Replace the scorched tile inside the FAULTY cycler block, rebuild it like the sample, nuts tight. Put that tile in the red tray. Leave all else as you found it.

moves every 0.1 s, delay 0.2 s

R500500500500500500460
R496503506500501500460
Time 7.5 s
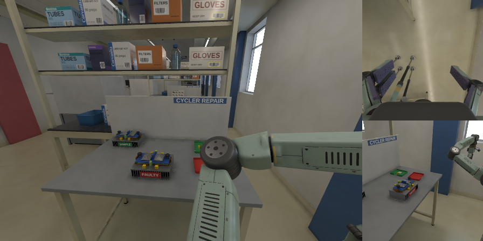C518 R601586285500600500597500477120e524553323 E513518

R491508516500502500460
R484513528500502500460
R478517537500503500460
R473518543500504500460e461517513
R471516544500504500460e455506507
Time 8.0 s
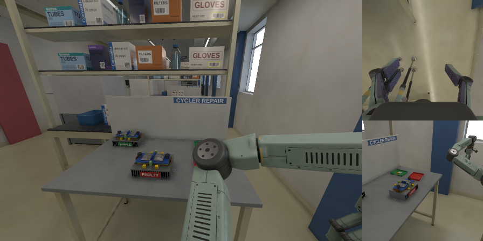C518 R595591295500600500597500474093e516558328 E513518

R468512543500504500460e454503504
R465507542500504500462
R463503540500504500500e455502498
R461501539500504501500e455496493
R458500536501504501500e456501493
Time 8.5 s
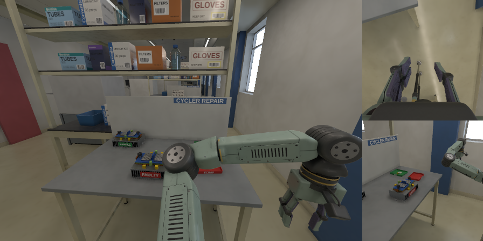C518 R580597315501600500595499468052e497562330 E513518

R456500535501505500500e455498489
R455500532500505500500e455495485
R454500529500504501500e459501486
R452500526500504501500e459500483
R451500524500504500500e459497479
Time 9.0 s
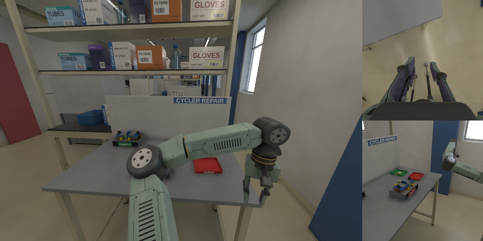C518 R558597333501600500592499460037e473561325 E513518

R448500521500504500500e459500477
R447500518501504500500e462504477
R448500515501504501500e464497473
R447500513500504501500e465497471
R447500509500504501500
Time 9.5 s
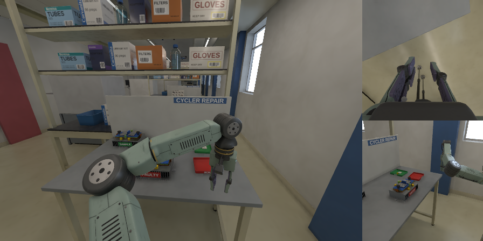C518 R528597344501600500588499453037e448561311 E513518

R446500507500504501500e469508473
R455500505500503500500e475499472
R466500503500502500500e483493476
R481500502500502501500e491495486
R493500501500501501500
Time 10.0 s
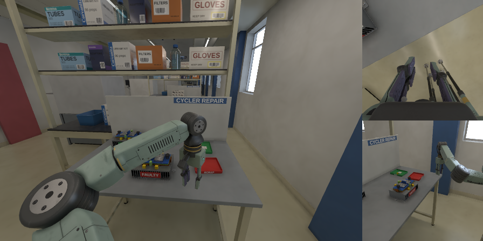C518 R506597348501600500585499448037e435563300 E513518

hold
R500500500
hold
R500500500 B503501501
B512503503
B524505506
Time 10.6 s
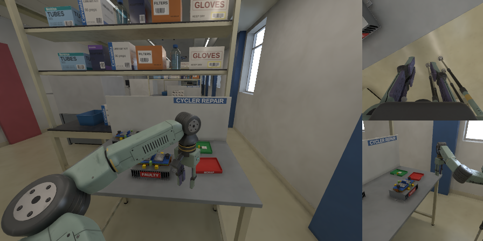C518 R502597348500600500585500447037e433562297 E513518

B537508510
B547510513
B555512514
B562514516
B566515517
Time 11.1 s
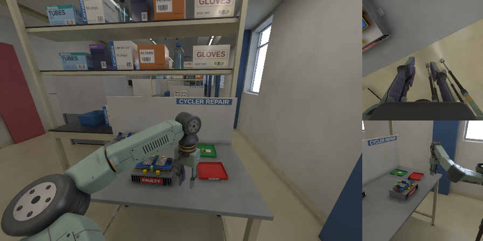C518 R502597348500600500585500447037e432562299 E513518

B567515518
B566515518
B562514517
B555512514
B547510512
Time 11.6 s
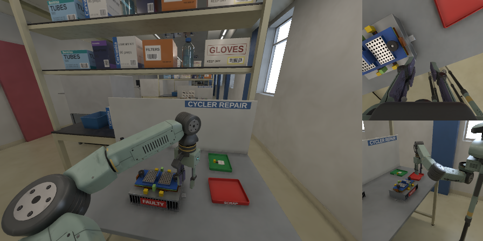C518 R502597348500600500585500447037e433562297 E513518

B536508510
B525506507
B514503504
hold
hold
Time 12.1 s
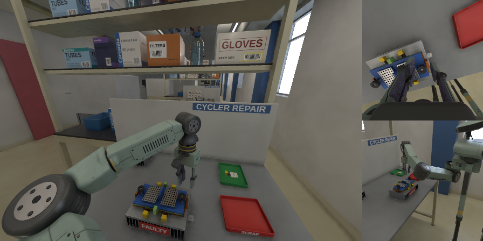C518 R502597348500600500585500447037e433561296 E513518

hold
hold
hold
hold
hold
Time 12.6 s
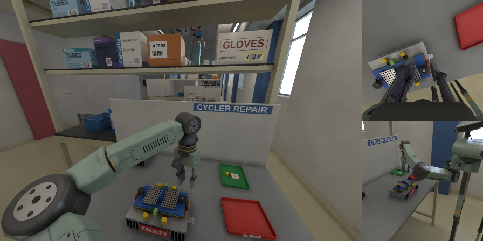C518 R502597348500600500585500447037e433562296 E513518

E495510
E483535
E467566
E455589
E454592
E464572
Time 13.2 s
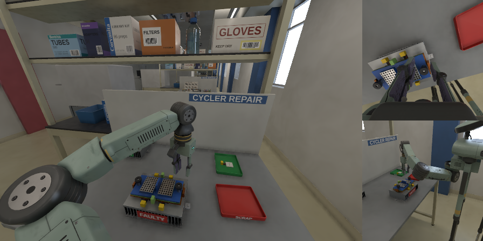C524 R496594348500600500587500451037e429559293 E510524

hold
hold
hold
hold
hold
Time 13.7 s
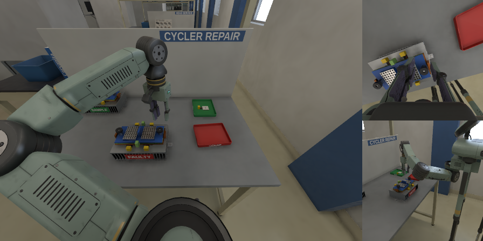C544 R475587348500600500594500467037e419552282 E500544

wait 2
R498502490500501500500
R496504480500502500500
R494504476500502500500
R495503480500502500500
R497502488
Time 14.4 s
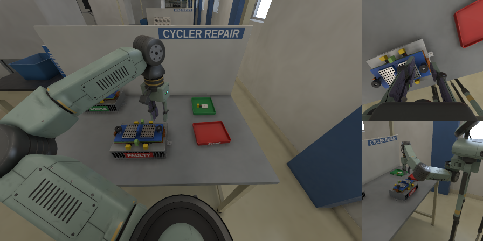C544 R474588344500600500594500466037e417553278 E500544

hold
hold
hold
R501511500
R501521500
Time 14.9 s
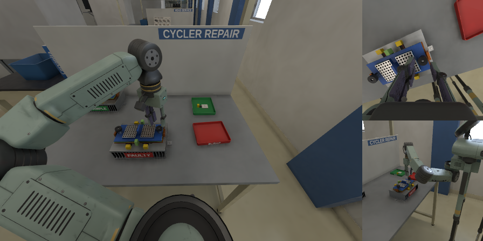C544 R473589338500600500594500465037e415554274 E500544

R500523500
R499517500
R500509500
hold
hold
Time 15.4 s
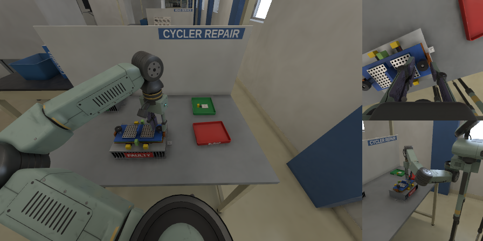C544 R473596338500600500593500465037e414558274 E500544

R500499500500501500478
hold
R500500500
hold
hold
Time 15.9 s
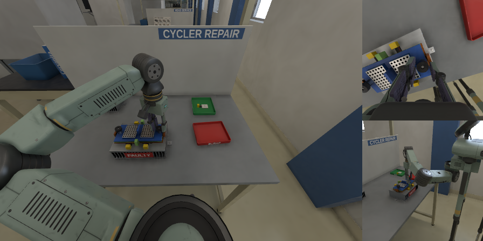C544 R473597338500600500593500464027e414559274 E500544

hold
hold
hold
hold
hold
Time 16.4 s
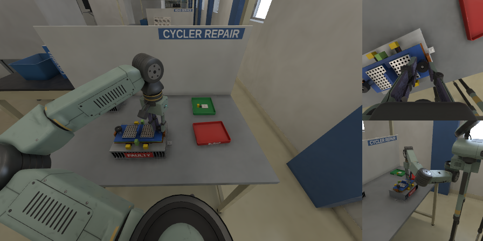C544 R473597338500600500593500464026e414559274 E500544

R500500500500476500500e502488495
R500500500500453500500
R500500500500442500500e505472487
R500500500500442500500
R500500500500441500500e505482492
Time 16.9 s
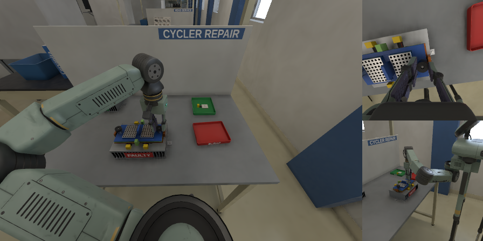C544 R473597338500600500600500504026e415552271 E500544

R500500500500440500500e503490495
R500500500500442500500e500500499
R500500500500443500500e500500500
R500500500500442500500e499501500
R500500500500442500500e499502500
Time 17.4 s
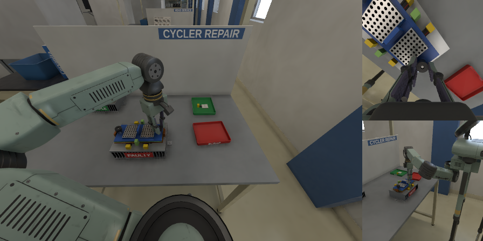C544 R473597338500600500546500589026e416547269 E500544

R500500500500442500500e500499499
R501500500500442500500e499502500
R501500500500441500500e501496498
R501500500500441500500e500498499
R501500500500441500500e500497498
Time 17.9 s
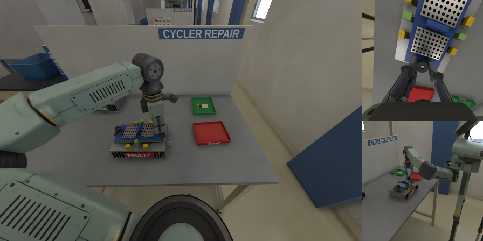C544 R473597338500600500448500585026e416547269 E500544

R501500500500442500500e500500500
R501500500500442500500e500501501
R501500500500443500500e500499499
R501500501500442500500e500501502
R500500501500442500500e500499500
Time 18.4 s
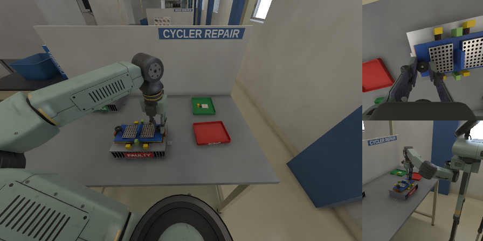C544 R473597338500600500400500498026e417546268 E500544

R500500501500441500500e500500500
R500500501500442500500e500501501
R500500501500442500500e501499500
R500500501500442500500e500500501
R500500501500442500500e502494498
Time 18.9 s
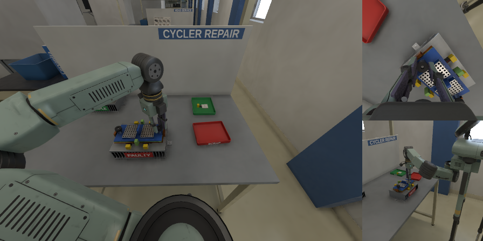C544 R473597338500600500443500418026e417546268 E500544

R500500501500444500500e500499500
R500500501500460500500e500502502
R500500501500479500510
R500500500500492500508
hold
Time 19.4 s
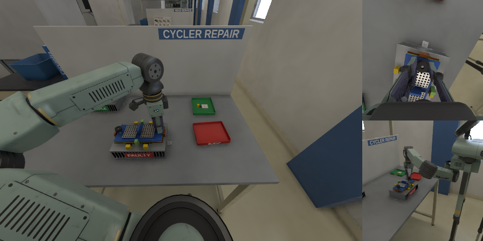C544 R473597338500600500534500406026e417546268 E500544

hold
hold
hold
R500500500500523500500
R500500500500547500500
R500501501500558500500
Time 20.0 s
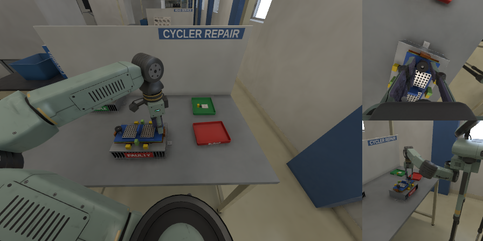C544 R473597338500600500538500408034e417545268 E500544

R500501501500558500500
R500500500500559500500e497512505
R500500500500558500500e500500500
R500500500500559500500e500499500
R500500500500559500500e500500500
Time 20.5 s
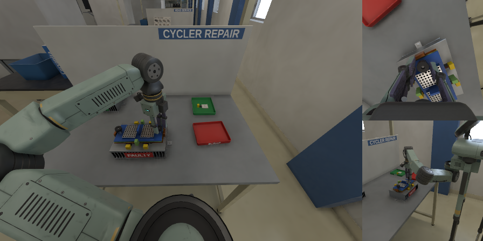C544 R473597338500600500439500420034e414555272 E500544

R500500500500558500500e499503501
R500500500500559500500e500498499
R500500500500559500500e500499499
R500500500500559500500e500498498
R500500500500559500500e499503501
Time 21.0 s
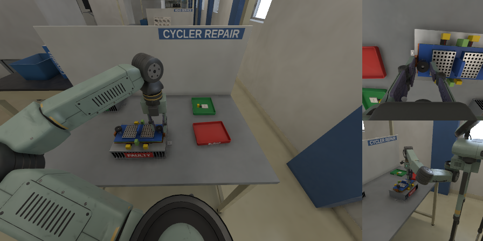C544 R473597338500600500401500513034e414555272 E500544

R500500500501558500500e499501499
R500500500500558500500e500498499
R500500500500558500500e500500500
R500500500500559500500e500500500
R500500500500559500500e499503501
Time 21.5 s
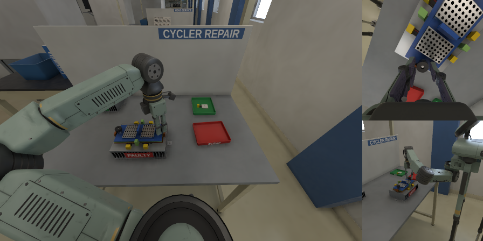C544 R473597338500600500452500588034e414555272 E500544

R500500500500560500500e500498499
R500500500500558500500e500499499
R500500500500558500500e500498498
R500500500500559500500e500503502
R500500500500559500500e500500500
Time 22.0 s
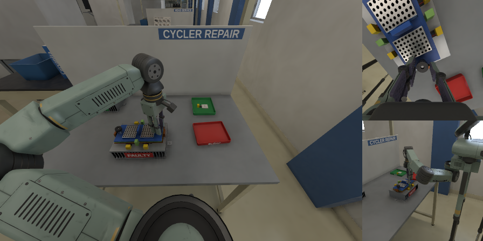C544 R473597338500600500561500579034e414555272 E500544

R500500500500556500486e500500500
R500500500500540500500
R500500500500521500500e500503502
hold
R500500500500502500500
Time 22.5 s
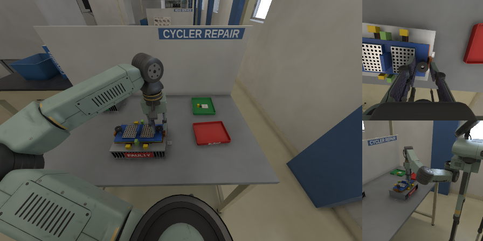C544 R473597338500600500600500504027e414556273 E500544

hold
hold
hold
hold
R500500500500477500500
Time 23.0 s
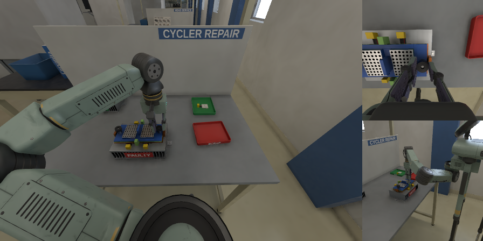C544 R473597338500600500600500501026e414556273 E500544

R500500500500453500500
R500500500500441500500e507471488
R500500500500441500500e505481492
R500500500500441500500e503489495
R500500500500442500500e500500500
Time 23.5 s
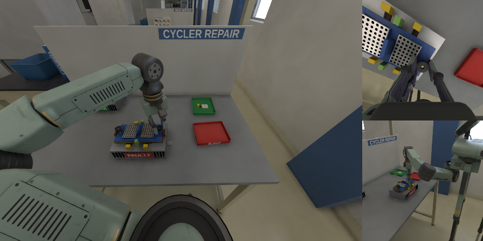C544 R473597338500600500573500568026e416548269 E500544

R500500500499441500500e500499500
R500500500499442500500e500500501
R500500500500442500500e500501501
R500500500500441500500e501499500
R500500500500441500500e500501501
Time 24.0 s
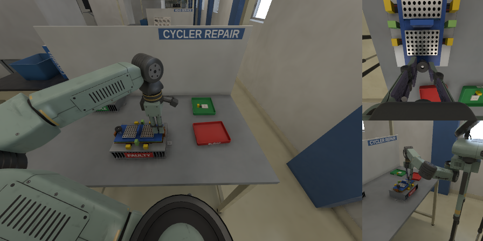C544 R473597338500600500479500598026e416547269 E500544

R500500500499440500500e501499501
R500500500499441500500e500500501
R500500500500442500500e500501500
R500500500500441500500e500499499
R500500500500440500500e500500500
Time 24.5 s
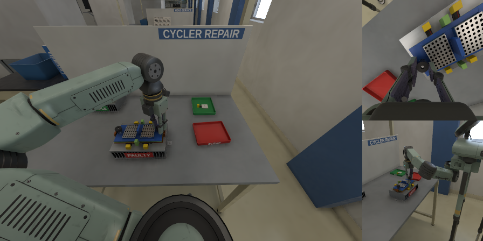C544 R473597338500600500405500531026e416547269 E500544

R500500500500441500500e500499500
R500500500500441500500e500501500
R500500500500442500500e500502501
R500500500500442500500e500499499
R500499500500442500500e500500501
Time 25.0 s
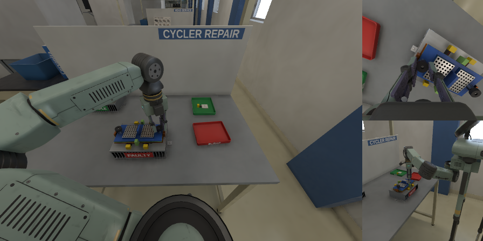C544 R473597338500600500420500440026e416546269 E500544

R500499500500442500500e500499500
R500499500500441500500e500500500
R500499500500444500500
R500500500500460500500
R500500500500479500510
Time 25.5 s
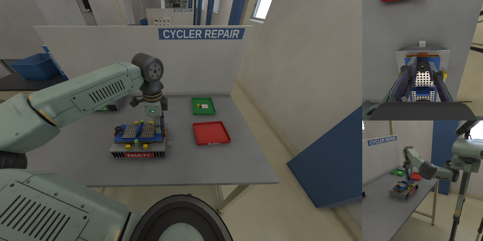C544 R473597338500600500511500401026e416547268 E500544

R500500500500492500508
hold
hold
hold
hold
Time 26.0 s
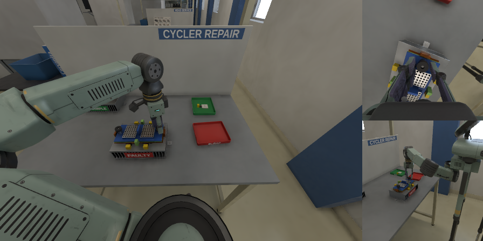C544 R473597338500600500538500408034e418542267 E500544

R500500500500523500500e495515507
R500500500500547500500
R500500501500557500500
R500500501500557500500
R501500500500559500500e497516508
R500500500500559500500e498510504
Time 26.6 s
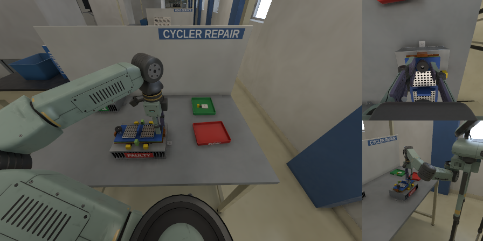C544 R473597338500600500487500401034e415550270 E500544

R500500500500559500500e500499500
R500500500500559500500e500498499
R500500500500558500500e500497498
R500500500501558500500e499505501
R500500500501558500500e499503500
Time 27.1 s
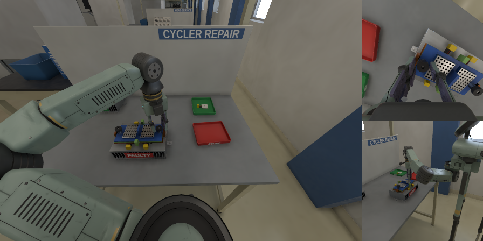C544 R473597338500600500408500462034e414554272 E500544

R500500500500560500500e500498499
R500500500500560500500e500499500
R500500500500559500500e500500500
R500500500500558500500e500503502
R500500500500558500500e501498500
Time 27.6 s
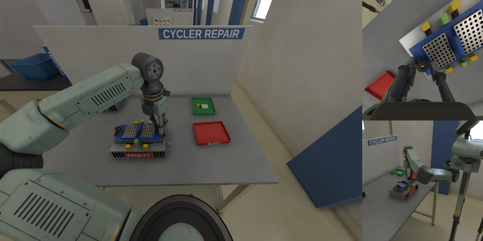C544 R473597338500600500428500569034e414555272 E500544

R500500500500559500500e500499499
R500500500500559500500e500497498
R500500500500559500500e499503501
R500500500500559500500e499501500
R500500500500559500500e500499499
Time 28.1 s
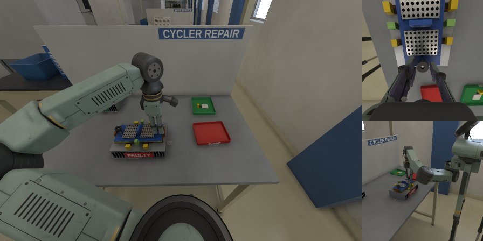C544 R473597338500600500523500597034e414555272 E500544

R500500500500558500500e500500500
R500500500500558500500e500497498
R500500500500557500486e499502500
R500500500500540500500
R500500500500522500500
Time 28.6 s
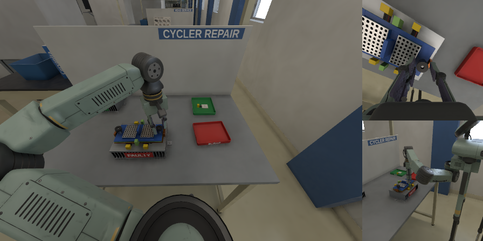C544 R473597338500600500595500530034e414555272 E500544

R500500500500508500500
hold
hold
hold
hold
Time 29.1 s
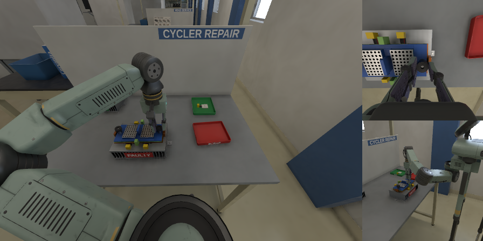C544 R473597338500600500600500501026e414557273 E500544

R500500500500477500500
R500500500500453500500e504478490
R500500500500441500500
R500500500500442500500
R500500500500441500500e503488494
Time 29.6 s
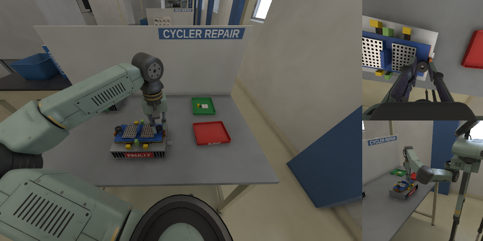C544 R473597338500600500595500532026e415553271 E500544

R500500500500442500500e500499499
R500500500499442500500e500499500
R500500500499441500500e500501501
R500500500500441500500e500500500
R500499500500442500500e500501500
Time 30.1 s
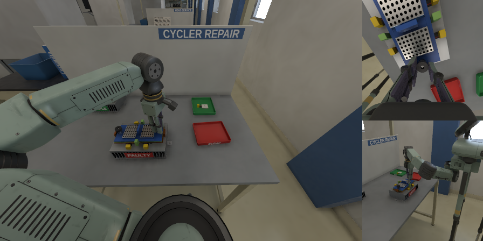C544 R473597338500600500509500600026e416547269 E500544

R500499500500441500500e500501501
R500499500500441500500e501498499
R501499500500441500500e500500501
R501499500500440500500e500499500
R501499500500440500500e500500501
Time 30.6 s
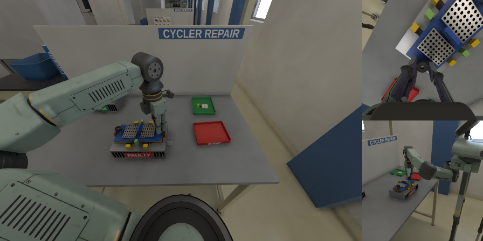C544 R473596338500600500426500567026e417547268 E500544

R501499500500441500500e500500500
R501499500500441500500e501498500
R501499500500442500500e500500501
R501499500500441499500e500499499
R501499501500441499500e500500500
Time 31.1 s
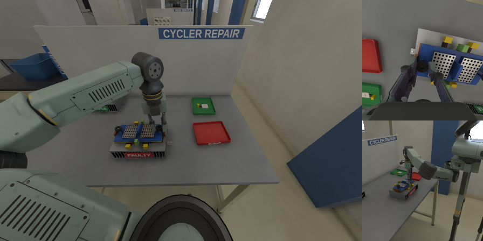C544 R473596338500600500405500469026e417546268 E500544

R500499501500441500500e500500501
R500499501500441500500e501498500
R500499501500440500500e500501501
R500499501500444500500e502496499
R500499501500460500500
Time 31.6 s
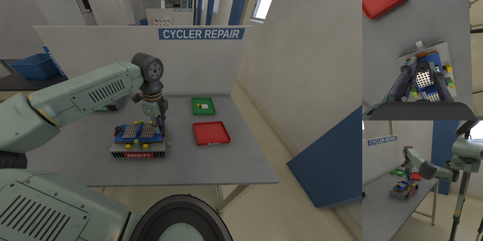C544 R473597338500600500480500402026e417546268 E500544

R500499501500479500510
R500499501500492500508
hold
hold
hold
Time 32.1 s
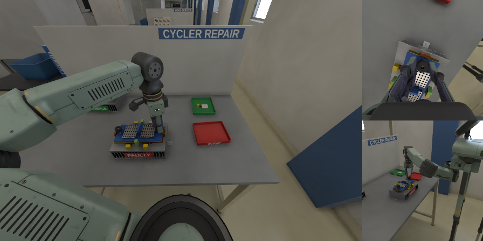C544 R473596338500600500538500408031e418544267 E500544

hold
R500501500500523500500
R500501500500547500500
R500500500500558500500e492530514
R500500500500559500500
R500500500500559500500e497513506
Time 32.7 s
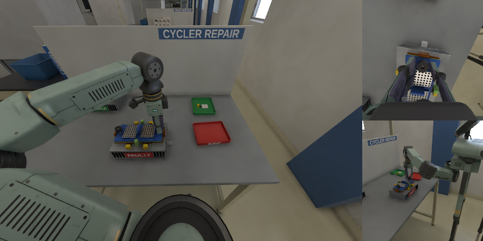C544 R473596338500600500498500400034e415551270 E500544

R500500500500558500500e500501501
R500500499500559500500e501497499
R500500500500558500500e499503501
R500500500501559500500e499502500
R500500500501560500500e500499499
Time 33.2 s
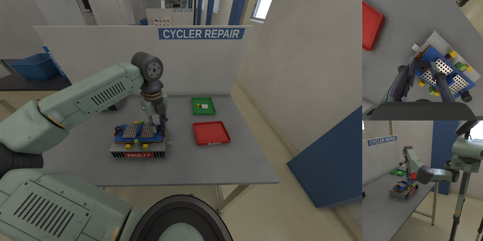C544 R473596338500600500413500452034e414555272 E500544

R500500500500558500500e500500500
R500500500500557500500e501497499
R500500500500558500500e500502501
R500500499500560500500e500500500
R500500500500560500500e500502502
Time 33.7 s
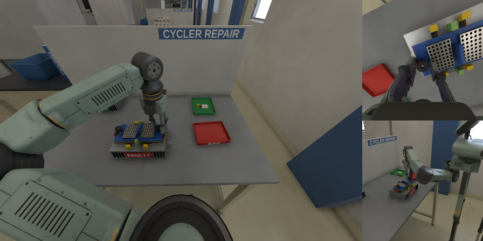C544 R473596338500600500409500542034e414554272 E500544

R500500500500559500500e500498499
R500500500500558500500e500497498
R500500500500559500500e499500499
R500500500500559500500e500501501
R500500500500558500500e499503501
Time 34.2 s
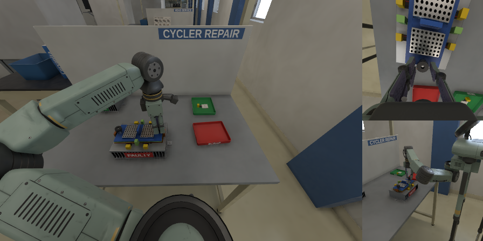C544 R473596338500600500503500600034e415554272 E500544

R500500500500559500500e500498498
R500500500500559499500e500499499
R500500500500558500500e500498499
R500500500500555500486e499505502
R500500500500539500500e499505502
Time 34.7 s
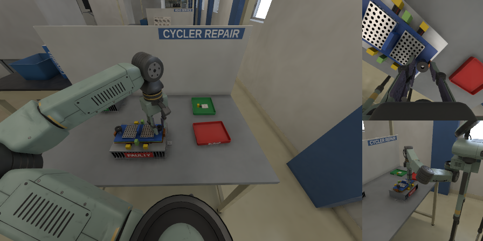C544 R473596338500600500582500557034e414554272 E500544

R500500500500522500500e500501500
R500500501500508500500
R500500500
hold
hold
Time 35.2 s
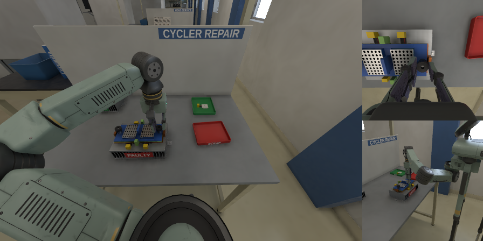C544 R473596338500600500600500501026e414555273 E500544

hold
hold
R500500500500477500500
R500500500500454500500e505477490
R500500500500442500500
R500500500500442500500e505481492
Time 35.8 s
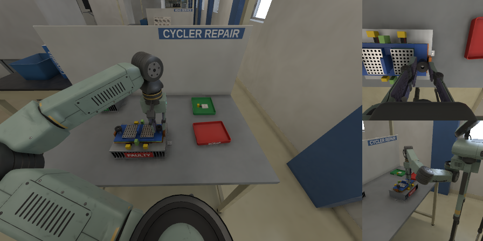C544 R473596338500600500598500522026e415551271 E500544

R500500500500441500500e503491496
R500500500500441500500e501499500
R500500500500441500500e501498499
R500500500500442500500e500500500
R500500500499441500500e499505503
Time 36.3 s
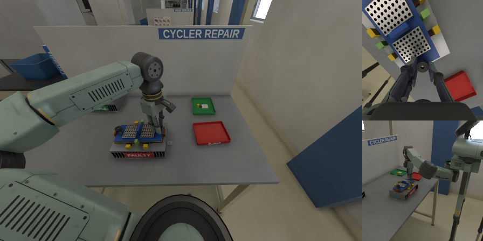C544 R473596338500600500531500595026e417546268 E500544

R500500500499442500500e499503502
R500500500500440500500e500500501
R500500500500441500500e500500501
R500500500499441500500e501498500
R500500500499441500500e500501501
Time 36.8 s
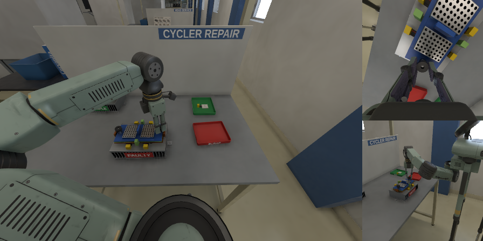C544 R473596338500600500433500574026e416547269 E500544

R500500500500440500500e500499499
R500500500500441500500e500500500
R500500500500441500500e500500500
R500499500500441500500e500499499
R500499500500441500500e499501500
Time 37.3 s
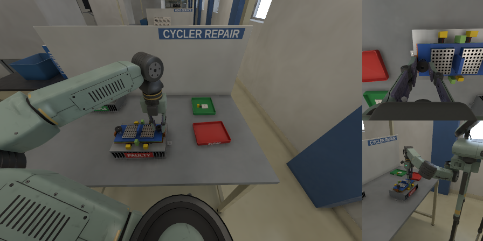C544 R473596338500600500401500489026e417546269 E500544

R500499500500440500500e500500500
R500499500500440500500e500500500
R500499500500441500500e500500500
R500499500500441500500e501497499
R500499500500444500500
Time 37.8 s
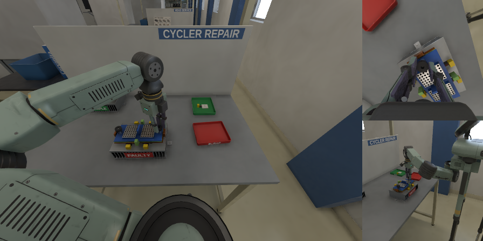C544 R473596338500600500460500408026e417546268 E500544

R500499500500460500500e504489496
R500500500500479500510e501499500
R500500501500492500508
hold
R500499500500500500500
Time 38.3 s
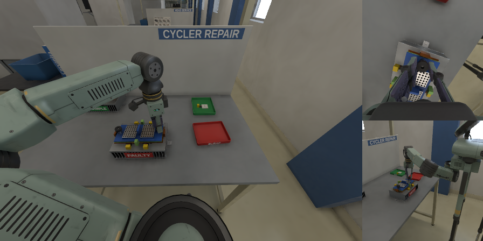C544 R473596338500600500538500407029e417544267 E500544

hold
R500500500
hold
hold
R500500500500523500500
R500500500500547500500
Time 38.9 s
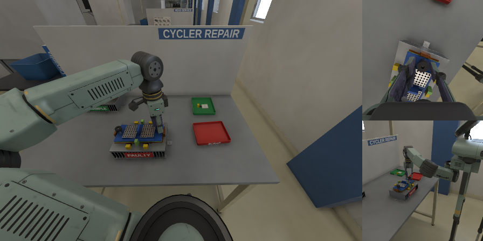C544 R473596338500600500538500408034e417544267 E500544

R500500500500559500500e491530513
R500500500500558500500
R500500500500559500500e497514506
R500501500500558500500e499503501
R500500499500559500500e500498499
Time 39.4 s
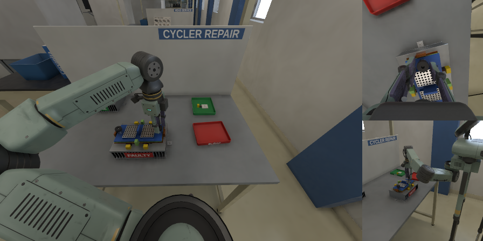C544 R473596338500600500457500410034e414555272 E500544

R500500500500558500500e500497498
R500500500501558500500e500500499
R500500500501560500500e500501500
R500500500500559500500e499503501
R500500500500560500500e501498500
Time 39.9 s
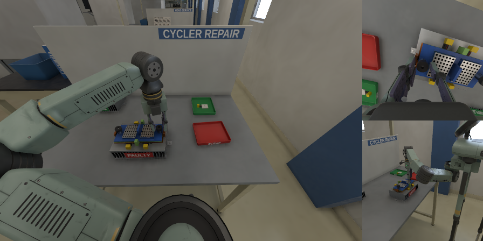C544 R473596338500600500400500491034e414555272 E500544

R500500500500558500500e500500500
R500500500500559500500e500498499
R500500500500559500500e499503501
R500500500500559500500e500500500
R500500500500558500500e500498499
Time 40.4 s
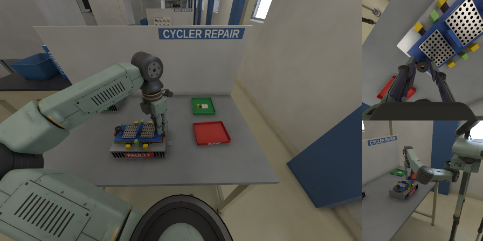C544 R473596338500600500443500582034e414555272 E500544

R500500500500559500500e500500500
R500500500500558500500e500498499
R500500500500559500500e499504501
R500499500500560500500e500500500
R501500500500559499500e500501500
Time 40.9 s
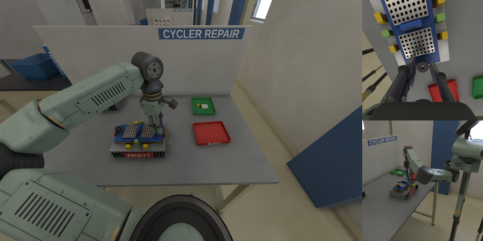C544 R473596338500600500543500591034e414555272 E500544

R500500500500558500500e500498499
R500500500500556500486e500500500
R500500500500539500500e500500500
R500500500500521500500
R500500500
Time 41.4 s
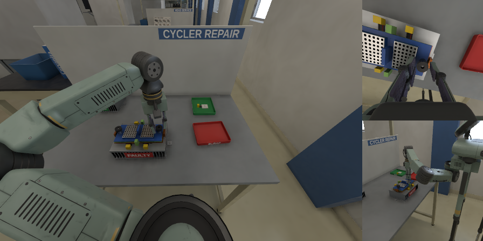C544 R473596338500600500598500520034e414555272 E500544

R500500500500502500500
hold
hold
hold
hold
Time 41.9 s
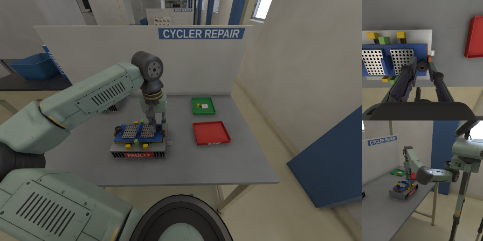C544 R473596338500600500600500501026e414555273 E500544

R500500500500477500500
R500500500500453500500
R500500500500441500500e507471487
R500500500500442500500e505480491
R500500500500441500500e504488495
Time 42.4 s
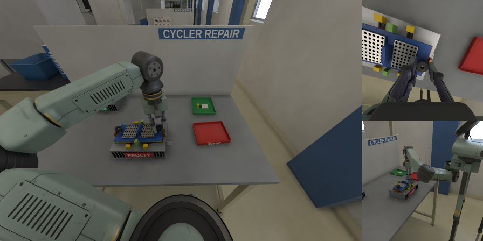C544 R473596338500600500591500541026e415552271 E500544

R500500500500441500500e500500500
R500500500500442500500e501499500
R500500500500441500500e500500500
R500500500500442500500e500501500
R500500500499440500500e500498499
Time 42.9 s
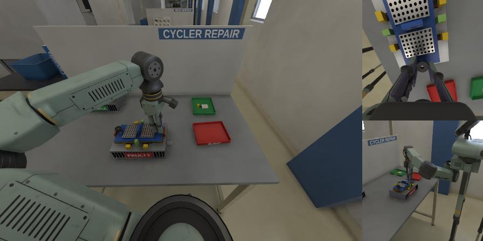C544 R473596338500600500500500600026e417546268 E500544

R500500500499441500500e500501502
R501500500500442500500e500499500
R501500500500441500500e500500500
R501500500500441500500e500500500
R501500500500442499500e501498499
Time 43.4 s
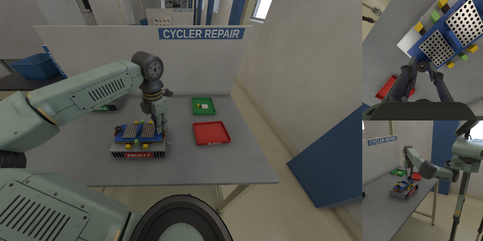C544 R473596338500600500413500549026e417546268 E500544

R500500500500441499500e500500500
R501500500500442500500e498505502
R501500500500442500500e499502501
R501500500500442500500e499503501
R500500501500441500500e500499499
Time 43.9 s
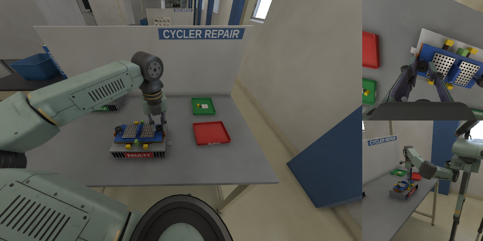C544 R473596338500600500409500459026e417546268 E500544

R500500501500441499500e500500499
R500500501500441500500e500500500
R500500501500441500500e501498500
R500500501500444500500
R500499501500461500500e504489496
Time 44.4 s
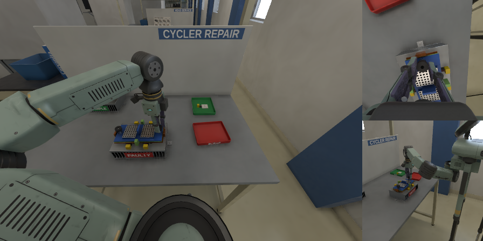C544 R473596338500600500501500400026e417546268 E500544

R500498500500478500500e501498500
hold
R500499500500498500500
hold
hold
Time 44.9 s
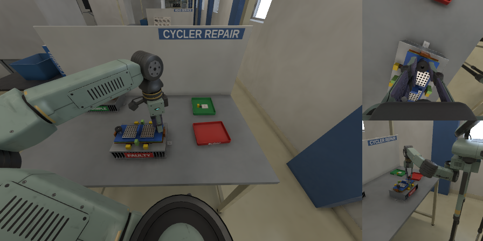C544 R473595338500600500539500408026e417544267 E500544

R500492500
R500484501500504500500
R503480502500520500500
R507483505500537500500
R514491511500548500500e501518529
R521501516500552500500e504522538
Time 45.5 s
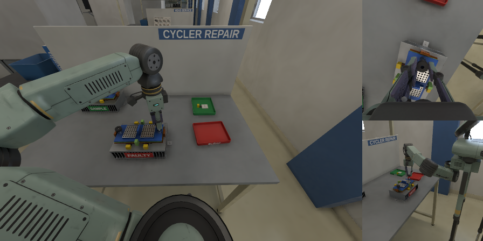C544 R474589339500600500521500402026e418544270 E500544

R525509519500553500500e508523541
R526511520500553500500e511517537
R525513519501552500500e513506529
R524515519501553500500e512508527
R521519516501552500500e510508522
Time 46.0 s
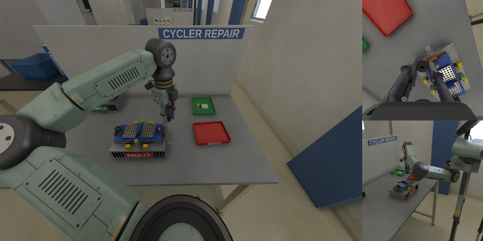C544 R483590346500600499443499418026e421552286 E500544

R519522515501552499500e509509519
R516525513501552499500e507514517
R515528511500552500500e506520518
R514531510500552500500e506513514
R512531509501552500500e505512511
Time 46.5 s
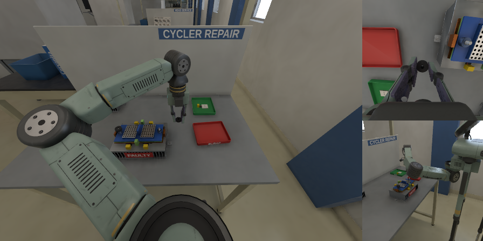C544 R495602356500600500400500508026e427559300 E500544

R509530507501550499500
R506529504500545499500
R503526502500528500500
R501522500
R500513500
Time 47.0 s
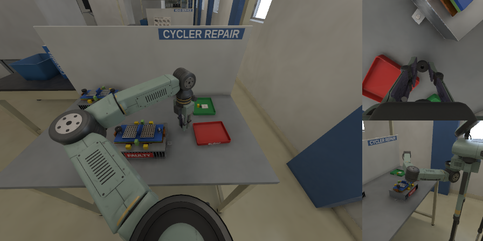C544 R500618359500600499440501580026e429568305 E500544

R499505500500500500510
hold
hold
hold
hold
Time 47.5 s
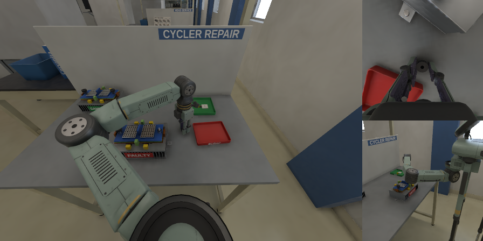C544 R500623359500600500443500582035e428570305 E500544

hold
R500493500
R499484500500502500500
R494470498500513500500
R487459496500526500500e495478488
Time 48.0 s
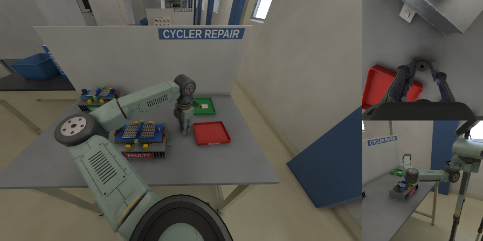C544 R500620359500600500444500583036e429568305 E500544

R478453493500533500500e492471480
R471454491500535500500e489470473
R464459489500536500500e487475469
R460466488500536500500e486486470
R455477487499535500500e484490466
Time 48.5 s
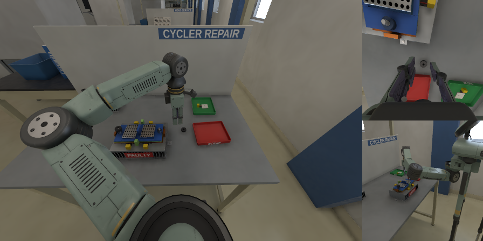C544 R487597356500600501496499600036e424555294 E500544

R450486486499536500500e482497463
R445490484500537500500e483495458
R446493483500536500500e486494457
R445493483500536501500e488496459
R447493484500536501500e491498464
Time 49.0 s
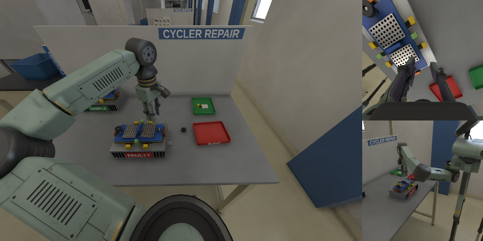C544 R462589348501600500556499583036e416552273 E500544

R447493485500536500500e494496465
R447493484500535500500e497492466
R454495486500532501500e497498474
R464499489500527501500e496506484
R478509494500521501500
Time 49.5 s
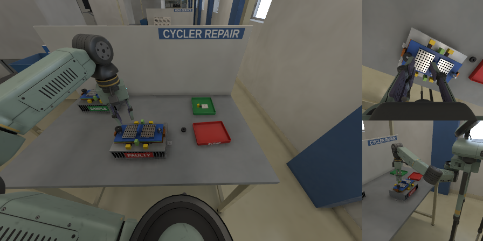C544 R435585339501600500594499535036e412551256 E500544

R490515497500515501500
R497512499
R500505500
R500500500500500500500
hold
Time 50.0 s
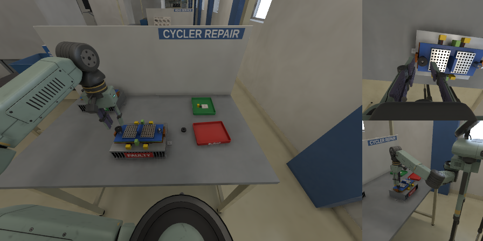C544 R429590337500600500599500513036e411556253 E500544

hold
R500510500
R500520500
R500521500
R501515500
R500507500
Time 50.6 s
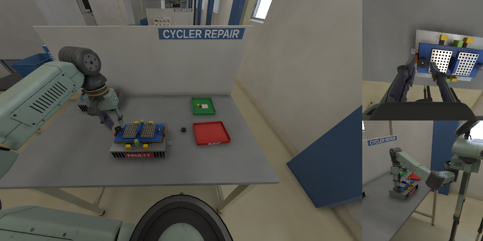C544 R429595337500600500599500513036e410559252 E500544

hold
hold
R501500500500500500478
hold
R500500500
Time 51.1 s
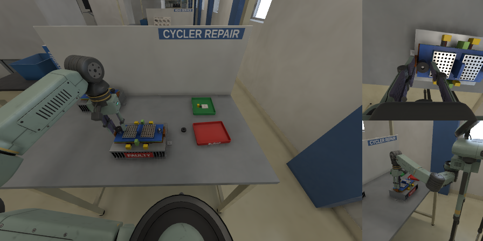C544 R429597337500600500599500513036e409560252 E500544

hold
hold
hold
hold
hold
hold
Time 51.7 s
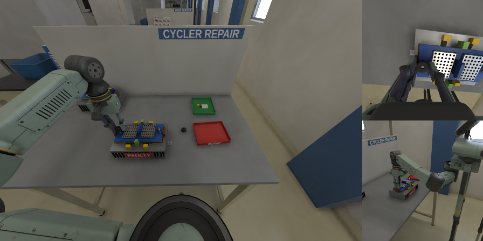C544 R429597337500600500599500513027e409560252 E500544

hold
hold
hold
hold
hold
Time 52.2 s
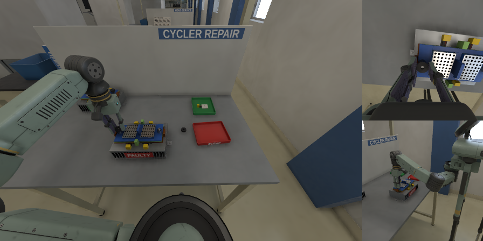C544 R429597337500600500599500513026e409560252 E500544

R500500500499477500500
R500500500499454500500
R500500500500443500500
R500500500500441500500e506479494
R500500500499441500500
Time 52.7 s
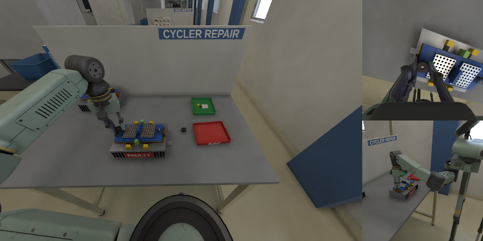C544 R429597337500600500586500552025e410556251 E500544

R500500500499441500500
R500500500499442500500
R500500500499443500500e504491499
R500500500499441500500e503494500
R501500500499442500500e499502502
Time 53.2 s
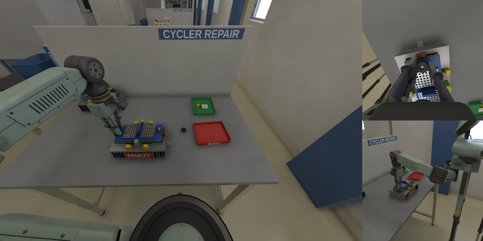C544 R429597337500600500498500600025e414547249 E500544

R501500500499442500500e500499501
R501500500499442500500e499503502
R501499500500442500500e501499501
R501499500500442500500e499503501
R501499501500442500500
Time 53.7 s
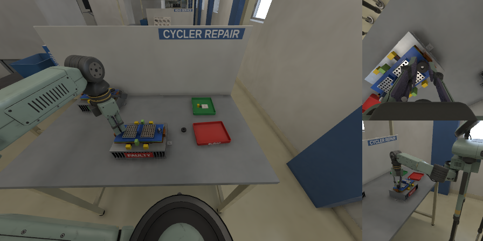C544 R429597337500600500418500558025e414547249 E500544

R500499501500442500500e499502502
R500499501500441500500e500500501
R500499501500441500500e498504501
R500499501500440500500e501498500
R500499501500441500500e500499500
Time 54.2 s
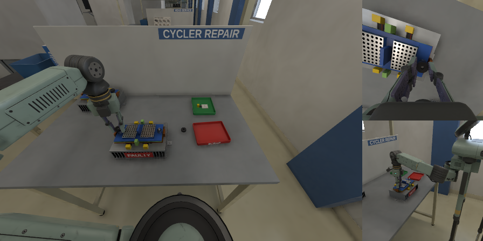C544 R429597337500600500413500450025e414547249 E500544

R500499501500441500500e501497500
R500499501500441500500e500500501
R500499501500442500500e501499501
R500499501500442500500e500501501
R500499501500441500500e500499501
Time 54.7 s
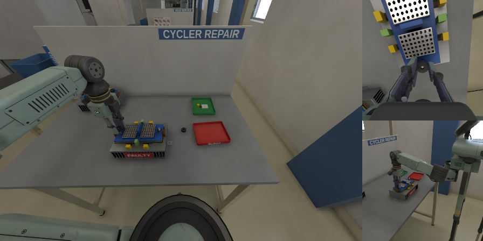C544 R429597337500600500490500400025e414547249 E500544

R500499501500444500500e500499501
R499499500500461500500e499502502
R499499500500479500510e498506502
R499499500500492500508
hold
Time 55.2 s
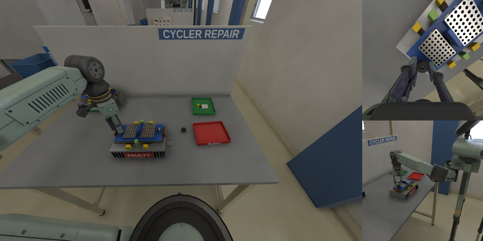C544 R429597337500600500576500435025e413548249 E500544

R500500500
hold
hold
hold
R500500500500524500500
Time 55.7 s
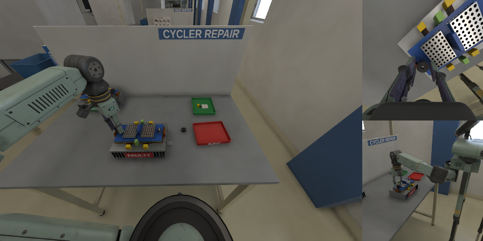C544 R429597337500600500579500438034e413548249 E500544

R500500500500547500500
R500500500500558500500
R500500500500558500500
R500500500500559500500e498507503
R500500500500558500500
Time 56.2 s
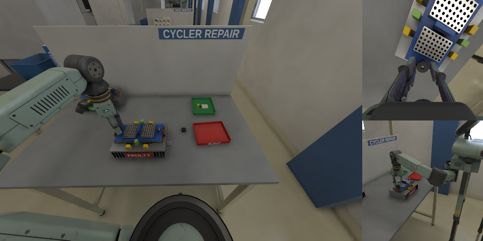C544 R429597337500600500527500404034e411555251 E500544

R500500500500558501500e500499500
R500500500500560500500e500499500
R500500500500558500500e500500500
R500500500500559500500e501498500
R500500500500559500500
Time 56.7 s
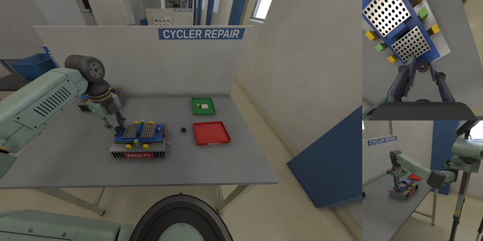C544 R429597337500600500430500428034e411556251 E500544

R500499500500558500500e501497499
R500500500500558500500
R500500500500558500500e501497499
R500501500500559499500e500499499
R500500500500559499500e500499499
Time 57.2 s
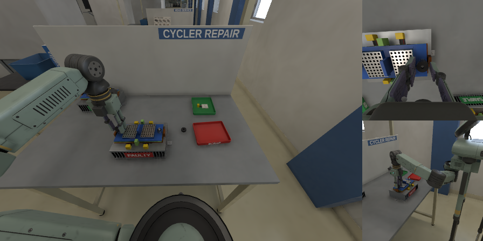C544 R429597337500600500401500514034e411555251 E500544

R500500500500558500500e500499499
R500500500501559500500
R500500500500559500500e499503500
R500500500500559500500e500500500
R500500500500559500500e500500500
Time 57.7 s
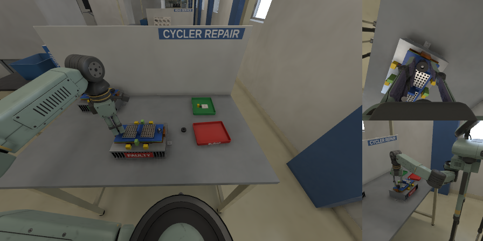C544 R429597337500600500472500596034e410556251 E500544

R500500500500559500500e501497500
R500500500500558500500
R500499500500556500487e501496499
R500500500500541500500e502493498
R500500500500521500500
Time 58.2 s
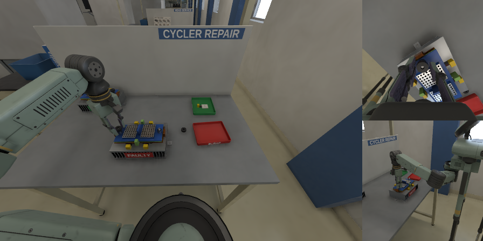C544 R429597337500600500561500579034e410556251 E500544

R500500500500507500500
R500500500500502500500
hold
R500500500500500500494
hold
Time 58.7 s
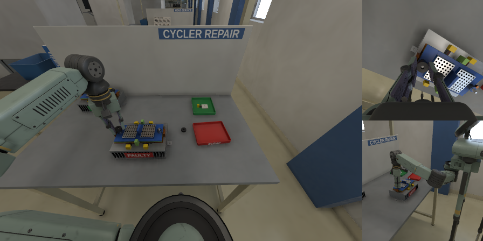C544 R429597337500600500587500550026e411555251 E500544

hold
R500500500500477500500
R500500500500453500500
R500500500500442500500
R500500500500442500500e508478495
R500500500500442500500e504490498
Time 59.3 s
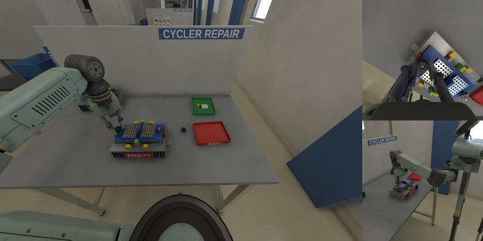C544 R429597337500600500559500581026e412550250 E500544

R500500500500441500500
R500500500500440500500e499503501
R500500500500440500500
R500500500500442500500e500501501
R500500500500442500500e500500500
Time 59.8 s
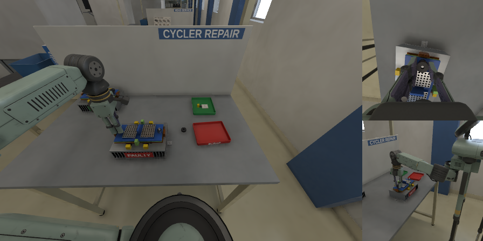C544 R429597337500600500470500595026e414547249 E500544

R500500500500441500500e499503501
R500500500500441500500e500499500
R500500501500442500500e500500501
R500500501500441500500e500499500
R500500501500440500500e499502501
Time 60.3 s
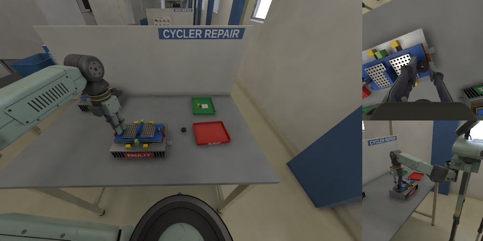C544 R429597337500600500402500522026e414547249 E500544

R500500501500441500500e500500500
R500500501500441500500e500501501
R500500501500441500500e500500500
R500500501500440500500e499502501
R500500501500440500500e500500500
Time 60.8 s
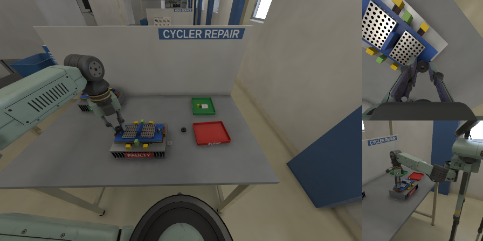C544 R429597337500600500440500420026e414547249 E500544

R500500501500440500500e500501501
R500500501500440500500e501499501
R500500501500442500500e500500501
R500500500499444500500e499502501
R500500500499461500500
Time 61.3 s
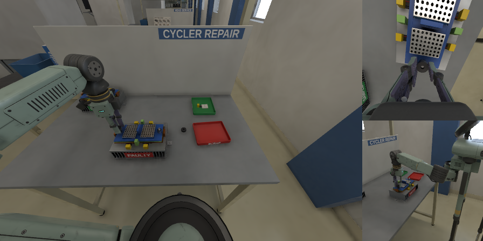C544 R429596337500600500530500405026e414547249 E500544

R500500500500479500510
R500500500500492500508
hold
hold
hold
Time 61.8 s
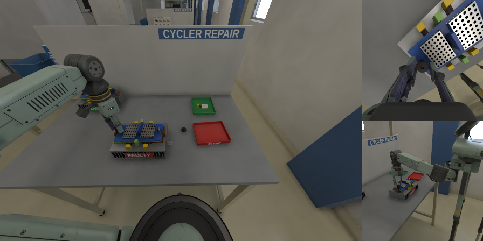C544 R429597337500600500579500438034e414546249 E500544

hold
R500500500500523500500
R500500500500547500500
R500501500500559500500
R500500501500558500500
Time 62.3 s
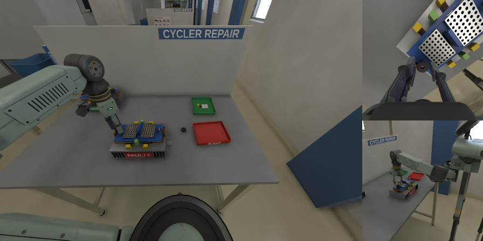C544 R429597337500600500555500417034e413549249 E500544

R500500500500559500500
R499500500500558500500e498506501
R500500500500558500500
R500499500500559500500e501496500
R500500500500559500500
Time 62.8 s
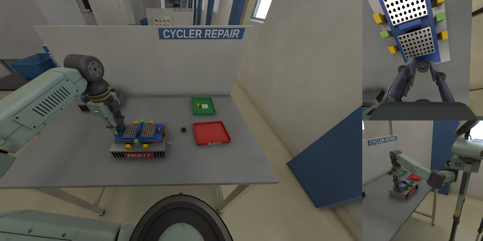C544 R429597337500600500456500410034e411555251 E500544

R499500500500559500500e501497499
R500501500500559500500e500500499
R500500500500558500500
R500500500500559500500e500500499
R500500500500560500500e500500499
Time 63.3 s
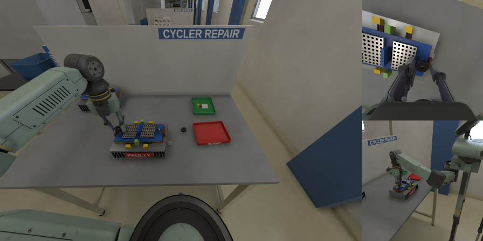C544 R429597337500600500402500482034e411555251 E500544

R500500500500559500500e501497498
R501500500500558499500e500500499
R500500500500558499500e500500500
R500500500500559500500e500498499
R500500500501558500500
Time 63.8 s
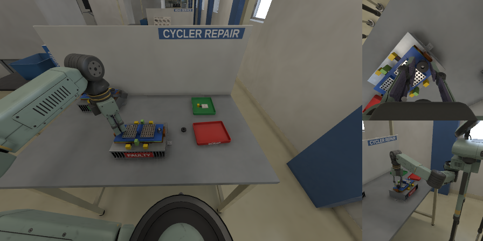C544 R429596337500600499445501583034e411555251 E500544

R500500500500559500500e501497500
R500500500500559500500e501498500
R500500500500559500500e501497499
R500500500500559500500e500500500
R500500500500554500486
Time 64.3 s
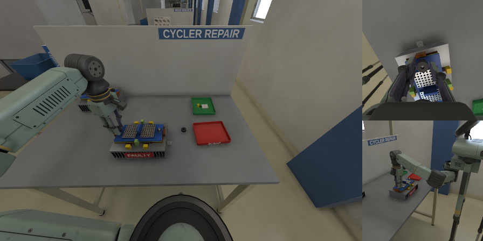C544 R429597337500600500545500589034e411555251 E500544

R500500500500540500500e499504501
R500500500500521500500
R500500500500508500500e501496499
hold
hold
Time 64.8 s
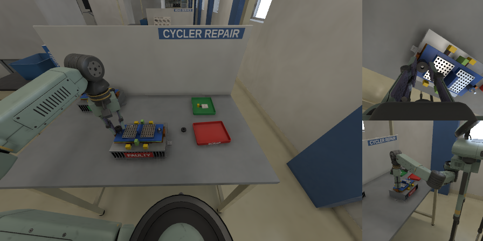C544 R429597337500600500587500550026e411556251 E500544

hold
R500500500500476500500
R500500500500453500500
R500500500500442500500
R500500500500442500500e508478495
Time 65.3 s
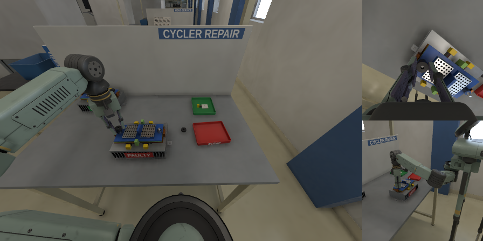C544 R429597337500600500567500574026e411553251 E500544

R500500500500441500500e505486497
R500500500500442500500e502495499
R500500500500441500500e502495499
R500500500500441500500e501498500
R500500500500441500500e501498500
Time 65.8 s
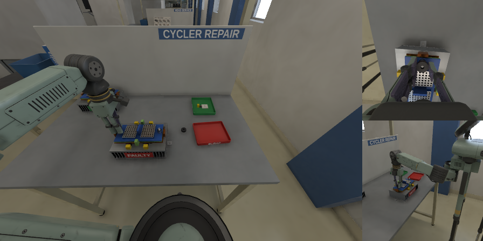C544 R429597337500600500480500598026e413547249 E500544

R500500500500442500500e499502501
R500500500500442500500e500499500
R501500500500441500500e499502501
R501500500500441500500e501499500
R501500500500440500500e500502501
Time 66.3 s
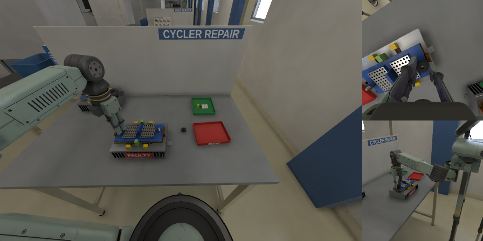C544 R429597337500600500405500532026e414547249 E500544

R500500500500441500500e501498500
R500500500500441500500e499502501
R500500501500441500500e500499500
R500500501500442500500e499502501
R500500501500442500500e500499500
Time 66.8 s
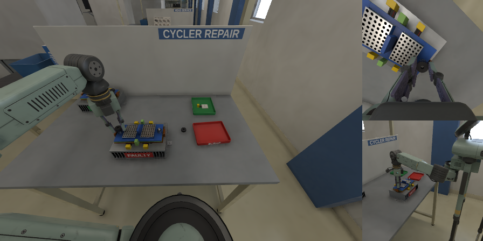C544 R429597337500600500426500433026e414546249 E500544

R500500501500441500500e499502501
R500500501500442500500e501499500
R500500501500441500500e500502501
R500500501500441500500e500500500
R500500501500445500500e498504501
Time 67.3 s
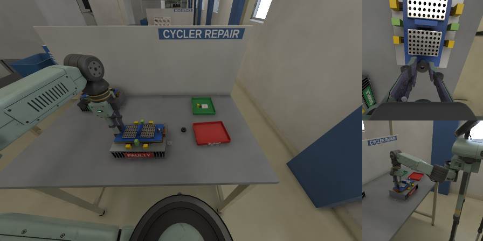C544 R429596337500600500531500405026e414546249 E500544

R500500501500459500500
R500500501500479500510
R500500501500492500508
hold
hold
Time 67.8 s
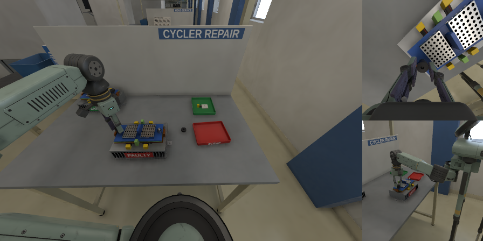C544 R429596337500600500578500438033e414546249 E500544

hold
hold
R500500500500523500500
R500500500500547500500
R500500500500558500500e492522506
R499500500500559500500
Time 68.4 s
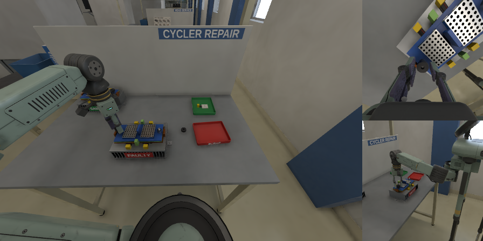C544 R429596337500600500556500417034e413549250 E500544

R499500500500559500500e497510504
R500500500500559500500e500501501
R500499500500559500500
R500500500500559500500e500499500
R500501500500559500500
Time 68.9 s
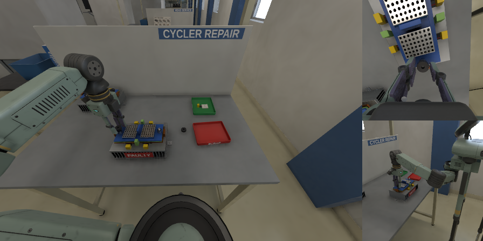C544 R429596337500600500456500410034e411555251 E500544

R500500499500559500500e501496498
R500500500500559500500e500500499
R500499500501559500500e501497499
R500500500500559500500e500500500
R500500500500558500500e500501501
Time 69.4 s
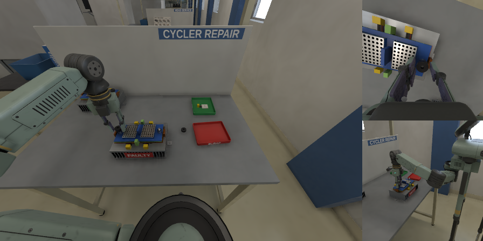C544 R429596337500600500401500483034e411555251 E500544

R500500500500558500500e500500499
R500500500500558499500e499503500
R500500500500560500500e501497499
R500500501500559500500e500500500
R500500500500560500500e501497500
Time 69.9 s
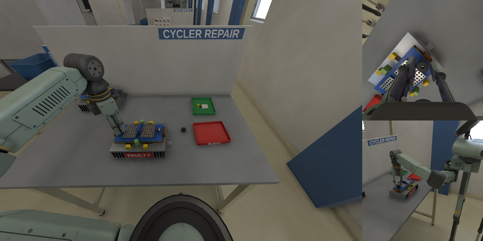C544 R429596337500600500444500583034e411555251 E500544

R500500500500558500500e500500500
R500500500500558500500e499502500
R500500500500559500500e500500499
R500500500500560500500e499503500
R500500500500556500486e501497499
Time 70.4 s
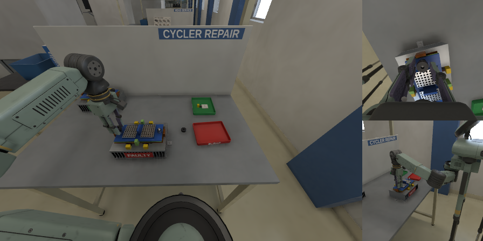C544 R429596337500600500534500594034e411555251 E500544

R500500500500540499500e502494499
R500500500500521500500
R500500500500508500500
hold
hold
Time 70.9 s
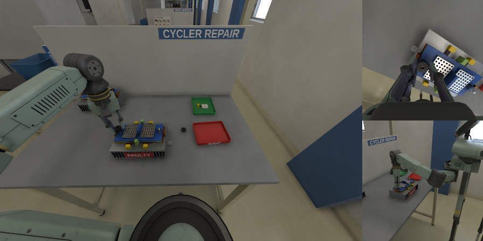C544 R429596337500600500587500550027e411554251 E500544

R500500500500476500500
R500500500500453500500
R500500500500441500500
R500500500500441500500
R500500500500442500500e503492499
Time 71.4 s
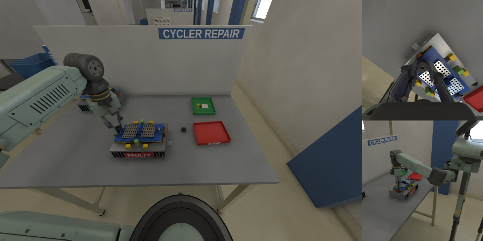C544 R429596337500600500559500581026e412551250 E500544

R500500500500440500500
R500500500500441500500e500500500
R501500500500441500500e501498500
R500500500500442500500e499503501
R500500500500441500500e501497500
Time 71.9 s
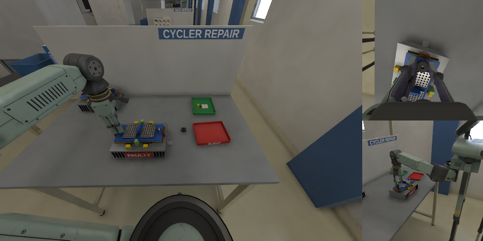C544 R429596337500600500460500592026e414546249 E500544

R500500500500440500500e499502501
R500500501500442500500e500499500
R500500501500442500500e499503502
R500500501500441500500e501498500
R500500501500441500500e499503501
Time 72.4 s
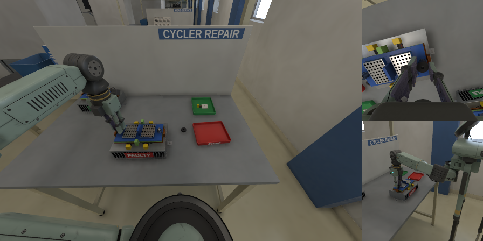C544 R429596337500600500400500501026e414546249 E500544

R500500501500441500500e500499500
R500500501500441500500e499503501
R500500501500442500500e501498500
R500500501500441500500e499502501
R500500501500440500500e501498500
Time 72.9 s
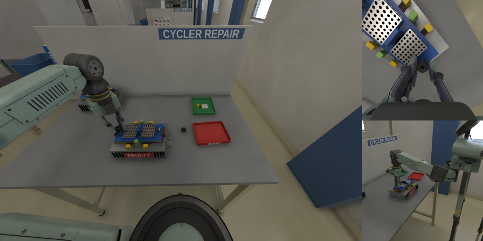C544 R429596337500600500440500420026e414546249 E500544

R500500501500441500500e499503501
R500500501500442500500e501498500
R500500500500442500500e499502501
R500500500499445500500e500499501
R500500500499460500500
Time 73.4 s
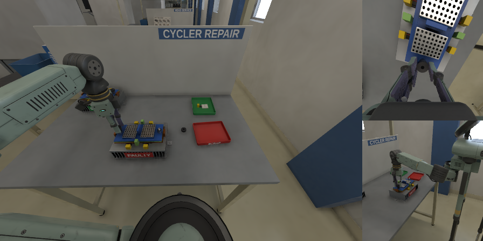C544 R429596337500600500540500408026e414546249 E500544

R500500500500478500510
R500500500500492500508
hold
hold
hold
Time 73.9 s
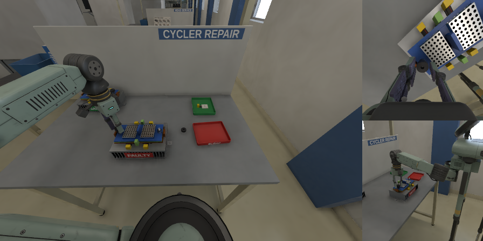C544 R429596337500600500579500438034e414545249 E500544

hold
R500500500500523500500
R500500500500546500500
R500500500500558500500
R500500501500558500500e493521507
R500500500500559500500
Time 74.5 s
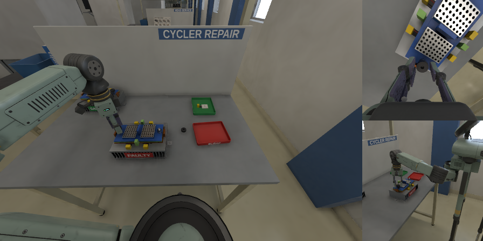C544 R429596337500600500538500407034e412550250 E500544

R499501500500560500500e498507502
R500500500500559500500
R500499500500558500500e500499500
R500500500500558500500e500499499
R500500500500559500500e500500500
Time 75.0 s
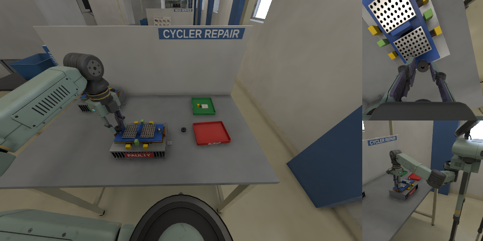C544 R429596337500600500439500421034e411555251 E500544

R500500500500559500500e500500498
R500500500500558500500
R500500500500559500500e501497498
R500501500500558500500e500499499
R500500500500559500500e501496498
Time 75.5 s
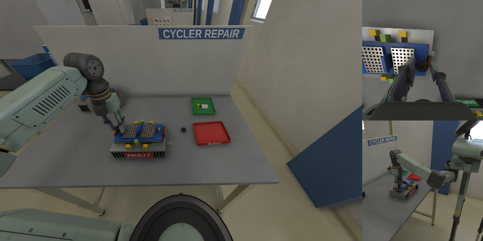C544 R429596337500600500401500514034e411555251 E500544

R500500500500559499500e500500500
R500500500500559500500e499503499
R500500500500558500500e500500499
R500500500500559500500
R500500500500558500500e501497499
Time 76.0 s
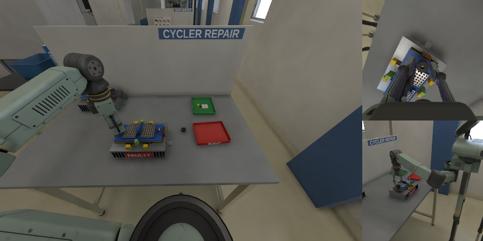C544 R429596337500600500463500593034e411555251 E500544

R500500501500560499500e500500500
R500500500500559500500e501496499
R500500500500559500500e500500501
R500500500500556500486
R500500500500541500500e499504502
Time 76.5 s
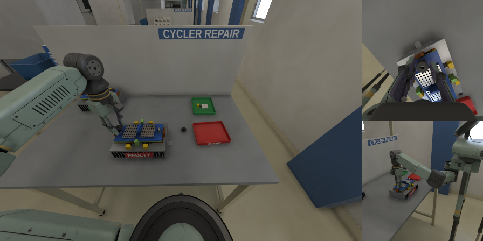C544 R429596337500600500552500585034e411555251 E500544

R500500500500521500500
R500500499500508500500e501496498
hold
hold
hold
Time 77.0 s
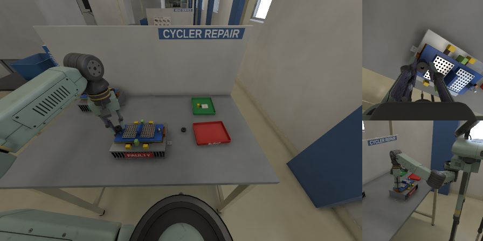C544 R429596337500600500587500549026e411555251 E500544

R500500500500476500500
R500500500500453500500
R500500499500442500500e507479494
R500500499500441500500
R500500499500442500500e505487497
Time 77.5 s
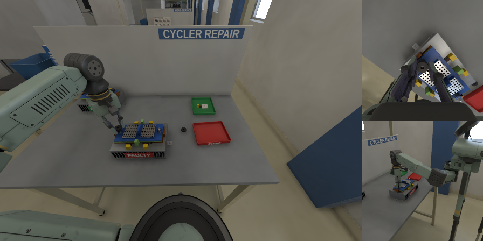C544 R429596338500600500550500586026e412550250 E500544

R500500500500441500500e502495499
R501500500500441500500e500501501
R501500500500440500500e500500500
R501500500500442500500e500501501
R501500500500441500500e500499500
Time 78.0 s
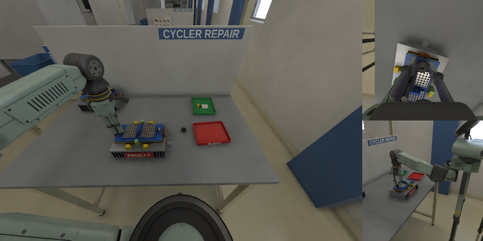C544 R429596337500600500451500587026e414547249 E500544

R501500500500442500500e499502501
R501500500500440500500e500500500
R501500501500441500500e499503501
R501500501500441500500e500499500
R500500501500441500500e500500500
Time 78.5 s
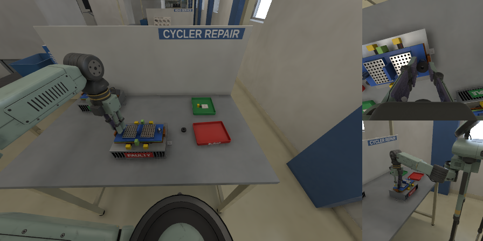C544 R429596337500600500400500501026e414547249 E500544

R500500501500442500500e501498500
R500499501500441500500e499502500
R500499501500441500500e500500500
R500499501500440500500e499502501
R500499501500442501500e500500500
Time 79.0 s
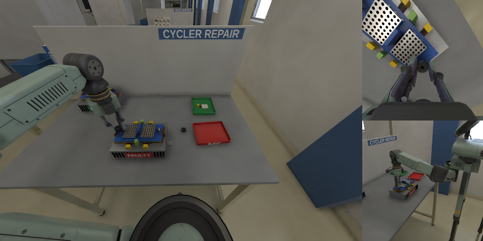C544 R429596337500600500441500419026e414547249 E500544

R500499501500440501500e502495500
R500499501500441500500e501498500
R499499501500440500500e501497500
R499499501500444500500e499502501
R499499500500461500500
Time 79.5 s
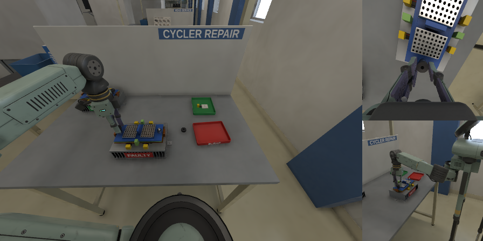C544 R429596337500600500541500409026e414547249 E500544

R500499500500480500500
R500498500500493500500
hold
hold
hold
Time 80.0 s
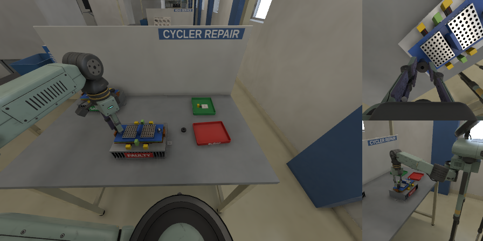C544 R429595337500600500578500438026e414546249 E500544

R500493500e500500502
R501484500500501500500e499503505
R505479503500510500500e500502510
R511480507499521500500e501501515
R522488515499528501500
R533498522500531500500
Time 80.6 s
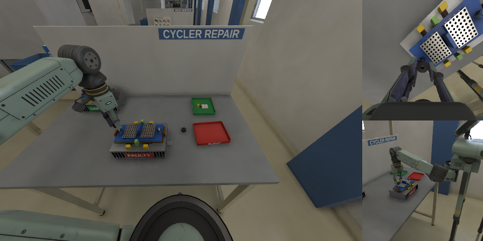C544 R430589338500600500572500431026e414546252 E500544

R541505527500534500500
R544508529500536500500
R544508529501536500500
R543508528501535499500
R543508528501535499500
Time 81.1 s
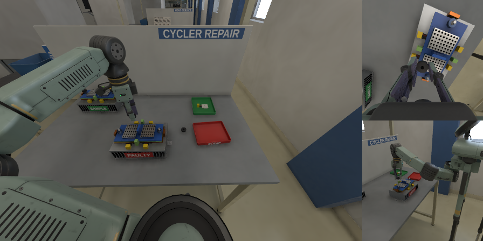C544 R446588349500600499527499404026e416548267 E500544

R544509529500536499500
R544513528500536500500e516514543
R542518527501537500500
R539525525501537500500
R535530523501536499500
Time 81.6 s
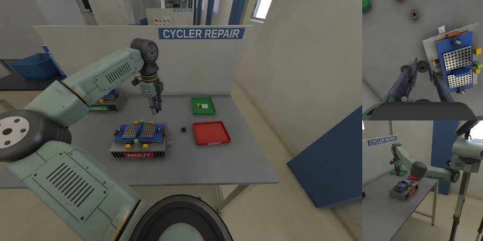C544 R469593364500600499465499406026e422553289 E500544

R534534522501536499500
R532536521501536500500
R525535517501533500500
R518534511501528500500
R508529506501517499500
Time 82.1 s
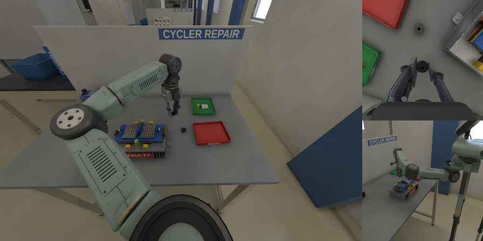C544 R487609376500600499415500447026e432563307 E500544

R503524502500507500500
R500513500500501500500
R500505499500500500510
hold
hold
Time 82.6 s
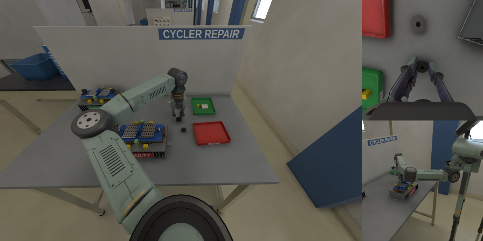C544 R492623379500600500404500472026e434571311 E500544

hold
hold
hold
R500493500500500500492
R499484500500502500500
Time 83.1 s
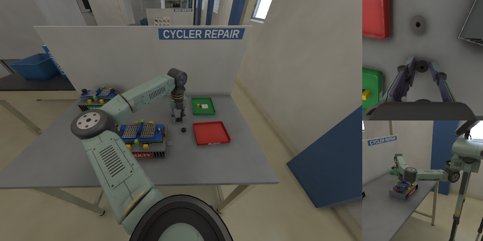C544 R492623379500600500404500472036e434571311 E500544

R493472496500514500500
R486464491500526500500
R476461484500534500500e487476479
R468463479500537500500e482475471
R463466476500538500500e481472465
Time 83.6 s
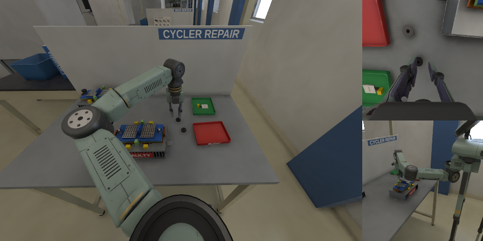C544 R488610377500600500400500496028e433566308 E500544

R462468476499538500500e481480465
R460473474499538500500e481490466
R457479472499538500500e481490461
R455486471500538500500e481495459
R453488470500538500500e482495456
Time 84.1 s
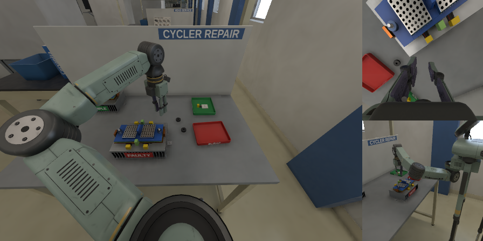C544 R469594364500600500420500560028e423555291 E500544

R455491471499537500500e485498459
R454492470499538500500e489493458
R453492469499539500500e490497457
R455492471500537500500e493496460
R462495475500533500500e496496466
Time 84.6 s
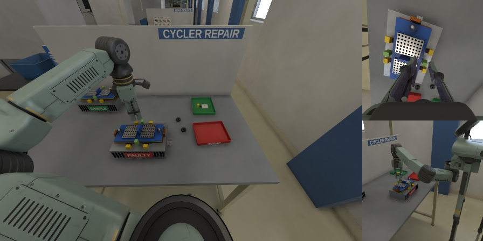C544 R442588346500600500482500598028e413552264 E500544

R470499480500528501500e497501475
R482508489499521501500e496508487
R491515495499515500500e497506492
R497512499e500499496
R499505499500502500500e500500497
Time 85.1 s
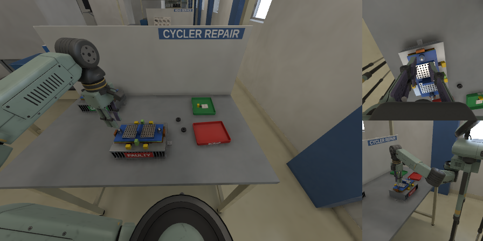C544 R429588338500600500525500597028e412553253 E500544

hold
hold
R501512501500500501500
R501522500
R501524500
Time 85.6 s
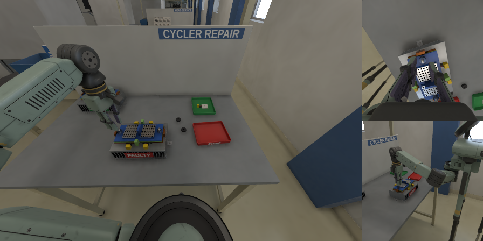C544 R429592338500600500529500596028e411554252 E500544

R499517500
R500509500
hold
hold
R500500500500500500482
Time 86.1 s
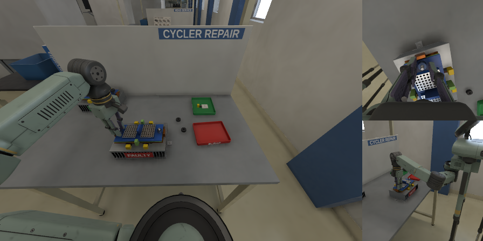C544 R429600337500600500529500596028e410558251 E500544

hold
hold
hold
hold
hold
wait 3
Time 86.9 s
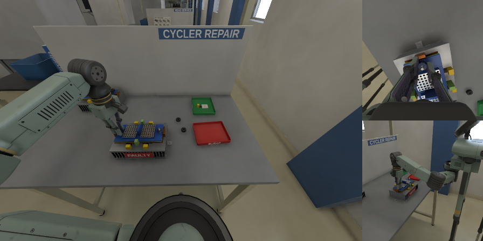C544 R429600337500600500529500596018e410558251 E500544

hold
hold
hold
R500492500
R500483500
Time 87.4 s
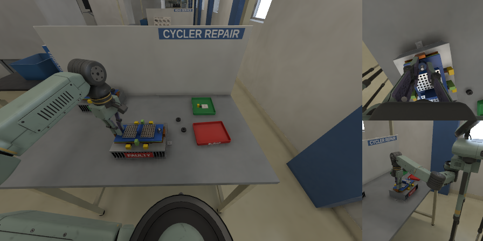C544 R429600337500600500529500596017e410558251 E500544

R500474500
R500472501
R497474505500498500500
R493480511500495500500
R485495522500494500500
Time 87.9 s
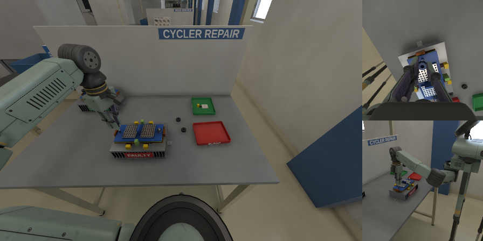C544 R428588338500600500528500596017e412552253 E500544

R479509532500494500500
R475519539500493500500
R473522541500492501500
R476525536501493501500
R480528530501494501500
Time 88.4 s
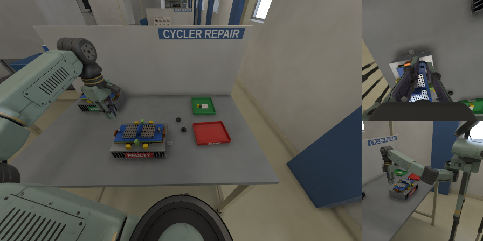C544 R418592354501600499516501599017e414553267 E500544

R482536527501493501500
R483543525501493501500
R485547522501493501500
R489544516501494500500
R494537509501496500500
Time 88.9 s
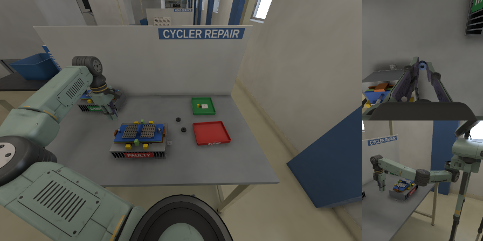C544 R409610368500600499505501600017e415562279 E500544

R498528503
R500514500
R500505500500500500511
hold
R500500500
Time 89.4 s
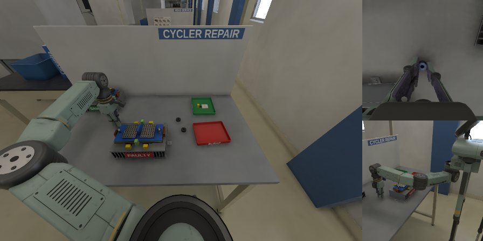C544 R407622370500600500501500600017e414568280 E500544

hold
hold
hold
R500494500
R501486500
R504472498500498500500
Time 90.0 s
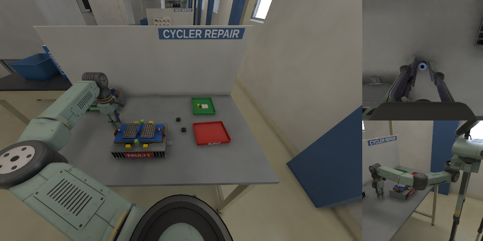C544 R407622370500600500501500600028e414568280 E500544

R509460496500496500500
R517453492500494500500
R525453488500494500500
R533460484499494500500
R540468481499494500500
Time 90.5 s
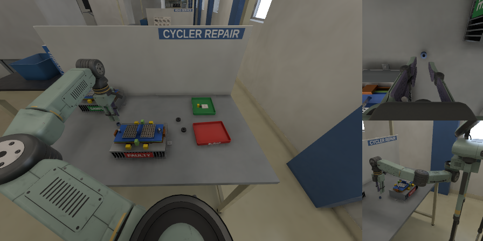C544 R411606368500600500496500600028e415560279 E500544

R546479477499493500500
R548487476500494500500
R551491475500494499500
R550493476499494499500
R551493476499494499500
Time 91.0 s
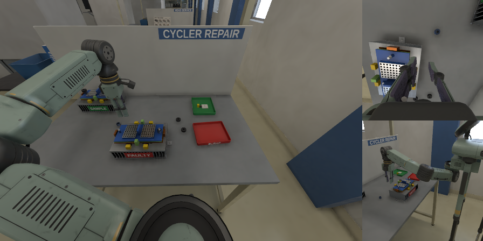C544 R434591357499600501484499599028e416549270 E500544

R552493475499494499500e504485491
R551493475500494499500
R550494476500494499500e503494501
R544496479499495499500e500504508
R535500484499496499500e500504509
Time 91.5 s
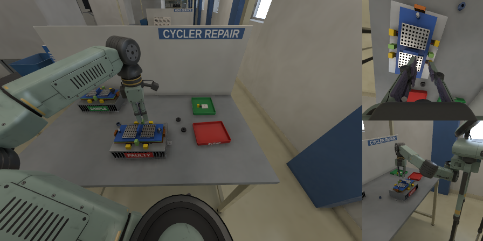C544 R458588346499600500474499597028e417543267 E500544

R521508491499497499500
R511514495500497499500
R503512499
R501505500
hold
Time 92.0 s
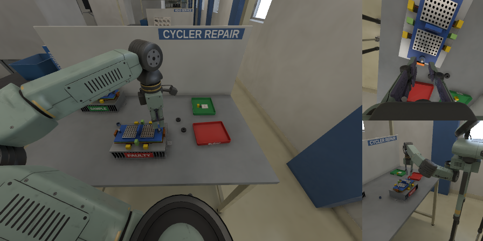C544 R473591338499600500467500594028e417545269 E500544

hold
R499511500
R499522500
R499523500
R500517500
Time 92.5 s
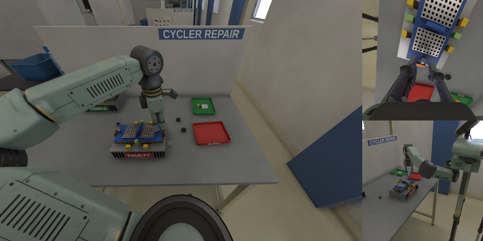C544 R473594338500600500467500594028e417546269 E500544

R500509499
hold
R500500500
R500500500500500500482
hold
hold
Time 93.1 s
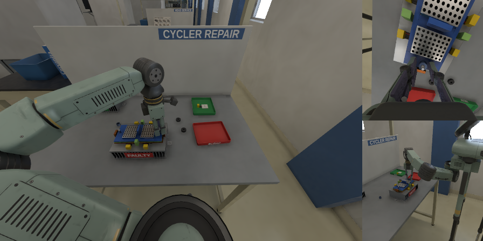C544 R473600338500600500467500594028e416549269 E500544

R500500501
hold
hold
R500500500500500500492
hold
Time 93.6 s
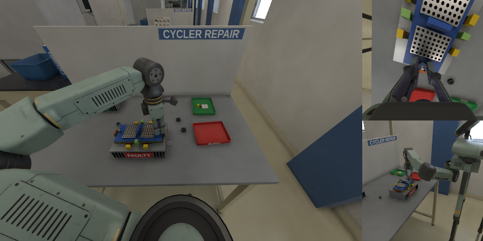C544 R473600338500600500467500594018e416549269 E500544

hold
hold
R500492500
R500483500
R500474499
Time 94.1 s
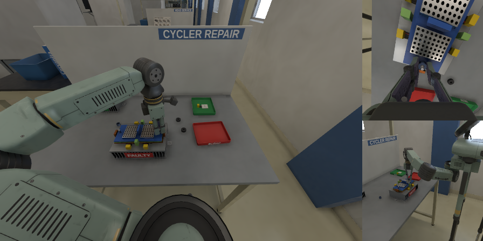C544 R473600338500600500467500594017e416549269 E500544

R500471501
R502474506500499500500
R505480514500498500500
R509495527500497500500
R513509540500496500500
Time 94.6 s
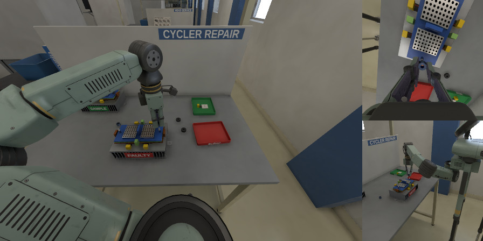C544 R473588339500600500467500594017e418544270 E500544

R515518548500496500500
R517521552500495500500
R517524551501495500500
R517527552501495500500
R516530550502496500500
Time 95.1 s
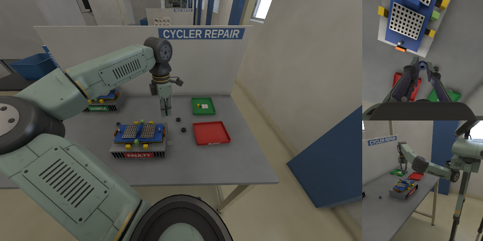C544 R479591359500600499460501592017e426544288 E500544

R516531548502496500500
R516532549501496500500
R516532548501495500500
R512533539501496501500
R508532526502497501500
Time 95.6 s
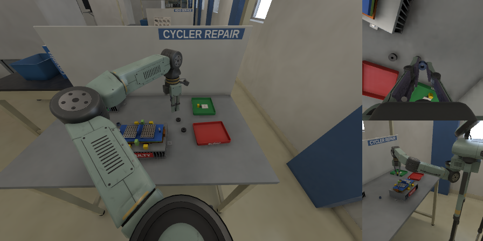C544 R488606385500600499453501588017e439552310 E500544

R504528513502498500500
R502523504
R500514500
R500506500500500500511
hold
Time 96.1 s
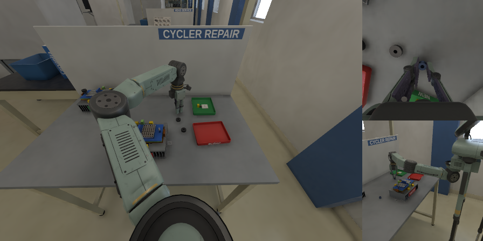C544 R492621397500600500449500586017e446560319 E500544

hold
hold
hold
R499500500
hold
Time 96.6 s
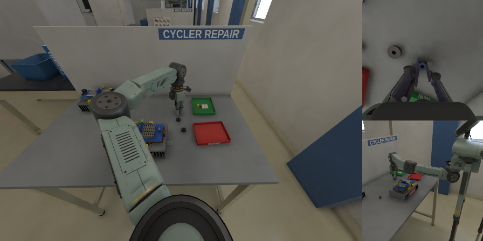C544 R492622397500600500449500586020e446561319 E500544

R500499500
hold
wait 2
R500494500500500500492
R499487499500502500500
R496477495500512500500
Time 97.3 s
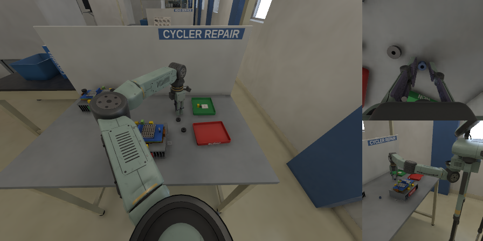C544 R491622397500600500449500586028e446560319 E500544

R491471488500524500500
R484468477500533500500
R477471467500536500500
R473473462499537500500
R472474461499537500500
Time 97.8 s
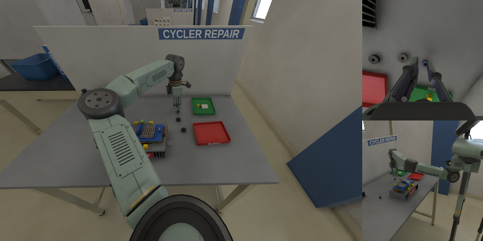C544 R487609390500600501482499598020e439554311 E500544

R474475461499537500500
R472476460499538500500
R472478460499538500500
R471481459499537500500
R470484458499537500500
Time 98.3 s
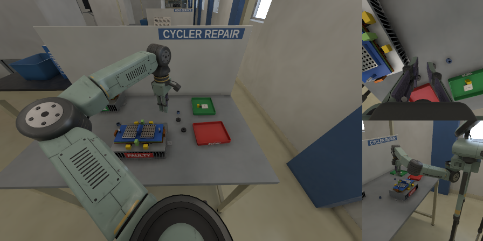C544 R473596370500600501547499588020e424552292 E500544

R469485457499538500500e480500457
R470486457499538500500e484495454
R471487459499536500500e488492453
R475491464499532500500e491494459
R481497473499527500500e493501471
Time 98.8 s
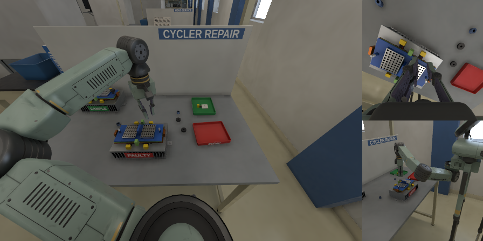C544 R459588350500600501589500546020e416552274 E500544

R489507484499520500500
R494514493499514500500
R499511498499507500500
hold
R500500500
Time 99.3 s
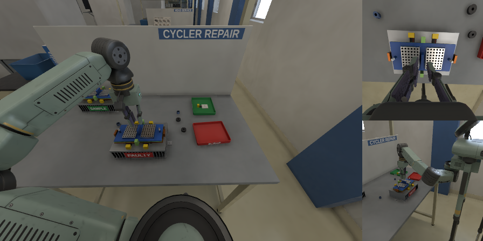C544 R451589338500600500600500502020e412555261 E500544

hold
R500502500
R500511500
R500520500
R500521500
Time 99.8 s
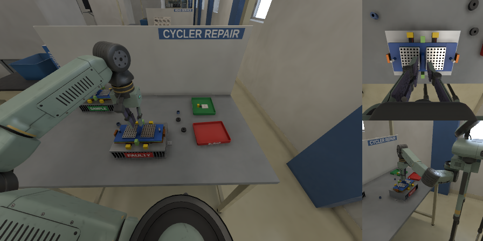C544 R451590338500600500600500502020e412555261 E500544

R500516500
R500509500
hold
hold
R500499500500500500480
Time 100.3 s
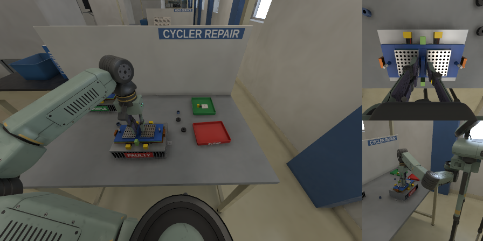C544 R451598338500600500600500502020e410559260 E500544

hold
R500500500
hold
hold
hold
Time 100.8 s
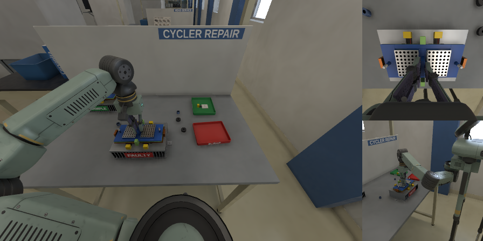C544 R451598338500600500600500502008e410559260 E500544

hold
hold
hold
hold
R500491500
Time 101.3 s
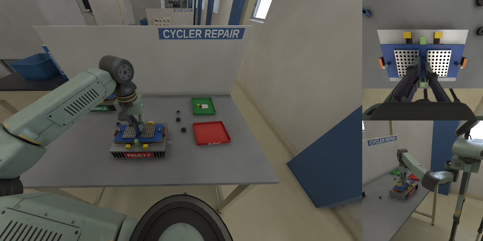C544 R451598338500600500600500502008e410559260 E500544

R500481500
R500471500
R501467500
R507468501
R516476502e508482509
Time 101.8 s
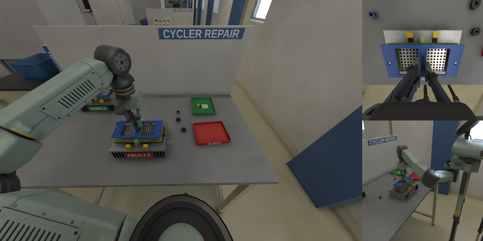C544 R451588338500600500600500502007e412555261 E500544

R531488505e509484516
R544499507e510487523
R553506507e512489528
R556507505e514488529
R557507501e516488529
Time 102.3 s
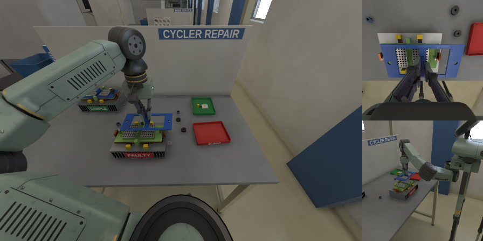C544 R465583340500600500600500502007e416548268 E500544

R557507498e517489529
R557508495e518492530
R555508492e518502536
R553512488e517506535
R552518484e518504532
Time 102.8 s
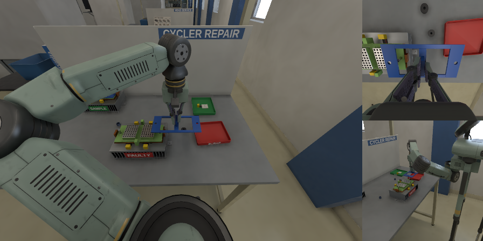C544 R497587339499600500600501502007e426542287 E500544

R549523480e518511534
R546525477e519512533
R545527475e522509531
R543526473e525513533
R541526471e527513532
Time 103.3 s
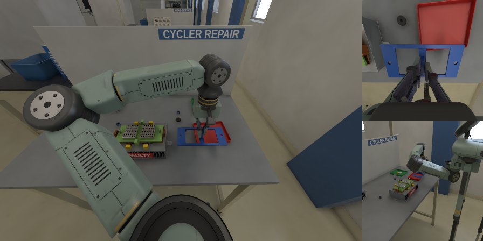C544 R520597330500600500600500502007e434546301 E500544

R538527471
R529527476
R520527482
R510526491
R503522497
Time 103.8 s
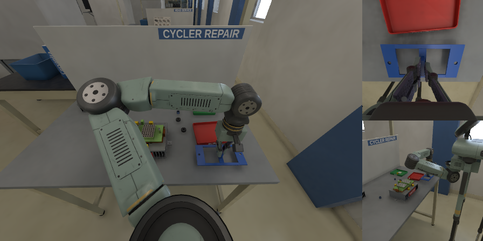C544 R540613316500600500600500502007e449550317 E500544

R500512500
R500504500500500500513
hold
hold
R499499501
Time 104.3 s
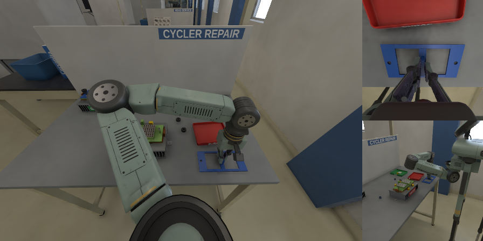C544 R541619315500600500600500502013e450552319 E500544

hold
hold
hold
R500490500
R499479500
R493471504
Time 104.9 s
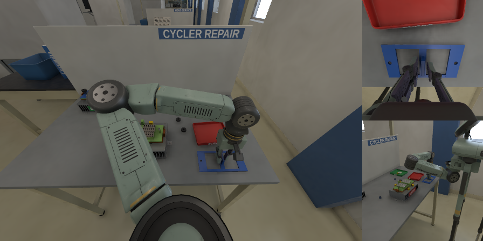C544 R540619315500600500600500502021e450551318 E500544

R484470510
R471474518
R460482523
R451484525
R448485523
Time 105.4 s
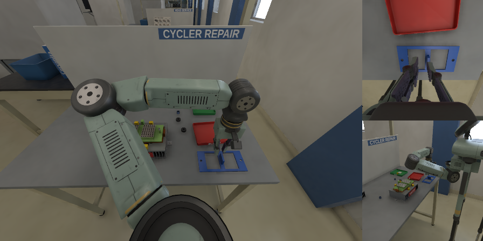C544 R532605321500600500600500502021e440551310 E500544

R447485519
R446486515
R445486511e473498458
R445486508e476490453
R443485505e478492452
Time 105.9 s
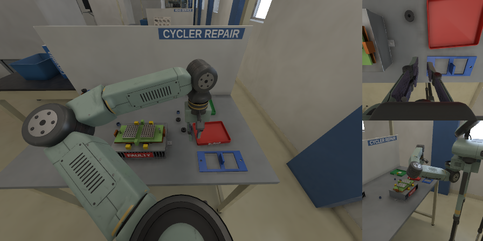C544 R505597330501600500600499502021e423556292 E500544

R444487500e483491452
R444489496e485492450
R444489492e489489447
R444490487e491496450
R447491484e492503455
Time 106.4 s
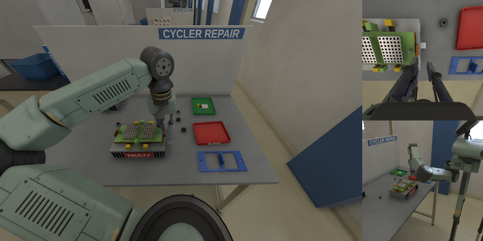C544 R476590331501600500600499502021e414552266 E500544

R454494484e494505461
R463498487e499496464
R478507492e501495476
R490514496
R497512500
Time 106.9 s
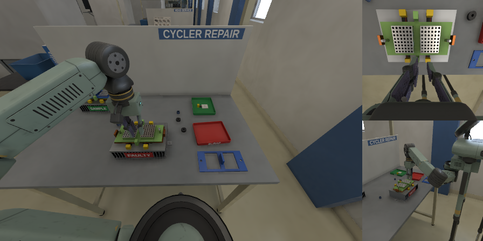C544 R454587324501600500600499502021e412552248 E500544

hold
hold
hold
R501512499
R501524499
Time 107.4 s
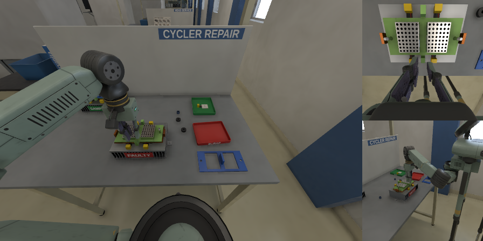C544 R451591323500600500600500502021e411553245 E500544

R501526499
R501518500
R500509500
hold
R500500500
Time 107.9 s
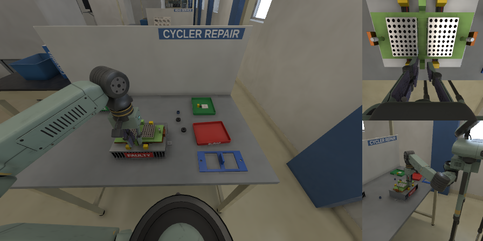C544 R451601323500600500600500502021e410558245 E500544

R500500500500500500480
hold
hold
hold
hold
hold
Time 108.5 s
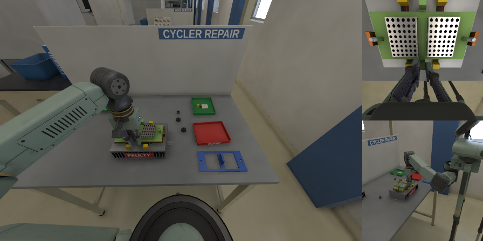C544 R451601323500600500600500502012e410558245 E500544

hold
hold
hold
hold
R500489500
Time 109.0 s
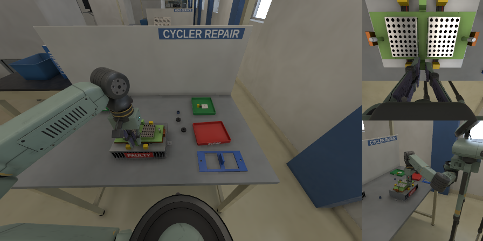C544 R451601323500600500600500502011e410558245 E500544

R500477500
R500468500e505482500
R499466500500497500500e507479499
R495468501500480500500e509474495
R489474501500462500500e511473490
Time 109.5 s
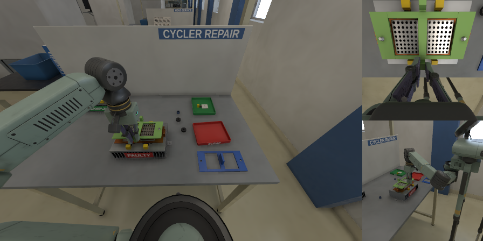C544 R451593323500600500600500502011e411554245 E500544

R478486503500453500500e507483487
R468497504500450500500e503495490
R462503505500448500500e499503492
R461504505500449501500e498505494
R461504505500449501500e500501494
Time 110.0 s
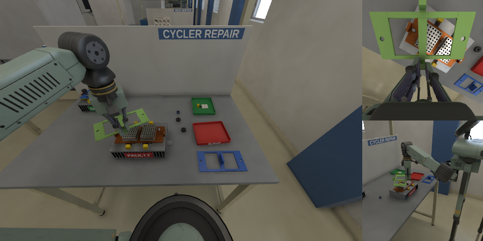C544 R441583324501600499574500567011e415545240 E500544

R461504505500449501500e500501495
R460504505500448501500e499503497
R461504505500449501500e500500499
R462504505500449501500e500499501
R461504505500448501500e499502503
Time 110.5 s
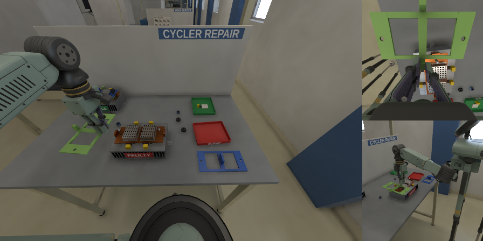C544 R421585326501600499492501600011e414546239 E500544

R461504505500449501500e499502505
R462504505500450501500e501498506
R462503505500449501500e500500508
R461504505500448501500e497507511
R462505505500450501500e497506512
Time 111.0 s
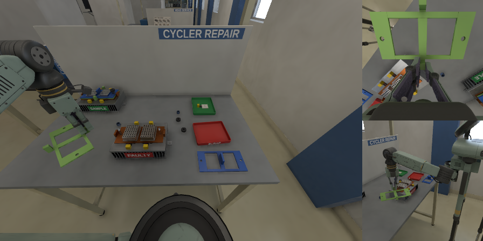C544 R400587329501600499415501553011e414546243 E500544

R462506505500449501500
R466509505500449501500
R471515504500449501500
R481525502500449501500
R492533501500450501500
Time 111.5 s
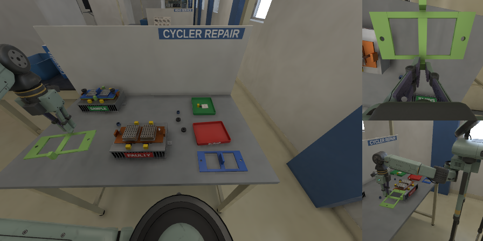C544 R381591331501600500406501465011e413548249 E500544

R499537500499450501500
R500538500500449500500
R500538500500450500500
R500535500500457500500
R501528500500473500500
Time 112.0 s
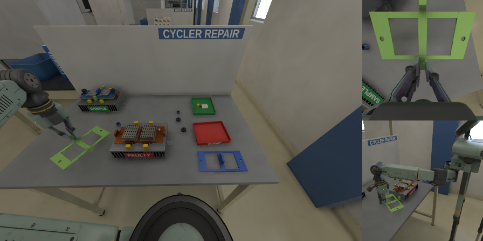C544 R378607331500600500462500408011e412551248 E500544

R501522500
R500512500
R500505500500500500511
R500500500
hold
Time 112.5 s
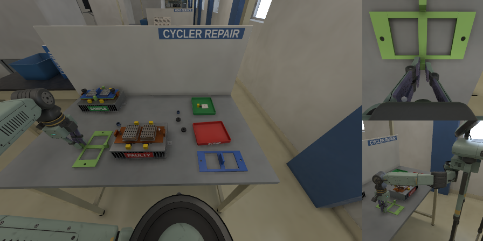C544 R378620331500600500502500400011e411555247 E500544

hold
hold
hold
R500491500500500500540
R501482500500503500540
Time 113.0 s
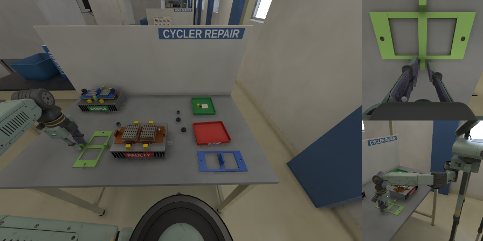C544 R378620331500600500502500400022e411555247 E500544

R506472501500518500540
R514468501500535500540
R525471502500545500540
R535475503500549500540
R539477503499548500540
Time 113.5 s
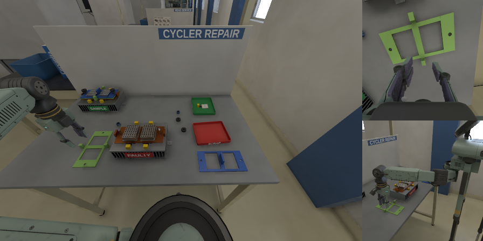C544 R383607332500600500462500408056e412550246 E500544

R541477503499549499537
R540480503500548499500
R541483503500548499500
R542486504500547500500
R544489504499548500500
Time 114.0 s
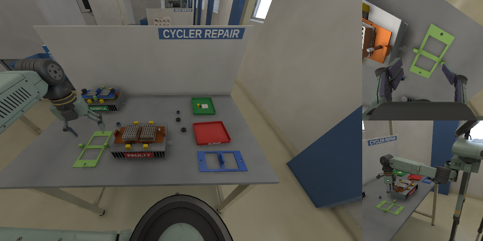C544 R404596334500600500405500469100e413547244 E500544

R546493504499549499500
R545495504500548499500
R545496504500548499500
R547496504500549499500
R546497504499548499500
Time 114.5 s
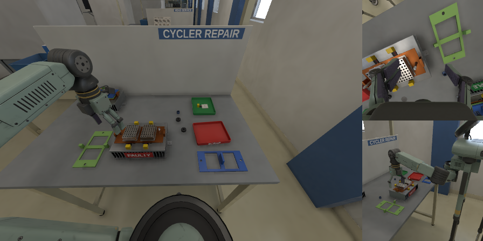C544 R427592336499600500415499553102e412550249 E500544

R544497503499547500500
R540500503500545500500e500505519
R533503503500540499500e502497513
R520510502500529499500e501500507
R508514501500518499500
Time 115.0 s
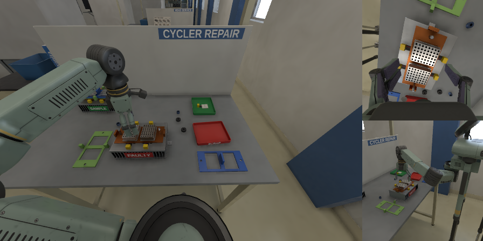C544 R447592337499600500475500597102e412553257 E500544

R502511500500509499500
hold
hold
hold
R499509500
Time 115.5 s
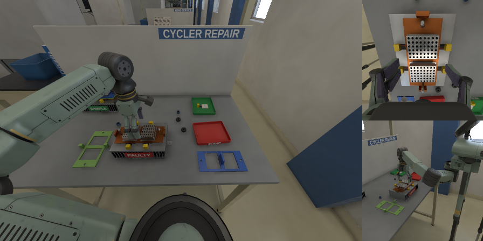C544 R451596338500600500498500600102e412554259 E500544

R499518500
R499524500
R500523500
R500518500
R500512500
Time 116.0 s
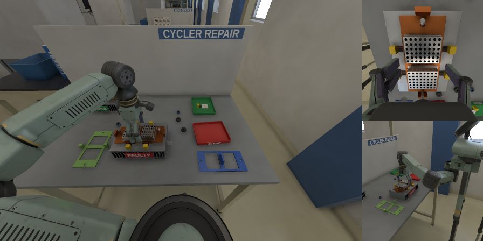C544 R451604338500600500498500600102e410559258 E500544

hold
R500502500
hold
R500500500500500500460
R500500500500500500460
R500500500500500500460
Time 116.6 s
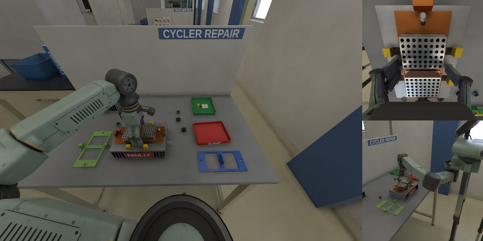C544 R451607338500600500498500600102e410560258 E500544

R500500500500500500460
R500500500500500500490
R500500500500500500490
R500500500500500500490
hold
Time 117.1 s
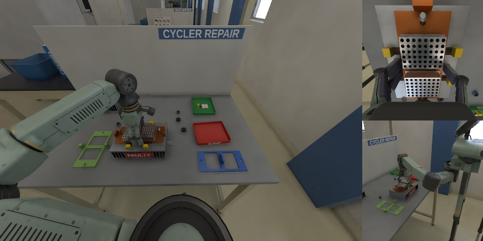C544 R451607338500600500498500600094e410560258 E500544

hold
hold
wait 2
R500489500
R500478500
R500468500
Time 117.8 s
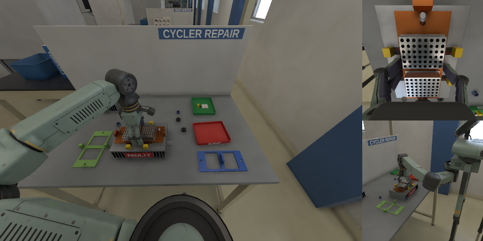C544 R451607338500600500498500600094e410560258 E500544

R500461499
R500461500
R500465501
R500470506
R500476513
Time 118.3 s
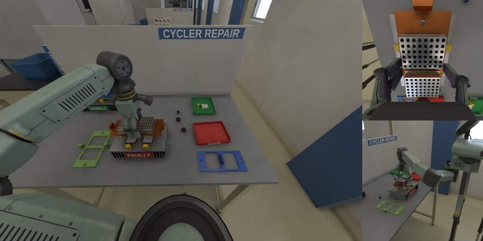C544 R451594338500600500498500600094e412554259 E500544

R500491526
R499505537
R499513544
R499514547
R499514547
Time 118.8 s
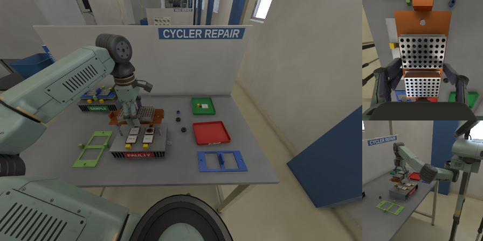C544 R450588350500600499498501600094e416551272 E500544

R498515546
R499519543
R499524540
R500533532
R499539524
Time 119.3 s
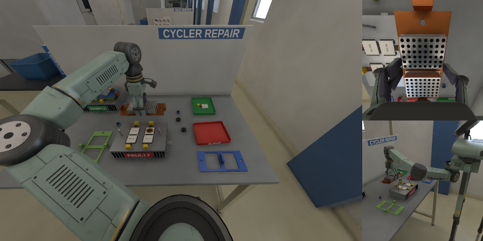C544 R450599373501600499498501600094e422556291 E500544

R499541515
R499540509
R500533504
R501523501
R501508499
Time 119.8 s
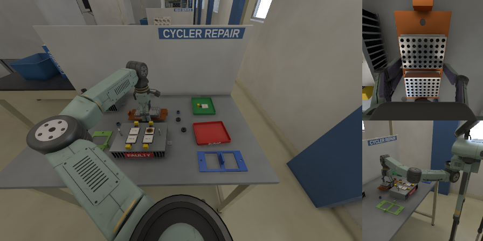C544 R449618383500600500498500600094e423565296 E500544

R500500499
R500497499
R500501499500500500510
R500501499500500500508
hold
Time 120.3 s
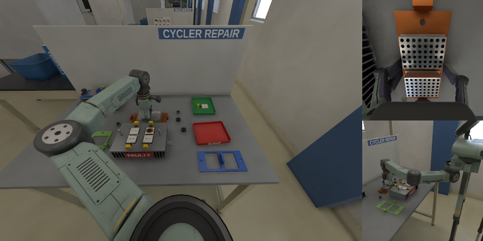C544 R449625383500600500498500600094e423569297 E500544

hold
hold
R500500500
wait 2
R500486500500500500460
R500471500500502500460
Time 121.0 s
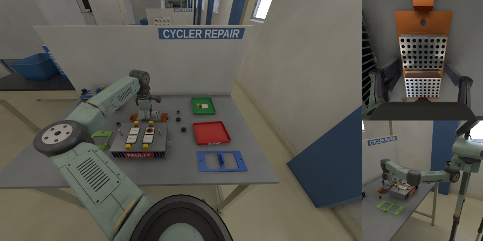C544 R449625383500600500498500600102e423569297 E500544

R501458499500517500460
R501458497500532500460
R503459491500541500460
R506464483500545500460
R510472472500545500460
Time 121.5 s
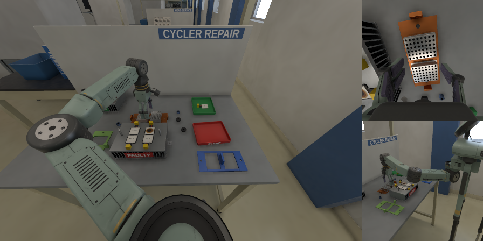C544 R449611383500600500520500598080e424562297 E500544

R513479463500545500467e488491476
R514483457500545500500e488484469
R515486457499543500500e489487470
R514492462499539500500e490497477
R510499472499532500500e491506485
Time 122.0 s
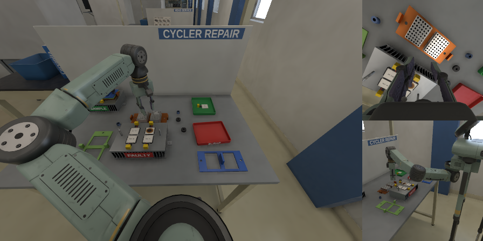C544 R455597368500600501584500554035e420556287 E500544

R506508484499524499500
R503513493499516499500
R501511498499507500500
hold
R500500500500500500500
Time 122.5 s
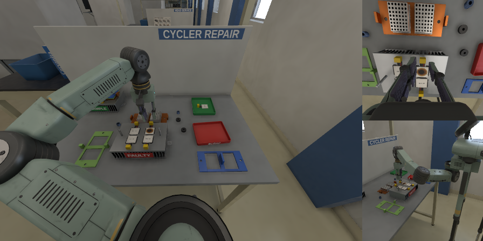C544 R459598355500600500600500503029e416559279 E500544

hold
R500502500
R500510500
R500517500
R500517500
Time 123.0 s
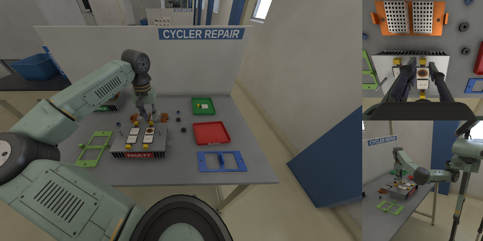C544 R459599355500600500600500502029e415560279 E500544

R500513500
R500507500
hold
hold
R500500500500500500471
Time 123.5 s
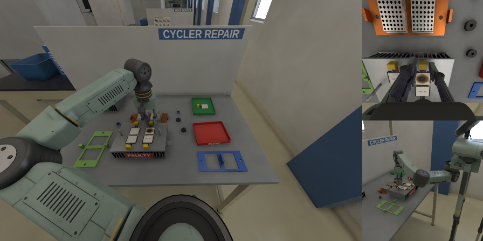C544 R459606355500600500600500503029e415562279 E500544

hold
hold
hold
hold
hold
hold
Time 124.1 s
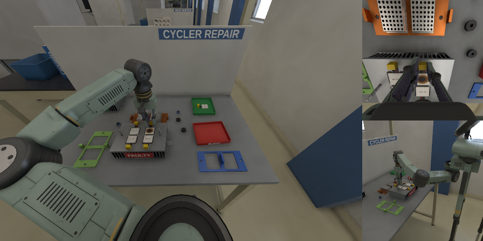C544 R459606355500600500600500503018e415562279 E500544

hold
hold
hold
hold
hold
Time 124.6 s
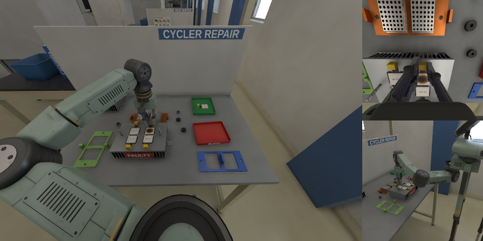C544 R459606355500600500600500503017e415562279 E500544

R500494500
R500486500
R501474500
R504465500
R514469501
R526479501
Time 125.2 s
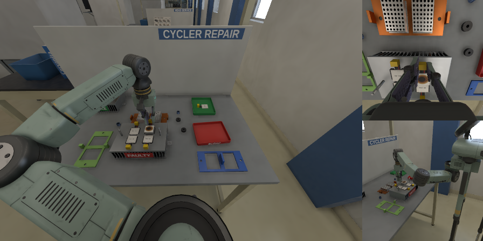C544 R459598355500600500600500503017e416558279 E500544

R541491502
R549499503
R554506503
R554511503e519494527
R552516502
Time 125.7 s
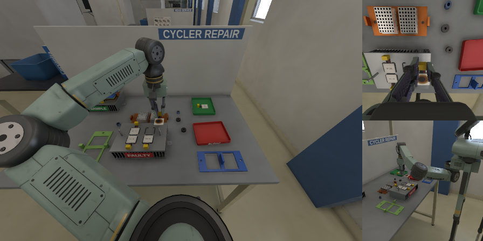C544 R475591356499600500600501503017e421553287 E500544

R553519502500500499500
R551521502
R551522502
R552521503
R552521503
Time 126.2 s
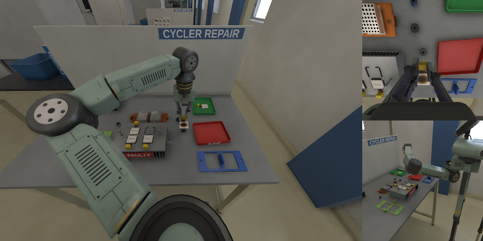C544 R505600357500600500600500503017e435552306 E500544

R549520502
R547519502
R538515502
R526510502
R513506501
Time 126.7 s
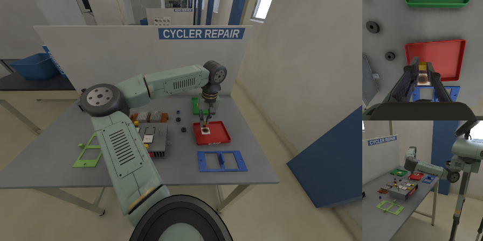C544 R530610359499600500600501502017e451554320 E500544

R504502500
hold
hold
R500510501
R500520501
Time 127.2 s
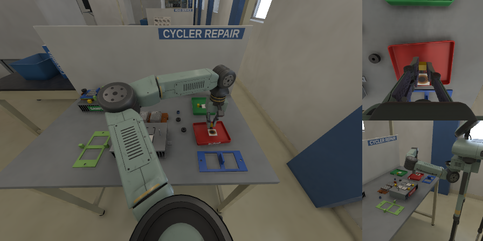C544 R535613359500600500600500503017e453555322 E500544

R500523501
R500517501
R500508500
R500503500500500500512
R499500500
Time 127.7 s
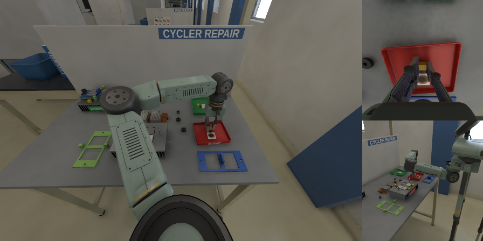C544 R535620360500600500600500503017e453559323 E500544

hold
hold
hold
hold
R500492500
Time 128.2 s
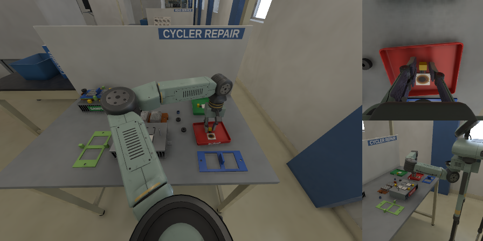C544 R535621359500600500600500502029e453559323 E500544

R500484501500498500500
R499477506500488500500
R498477514500477500500
R495483528500470500500e510484500
R492492540500467500500e513490504
R491496548500464500500
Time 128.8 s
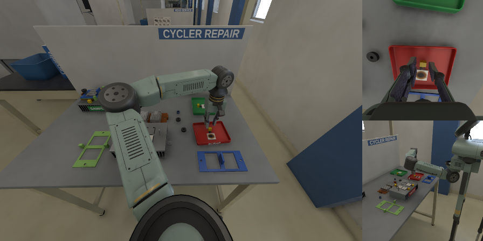C544 R535613362500600500598500519029e454555322 E500544

R491498550500463500500
R490498551500462500500
R490498552501462500500
R490498553501462501500
R490498551501463501500
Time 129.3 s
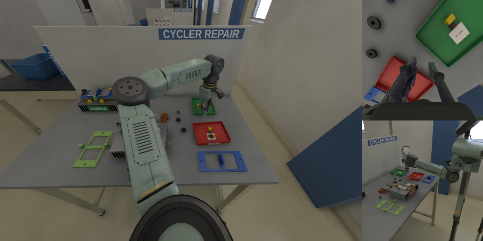C544 R530610386500600499568501573029e463553326 E500544

R492501542501468501500
R494505533501472500500
R497511520501480500500
R498515509501487501500
R500512502501493501500
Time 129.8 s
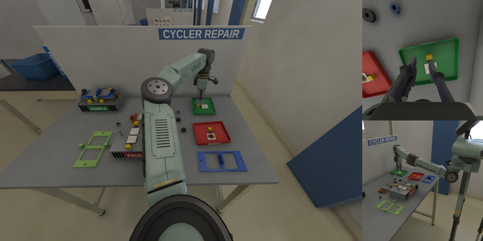C544 R525610409500600499513501599029e479556332 E500544

hold
hold
hold
R499506503500499500500
R498512505500498500500
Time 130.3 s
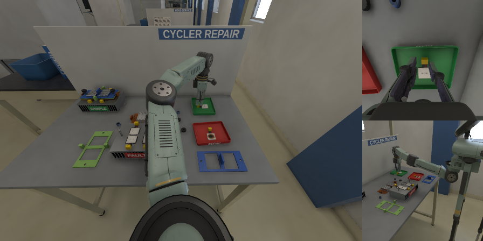C544 R525614411500600500500500600029e480559333 E500544

R499517504500498500500
R500517501
R500512500
hold
hold
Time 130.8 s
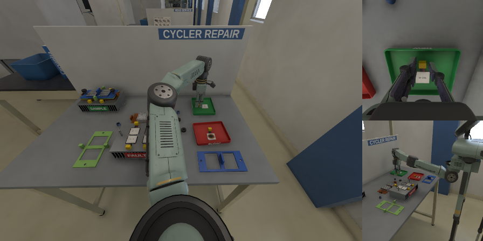C544 R525620412500600500498500600029e480562334 E500544

R500499500500500500471
hold
hold
hold
hold
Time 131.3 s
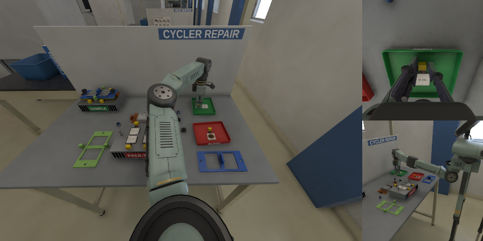C544 R524621412500600500498500600021e480562334 E500544

hold
hold
hold
hold
hold
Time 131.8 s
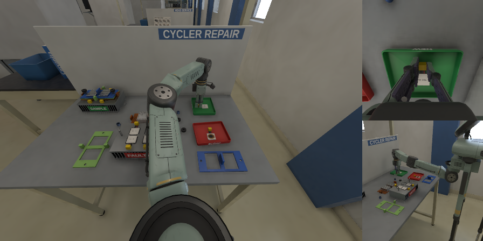C544 R524621412500600500498500600017e480562334 E500544

R500494500
R499488499500501500500
R495479495501507500500
R489474490501514500500
R477475481501520500500
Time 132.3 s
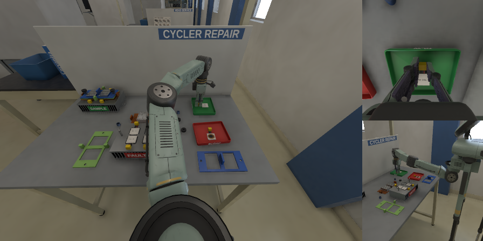C544 R524617412500600500502500600017e479560333 E500544

R468481472501522500500
R461485467501523500500
R461486466501523500500
R460486466500523501500
R461486466500523501500
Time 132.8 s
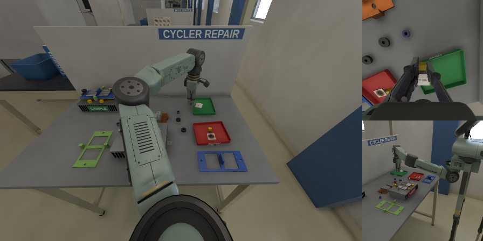C544 R508606398500600504539496592017e456551322 E500544

R459486465500524501500
R460486465501523501500e459504467
R461486466501523501500e462509467
R460486465501524501500
R460486466500523502500
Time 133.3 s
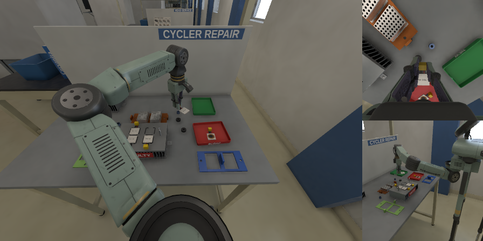C544 R488599380500600507573495568017e434550304 E500544

R460486466500523502500
R460486466500523502500
R461487466501523502500e477498456
R465491469501521502500e481499459
R471498475501518502500
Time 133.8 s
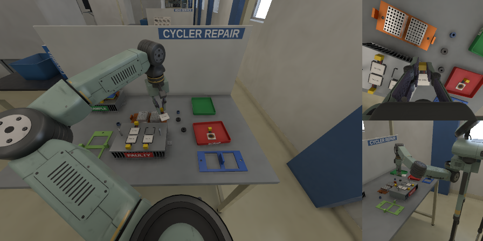C544 R470592364500600509593497537017e422551288 E500544

R481512484500516501500
R491523493500514501500
R497527498500511502500
R500523500500508501500
R500514500
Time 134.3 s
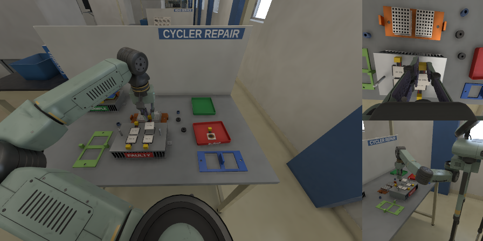C544 R459598355500599510600500506017e414557273 E500544

R500505500500502500500
R500500500
hold
hold
R500500500501499500500
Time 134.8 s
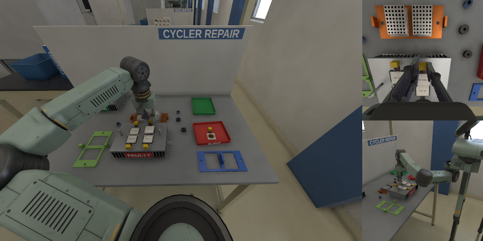C544 R459602355500599510600500502017e413559273 E500544

R500501500
hold
R500502500
R500503500
R500504500
R500503499
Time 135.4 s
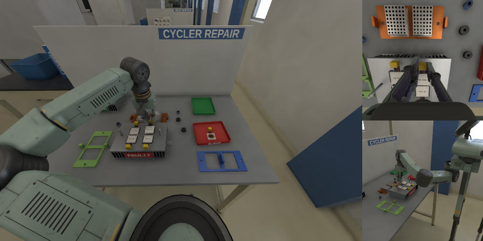C544 R459602355500599511600500502017e413560273 E500544

R500501498
R500502499497500500500
R500503501494500500500
R500504501492500500500
R500504501493500500500
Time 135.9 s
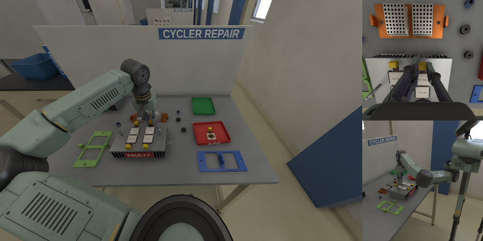C544 R459604355500599510600500503017e413560273 E500544

hold
hold
hold
R500500500500500500512
hold
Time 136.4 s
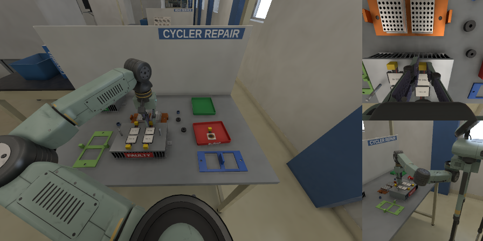C544 R459605355500600501600500503017e415560277 E500544

hold
hold
hold
hold
hold
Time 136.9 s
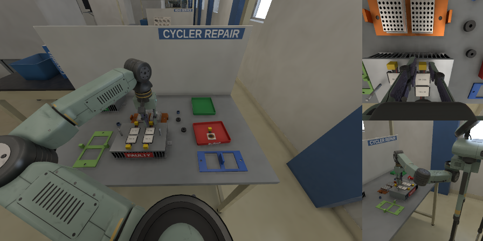C544 R459605355500600501600500503029e415560278 E500544

hold
R500493500500500500540
R499485501500498500540
R498480504500486500540
R496481510500472500540
R493489522500463500540
R489499533499459500540
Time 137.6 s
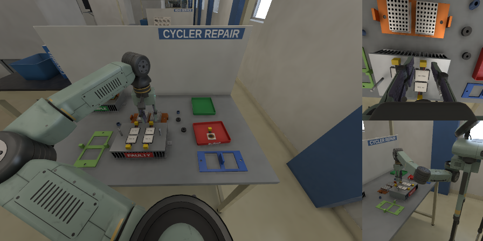C544 R459599356500600501599500515045e416557278 E500544

R486506540499457499540
R485509542500455500535
R486513538501455500500
R488517533501455501500
R491524525500457501500
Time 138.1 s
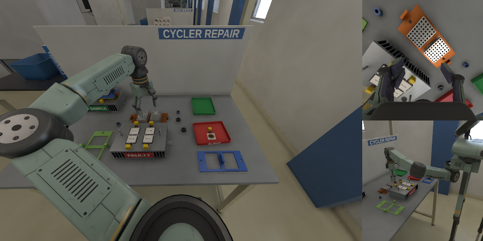C544 R452601376500600500556500583094e424552291 E500544

R495528517500461500500
R497527508501471500500
R498521503501482500500
R500511500501492500500
R500504499
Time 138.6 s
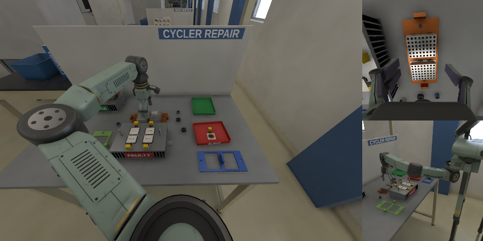C544 R449612383500600500502500600102e426555296 E500544

hold
hold
R500509501
R500519501
R500525500
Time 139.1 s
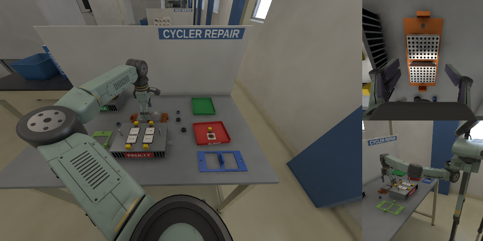C544 R449615383500600500497500600102e425557296 E500544

R500523500
R500519500
R500513500
hold
hold
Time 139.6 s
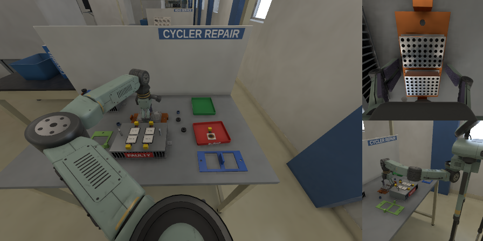C544 R449625383500600500498500600102e424562296 E500544

R500500500
R500500500500500500460
R500500500500500500460
R500500500500500500460
R500501501500500500460
R500502501500501500490
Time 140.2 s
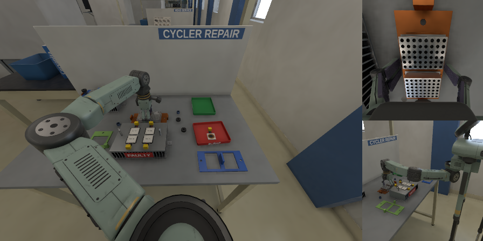C544 R449625383500600500498500600095e424562297 E500544

R500502501500500500490
R500502501500500500490
hold
hold
hold
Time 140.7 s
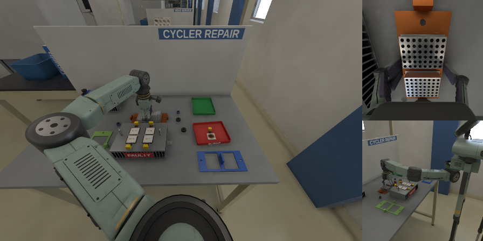C544 R449625383500600500498500600094e424562297 E500544

R500497500
R500489499
R500474498
R500457496
R500446492e504472492
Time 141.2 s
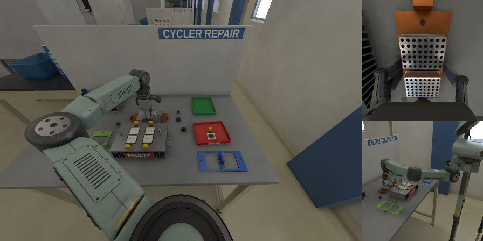C544 R449625383500600500498500600094e424561296 E500544

R501447486e502472488
R501453479e498475481
R501461471e494480475
R501469463e492481469
R502476459e489487465
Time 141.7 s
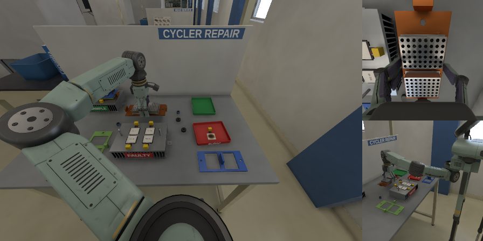C544 R449601376500600500498500600094e424548288 E500544

R502482456e485500466
R501484455e484506466
R501487454e487502463
R501489454e491497462
R502493459e493498465
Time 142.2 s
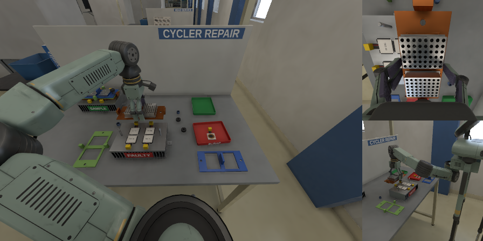C544 R450592355500600501498499600094e417547269 E500544

R501498467e494500471
R501506479e495504482
R501511490e496506491
R500508498e498504498
R500501500e500501500
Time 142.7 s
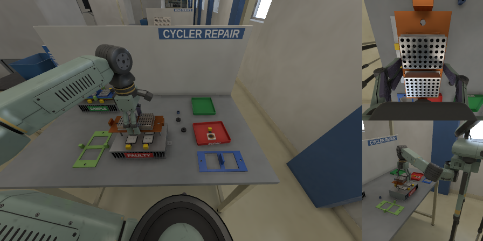C544 R451592338500600500498500600094e414547257 E500544

Re501498500
hold
hold
R500497499
R500498499499500501500
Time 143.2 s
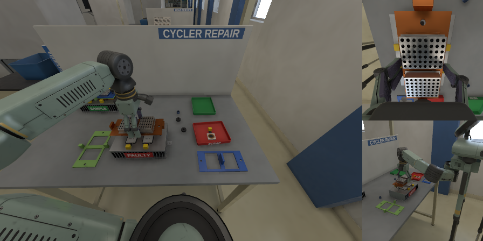C544 R451595338500600500498500600094e414548257 E500544

R500505499
R500510499
R500509499
R500503499
hold
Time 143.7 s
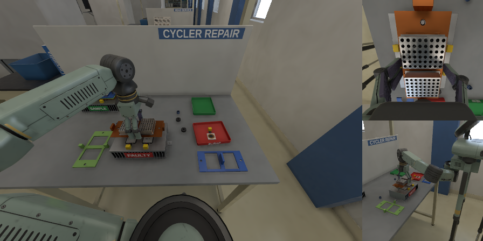C544 R451598338499600499498501600094e413549257 E500544

hold
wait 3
R501495499
hold
hold
hold
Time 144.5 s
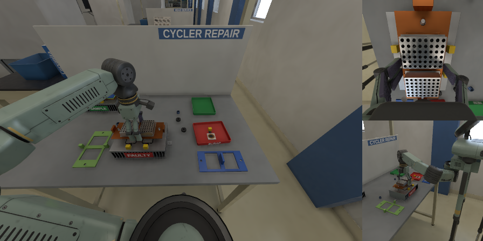C544 R451600337499600499498501600094e413550257 E500544

R500502500
R500509500
R500513499
R500511499
R500507499
R500501500
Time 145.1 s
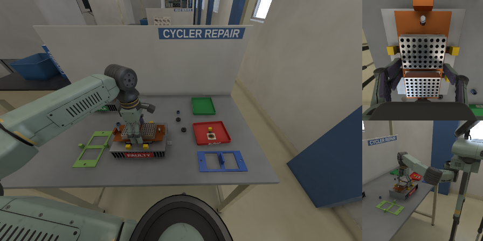C544 R451606337499600499498501600094e412552257 E500544

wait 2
R500496499
hold
R500500499500500500510
R500500500500500500508
R500500500
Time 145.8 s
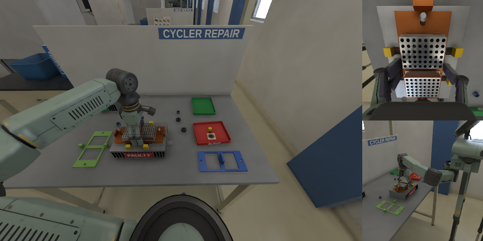C544 R451607337499600499498501600094e412553257 E500544

hold
hold
hold
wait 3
R500501500
hold
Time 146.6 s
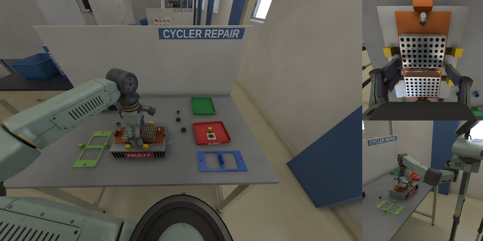C544 R451607338499600499498501600102e412553257 E500544

hold
hold
R500486500500500500460
R499473500500497500460
R494468499500483500460
R487473499500467500460
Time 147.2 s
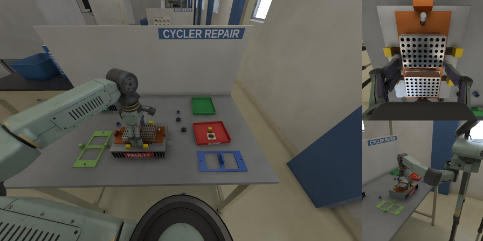C544 R451604338499600499497501600098e413551257 E500544

R474484498500457500460e501494488
R463492497500453501460e499500485
R457498497500452500460
R455499496500452501461e500498484
R455499496501452501500e497506488
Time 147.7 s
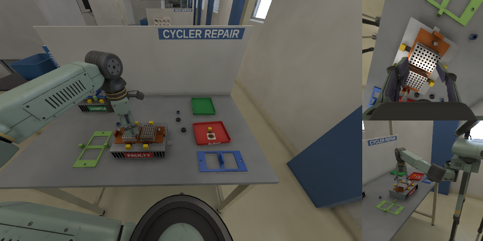C544 R439594337500600499437501578056e414546251 E500544

R455500496501452501500
R456501497500453500500
R455502497500452501500
R457505497500452501500e497507497
R456507496500451501500e495512498
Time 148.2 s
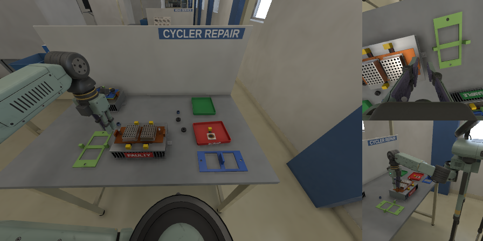C544 R418594335500600499401500511022e414546246 E500544

R457511497500451500500e497507499
R457513497500452501500
R459515497500453501500
R460516497500453501500
R463517497500454501500
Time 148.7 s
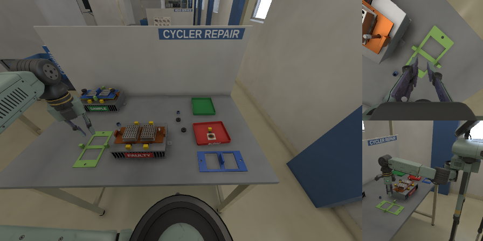C544 R395599333501600499427500431022e413549245 E500544

R469518498501457501500
R482519499501469501500
R492518500500480501500
R499511500500491500500
R500504500
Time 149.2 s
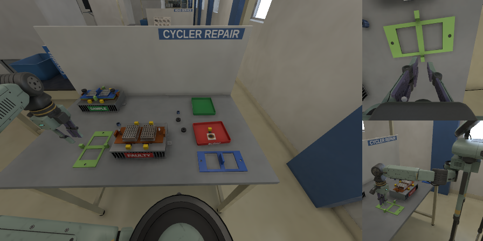C544 R378608331500600500494500400022e412551248 E500544

hold
hold
R500512500
R500524500
R500526500
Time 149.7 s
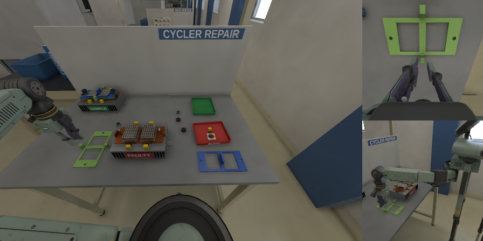C544 R378611331500600500502500400022e412552248 E500544

R500518501
R500509500
hold
hold
R500500500500500501479
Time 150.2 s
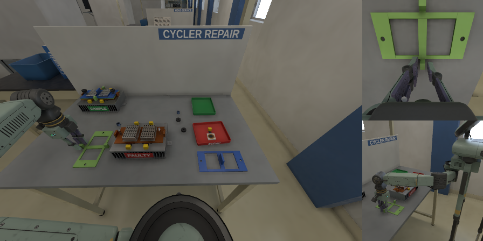C544 R378621331500600500502500400022e410556247 E500544

hold
hold
hold
hold
hold
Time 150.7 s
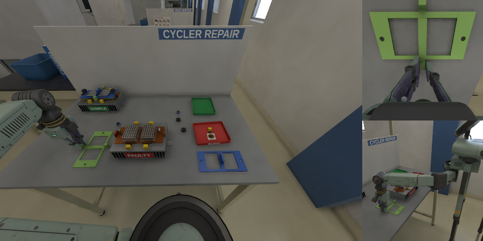C544 R378621331499600500502500400012e410556247 E500544

hold
hold
hold
hold
R500494500
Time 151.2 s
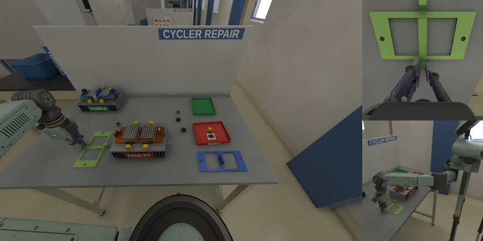C544 R378621331499600500502500400011e410556247 E500544

R500487500500503499500
R500477500500517500500
R500470500500534500500
R500464500500545500500
R500462500500549500500
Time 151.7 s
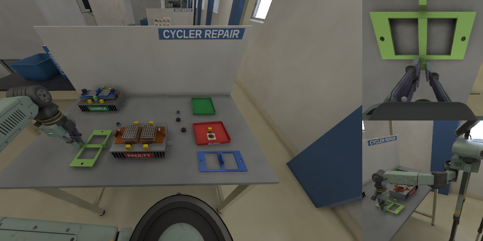C544 R378616331500600500493500400011e411554247 E500544

R500462500500550500500
R502462500499550500500
R509469499499550500500
R518476498500550500500
R527485496500549500500
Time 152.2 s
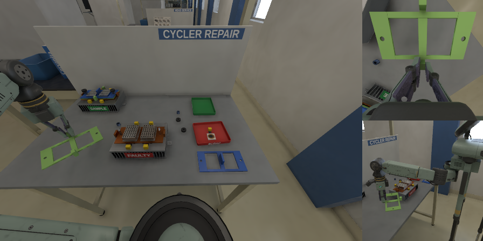C544 R378595331500600500415500447011e413549249 E500544

R534491496500550499500
R537496495499550499500
R537498495499549499500
R539498495499551499500
R539498495500550499500
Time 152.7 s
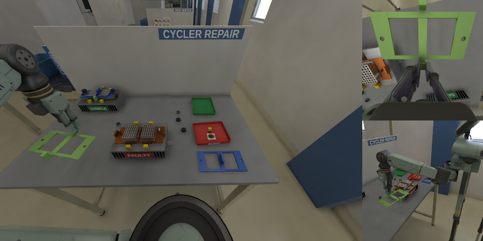C544 R392589330499600500403499524011e413549244 E500544

R537498496500549500500
R538499495500551500500e501499495
R538498495499551500500e502496497
R538498495499550499500e501498499
R537498496499549499500e501497499
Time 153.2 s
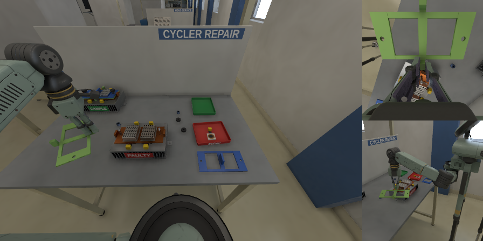C544 R414588327499600500468499595011e412551240 E500544

R538498496500550499500e500499502
R538498495500549500500e499502504
R538498495500550500500e501497504
R538498495499550500500e500499508
R537498496499550499500e500497509
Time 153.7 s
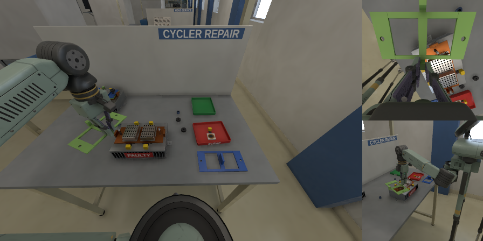C544 R434587325499600500554500584011e412551241 E500544

R534502496500549499500e500499508
R528505496500545500500e498505510
R518511498500535500500e495514510
R507513500500521499500
R501510500500510499500
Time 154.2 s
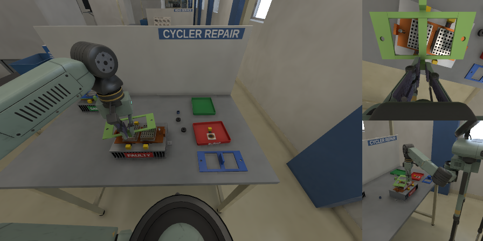C544 R449587323499600500598501522011e412551245 E500544

hold
hold
hold
R499500500501500501500
R499502500
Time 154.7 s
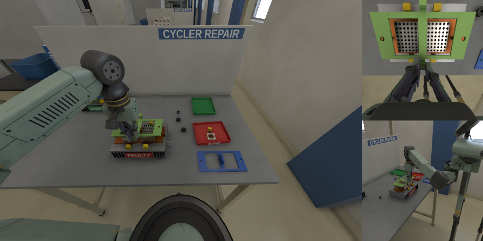C544 R451591323500600500600500502011e411555246 E500544

R499508500
R500513500
R500512500
R500507500
hold
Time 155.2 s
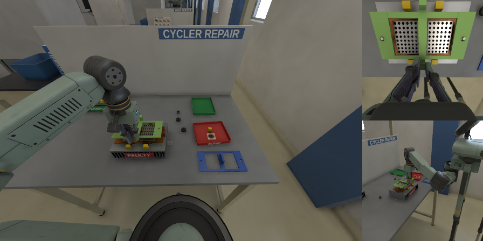C544 R451595322499600500600501502011e410557246 E500544

hold
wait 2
R500500500499500499500
R500501500
R500502500
R500502500
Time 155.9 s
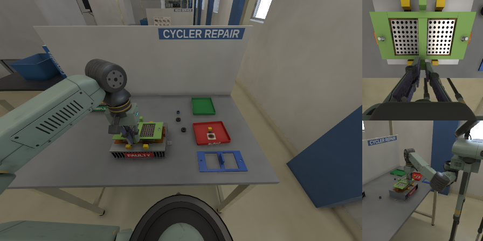C544 R451596322500600500600500502011e410558246 E500544

hold
hold
hold
R500507500
R500513500
R500512500
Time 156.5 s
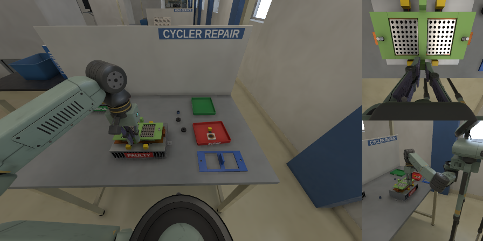C544 R451597323500600500600500502011e410559246 E500544

R500506500
hold
hold
hold
R500500500500500500511
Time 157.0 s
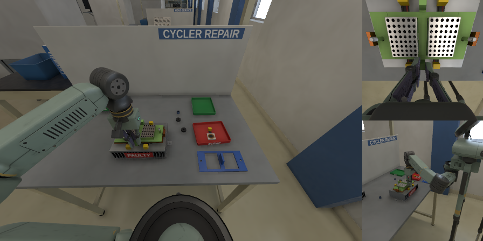C544 R451601322500600500600500502011e409561245 E500544

hold
hold
hold
hold
hold
hold
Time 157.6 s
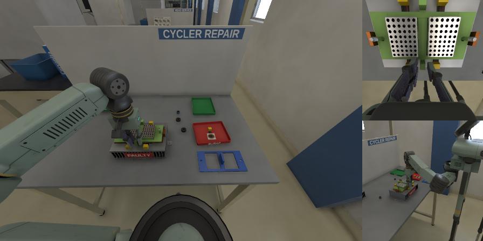C544 R451601322500600500600500502022e409561245 E500544

hold
R500491500500500500497
R501482500
R507477502
R516478506
R530485512e507480524
R543495516e509479534
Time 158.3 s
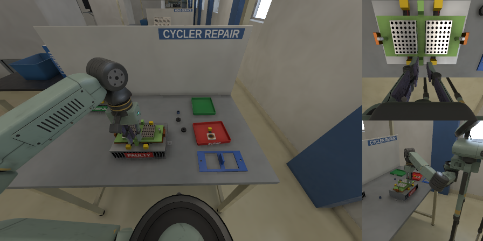C544 R454593324500600500600500502019e410556248 E500544

R552501515e511481539
R555502514e514482542
R555503510e516483540
R556504508e518486541
R557508502e516500546
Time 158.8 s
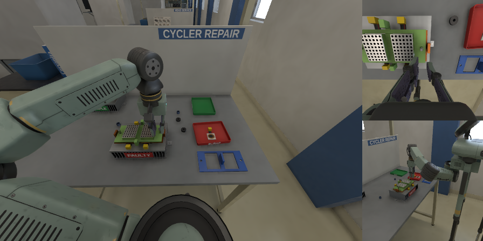C544 R477592330499600499600501502019e415548264 E500544

R558511497e518503547
R555512493e519506545
R556513490e524507547
R554513487e526505543
R554513483e530508545
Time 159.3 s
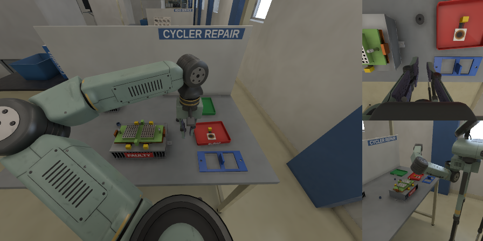C544 R508597329499600500600501502019e427546292 E500544

R551513479e533504540
R550513476e536507539
R544513476e536509535
R537514479e532508529
R523517486
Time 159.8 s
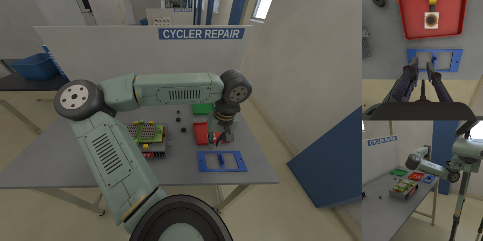C544 R532603320499600500600501502019e441547309 E500544

R510519494
R502513499
R500505500
hold
hold
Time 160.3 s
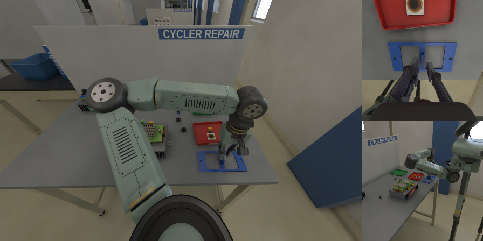C544 R541611315500600500600500502019e451551318 E500544

R499511500
R499521500
R499522500
R500515500
R500508500
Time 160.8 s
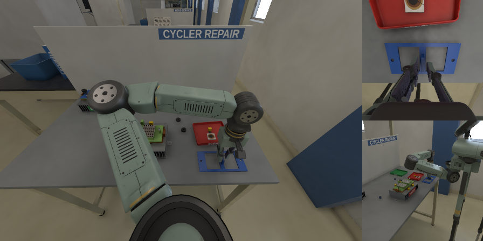C544 R540617315500600500600500502019e450553319 E500544

hold
hold
R500499500500500500481
hold
hold
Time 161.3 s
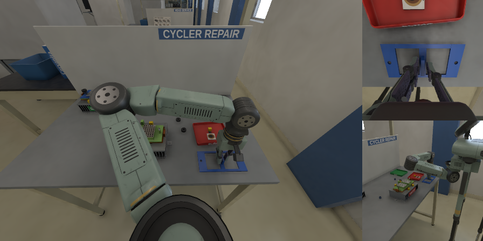C544 R540619315500600500600500502019e450554320 E500544

hold
hold
hold
hold
hold
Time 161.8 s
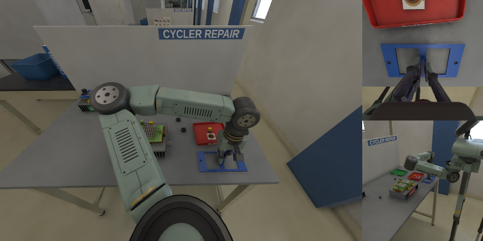C544 R540619315500600500600500502008e450554319 E500544

hold
hold
R500494500
R499487501
R495477505
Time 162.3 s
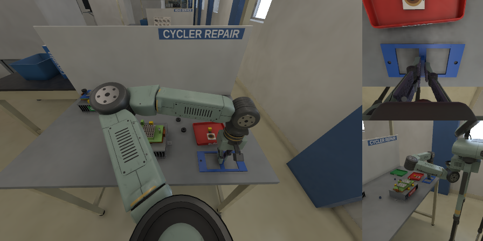C544 R540619315500600500600500502007e450554319 E500544

R488469510
R477468519
R468471526
R463475528
R461475528
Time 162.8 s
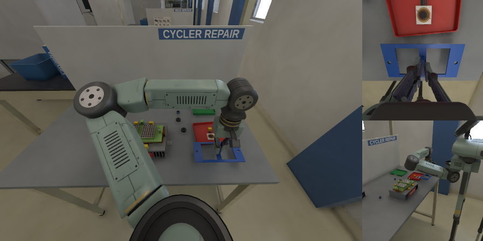C544 R532604322500600500600500502007e442552313 E500544

R459475526
R457475524
R455475521e479498474
R454477518e480486467
R451483515e480488465
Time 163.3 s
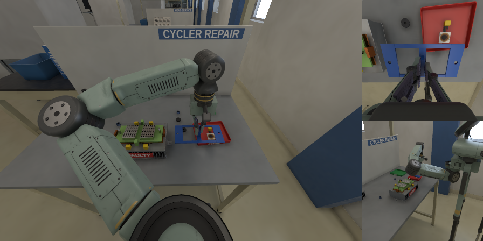C544 R510591335501600499600499502007e430554301 E500544

R447490513e479498466
R447496509e481496463
R446496506e482496462
R446496501e483501464
R446496499e486497461
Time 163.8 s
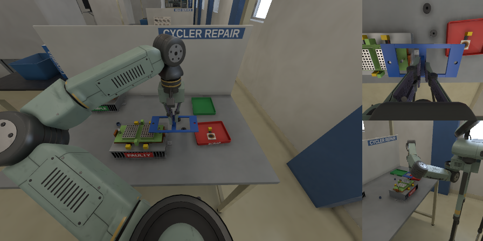C544 R483586341500600500600500502007e420550282 E500544

R446497497e489496462
R448496494e490502467
R456499493
R464502495
R479509497e497500484
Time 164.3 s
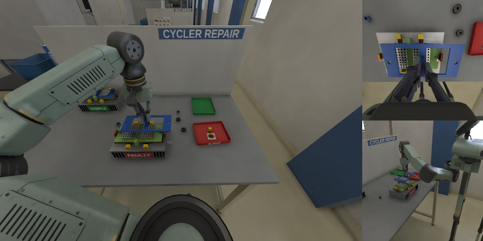C544 R458584339500600500600500502007e414551267 E500544

R491514499e500492486
R498512499e501492491
hold
hold
hold
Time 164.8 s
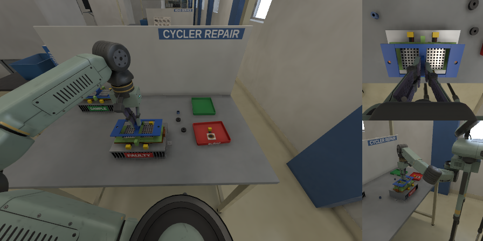C544 R451589338500600500600500502007e413551259 E500544

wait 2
R500501500
R500507500
R500513500
R500512500
R500506500
hold
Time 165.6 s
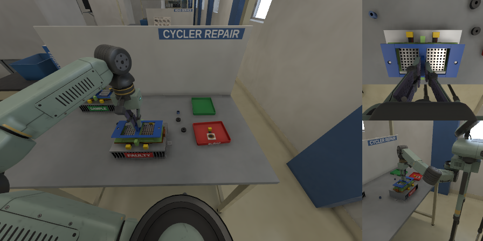C544 R451593338500600500600500502007e412553259 E500544

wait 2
R500500500
R500501499501500499500
R500502499
R500502499
R500501500
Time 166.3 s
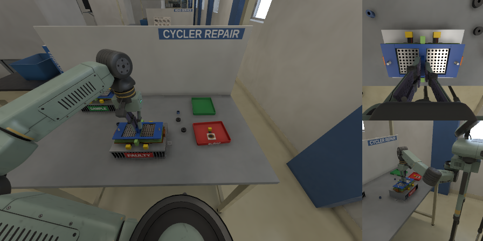C544 R451594337500600500600500502007e412554258 E500544

hold
hold
R500504500
R500508500
R500508500
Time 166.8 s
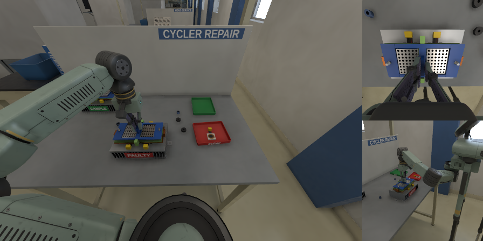C544 R451595337501600501600499502007e411555258 E500544

R500505500
hold
hold
hold
R500500500500500500513
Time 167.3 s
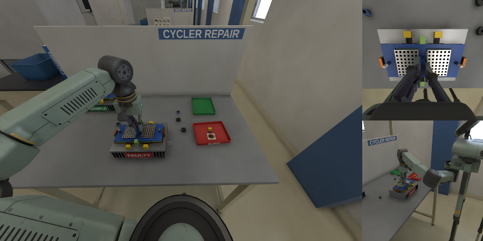C544 R451598337500600500600500502007e411556258 E500544

hold
hold
hold
hold
hold
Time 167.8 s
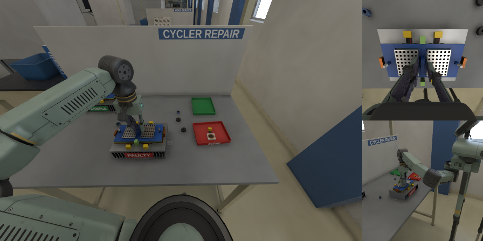C544 R451598337500600500600500502021e411556258 E500544

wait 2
R500490500500500500508
R501479501500498500500
R504474506500487500500
R509478514500474500500e512473511
R519491527500465500500
R527502538500461500500
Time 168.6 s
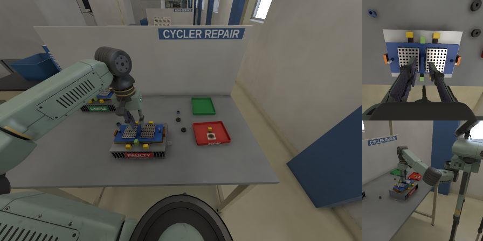C544 R452590339500600500599500514029e414549261 E500544

R531509545500460500500e516496549
R533511547500458500500e517504553
R534514548500456500500e519511555
R533515548500456500500e523507550
R532518547501457500500
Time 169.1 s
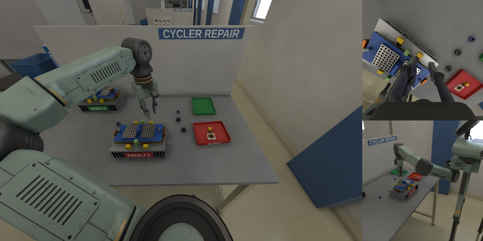C544 R466592360500600500566500575029e424545285 E500544

R532519546501457500500e528508544
R533521546501456500500e530516546
R532523545501457500500e532516543
R528523542501460501500
R525522536501463501500
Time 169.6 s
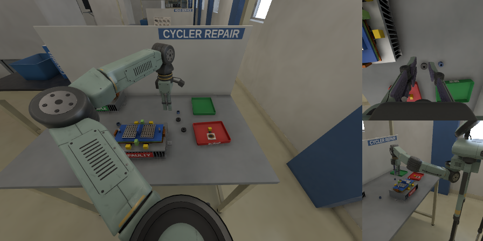C544 R483601384500600499494501600029e439550309 E500544

R516523524501472500500
R507522511501482500500
R501515503501490500500
R501506500
hold
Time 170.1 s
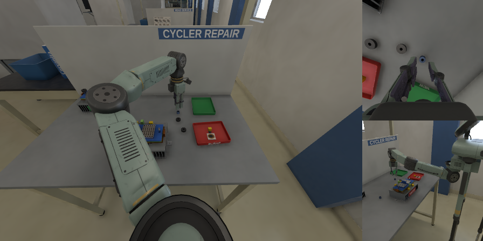C544 R491612397500600499446500584029e448554318 E500544

hold
R500512500
R500523499
R500525499
R500517500
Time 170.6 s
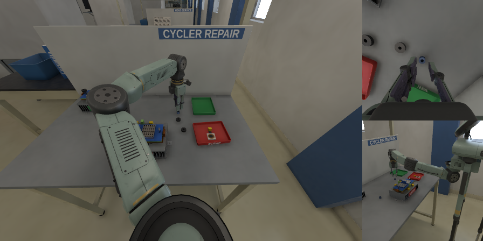C544 R492616397500600500445500584029e447557318 E500544

R500508500
R500503500
hold
R500500500500500500482
hold
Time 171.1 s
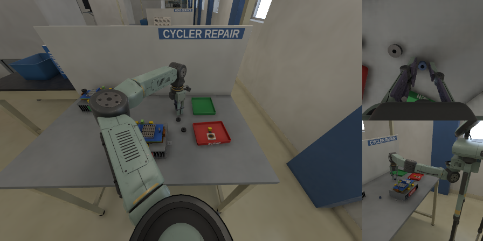C544 R492622397500600500445500584029e446559318 E500544

hold
hold
hold
hold
R500500500500500500492
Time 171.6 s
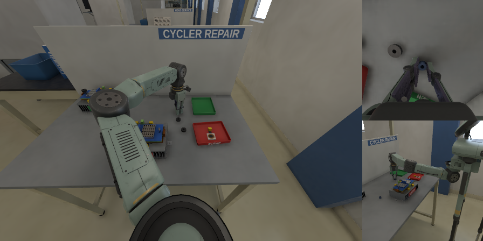C544 R492622397500600500445500584018e446559318 E500544

hold
hold
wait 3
R500494500
R500487499
R498476493500502500500
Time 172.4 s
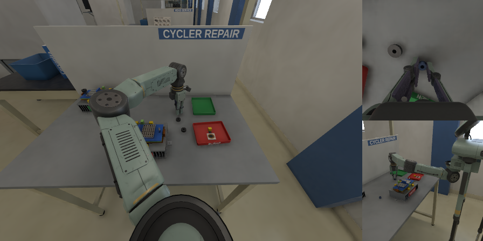C544 R492622397500600500445500584017e446558318 E500544

R495469485500504500500
R491467473500504500500
R487470462500504500500
R486472457499505499500e471489468
R485472456499505499500e472496469
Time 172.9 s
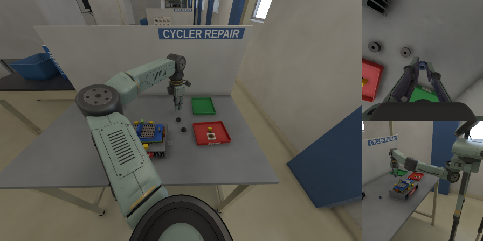C544 R489608388499600501449499586017e440550310 E500544

R485473455499505500500e475496469
R485474454499505500500
R485477453499505500500
R483482450498505500500
R483487450498505500500
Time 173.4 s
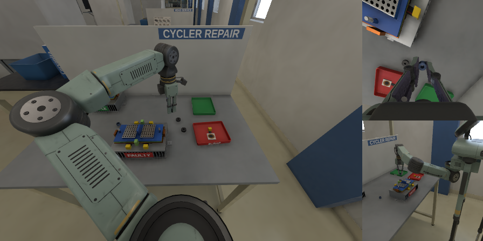C544 R482596368500600501456499590017e429547295 E500544

R484489452499504500500
R487493459499504500500
R490498468499504500500
R494508481
R497514491499501499500
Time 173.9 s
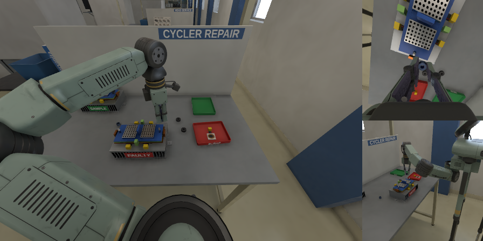C544 R474589344499600501464498593017e419545274 E500544

R499512497499501500500
hold
hold
hold
R500500501
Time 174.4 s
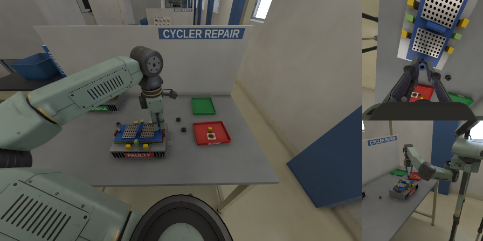C544 R473593338499600500467500594017e416548270 E500544

R500502501
R500506501
R500509500
R500508500
R500505500
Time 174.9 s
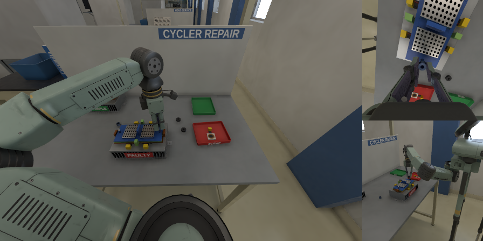C544 R473595338500600500467500594017e416549270 E500544

hold
hold
hold
R500502500
R500504500
hold
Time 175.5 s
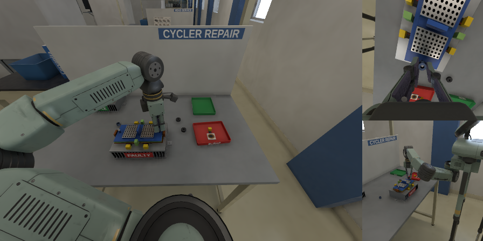C544 R473596338500600500467500594017e416550270 E500544

hold
hold
R499504500
R499508500
R500508500
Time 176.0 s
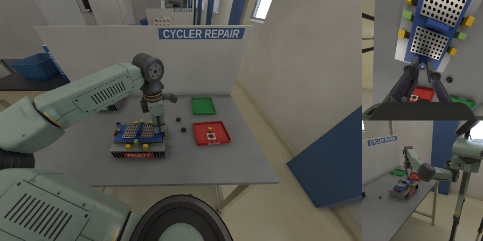C544 R473598338499600500467500594017e415550270 E500544

R500505500500500500511
hold
hold
hold
hold
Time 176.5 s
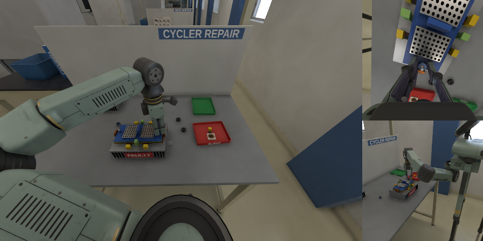C544 R473600338500600500467500594028e415551270 E500544

hold
R501488500
R500477501
R494472503500501500500
R487477506500503500500
R474486512500504500500
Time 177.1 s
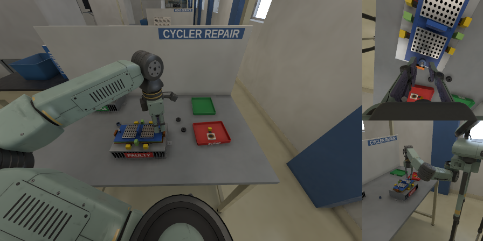C544 R472592339500600500467500594028e416549270 E500544

R463496518500505500500
R455502522500505500500
R453503523500505500500
R453504523500504501500
R451505524500505501500
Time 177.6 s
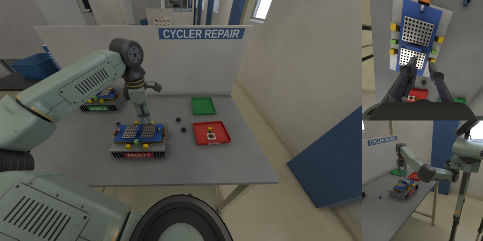C544 R453589348500600500475500597028e415552270 E500544

R453506523500505501500
R452507523501505501500e502499506
R452508523501505501500e505491507
R452510523501505501500e504498510
R455518523501505500500e502509513
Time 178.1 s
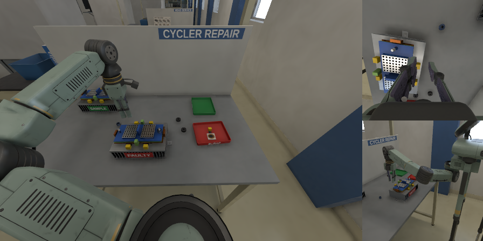C544 R429592359500600499484501599028e415554273 E500544

R459526521501505500500
R465534518501505501500
R472537514501504501500
R483534508500503501500
R493525504500502501500
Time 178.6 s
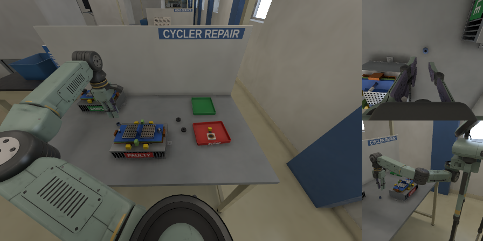C544 R409606369501600500492500600028e416561281 E500544

R499514501
hold
hold
hold
R501512501
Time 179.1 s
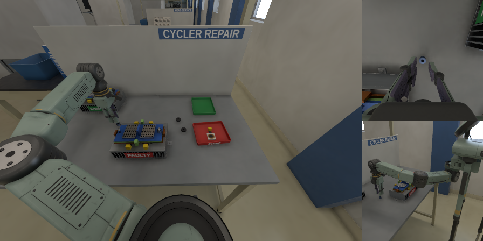C544 R407613370500600500494500600028e415564281 E500544

R501522500
R500524500
R500516500
R500509500
hold
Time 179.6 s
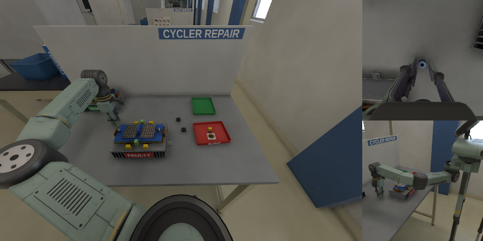C544 R407620370500600500494500600028e414568280 E500544

R500500500
R500500500501500500482
R500500500
R500500500500500500500
hold
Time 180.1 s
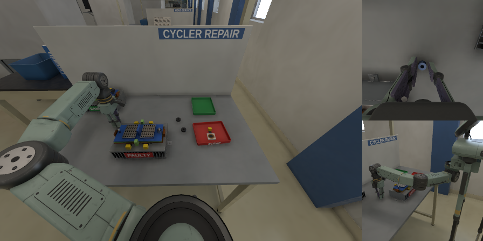C544 R407622370500600500494500600020e414569280 E500544

hold
hold
R500500500500500500492
hold
hold
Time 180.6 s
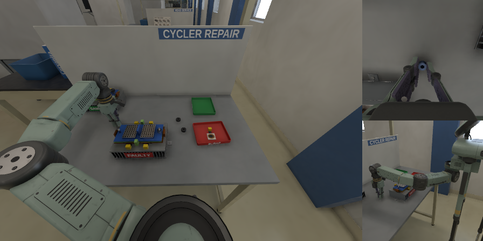C544 R407622370500600500494500600017e414569280 E500544

hold
R500494500
R500486499500501500500
R502473496500504500500
R505463491500506500500
R511456485500508500500
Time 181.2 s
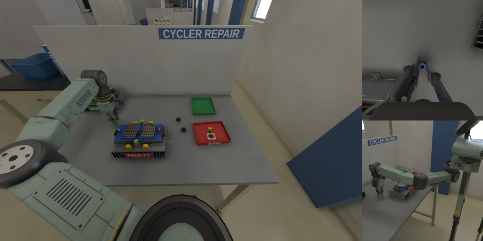C544 R407616369500600500496500600017e414566280 E500544

R514456479500508500500
R515461478499508500500
R515466477499508499500
R519474472499508499500
R522483466500507500500
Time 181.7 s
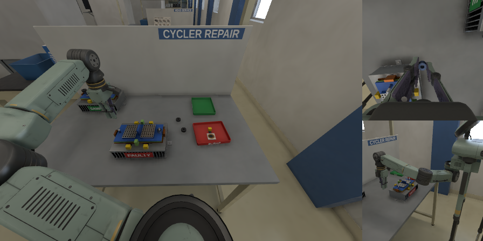C544 R414595360500600500510500599017e414556271 E500544

R526487461500508500500
R526489460499508499500
R523493466499508499500
R517499474499506499500
R510508486499504499500
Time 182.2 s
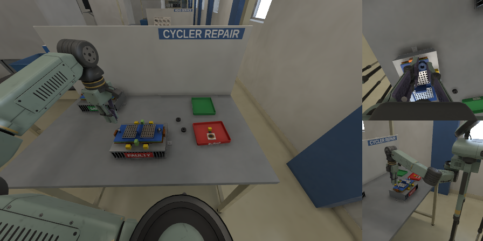C544 R425589343499600501523499597017e412553258 E500544

R505514493499503499500
R501511498
hold
hold
hold
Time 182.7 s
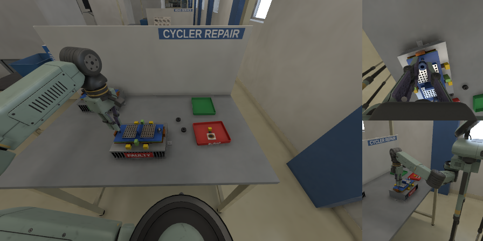C544 R429592337500600500529500596017e411555252 E500544

Re501496499
R500501500500500499500e502493497
R500501501e503491497
R500501501500500499500e503492497
R499505501500500499500e501497498
R500509500
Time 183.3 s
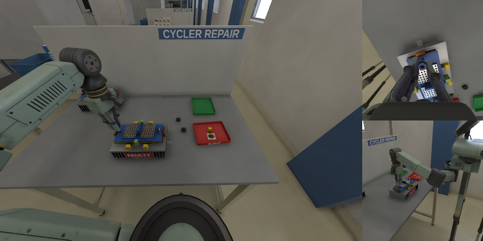C544 R429593337501600500529500596017e412552251 E500544

R500509500
R500505500
R500502500
hold
hold
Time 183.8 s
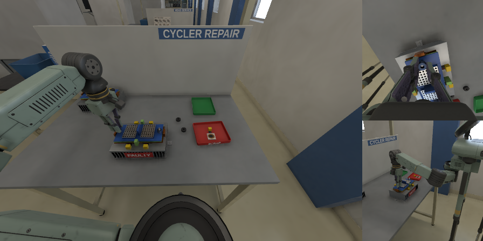C544 R429596338502600500529500596017e411553251 E500544

hold
R500500500501500501500
hold
R500500500501500501500
R500500500500500501500
R500500499500500501500
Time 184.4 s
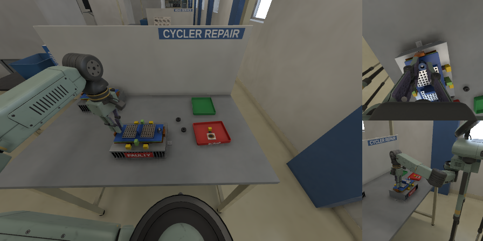C544 R429596338501600501529499596017e411553250 E500544

R500501499501500501500
R500502500501500501500
R500503500
hold
hold
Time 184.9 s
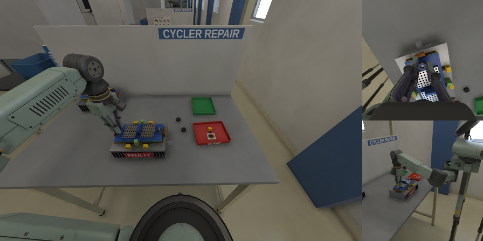C544 R429596337499600502529499596017e411553250 E500544

hold
R500504500
R500508500
R500508500
R500504501500500500511
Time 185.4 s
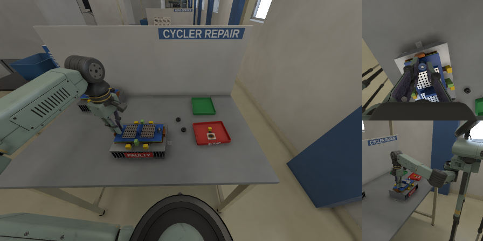C544 R429598337499600502529499596017e411554249 E500544

hold
hold
hold
hold
hold
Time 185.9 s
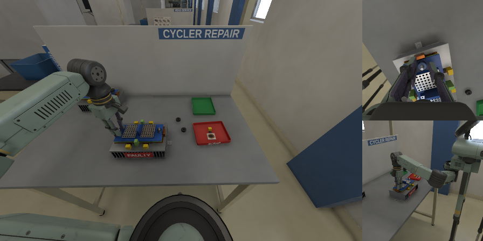C544 R429600338499600502529499596028e411554250 E500544

R500489500500500500508
R501478500500498500500
R506473503500489500500
R513477508500478500500
R524487517500470499500
R535496524500466499500e506493531
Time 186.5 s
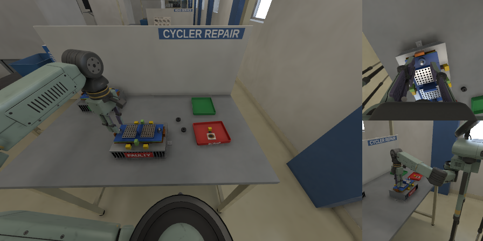C544 R430592338499600502523499597036e412550251 E500544

R543502528500464499500e508494538
R546504530500463499500e511492539
R546505529500462500500e512496541
R547506530500461500500e513500543
R545509530500462499500e513508544
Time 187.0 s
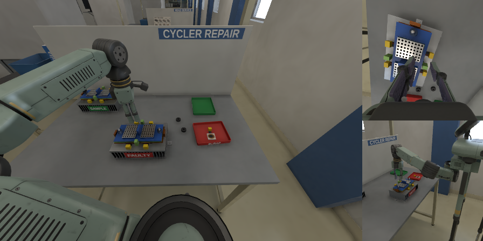C544 R447590350499600501465499594036e417544266 E500544

R544511529501462499500e517504541
R544516529501461499500e518507541
R543520528501461500500e519510540
R541526527500461499500e520510538
R538529525500462499500e522505533
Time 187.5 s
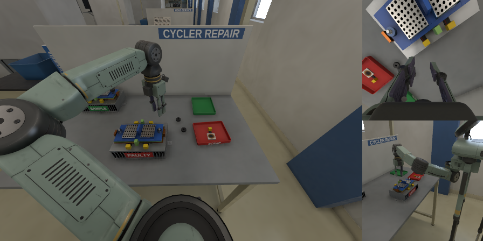C544 R473596367499600500410499544036e427547293 E500544

R535529523501463500500e522503529
R530529520501467500500
R519527513501475500500
R508523506500483499500
R501514501
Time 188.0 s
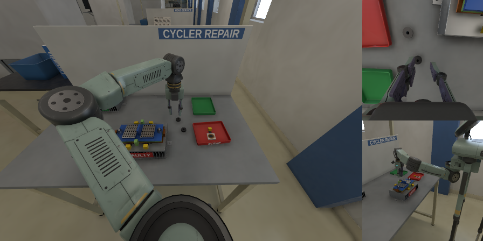C544 R491610379499600500401499483036e437550307 E500544

R499505500501497500500
hold
R500499500500500500500
hold
R500500500
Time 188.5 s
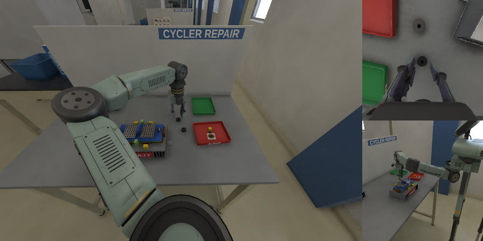C544 R492615379500600500404500472036e437551308 E500544

R500502500
R500510500
R501518500
R501519500
R501514500
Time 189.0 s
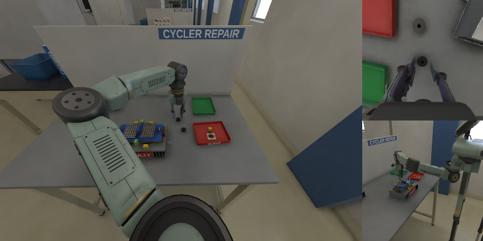C544 R492618379500600500404500472036e437553308 E500544

R500507500
hold
R500500500
R500500500500500500484
hold
hold
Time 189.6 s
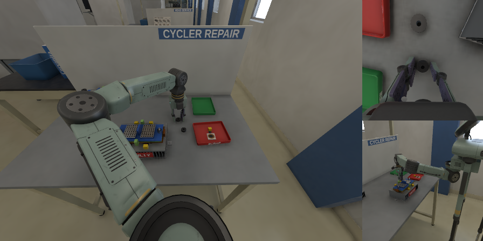C544 R492623379500600500404500472036e437554309 E500544

hold
hold
hold
hold
hold
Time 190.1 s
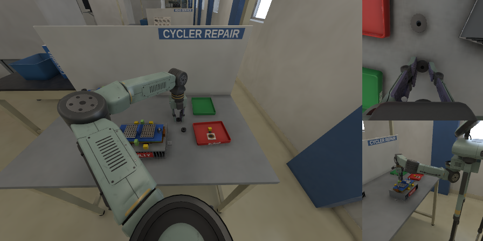C544 R492623379500600500404500472026e437554309 E500544

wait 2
R500494500
R499486499500498500500
R494473496500487500500e495493492
R486463491500474500500e491492487
R477459485500466500500e485493480
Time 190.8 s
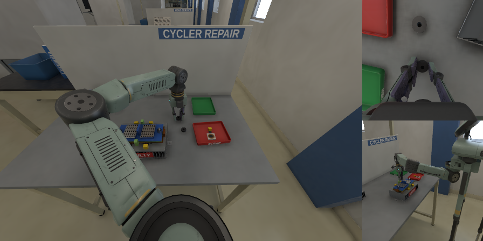C544 R492619379500600500405500469026e437553308 E500544

R469460480500462500500e481492473
R465464477499462500500e481486467
R462467475499462500500e484482465
R460473473499462500500e481492465
R456480472499461500500e480497462
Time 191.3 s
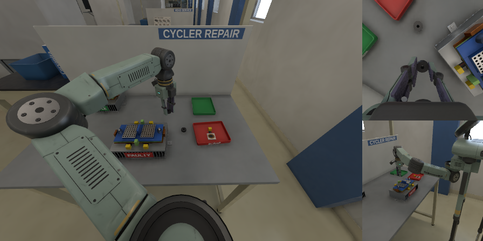C544 R478599370500600501441501419026e429548296 E500544

R454487471499461500500e482494458
R453490470499462500500
R453493469499462500500e487492454
R453495469499462500500e486505459
R452496469499462500500e487508459
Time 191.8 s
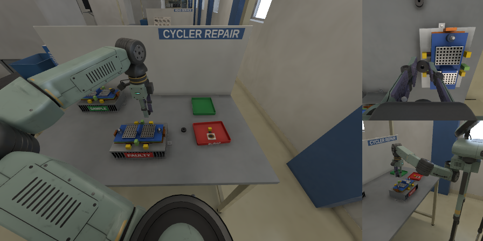C544 R455590355500600501505501400026e420544275 E500544

R453497470499463500500e490508462
R459498474500467501500e494503466
R468502479500472501500
R481510487499479500500
R491515494499486500500
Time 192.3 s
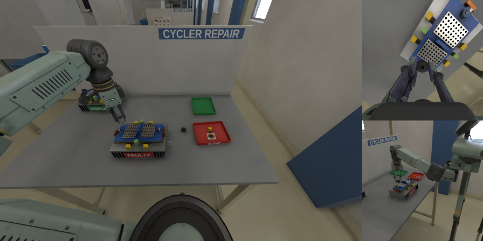C544 R431589339500600501568501426026e414546251 E500544

R497512499500493500500
hold
hold
R501500500
hold
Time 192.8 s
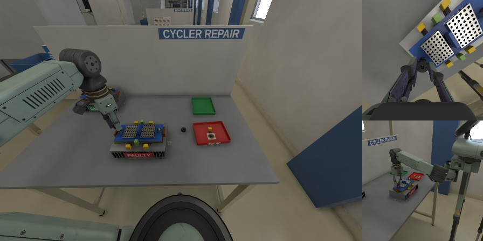C544 R428593337500600500577500436026e414547249 E500544

hold
R500502500500500501500
R500503499501500501500
R501505499
R500505500
R500506500
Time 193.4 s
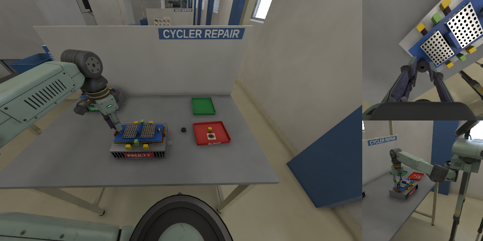C544 R429594337499600501577501436026e414547248 E500544

R500505500
R500503500
hold
hold
R500502500500523501500
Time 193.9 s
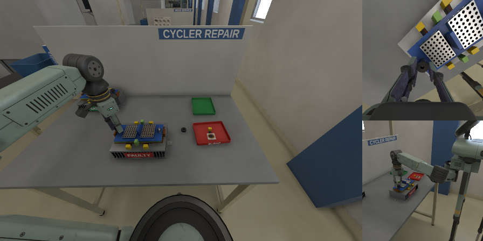C544 R429596337499600501577501436026e413548248 E500544

R500502500500546501500
R500502500500558501500
R500502500500559501500e493523506
R500502500499560501500e496513504
R500502500499559501500e499503501
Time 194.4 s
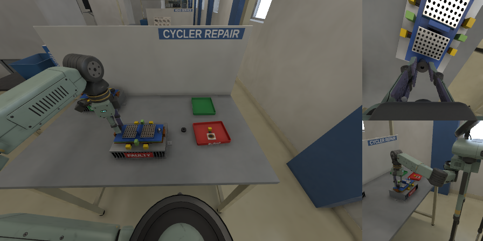C544 R429596337499600502525502403026e412552249 E500544

R500502500499560501500e499502500
R500502500499560501500e500499499
R501502500499560501500
R501502499499560501500e501497499
R501502499499560501500e501498501
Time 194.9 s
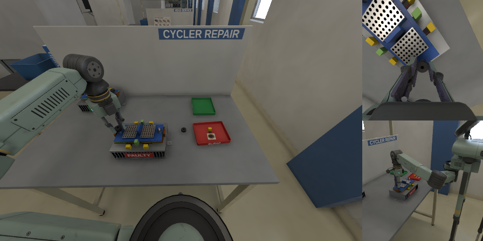C544 R429596337499600502429501429026e411556250 E500544

R500502499499560501500e501496499
R500502499499560501500e500500500
R500502499499559501500
R500501499499560502500e500500500
R500501499499560502500e500499500
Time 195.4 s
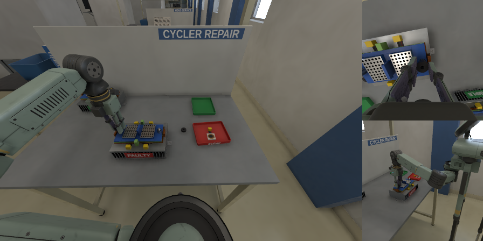C544 R429596337500600502403499526026e411555250 E500544

R500501499500560502500e501497499
R500501499500559501500e500500498
R500501499500560501500e500501499
R500501499500559501500e501497499
R500501499500560502500
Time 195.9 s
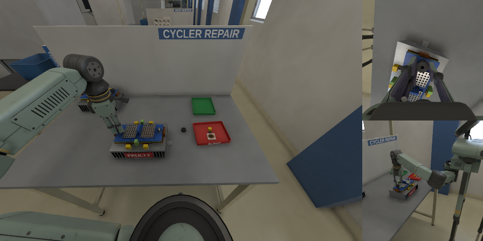C544 R429596337500600502474498597026e411556250 E500544

R499501499500558502500e500500500
R499501499499559501500e500500500
R499501499499560501500e500500500
R499501499499560501500e501497500
R499501499499555501500
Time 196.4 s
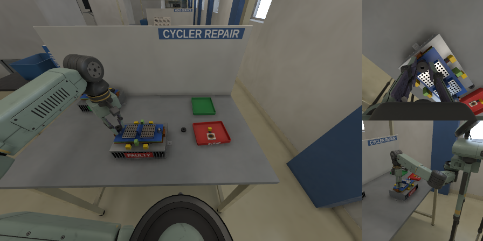C544 R429596337500600502579499562026e410556250 E500544

R499501500500538501500
R499501500500521501510
R499501500500508501508
hold
hold
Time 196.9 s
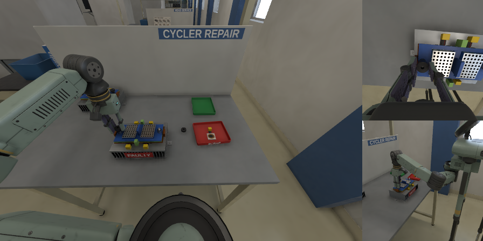C544 R429597337500600501600500508029e410557251 E500544

hold
hold
R500500500500477500500
R500500500500454499500e505483495
R500500500500442499500
R500500500501441499500
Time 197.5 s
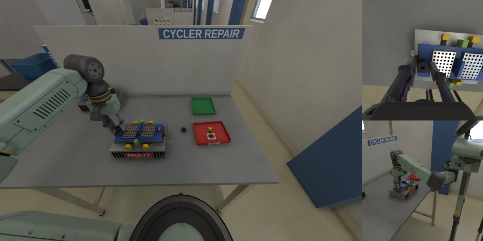C544 R429597337499600501596501528034e411555250 E500544

R501500500501441499500
R500500500501440499500e504489497
R500500500500442499500e502495499
R500500500500441499500e502495499
R500500500500442499500e500499500
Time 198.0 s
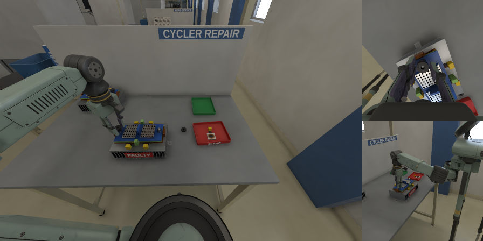C544 R429597337499600502524499597034e413547248 E500544

R500499500501442499500e500500499
R500500500501442499500e499503500
R500500500500441500500e500500500
R500500500500441499500e499502501
R500500500500440499500
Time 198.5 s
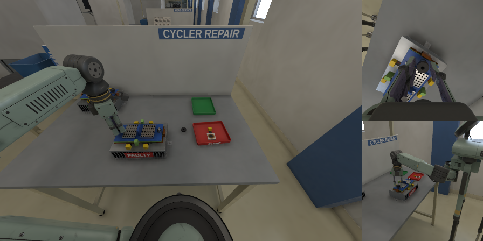C544 R429597337499600502436498577034e414547248 E500544

R500500500500440499500e500500500
R500500500500441500500e500499500
R500501500501441499500e498505500
R500500500501442499500e500500498
R500500500500441499500e498505500
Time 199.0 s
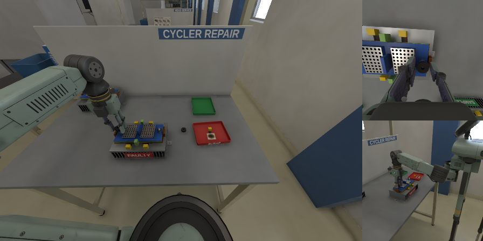C544 R429597337499600501404499472034e414547248 E500544

R500499500500442499500e501498500
R500500500500442499500e499503501
R500500499500444500486e500499500
R500500500500460500500
R500500500500479500500
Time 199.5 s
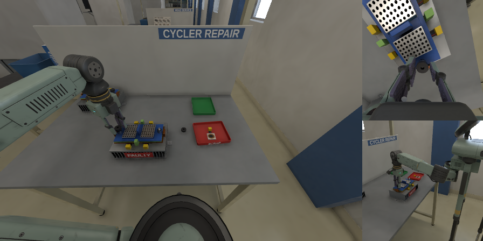C544 R429597337500600501475501403034e413547248 E500544

R500500500500492500500
hold
hold
R500500499500524500500
R500500499500547500500
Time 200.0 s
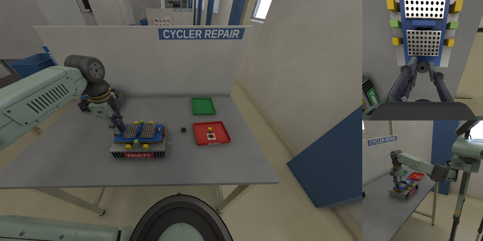C544 R429597337499600501504501400026e414546248 E500544

R500500500500558501500
R500500500500559501500
R500500500499558501500
R500500500499559501500e497510503
R500500500500559501500e499504500
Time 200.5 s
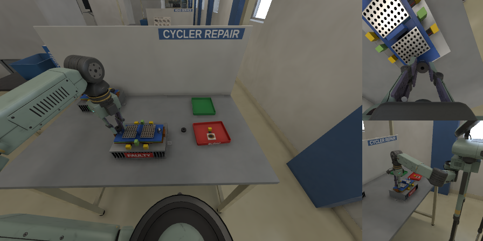C544 R429597337499600502437501423026e411553249 E500544

R500500500500560501500e500501501
R500500500499560502500e501497500
R500500500500559502500
R500500499500558502500e501496499
R500500499500559501500e501497499
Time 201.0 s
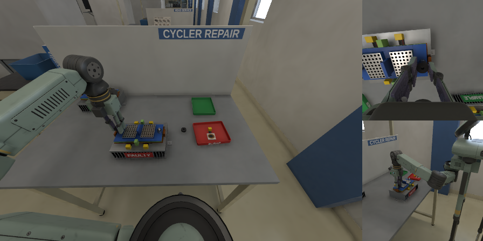C544 R429597337500600501404499527026e410556250 E500544

R500500499500558501500e500501501
R500500499500560502500e500500500
R500500499500559502500
R500500499500560502500e501496499
R500500499500559501500e501498499
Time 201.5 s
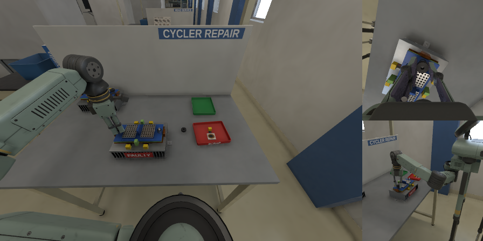C544 R429597337500600501475499597026e410556250 E500544

R500500499500558501500e501497498
R500500499499558501500e500499499
R500500499500558501500
R500500499500558502500e500500499
R500500499500556502500e501497500
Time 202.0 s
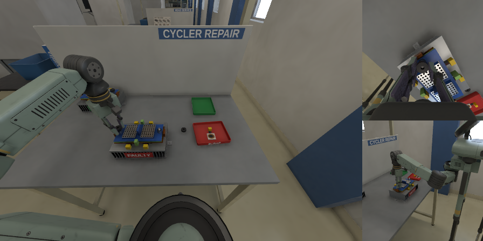C544 R429597337500600501571499570026e410557250 E500544

R500500499499540501500
R500500499499521501510
R500500499500508501508
R500500499500502501500
hold
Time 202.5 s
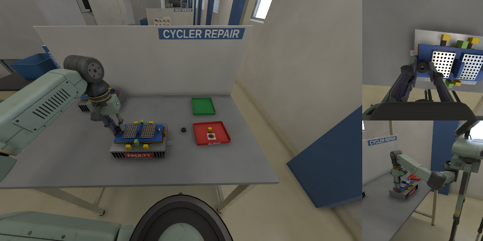C544 R429597337500600501600500508028e410557250 E500544

hold
hold
hold
R500500500500477499500
R500500500500454499500
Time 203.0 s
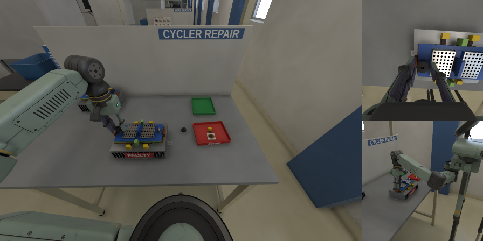C544 R429597337499600501600501507034e410557250 E500544

R500500500500441499500e506480494
R500500500501442500500
R500500500501440499500
R500500500501441499500e505488497
R500500500500442499500e502495499
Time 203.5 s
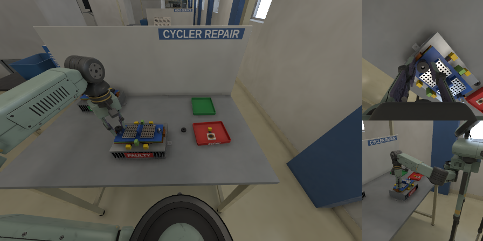C544 R429597337499600502552499585034e413548248 E500544

R499500500500440499500e500501501
R500500500500440499500e500500500
R500500500501441499500e499503500
R500499500501442500500e499502500
R500500500500441499500
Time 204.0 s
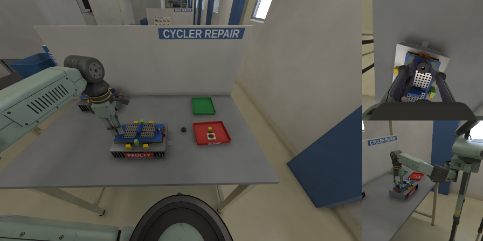C544 R429597337499600501453499588034e413547248 E500544

R500500500500442499500e501498500
R500500500501440499500e500500500
R500500500501440499500e498505500
R500500500500441499500e500500500
R500500500500442499500e499502501
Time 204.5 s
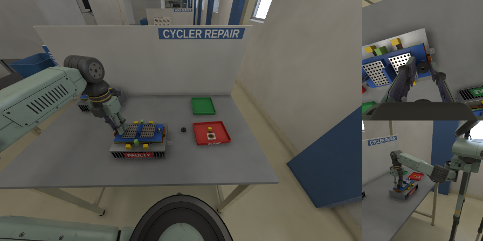C544 R429597337499600502400499503034e413547248 E500544

R500500500500442500500
R500500500500442500500e500500500
R500500500500442499500e500500500
R500500500501441499500e498506500
R499500500501443499486
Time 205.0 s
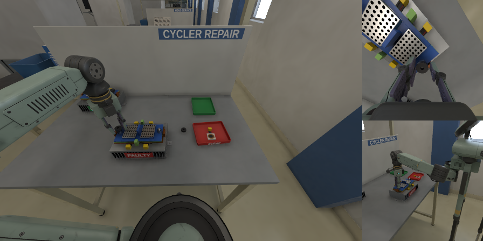C544 R429597337499600501438500422034e414546248 E500544

R500500500500460499500e501497499
R500499500500479500500
R501501500500493500500
hold
hold
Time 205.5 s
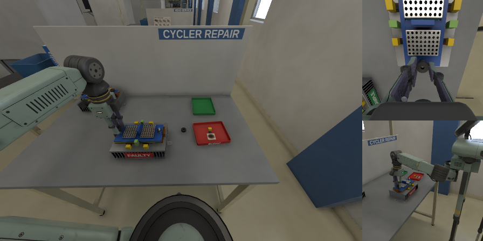C544 R429597337499600502504502400026e414546248 E500544

hold
hold
R500501500499523500500
R500501500499547501500
R500501500500559501500
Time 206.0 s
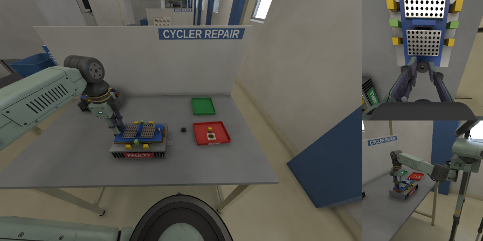C544 R429597337499600501494501400026e414547248 E500544

R500501499500559501500
R500501499499560501500
R500501499499560501500
R500501499499559501500e499504502
R500501499499559501500
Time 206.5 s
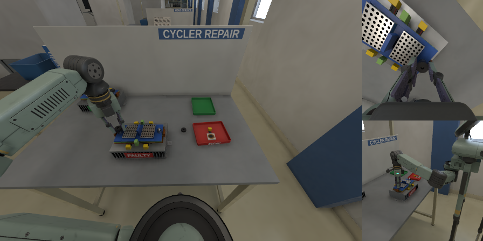C544 R429597337499600502416501446026e411555249 E500544

R500501499499559502500e502494499
R500501499500560502500
R500501499500560502500e501496499
R500501499499560502500e500499499
R500501499499559502500
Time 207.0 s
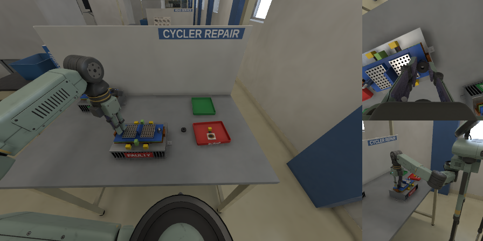C544 R429597337500600502416499555026e410556250 E500544

R500501499500559501500e500500498
R500501499500560501500e500499498
R500501499500560501500e501496498
R500501499500560501500e500500498
R500501499499559501500e500501500
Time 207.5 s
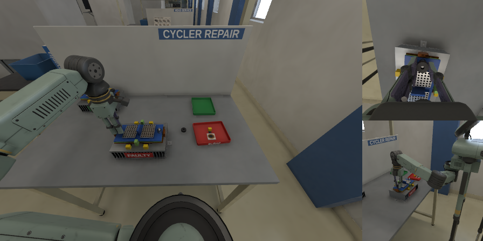C544 R429597337500600502506498600026e410556250 E500544

R500501499499560502500e501497499
R500501499500558501500
R499501499499559501500
R499501499499556501500e497512505
R500501500500540501500
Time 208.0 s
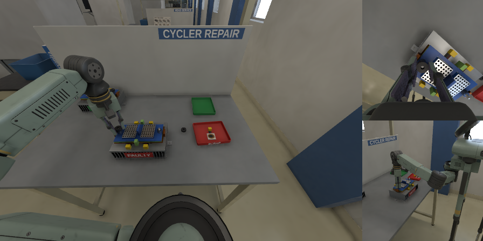C544 R429597337500600502584499555026e410556250 E500544

R500501500500522501510e501496499
R500501500500509501508
hold
hold
hold
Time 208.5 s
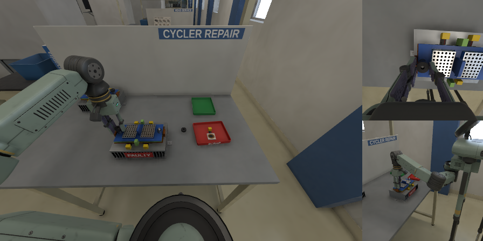C544 R429597337500600501600500507033e410558251 E500544

hold
R500500500500476500500
R500500500500453500500
R500500500500443499500
R500499500501441499500
R499500500501440499500
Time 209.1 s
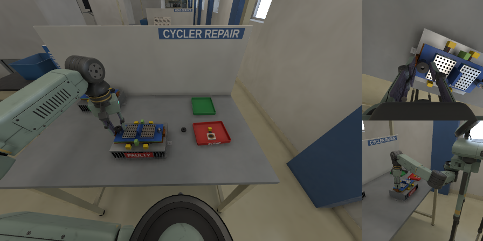C544 R429597337499600501589501547034e411555250 E500544

R500500500500441499500
R500500500500442499500e503491498
R500499500501441499500
R500500500501442499500e501498498
R500500500500442499500e500500500
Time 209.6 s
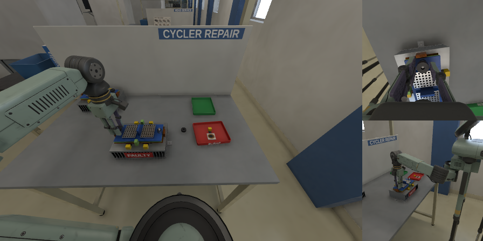C544 R429598337499600501492499600034e414547248 E500544

R500501500500441499500e498505501
R500500500500441500500e500500500
R500500500500442499500e499502500
R500499500501441499500e500500500
R500500500501440499500e499503500
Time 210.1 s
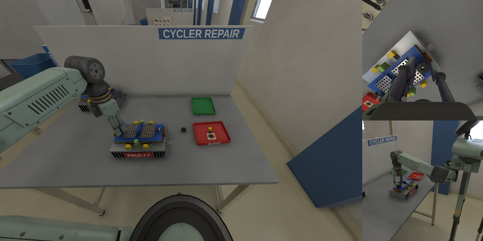C544 R429597337499600501410499544034e413547248 E500544

R500500500500442500500e500501500
R500500500500442499500e502495500
R500500500500442499500e500499500
R500500500501441499500e500500499
R500501500500442499500e499503500
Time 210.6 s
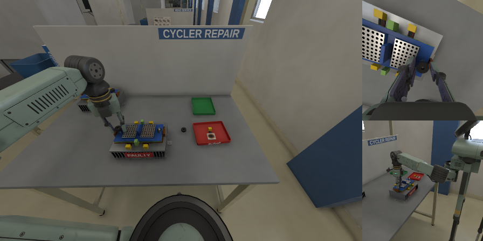C544 R429597337499600501417500444034e413547248 E500544

R500500500500441499500e500500500
R500500500500443499486e498504501
R500500500500461500500
R500500500500479500500
hold
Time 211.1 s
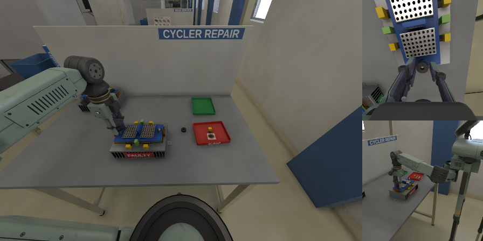C544 R429598337500600501493501400032e413548248 E500544

R500500500500498500500
hold
hold
hold
hold
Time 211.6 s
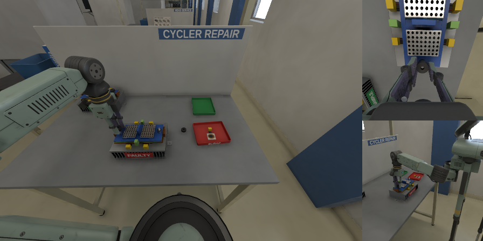C544 R429598337499600501504501400026e413547248 E500544

R500500500500523500500
R500500500500547501500e493519504
R500500500500559501500
R500500500500559501500
R500500500499558501500
R500500500499559501500e499503501
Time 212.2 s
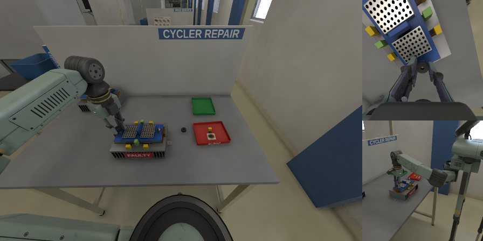C544 R429598337499600502437501423026e411555250 E500544

R500500500499559501500
R500500499500559501500e502494498
R500500499500559501500
R500500499500559502500e500501501
R500500499499560502500e500499500
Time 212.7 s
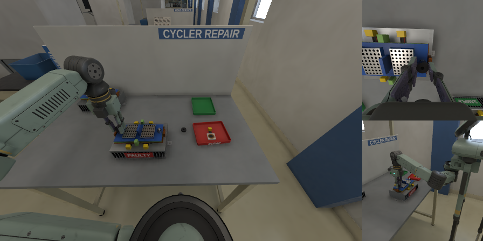C544 R429598337500600502400500505026e410556250 E500544

R500500499499559502500e500499501
R500500499500559501500e501496498
R500500499500559501500e501498500
R500500499500559501500e500501500
R500500499500558502500e500499499
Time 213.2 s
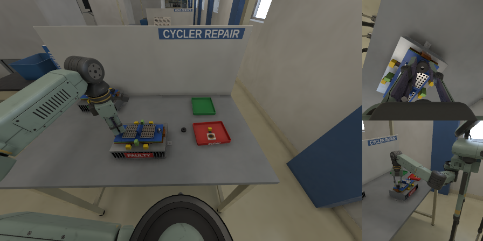C544 R429598337500600501466499594026e410556250 E500544

R500500499500559502500
R500500499500559501500e501497499
R500500499499559501500e501498500
R500500499499559501500e501496499
R500500499499560501500e500499500
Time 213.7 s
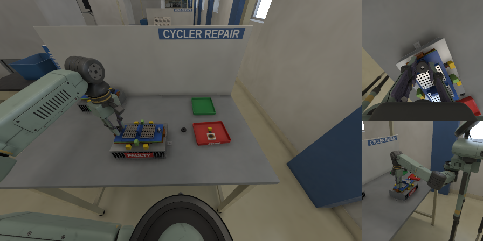C544 R429598337499600502563499578026e410556250 E500544

R499500499499555501500
R499500499500539501500
R500500499500521501510
R500500499500508501508
hold
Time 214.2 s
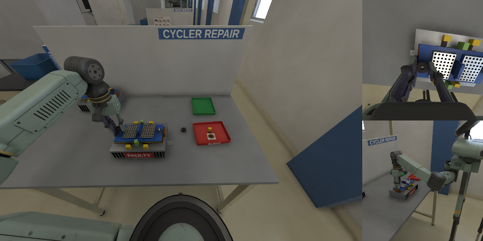C544 R429598337500600502599500512026e410558250 E500544

hold
R500500501
hold
hold
hold
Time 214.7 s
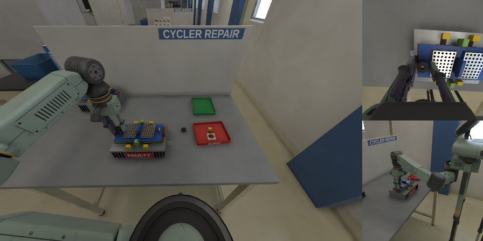C544 R429598337499600502600501508034e410559251 E500544

R500500500500478500500
R500500500500456499500e505483496
R500500500500445499500
R500500500500443499500
R500500500501443499500
R500500500501444499500
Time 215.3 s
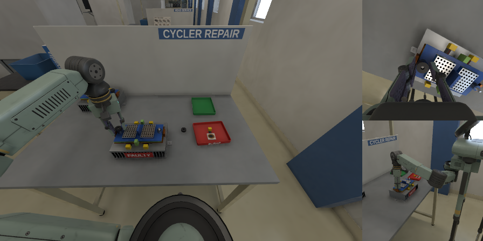C544 R429598337499600501578500562034e412551249 E500544

R500500500500444499500e502494498
R500499500500444499500
R500500500500443499500e500500500
R499500499500444500500e500501499
R500500500501444500500e498505500
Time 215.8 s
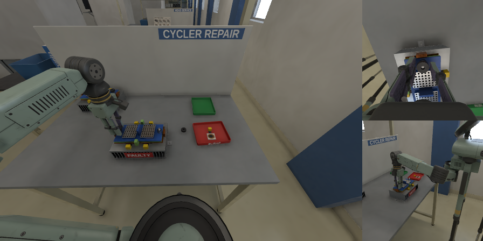C544 R429598337499600501489499599034e414547248 E500544

R500500500501443500500e499502499
R500500500500444499500e501497500
R500500500500444499500e500500500
R500500501501444499500
R500500500501444499500e499502500
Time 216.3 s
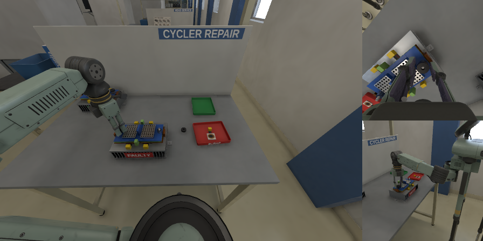C544 R429598337499600501415499553034e413547248 E500544

R500499499500445499500e500499500
R500500500500444499500e498505501
R500500500500444500500e501499500
R500501500500444499500e500501500
R500500500500443499500e500499500
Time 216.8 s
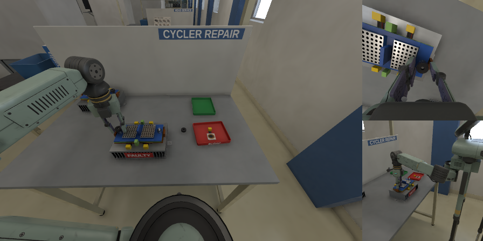C544 R429598337499600501410500457034e413547248 E500544

R500500500501443499500e499502500
R500500500501444500500e500501500
R500500500500446500478
R500500500500462499500e502495500
R500500500500479499500e499502500
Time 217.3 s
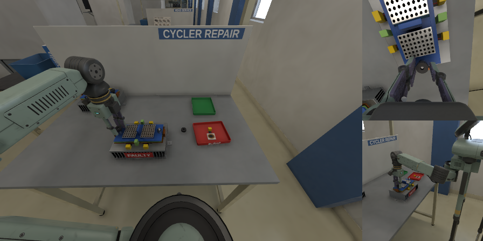C544 R429598337499600502497502400034e414547248 E500544

R500500500500493500500
R500500500500498500500
hold
hold
hold
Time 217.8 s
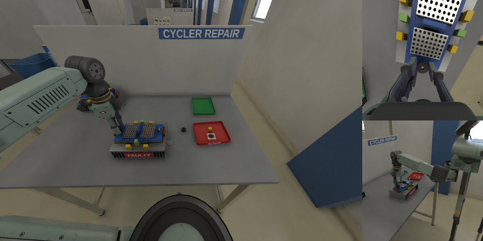C544 R429598337499600501525502403026e414547248 E500544

hold
R500500500500522500500
R500500500500545501500
R500500500500556501500
R500500500499556501500
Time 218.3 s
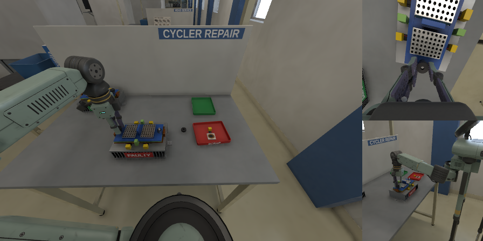C544 R429598337499600502514502401025e413548248 E500544

R500500500500557501500
R500500500500555501500e498506502
R500500500500557502500e499502501
R500500500500556502500e499503501
R500500500500557502500e501498500
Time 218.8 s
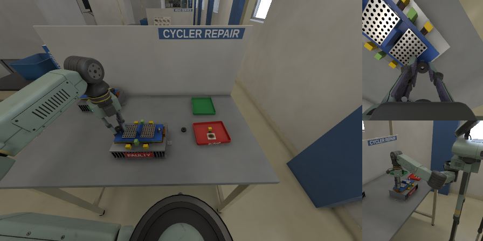C544 R429598337500600501425501434025e410556250 E500544

R500500500499557501500
R500500500499556502500e500499500
R500500499500557502500e501496500
R500500499500556502500
R500500499500556502500e501498499
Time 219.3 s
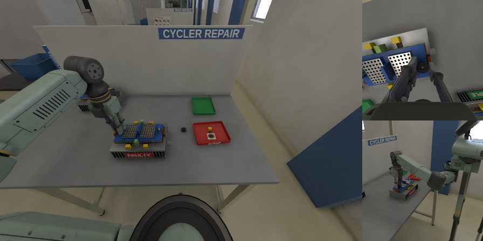C544 R429598337500600501404500529025e410557250 E500544

R500500499500556502500e501497499
R500500499500556502500e501496498
R500500499500557501500e500498498
R500500499500557501500
R500500499500556501500e501497498
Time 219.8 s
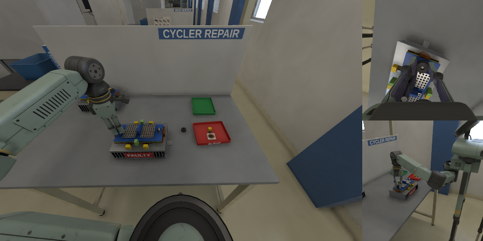C544 R429598337500600501472499596025e410556250 E500544

R500500499500557501500
R500500499500557501500e500501500
R500500499500556501500e500499498
R500500499500555501500
R500500499500553502500e498508502
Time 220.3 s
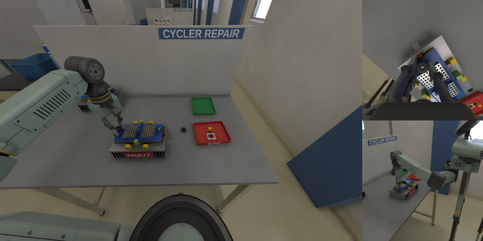C544 R429598337500600501567499575025e410557250 E500544

R500500499500538501500
R500500499500522501500
hold
hold
R500500499499500501500
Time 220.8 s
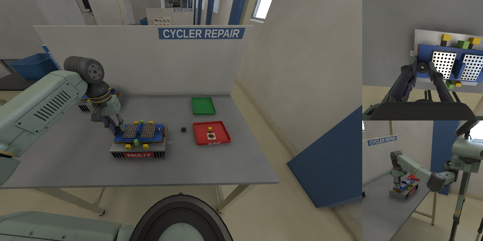C544 R429598337500600502600500509025e410559251 E500544

hold
hold
R500500499500500501511
hold
hold
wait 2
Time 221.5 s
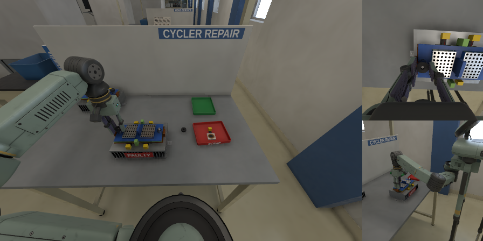C544 R429598337500600502600500507031e409559251 E500544

hold
R500492500
R501484501500497500500
R506478502500484500500
R513478504500469500500
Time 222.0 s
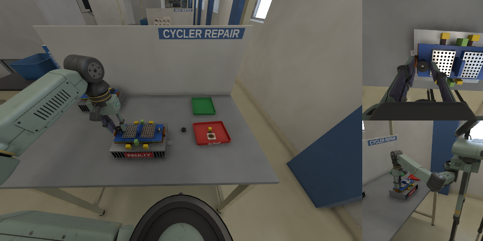C544 R429595337499600502600501508037e410558251 E500544

R527486508500458499500e510473510
R539496512500454499500e511473514
R547502514500451499500e510481522
R548504515500451499500e508490527
R547504515500452499500e507496530
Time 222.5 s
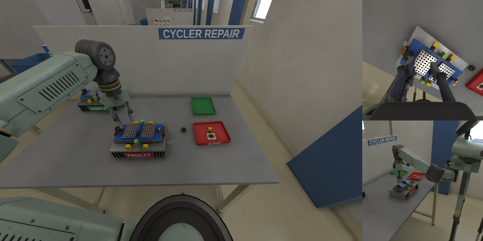C544 R444589342499600501570500571036e415546258 E500544

R547504515500451499500e510494531
R548504515500450499500e510498533
R547504514501451499500e510503535
R548505515501450499500e511506538
R547506514500450499500e514505538
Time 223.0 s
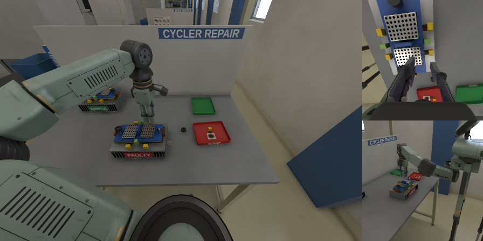C544 R468591350499600500491500600036e420544275 E500544

R546509514500451499500e516505537
R544512513500450500500e518504535
R538521512500450500500e515509531
R532529510501450499500e512512526
R525537508501452499500e508511519
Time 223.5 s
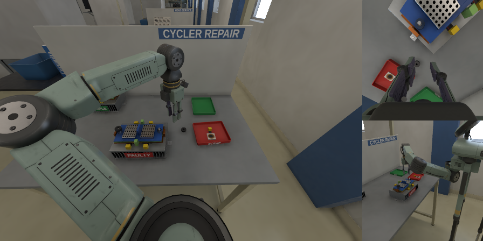C544 R491597357499600500418499557037e428546294 E500544

R519540506500455500500e505518518
R511533503500467500500e501520513
R505525501500479499500
R501512500501490499500
R499504500
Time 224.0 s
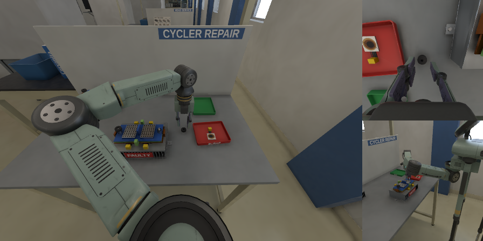C544 R500614359500600500400500496037e431553301 E500544

hold
hold
R501509499
R501517499
R500519499
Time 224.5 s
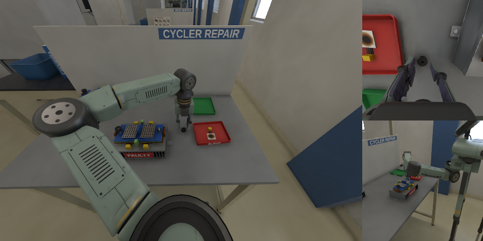C544 R500616359500600501400500491036e430555302 E500544

R500513500
R500507500
hold
hold
R500499500500500500484
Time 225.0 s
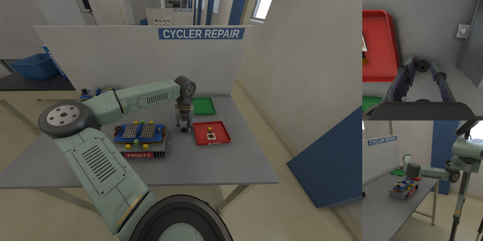C544 R500623359500600500400500491037e429558302 E500544

hold
R500500500
hold
hold
hold
R500501500500500500494
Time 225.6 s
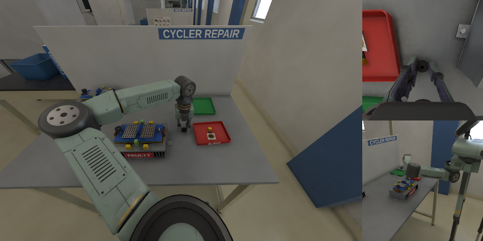C544 R500623359500600500400500491026e429558302 E500544

hold
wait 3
R500495500
R499487500500497500500
R496473498500482500500
R493461494499465500500e500477488
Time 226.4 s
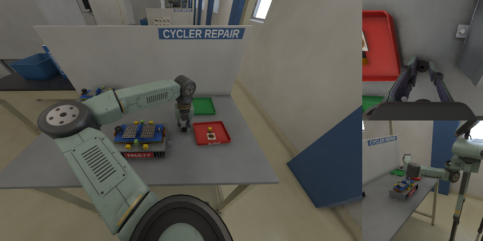C544 R500620359500600500401500489026e430557302 E500544

R487454489499453500500e495483484
R480455485499450500500e491486478
R475460482499449500500e487490474
R471464478499448500500e487485467
R466472474499448501500e485484460
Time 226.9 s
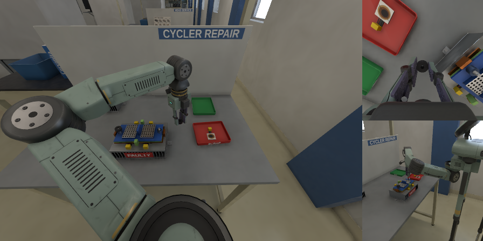C544 R492599353500600500436501423026e426548292 E500544

R463479472499449501500e483493458
R464487473499452500500e484496458
R470494477499458500500e490493461
R481505485499469501500
R491513493500479501500
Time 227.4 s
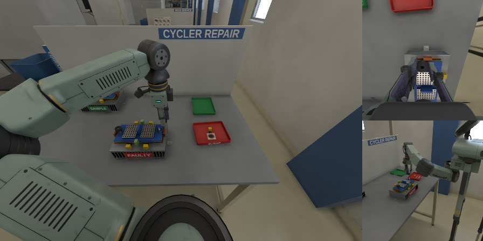C544 R475589340500600500517500401026e419543271 E500544

R497512499500489500500
hold
hold
hold
R501501500
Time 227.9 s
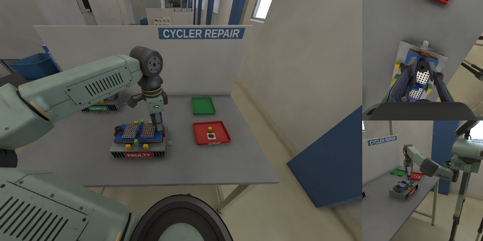C544 R473593338500600500536500407026e418542267 E500544

R501503500499500501500
R501505500
R500506500
R500506500
R500506500
hold
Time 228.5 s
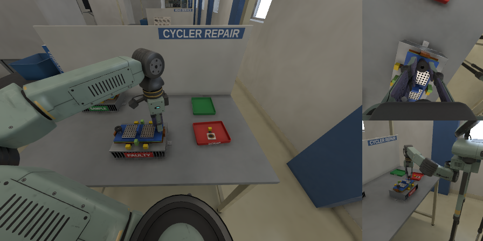C544 R473595338499600499536500407026e418542268 E500544

hold
R500501500500523500500
R500501500499546500500
R500501500499559499500e491530514
R501501500499559499500
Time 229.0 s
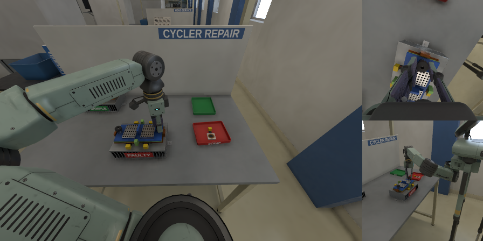C544 R473596338499600499516500401026e417546269 E500544

R501501500499560499500e496516507
R501501500499560499500e498511505
R501501500499559499500e500503502
R501501500499560499500e500502502
R501501500499559500500e501497500
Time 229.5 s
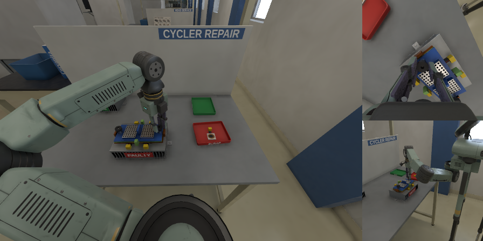C544 R473596338499600500430499428026e415554273 E500544

R501501500499559500500e501497500
R501501500499559499500e500501501
R501501500499559499500e500503502
R501501500499560500500e500504503
R501501500499560500500e501498500
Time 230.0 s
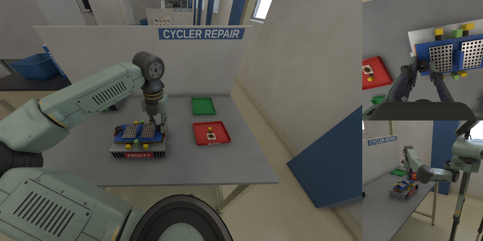C544 R473596338499600500403499524026e415554273 E500544

R501501499498560499500e500499500
R501501499498560499500e500499500
R501501499498560499500e499504502
R501501499499559499500e500502501
R501501499499559499500e501498500
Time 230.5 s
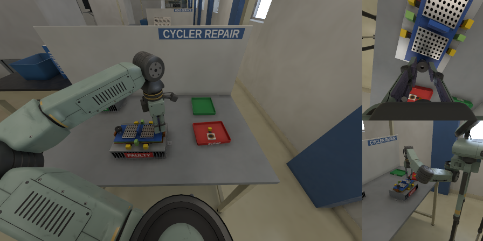C544 R473596338499600500483500599026e415554273 E500544

R501501499498559500500e500500501
R501501499498559500500e501498501
R500501499498559500500e500502502
R500501499499559499500e500500500
R500501499499559499500e500502501
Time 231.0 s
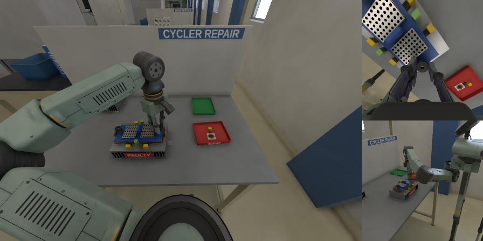C544 R473596338499600500570501571026e415554273 E500544

R500501500499558500500e501499501
R500501500499555500500e499506503
R500501500499540500500
R500501500499521500510
R500501500499508500508
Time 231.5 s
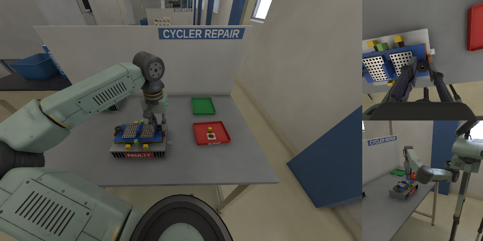C544 R473596338499600500595501469026e414556274 E500544

hold
R500500500
hold
hold
R500500500501477500500
R500500500501454500500
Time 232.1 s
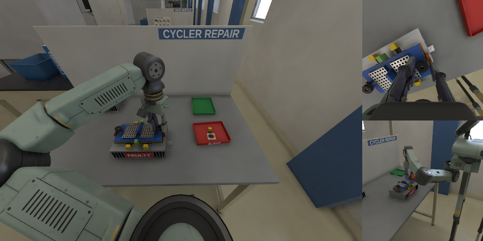C544 R473597338499600499591501458034e414557275 E500544

R500500500501442501500e505473487
R500500500500442500500
R500500500500440500500e505481491
R500499500501441500500e503489494
R500499500501441501500e500498498
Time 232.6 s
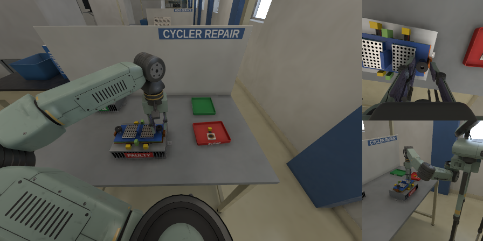C544 R473597338499600499596502529034e416548270 E500544

R500500500501441501500e500499499
R500501500500441500500e500501500
R500500500500442500500e499502500
R500500500501441500500e499503501
R500500500501442501500e499503501
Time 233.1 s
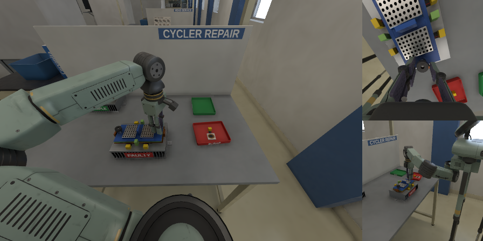C544 R473596338499600499523501597034e417545269 E500544

R500500500500440501500e499503502
R500500500500440501500e500499500
R500500500501440501500e499501500
R500500500501442501500e500499499
R500500500501442500500e500500500
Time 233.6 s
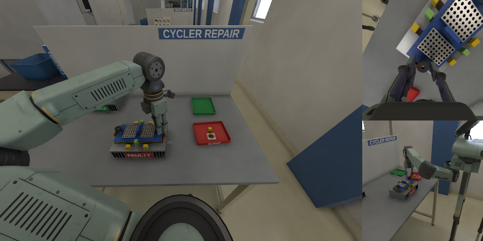C544 R473596338499600499426500568034e417546270 E500544

R500500500501441500500e500501500
R500500500501441500500e500500499
R500500500500442501500e500501501
R500500500500441501500e501497500
R500500500500441500500e500500500
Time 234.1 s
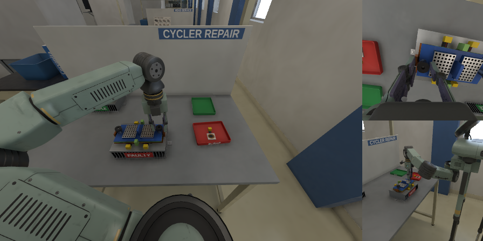C544 R473596338499600500404499471034e417546269 E500544

R500500500501441500500e499501499
R500500500501445501486e500500500
R500500500500460501500
R500500500500479500500
R500500500500492500500
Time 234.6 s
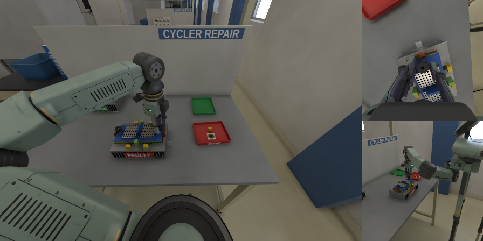C544 R473596338498600499484499401033e417545269 E500544

hold
R500500500500500500500
hold
hold
hold
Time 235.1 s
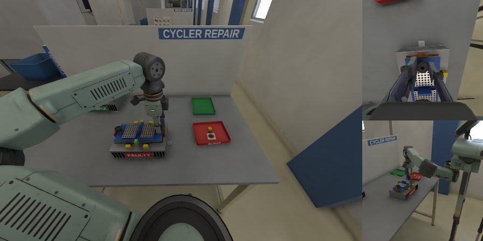C544 R473596338499600499495499400026e418544269 E500544

R500500500500523500500
R500500500500547499500
R500500500499558499500e492530513
R500500500499558499500e494525511
R500500500499558499500e498510505
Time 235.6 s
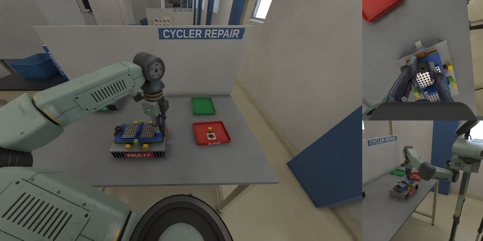C544 R473596338499600499446499416026e415551272 E500544

R500500500499558499500e500499500
R500500500500559500500e500500500
R500500500500559500500e501498499
R501500500499559499500e500503502
R501500500499559499500e500501501
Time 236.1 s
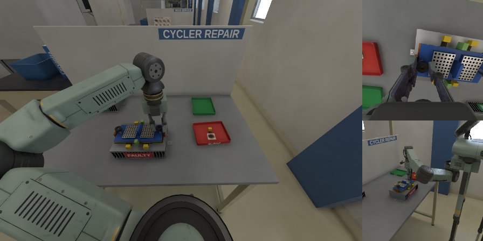C544 R473597338499600500400499494026e415554273 E500544

R501500500499560499500e500501502
R501500500499559499500e500498499
R501500500499559499500e501497499
R501500500499559499500e500502501
R501500500499560499500e500502502
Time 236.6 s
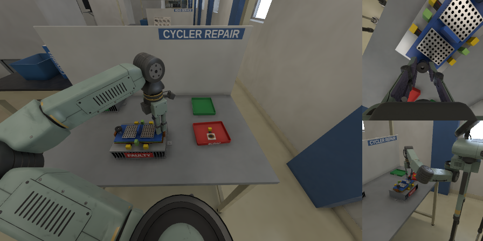C544 R473597338498600500453499588026e415554272 E500544

R501500500498559499500e500503503
R501500500498559499500e501497500
R501500499498558499500e500503503
R501500499499558499500e500500500
R501500499499560500500e500501501
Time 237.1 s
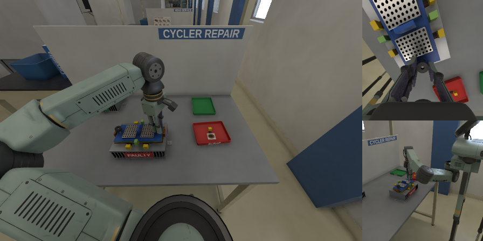C544 R473597338499600500544501590026e415554272 E500544

R501500499499559500500e501499501
R501500499498559500500e501496500
R501500499498559500500e501499502
R501500499499557500500
R501500499499539500500
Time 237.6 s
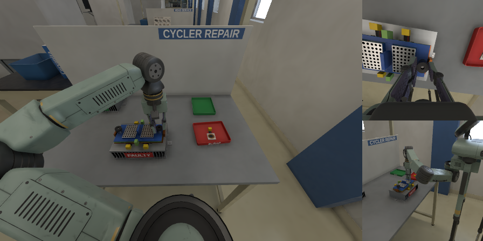C544 R473597338499600500600501506026e415554272 E500544

R500500499499522500510
R500500499499508500508
hold
R500500500500500500500
hold
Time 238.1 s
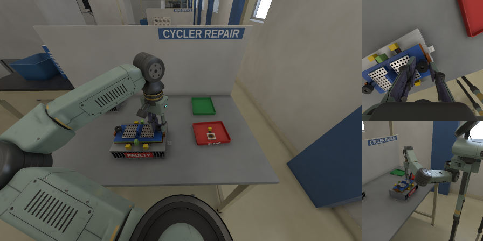C544 R473597338499600499591501458034e414559275 E500544

hold
R500500500500476500500e502487494
R500500500500453500500
R500499500501442501500
R500499500501442501500e506472488
R500500500501441500500
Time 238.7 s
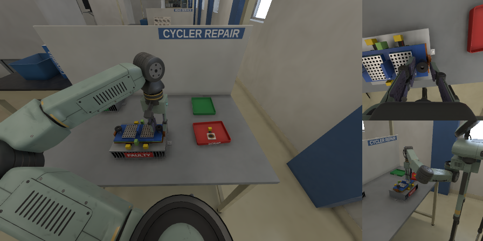C544 R473597338499600499600501508034e415552272 E500544

R500500500501441500500e503489494
R500500500501442500500e499505501
R500500500501441500500e499505502
R500500500500441500500e499501500
R500500500500440501500e500501502
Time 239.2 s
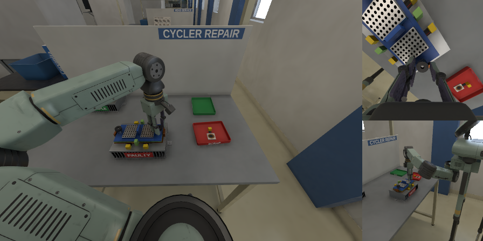C544 R473597338499600499543501590034e417546269 E500544

R500500500500440501500e501499501
R500500500501441501500e500501500
R500499500501441501500e500499499
R500500500501441500500e499502500
R500500500501442500500e499501500
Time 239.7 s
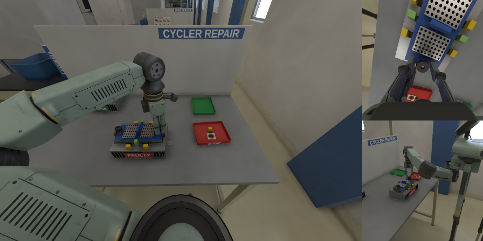C544 R473597338499600499442500581034e417546270 E500544

R500500500501441500500e501498499
R500500500500441501500e500500500
R500500500500441501500e501499501
R500500500501442500500e500501500
R500500500501440501500e499501500
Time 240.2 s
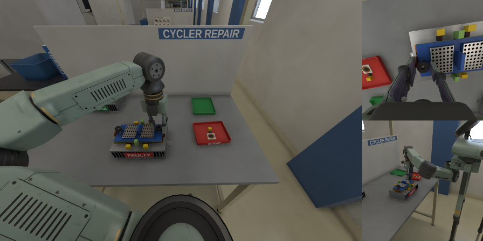C544 R473597338499600499400499502034e417546269 E500544

R500500500501441500500e500499499
R500500500500441500500e500501501
R500500500500442501500e500499500
R500500500500445501486e500501501
R500500500501461501500
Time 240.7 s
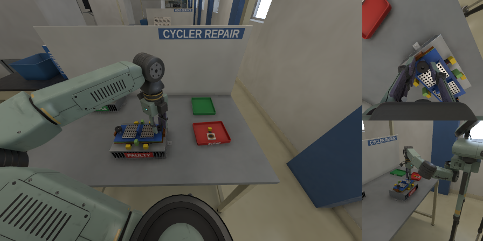C544 R473597338499600499449499414034e417546269 E500544

R500500500500480500500
R500500500500492500500
hold
hold
R500500500500523500500e495515506
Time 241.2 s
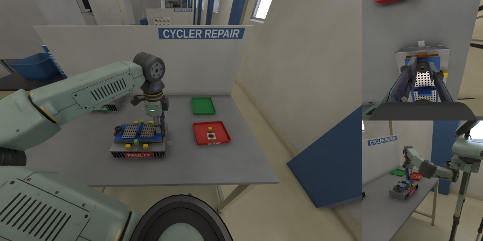C544 R473597338499600499495499400026e417545269 E500544

R500500500500546499500
R500500500499559499500
R500500500499559499500e497516508
R500500500499559499500e499507504
R500500500499560500500e501498501
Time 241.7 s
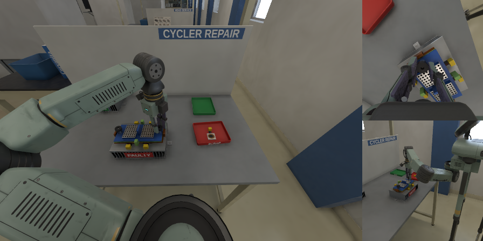C544 R473597338499600499438499421026e415553272 E500544

R501500500499560500500e500499501
R501500500499560499500e501498500
R501500500499558499500e500502502
R501500500499558499500e500501501
R501500500499558499500e500498499
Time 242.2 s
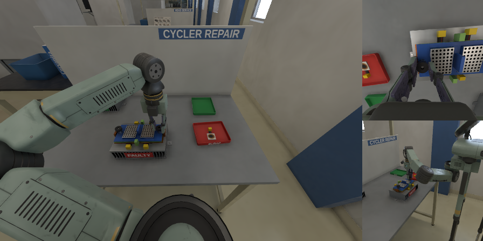C544 R473597338499600499401499516026e415554273 E500544

R501500500499558499500e500500500
R501500500499560499500e501497499
R501500500499560499500e500503502
R501500499499559499500e500500500
R501500499499558499500e500501501
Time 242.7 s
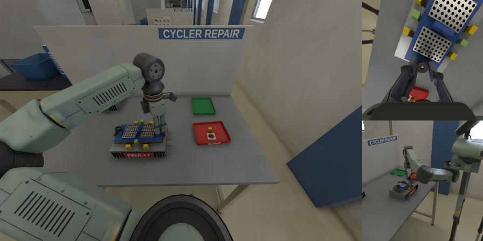C544 R473597338498600499464500593026e415554273 E500544

R501500499499559499500e501498500
R501500499498560499500e500503503
R501500499498559500500e500501502
R501500499499558500500e501498500
R501500499499559500500e501499501
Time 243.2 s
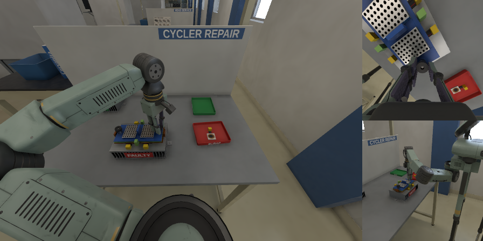C544 R473597338499600500562501578026e415555273 E500544

R501500499499560500500e501496499
R500500499498560500500e499503502
R500500499498556500500
R500500499499539500500
R500500499499521500510
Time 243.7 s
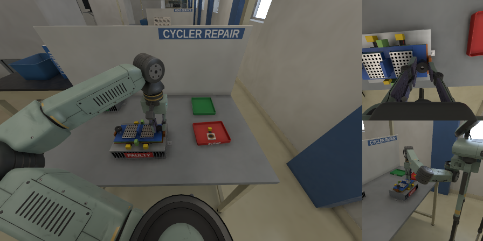C544 R473597338499600499597501476026e414557274 E500544

R500500499500508500508
hold
hold
hold
hold
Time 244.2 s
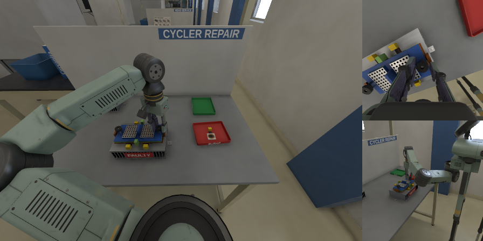C544 R473597338499600500591501458034e414559275 E500544

R500500500500477500500e502487495
R500499500500453500500
R500499500500443500500
R500500500501442500500
R500500501501442500500
R500500500501441501500e504486494
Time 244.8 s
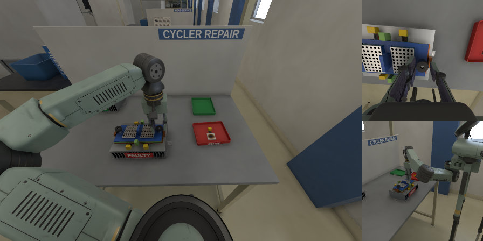C544 R473597338499600499596501529034e416550271 E500544

R500500500501441501500e501498499
R500500500501441500500e501499499
R500500500501441500500e499502500
R500499500500441500500e500499500
R500500500500441500500e500501501
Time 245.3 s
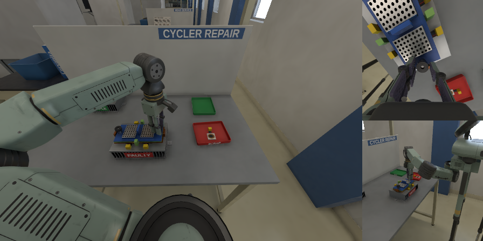C544 R473597338499600499532501595034e417546269 E500544

R500500500500440501500e502495498
R500500500501441501500e501498499
R500500500501441501500e498504501
R500500500501442500500e499503501
R500500500501441500500e500501501
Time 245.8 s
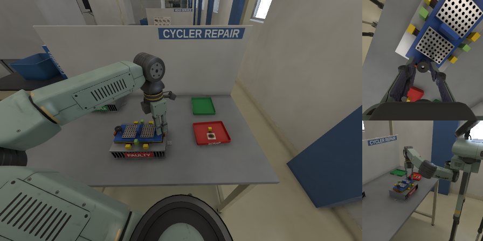C544 R473597338499600499434500576034e417545269 E500544

R500500500500440501500e502495499
R500500500500441501500e501498500
R500500500501442501500e499503501
R500500500501441500500e499503500
R500500500501441500500e499502500
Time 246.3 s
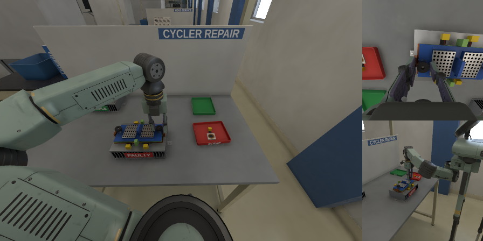C544 R473597338499600499404498471034e417546269 E500544

R500500500500440501500e499502501
R500500500500442501500e501498501
R500500500501444501486e502494498
R500500500501460500500
R500500500500479500500
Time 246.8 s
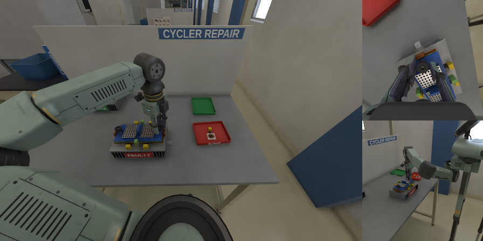C544 R473597338499600499467498406034e417546270 E500544

R500500500500492500500
hold
hold
hold
hold
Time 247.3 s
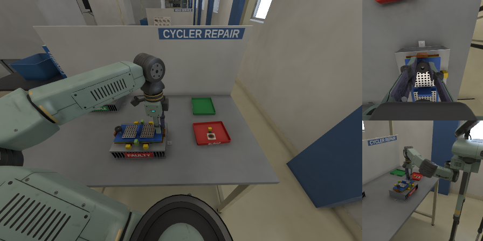C544 R473597338499600499495499400026e418544268 E500544

R500500500500523500500e495515506
R500500500499547499500
R500500500499559499500
R500500500499559499500
R500500500499559500500e498510505
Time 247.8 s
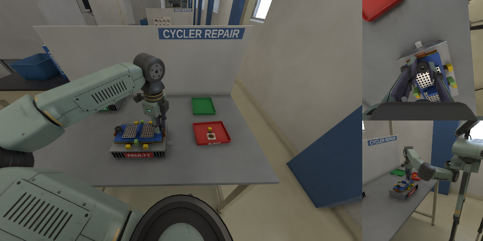C544 R473597338499600499456499410026e416549270 E500544

R500500500499559500500e501497500
R500500500499559500500e501497500
R500500501499559500500e500500501
R501500501499560500500e500502503
R501500501499560499500e501497500
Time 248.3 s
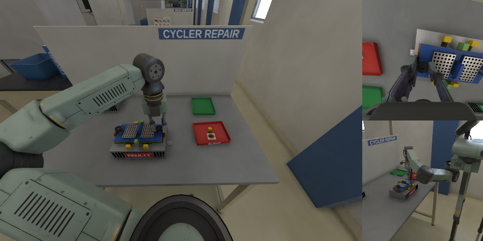C544 R473597338499600499400499493026e415554272 E500544

R501500500499559499500e500502502
R501500500499559499500e500500500
R501500500499560499500e500501501
R501500500499559499500e501498500
R501500500499558499500e501497499
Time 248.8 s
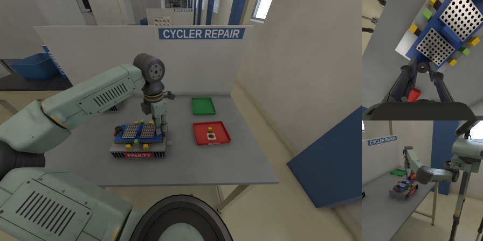C544 R473597338498600499445500584026e415555273 E500544

R501500500499558499500e500500500
R502500500498559499500e500501502
R502500499498558499500e500503503
R501500499498559499500e501498500
R501500499498560499500e500502502
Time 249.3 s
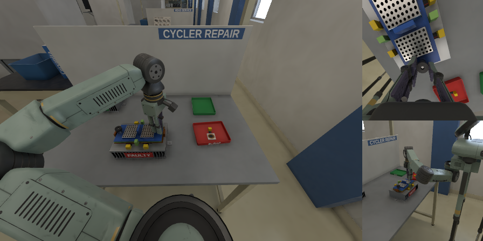C544 R473597338498600500544501590026e415554273 E500544

R501500499499559500500e500499500
R501500499499559500500e500500501
R501500499499558500500e501497500
R501500499498556500500
R501500499499540500500
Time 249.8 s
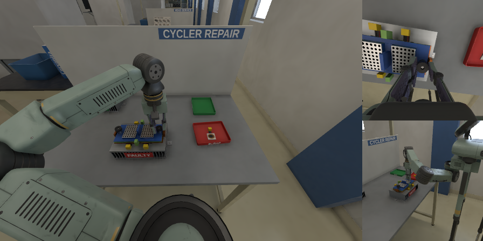C544 R473597338499600500600501496026e415555273 E500544

R500500499499522500510e499507504
R500500499499508500508
hold
hold
hold
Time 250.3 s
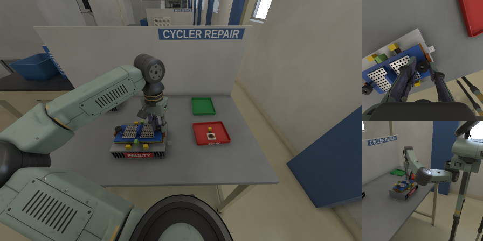C544 R473598338499600499591501458034e414558274 E500544

hold
R500500500501477500500
R500500500501454500500
R500499500501442501500e506472488
R500500500500441501500
R500500500501441500500e506481492
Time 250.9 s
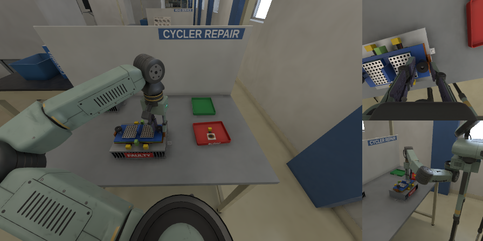C544 R473598338499600499599501488034e415554273 E500544

R500500500501440500500e503490494
R500500500501441500500e500500499
R500500500501441500500e500500500
R500500500501442500500e499502500
R500500500500441501500e500501501
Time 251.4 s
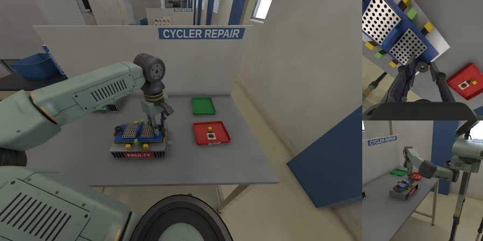C544 R473597338499600499551501586034e417546269 E500544

R500500500500441500500e501499500
R500500500501441500500e500501501
R500500500501442501500e500499500
R500500500500442501500e500500501
R500500500500442501500e500501501
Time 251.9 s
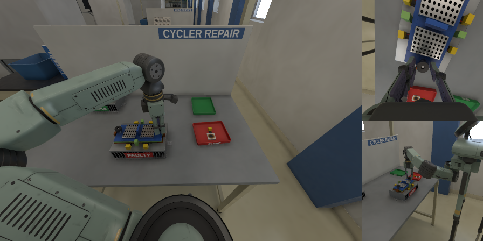C544 R473597338499600499460500592034e417546269 E500544

R500500500501442500500e500499498
R500500500501441500500e500501500
R500500500501441501500e500499500
R500500500500441501500e500501501
R500500500500441501500e500501501
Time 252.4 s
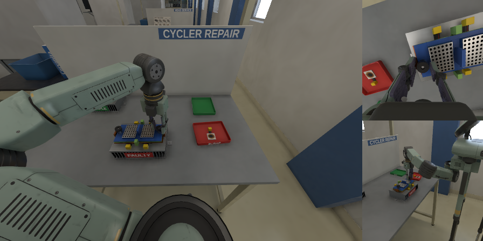C544 R473597338499600499400499502034e417546269 E500544

R500500500501441500500e500500499
R500500500501440501500e499501500
R500500500501441501500e500498499
R501500500501441500500e500500500
R500500500501440500500e500501500
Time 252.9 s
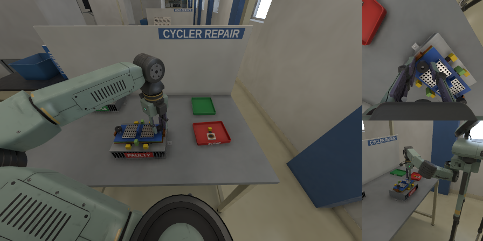C544 R473597338499600499448499415034e417546269 E500544

R500500500500445500478e500500500
R500500500500461500500
R500500500500479500500
hold
hold
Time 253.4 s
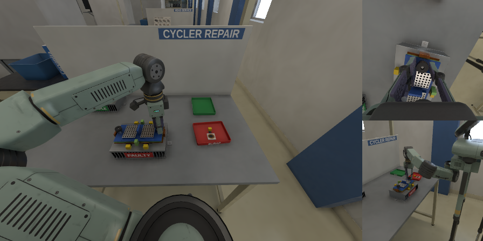C544 R473597338499600499530500405027e417545269 E500544

hold
R500500500500523500500
R500500500499546500500e493524511
R500500500499559500500
R500500500499559500500
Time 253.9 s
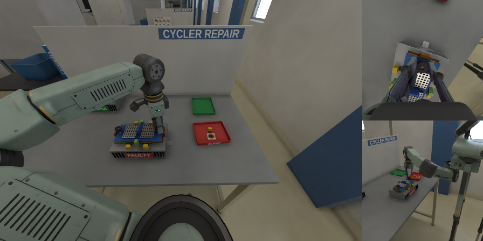C544 R473597338499600499526500404026e417545269 E500544

R500500500499558499500e498509504
R500500500499558499500e499504502
R500500500499558500500e500500501
R500500501499559500500e501497500
R500500501499560500500e501499501
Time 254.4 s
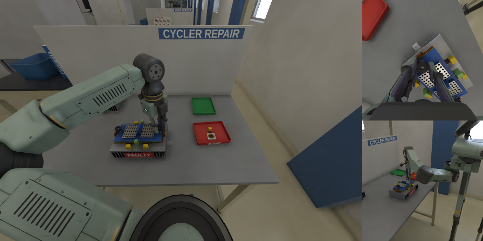C544 R473598338499600500430499429026e415555272 E500544

R501500501499558500500e501499502
R501500501499558500500e500502503
R501500501499559500500e501496500
R501500500499559499500e500502502
R501500500499559499500e500499500
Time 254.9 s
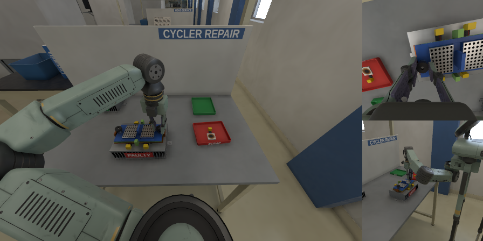C544 R473598338499600499403499525025e415555273 E500544

R502500500499560499500e500501501
R502500500499560499500e501498500
R502500500499558499500e501497499
R502500499498558499500e500500501
R501500499498559499500e501500502
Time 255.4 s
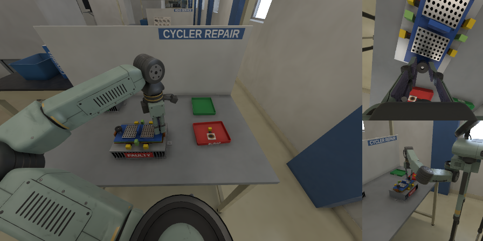C544 R473598338498600500474500597025e415555273 E500544

R501500499498559499500e500502502
R501500499498559499500e501497500
R501500499498560500500e500502503
R501500499498559500500e500499501
R501500499499555500500e500502502
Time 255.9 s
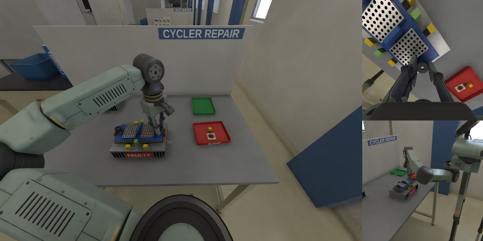C544 R473598338499600500577501564025e415555272 E500544

R501500499499540500500e501500502
R501500499499522500500e501497500
R500500499499509500500
hold
hold
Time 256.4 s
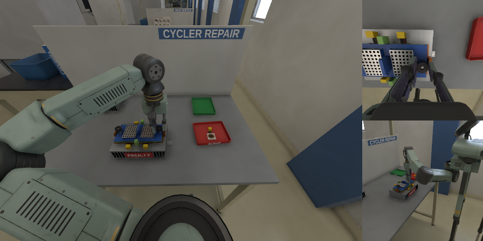C544 R473598338499600500600501501025e415555273 E500544

R500500499499500500511
hold
hold
hold
hold
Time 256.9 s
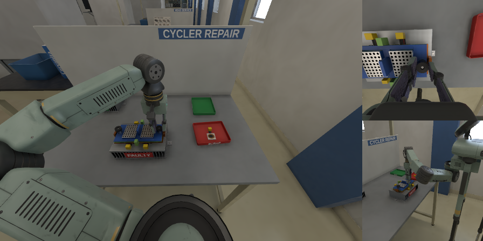C544 R473598338499600499600501499032e415555273 E500544

hold
R500492500
R500484500500497500500
R497479500501482500500
R493479500501465500500
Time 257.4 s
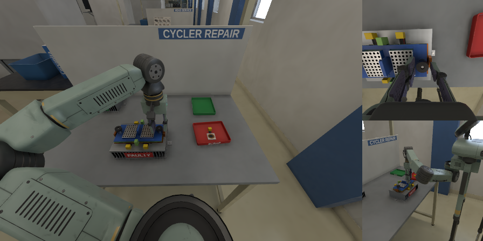C544 R473596338499600499600501499037e415553273 E500544

R485484500500455500500
R477490500500452500500
R471495500500450500500e498494480
R469496499501450500500e496500482
R469497499501450501500e494507486
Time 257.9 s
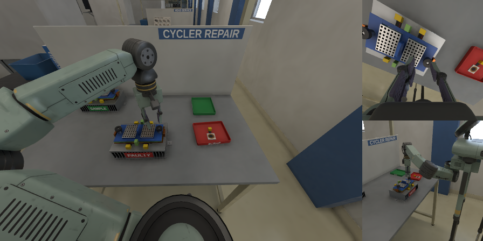C544 R466588338499600499579501562037e416544264 E500544

R469498499500451501500
R469498500500451500500e498501486
R468497500500451500500e498501487
R468498500500450500500e498501488
R468498499500450501500e497503490
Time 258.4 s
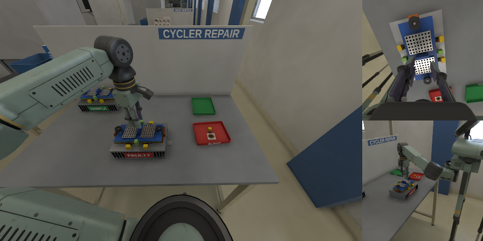C544 R450586338500600500502500600037e415546257 E500544

R469498499501450501500e499500489
R470498500501452500500e501496489
R473501500500451500500e500500492
R479506500500456500500e498504495
R488512500500467500500e498504496
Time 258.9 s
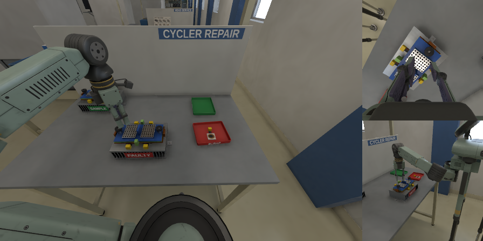C544 R433585337500600500423500564037e414546252 E500544

R495513500500478501500
R499509499500489501500
R500503500
hold
hold
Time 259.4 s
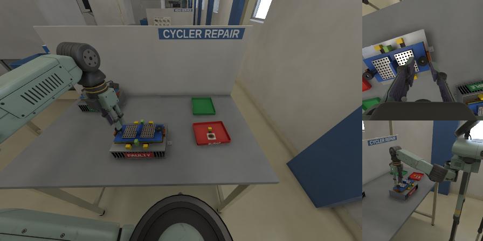C544 R429590337500600500403500525037e414547250 E500544

R500510500
R500519500
R500520500
R500514500
R500507500
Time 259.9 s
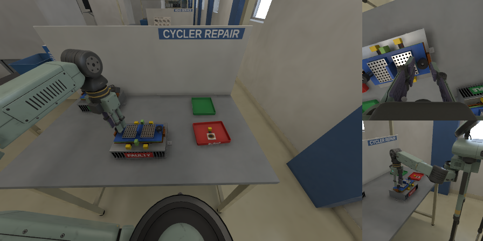C544 R429596337500600500403500525037e413549250 E500544

hold
hold
R500499500500500500473
hold
R500500500
hold
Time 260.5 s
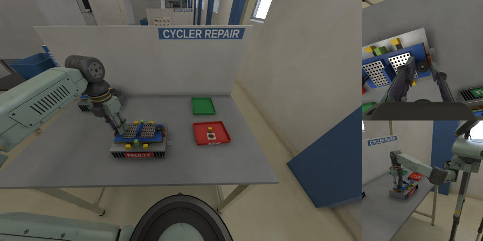C544 R429597337500600500403500525036e412550250 E500544

hold
hold
hold
hold
hold
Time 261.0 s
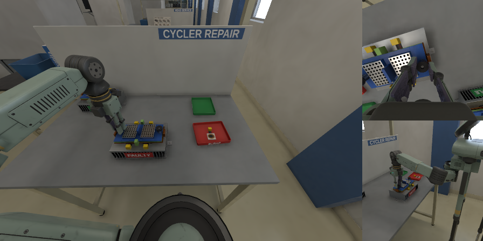C544 R429597337500600500403500525026e412550250 E500544

hold
R500500500500512500500
R500500500500523500500
R500500500500529500500
R500500500500529500500
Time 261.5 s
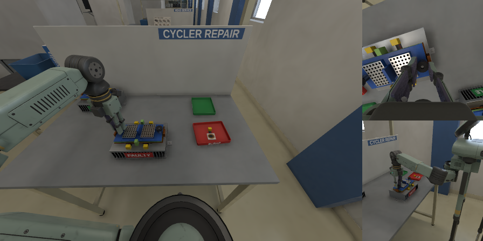C544 R429597337500600500406500535026e412551250 E500544

R500500500500529500500
R500500500500530500500
R500500500500530500500
R500500500500529500500e500500500
R500500500500530500500e502493498
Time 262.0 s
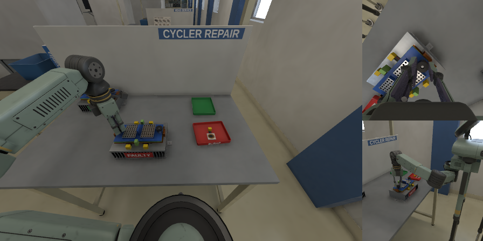C544 R429597337500600500435500576026e410556251 E500544

R500500500500530500500
R500500500500530500500
R500500500500528500500
R500500500500519500500
hold
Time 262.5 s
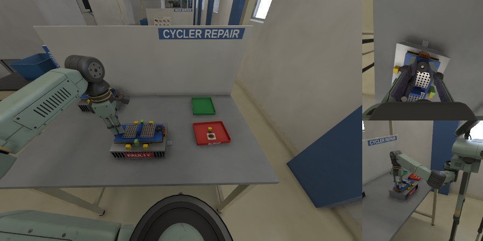C544 R429597337500600500475500597026e410556251 E500544

hold
hold
R500500500500501500510
hold
R500499500
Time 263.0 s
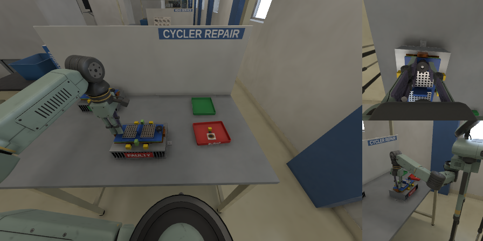C544 R429597337500600500491500600025e410557252 E500544

hold
hold
hold
R500490500500500500540
R501479500500500500540
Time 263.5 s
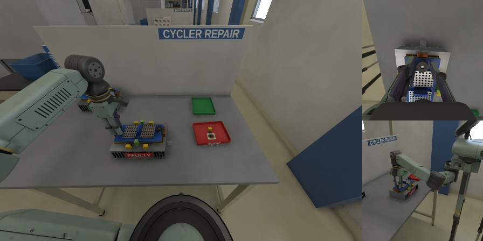C544 R429597337500600500492500600036e410557252 E500544

R506469497500500500540
R512466494500500500538
R522469490
R528477487
R527485488
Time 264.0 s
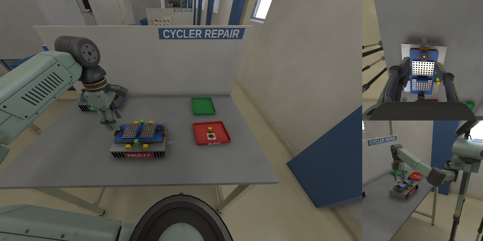C544 R432585336500600500492500600063e412552252 E500544

R519491491
R510496496
hold
R500500500
hold
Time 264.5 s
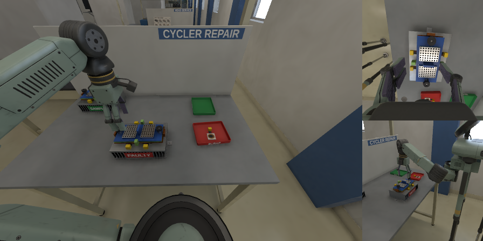C544 R442579331500600500492500600080e414547251 E500544

hold
hold
hold
hold
hold
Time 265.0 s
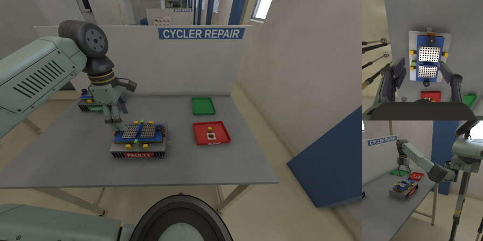C544 R442578331500600500492500600080e414547251 E500544

hold
hold
hold
hold
hold
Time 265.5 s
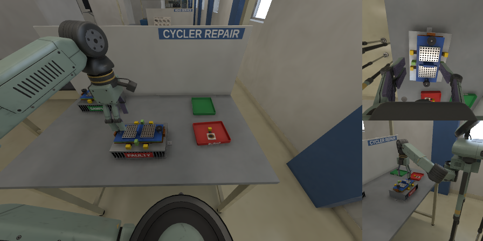C544 R442579331500600500492500600080e414547251 E500544

done
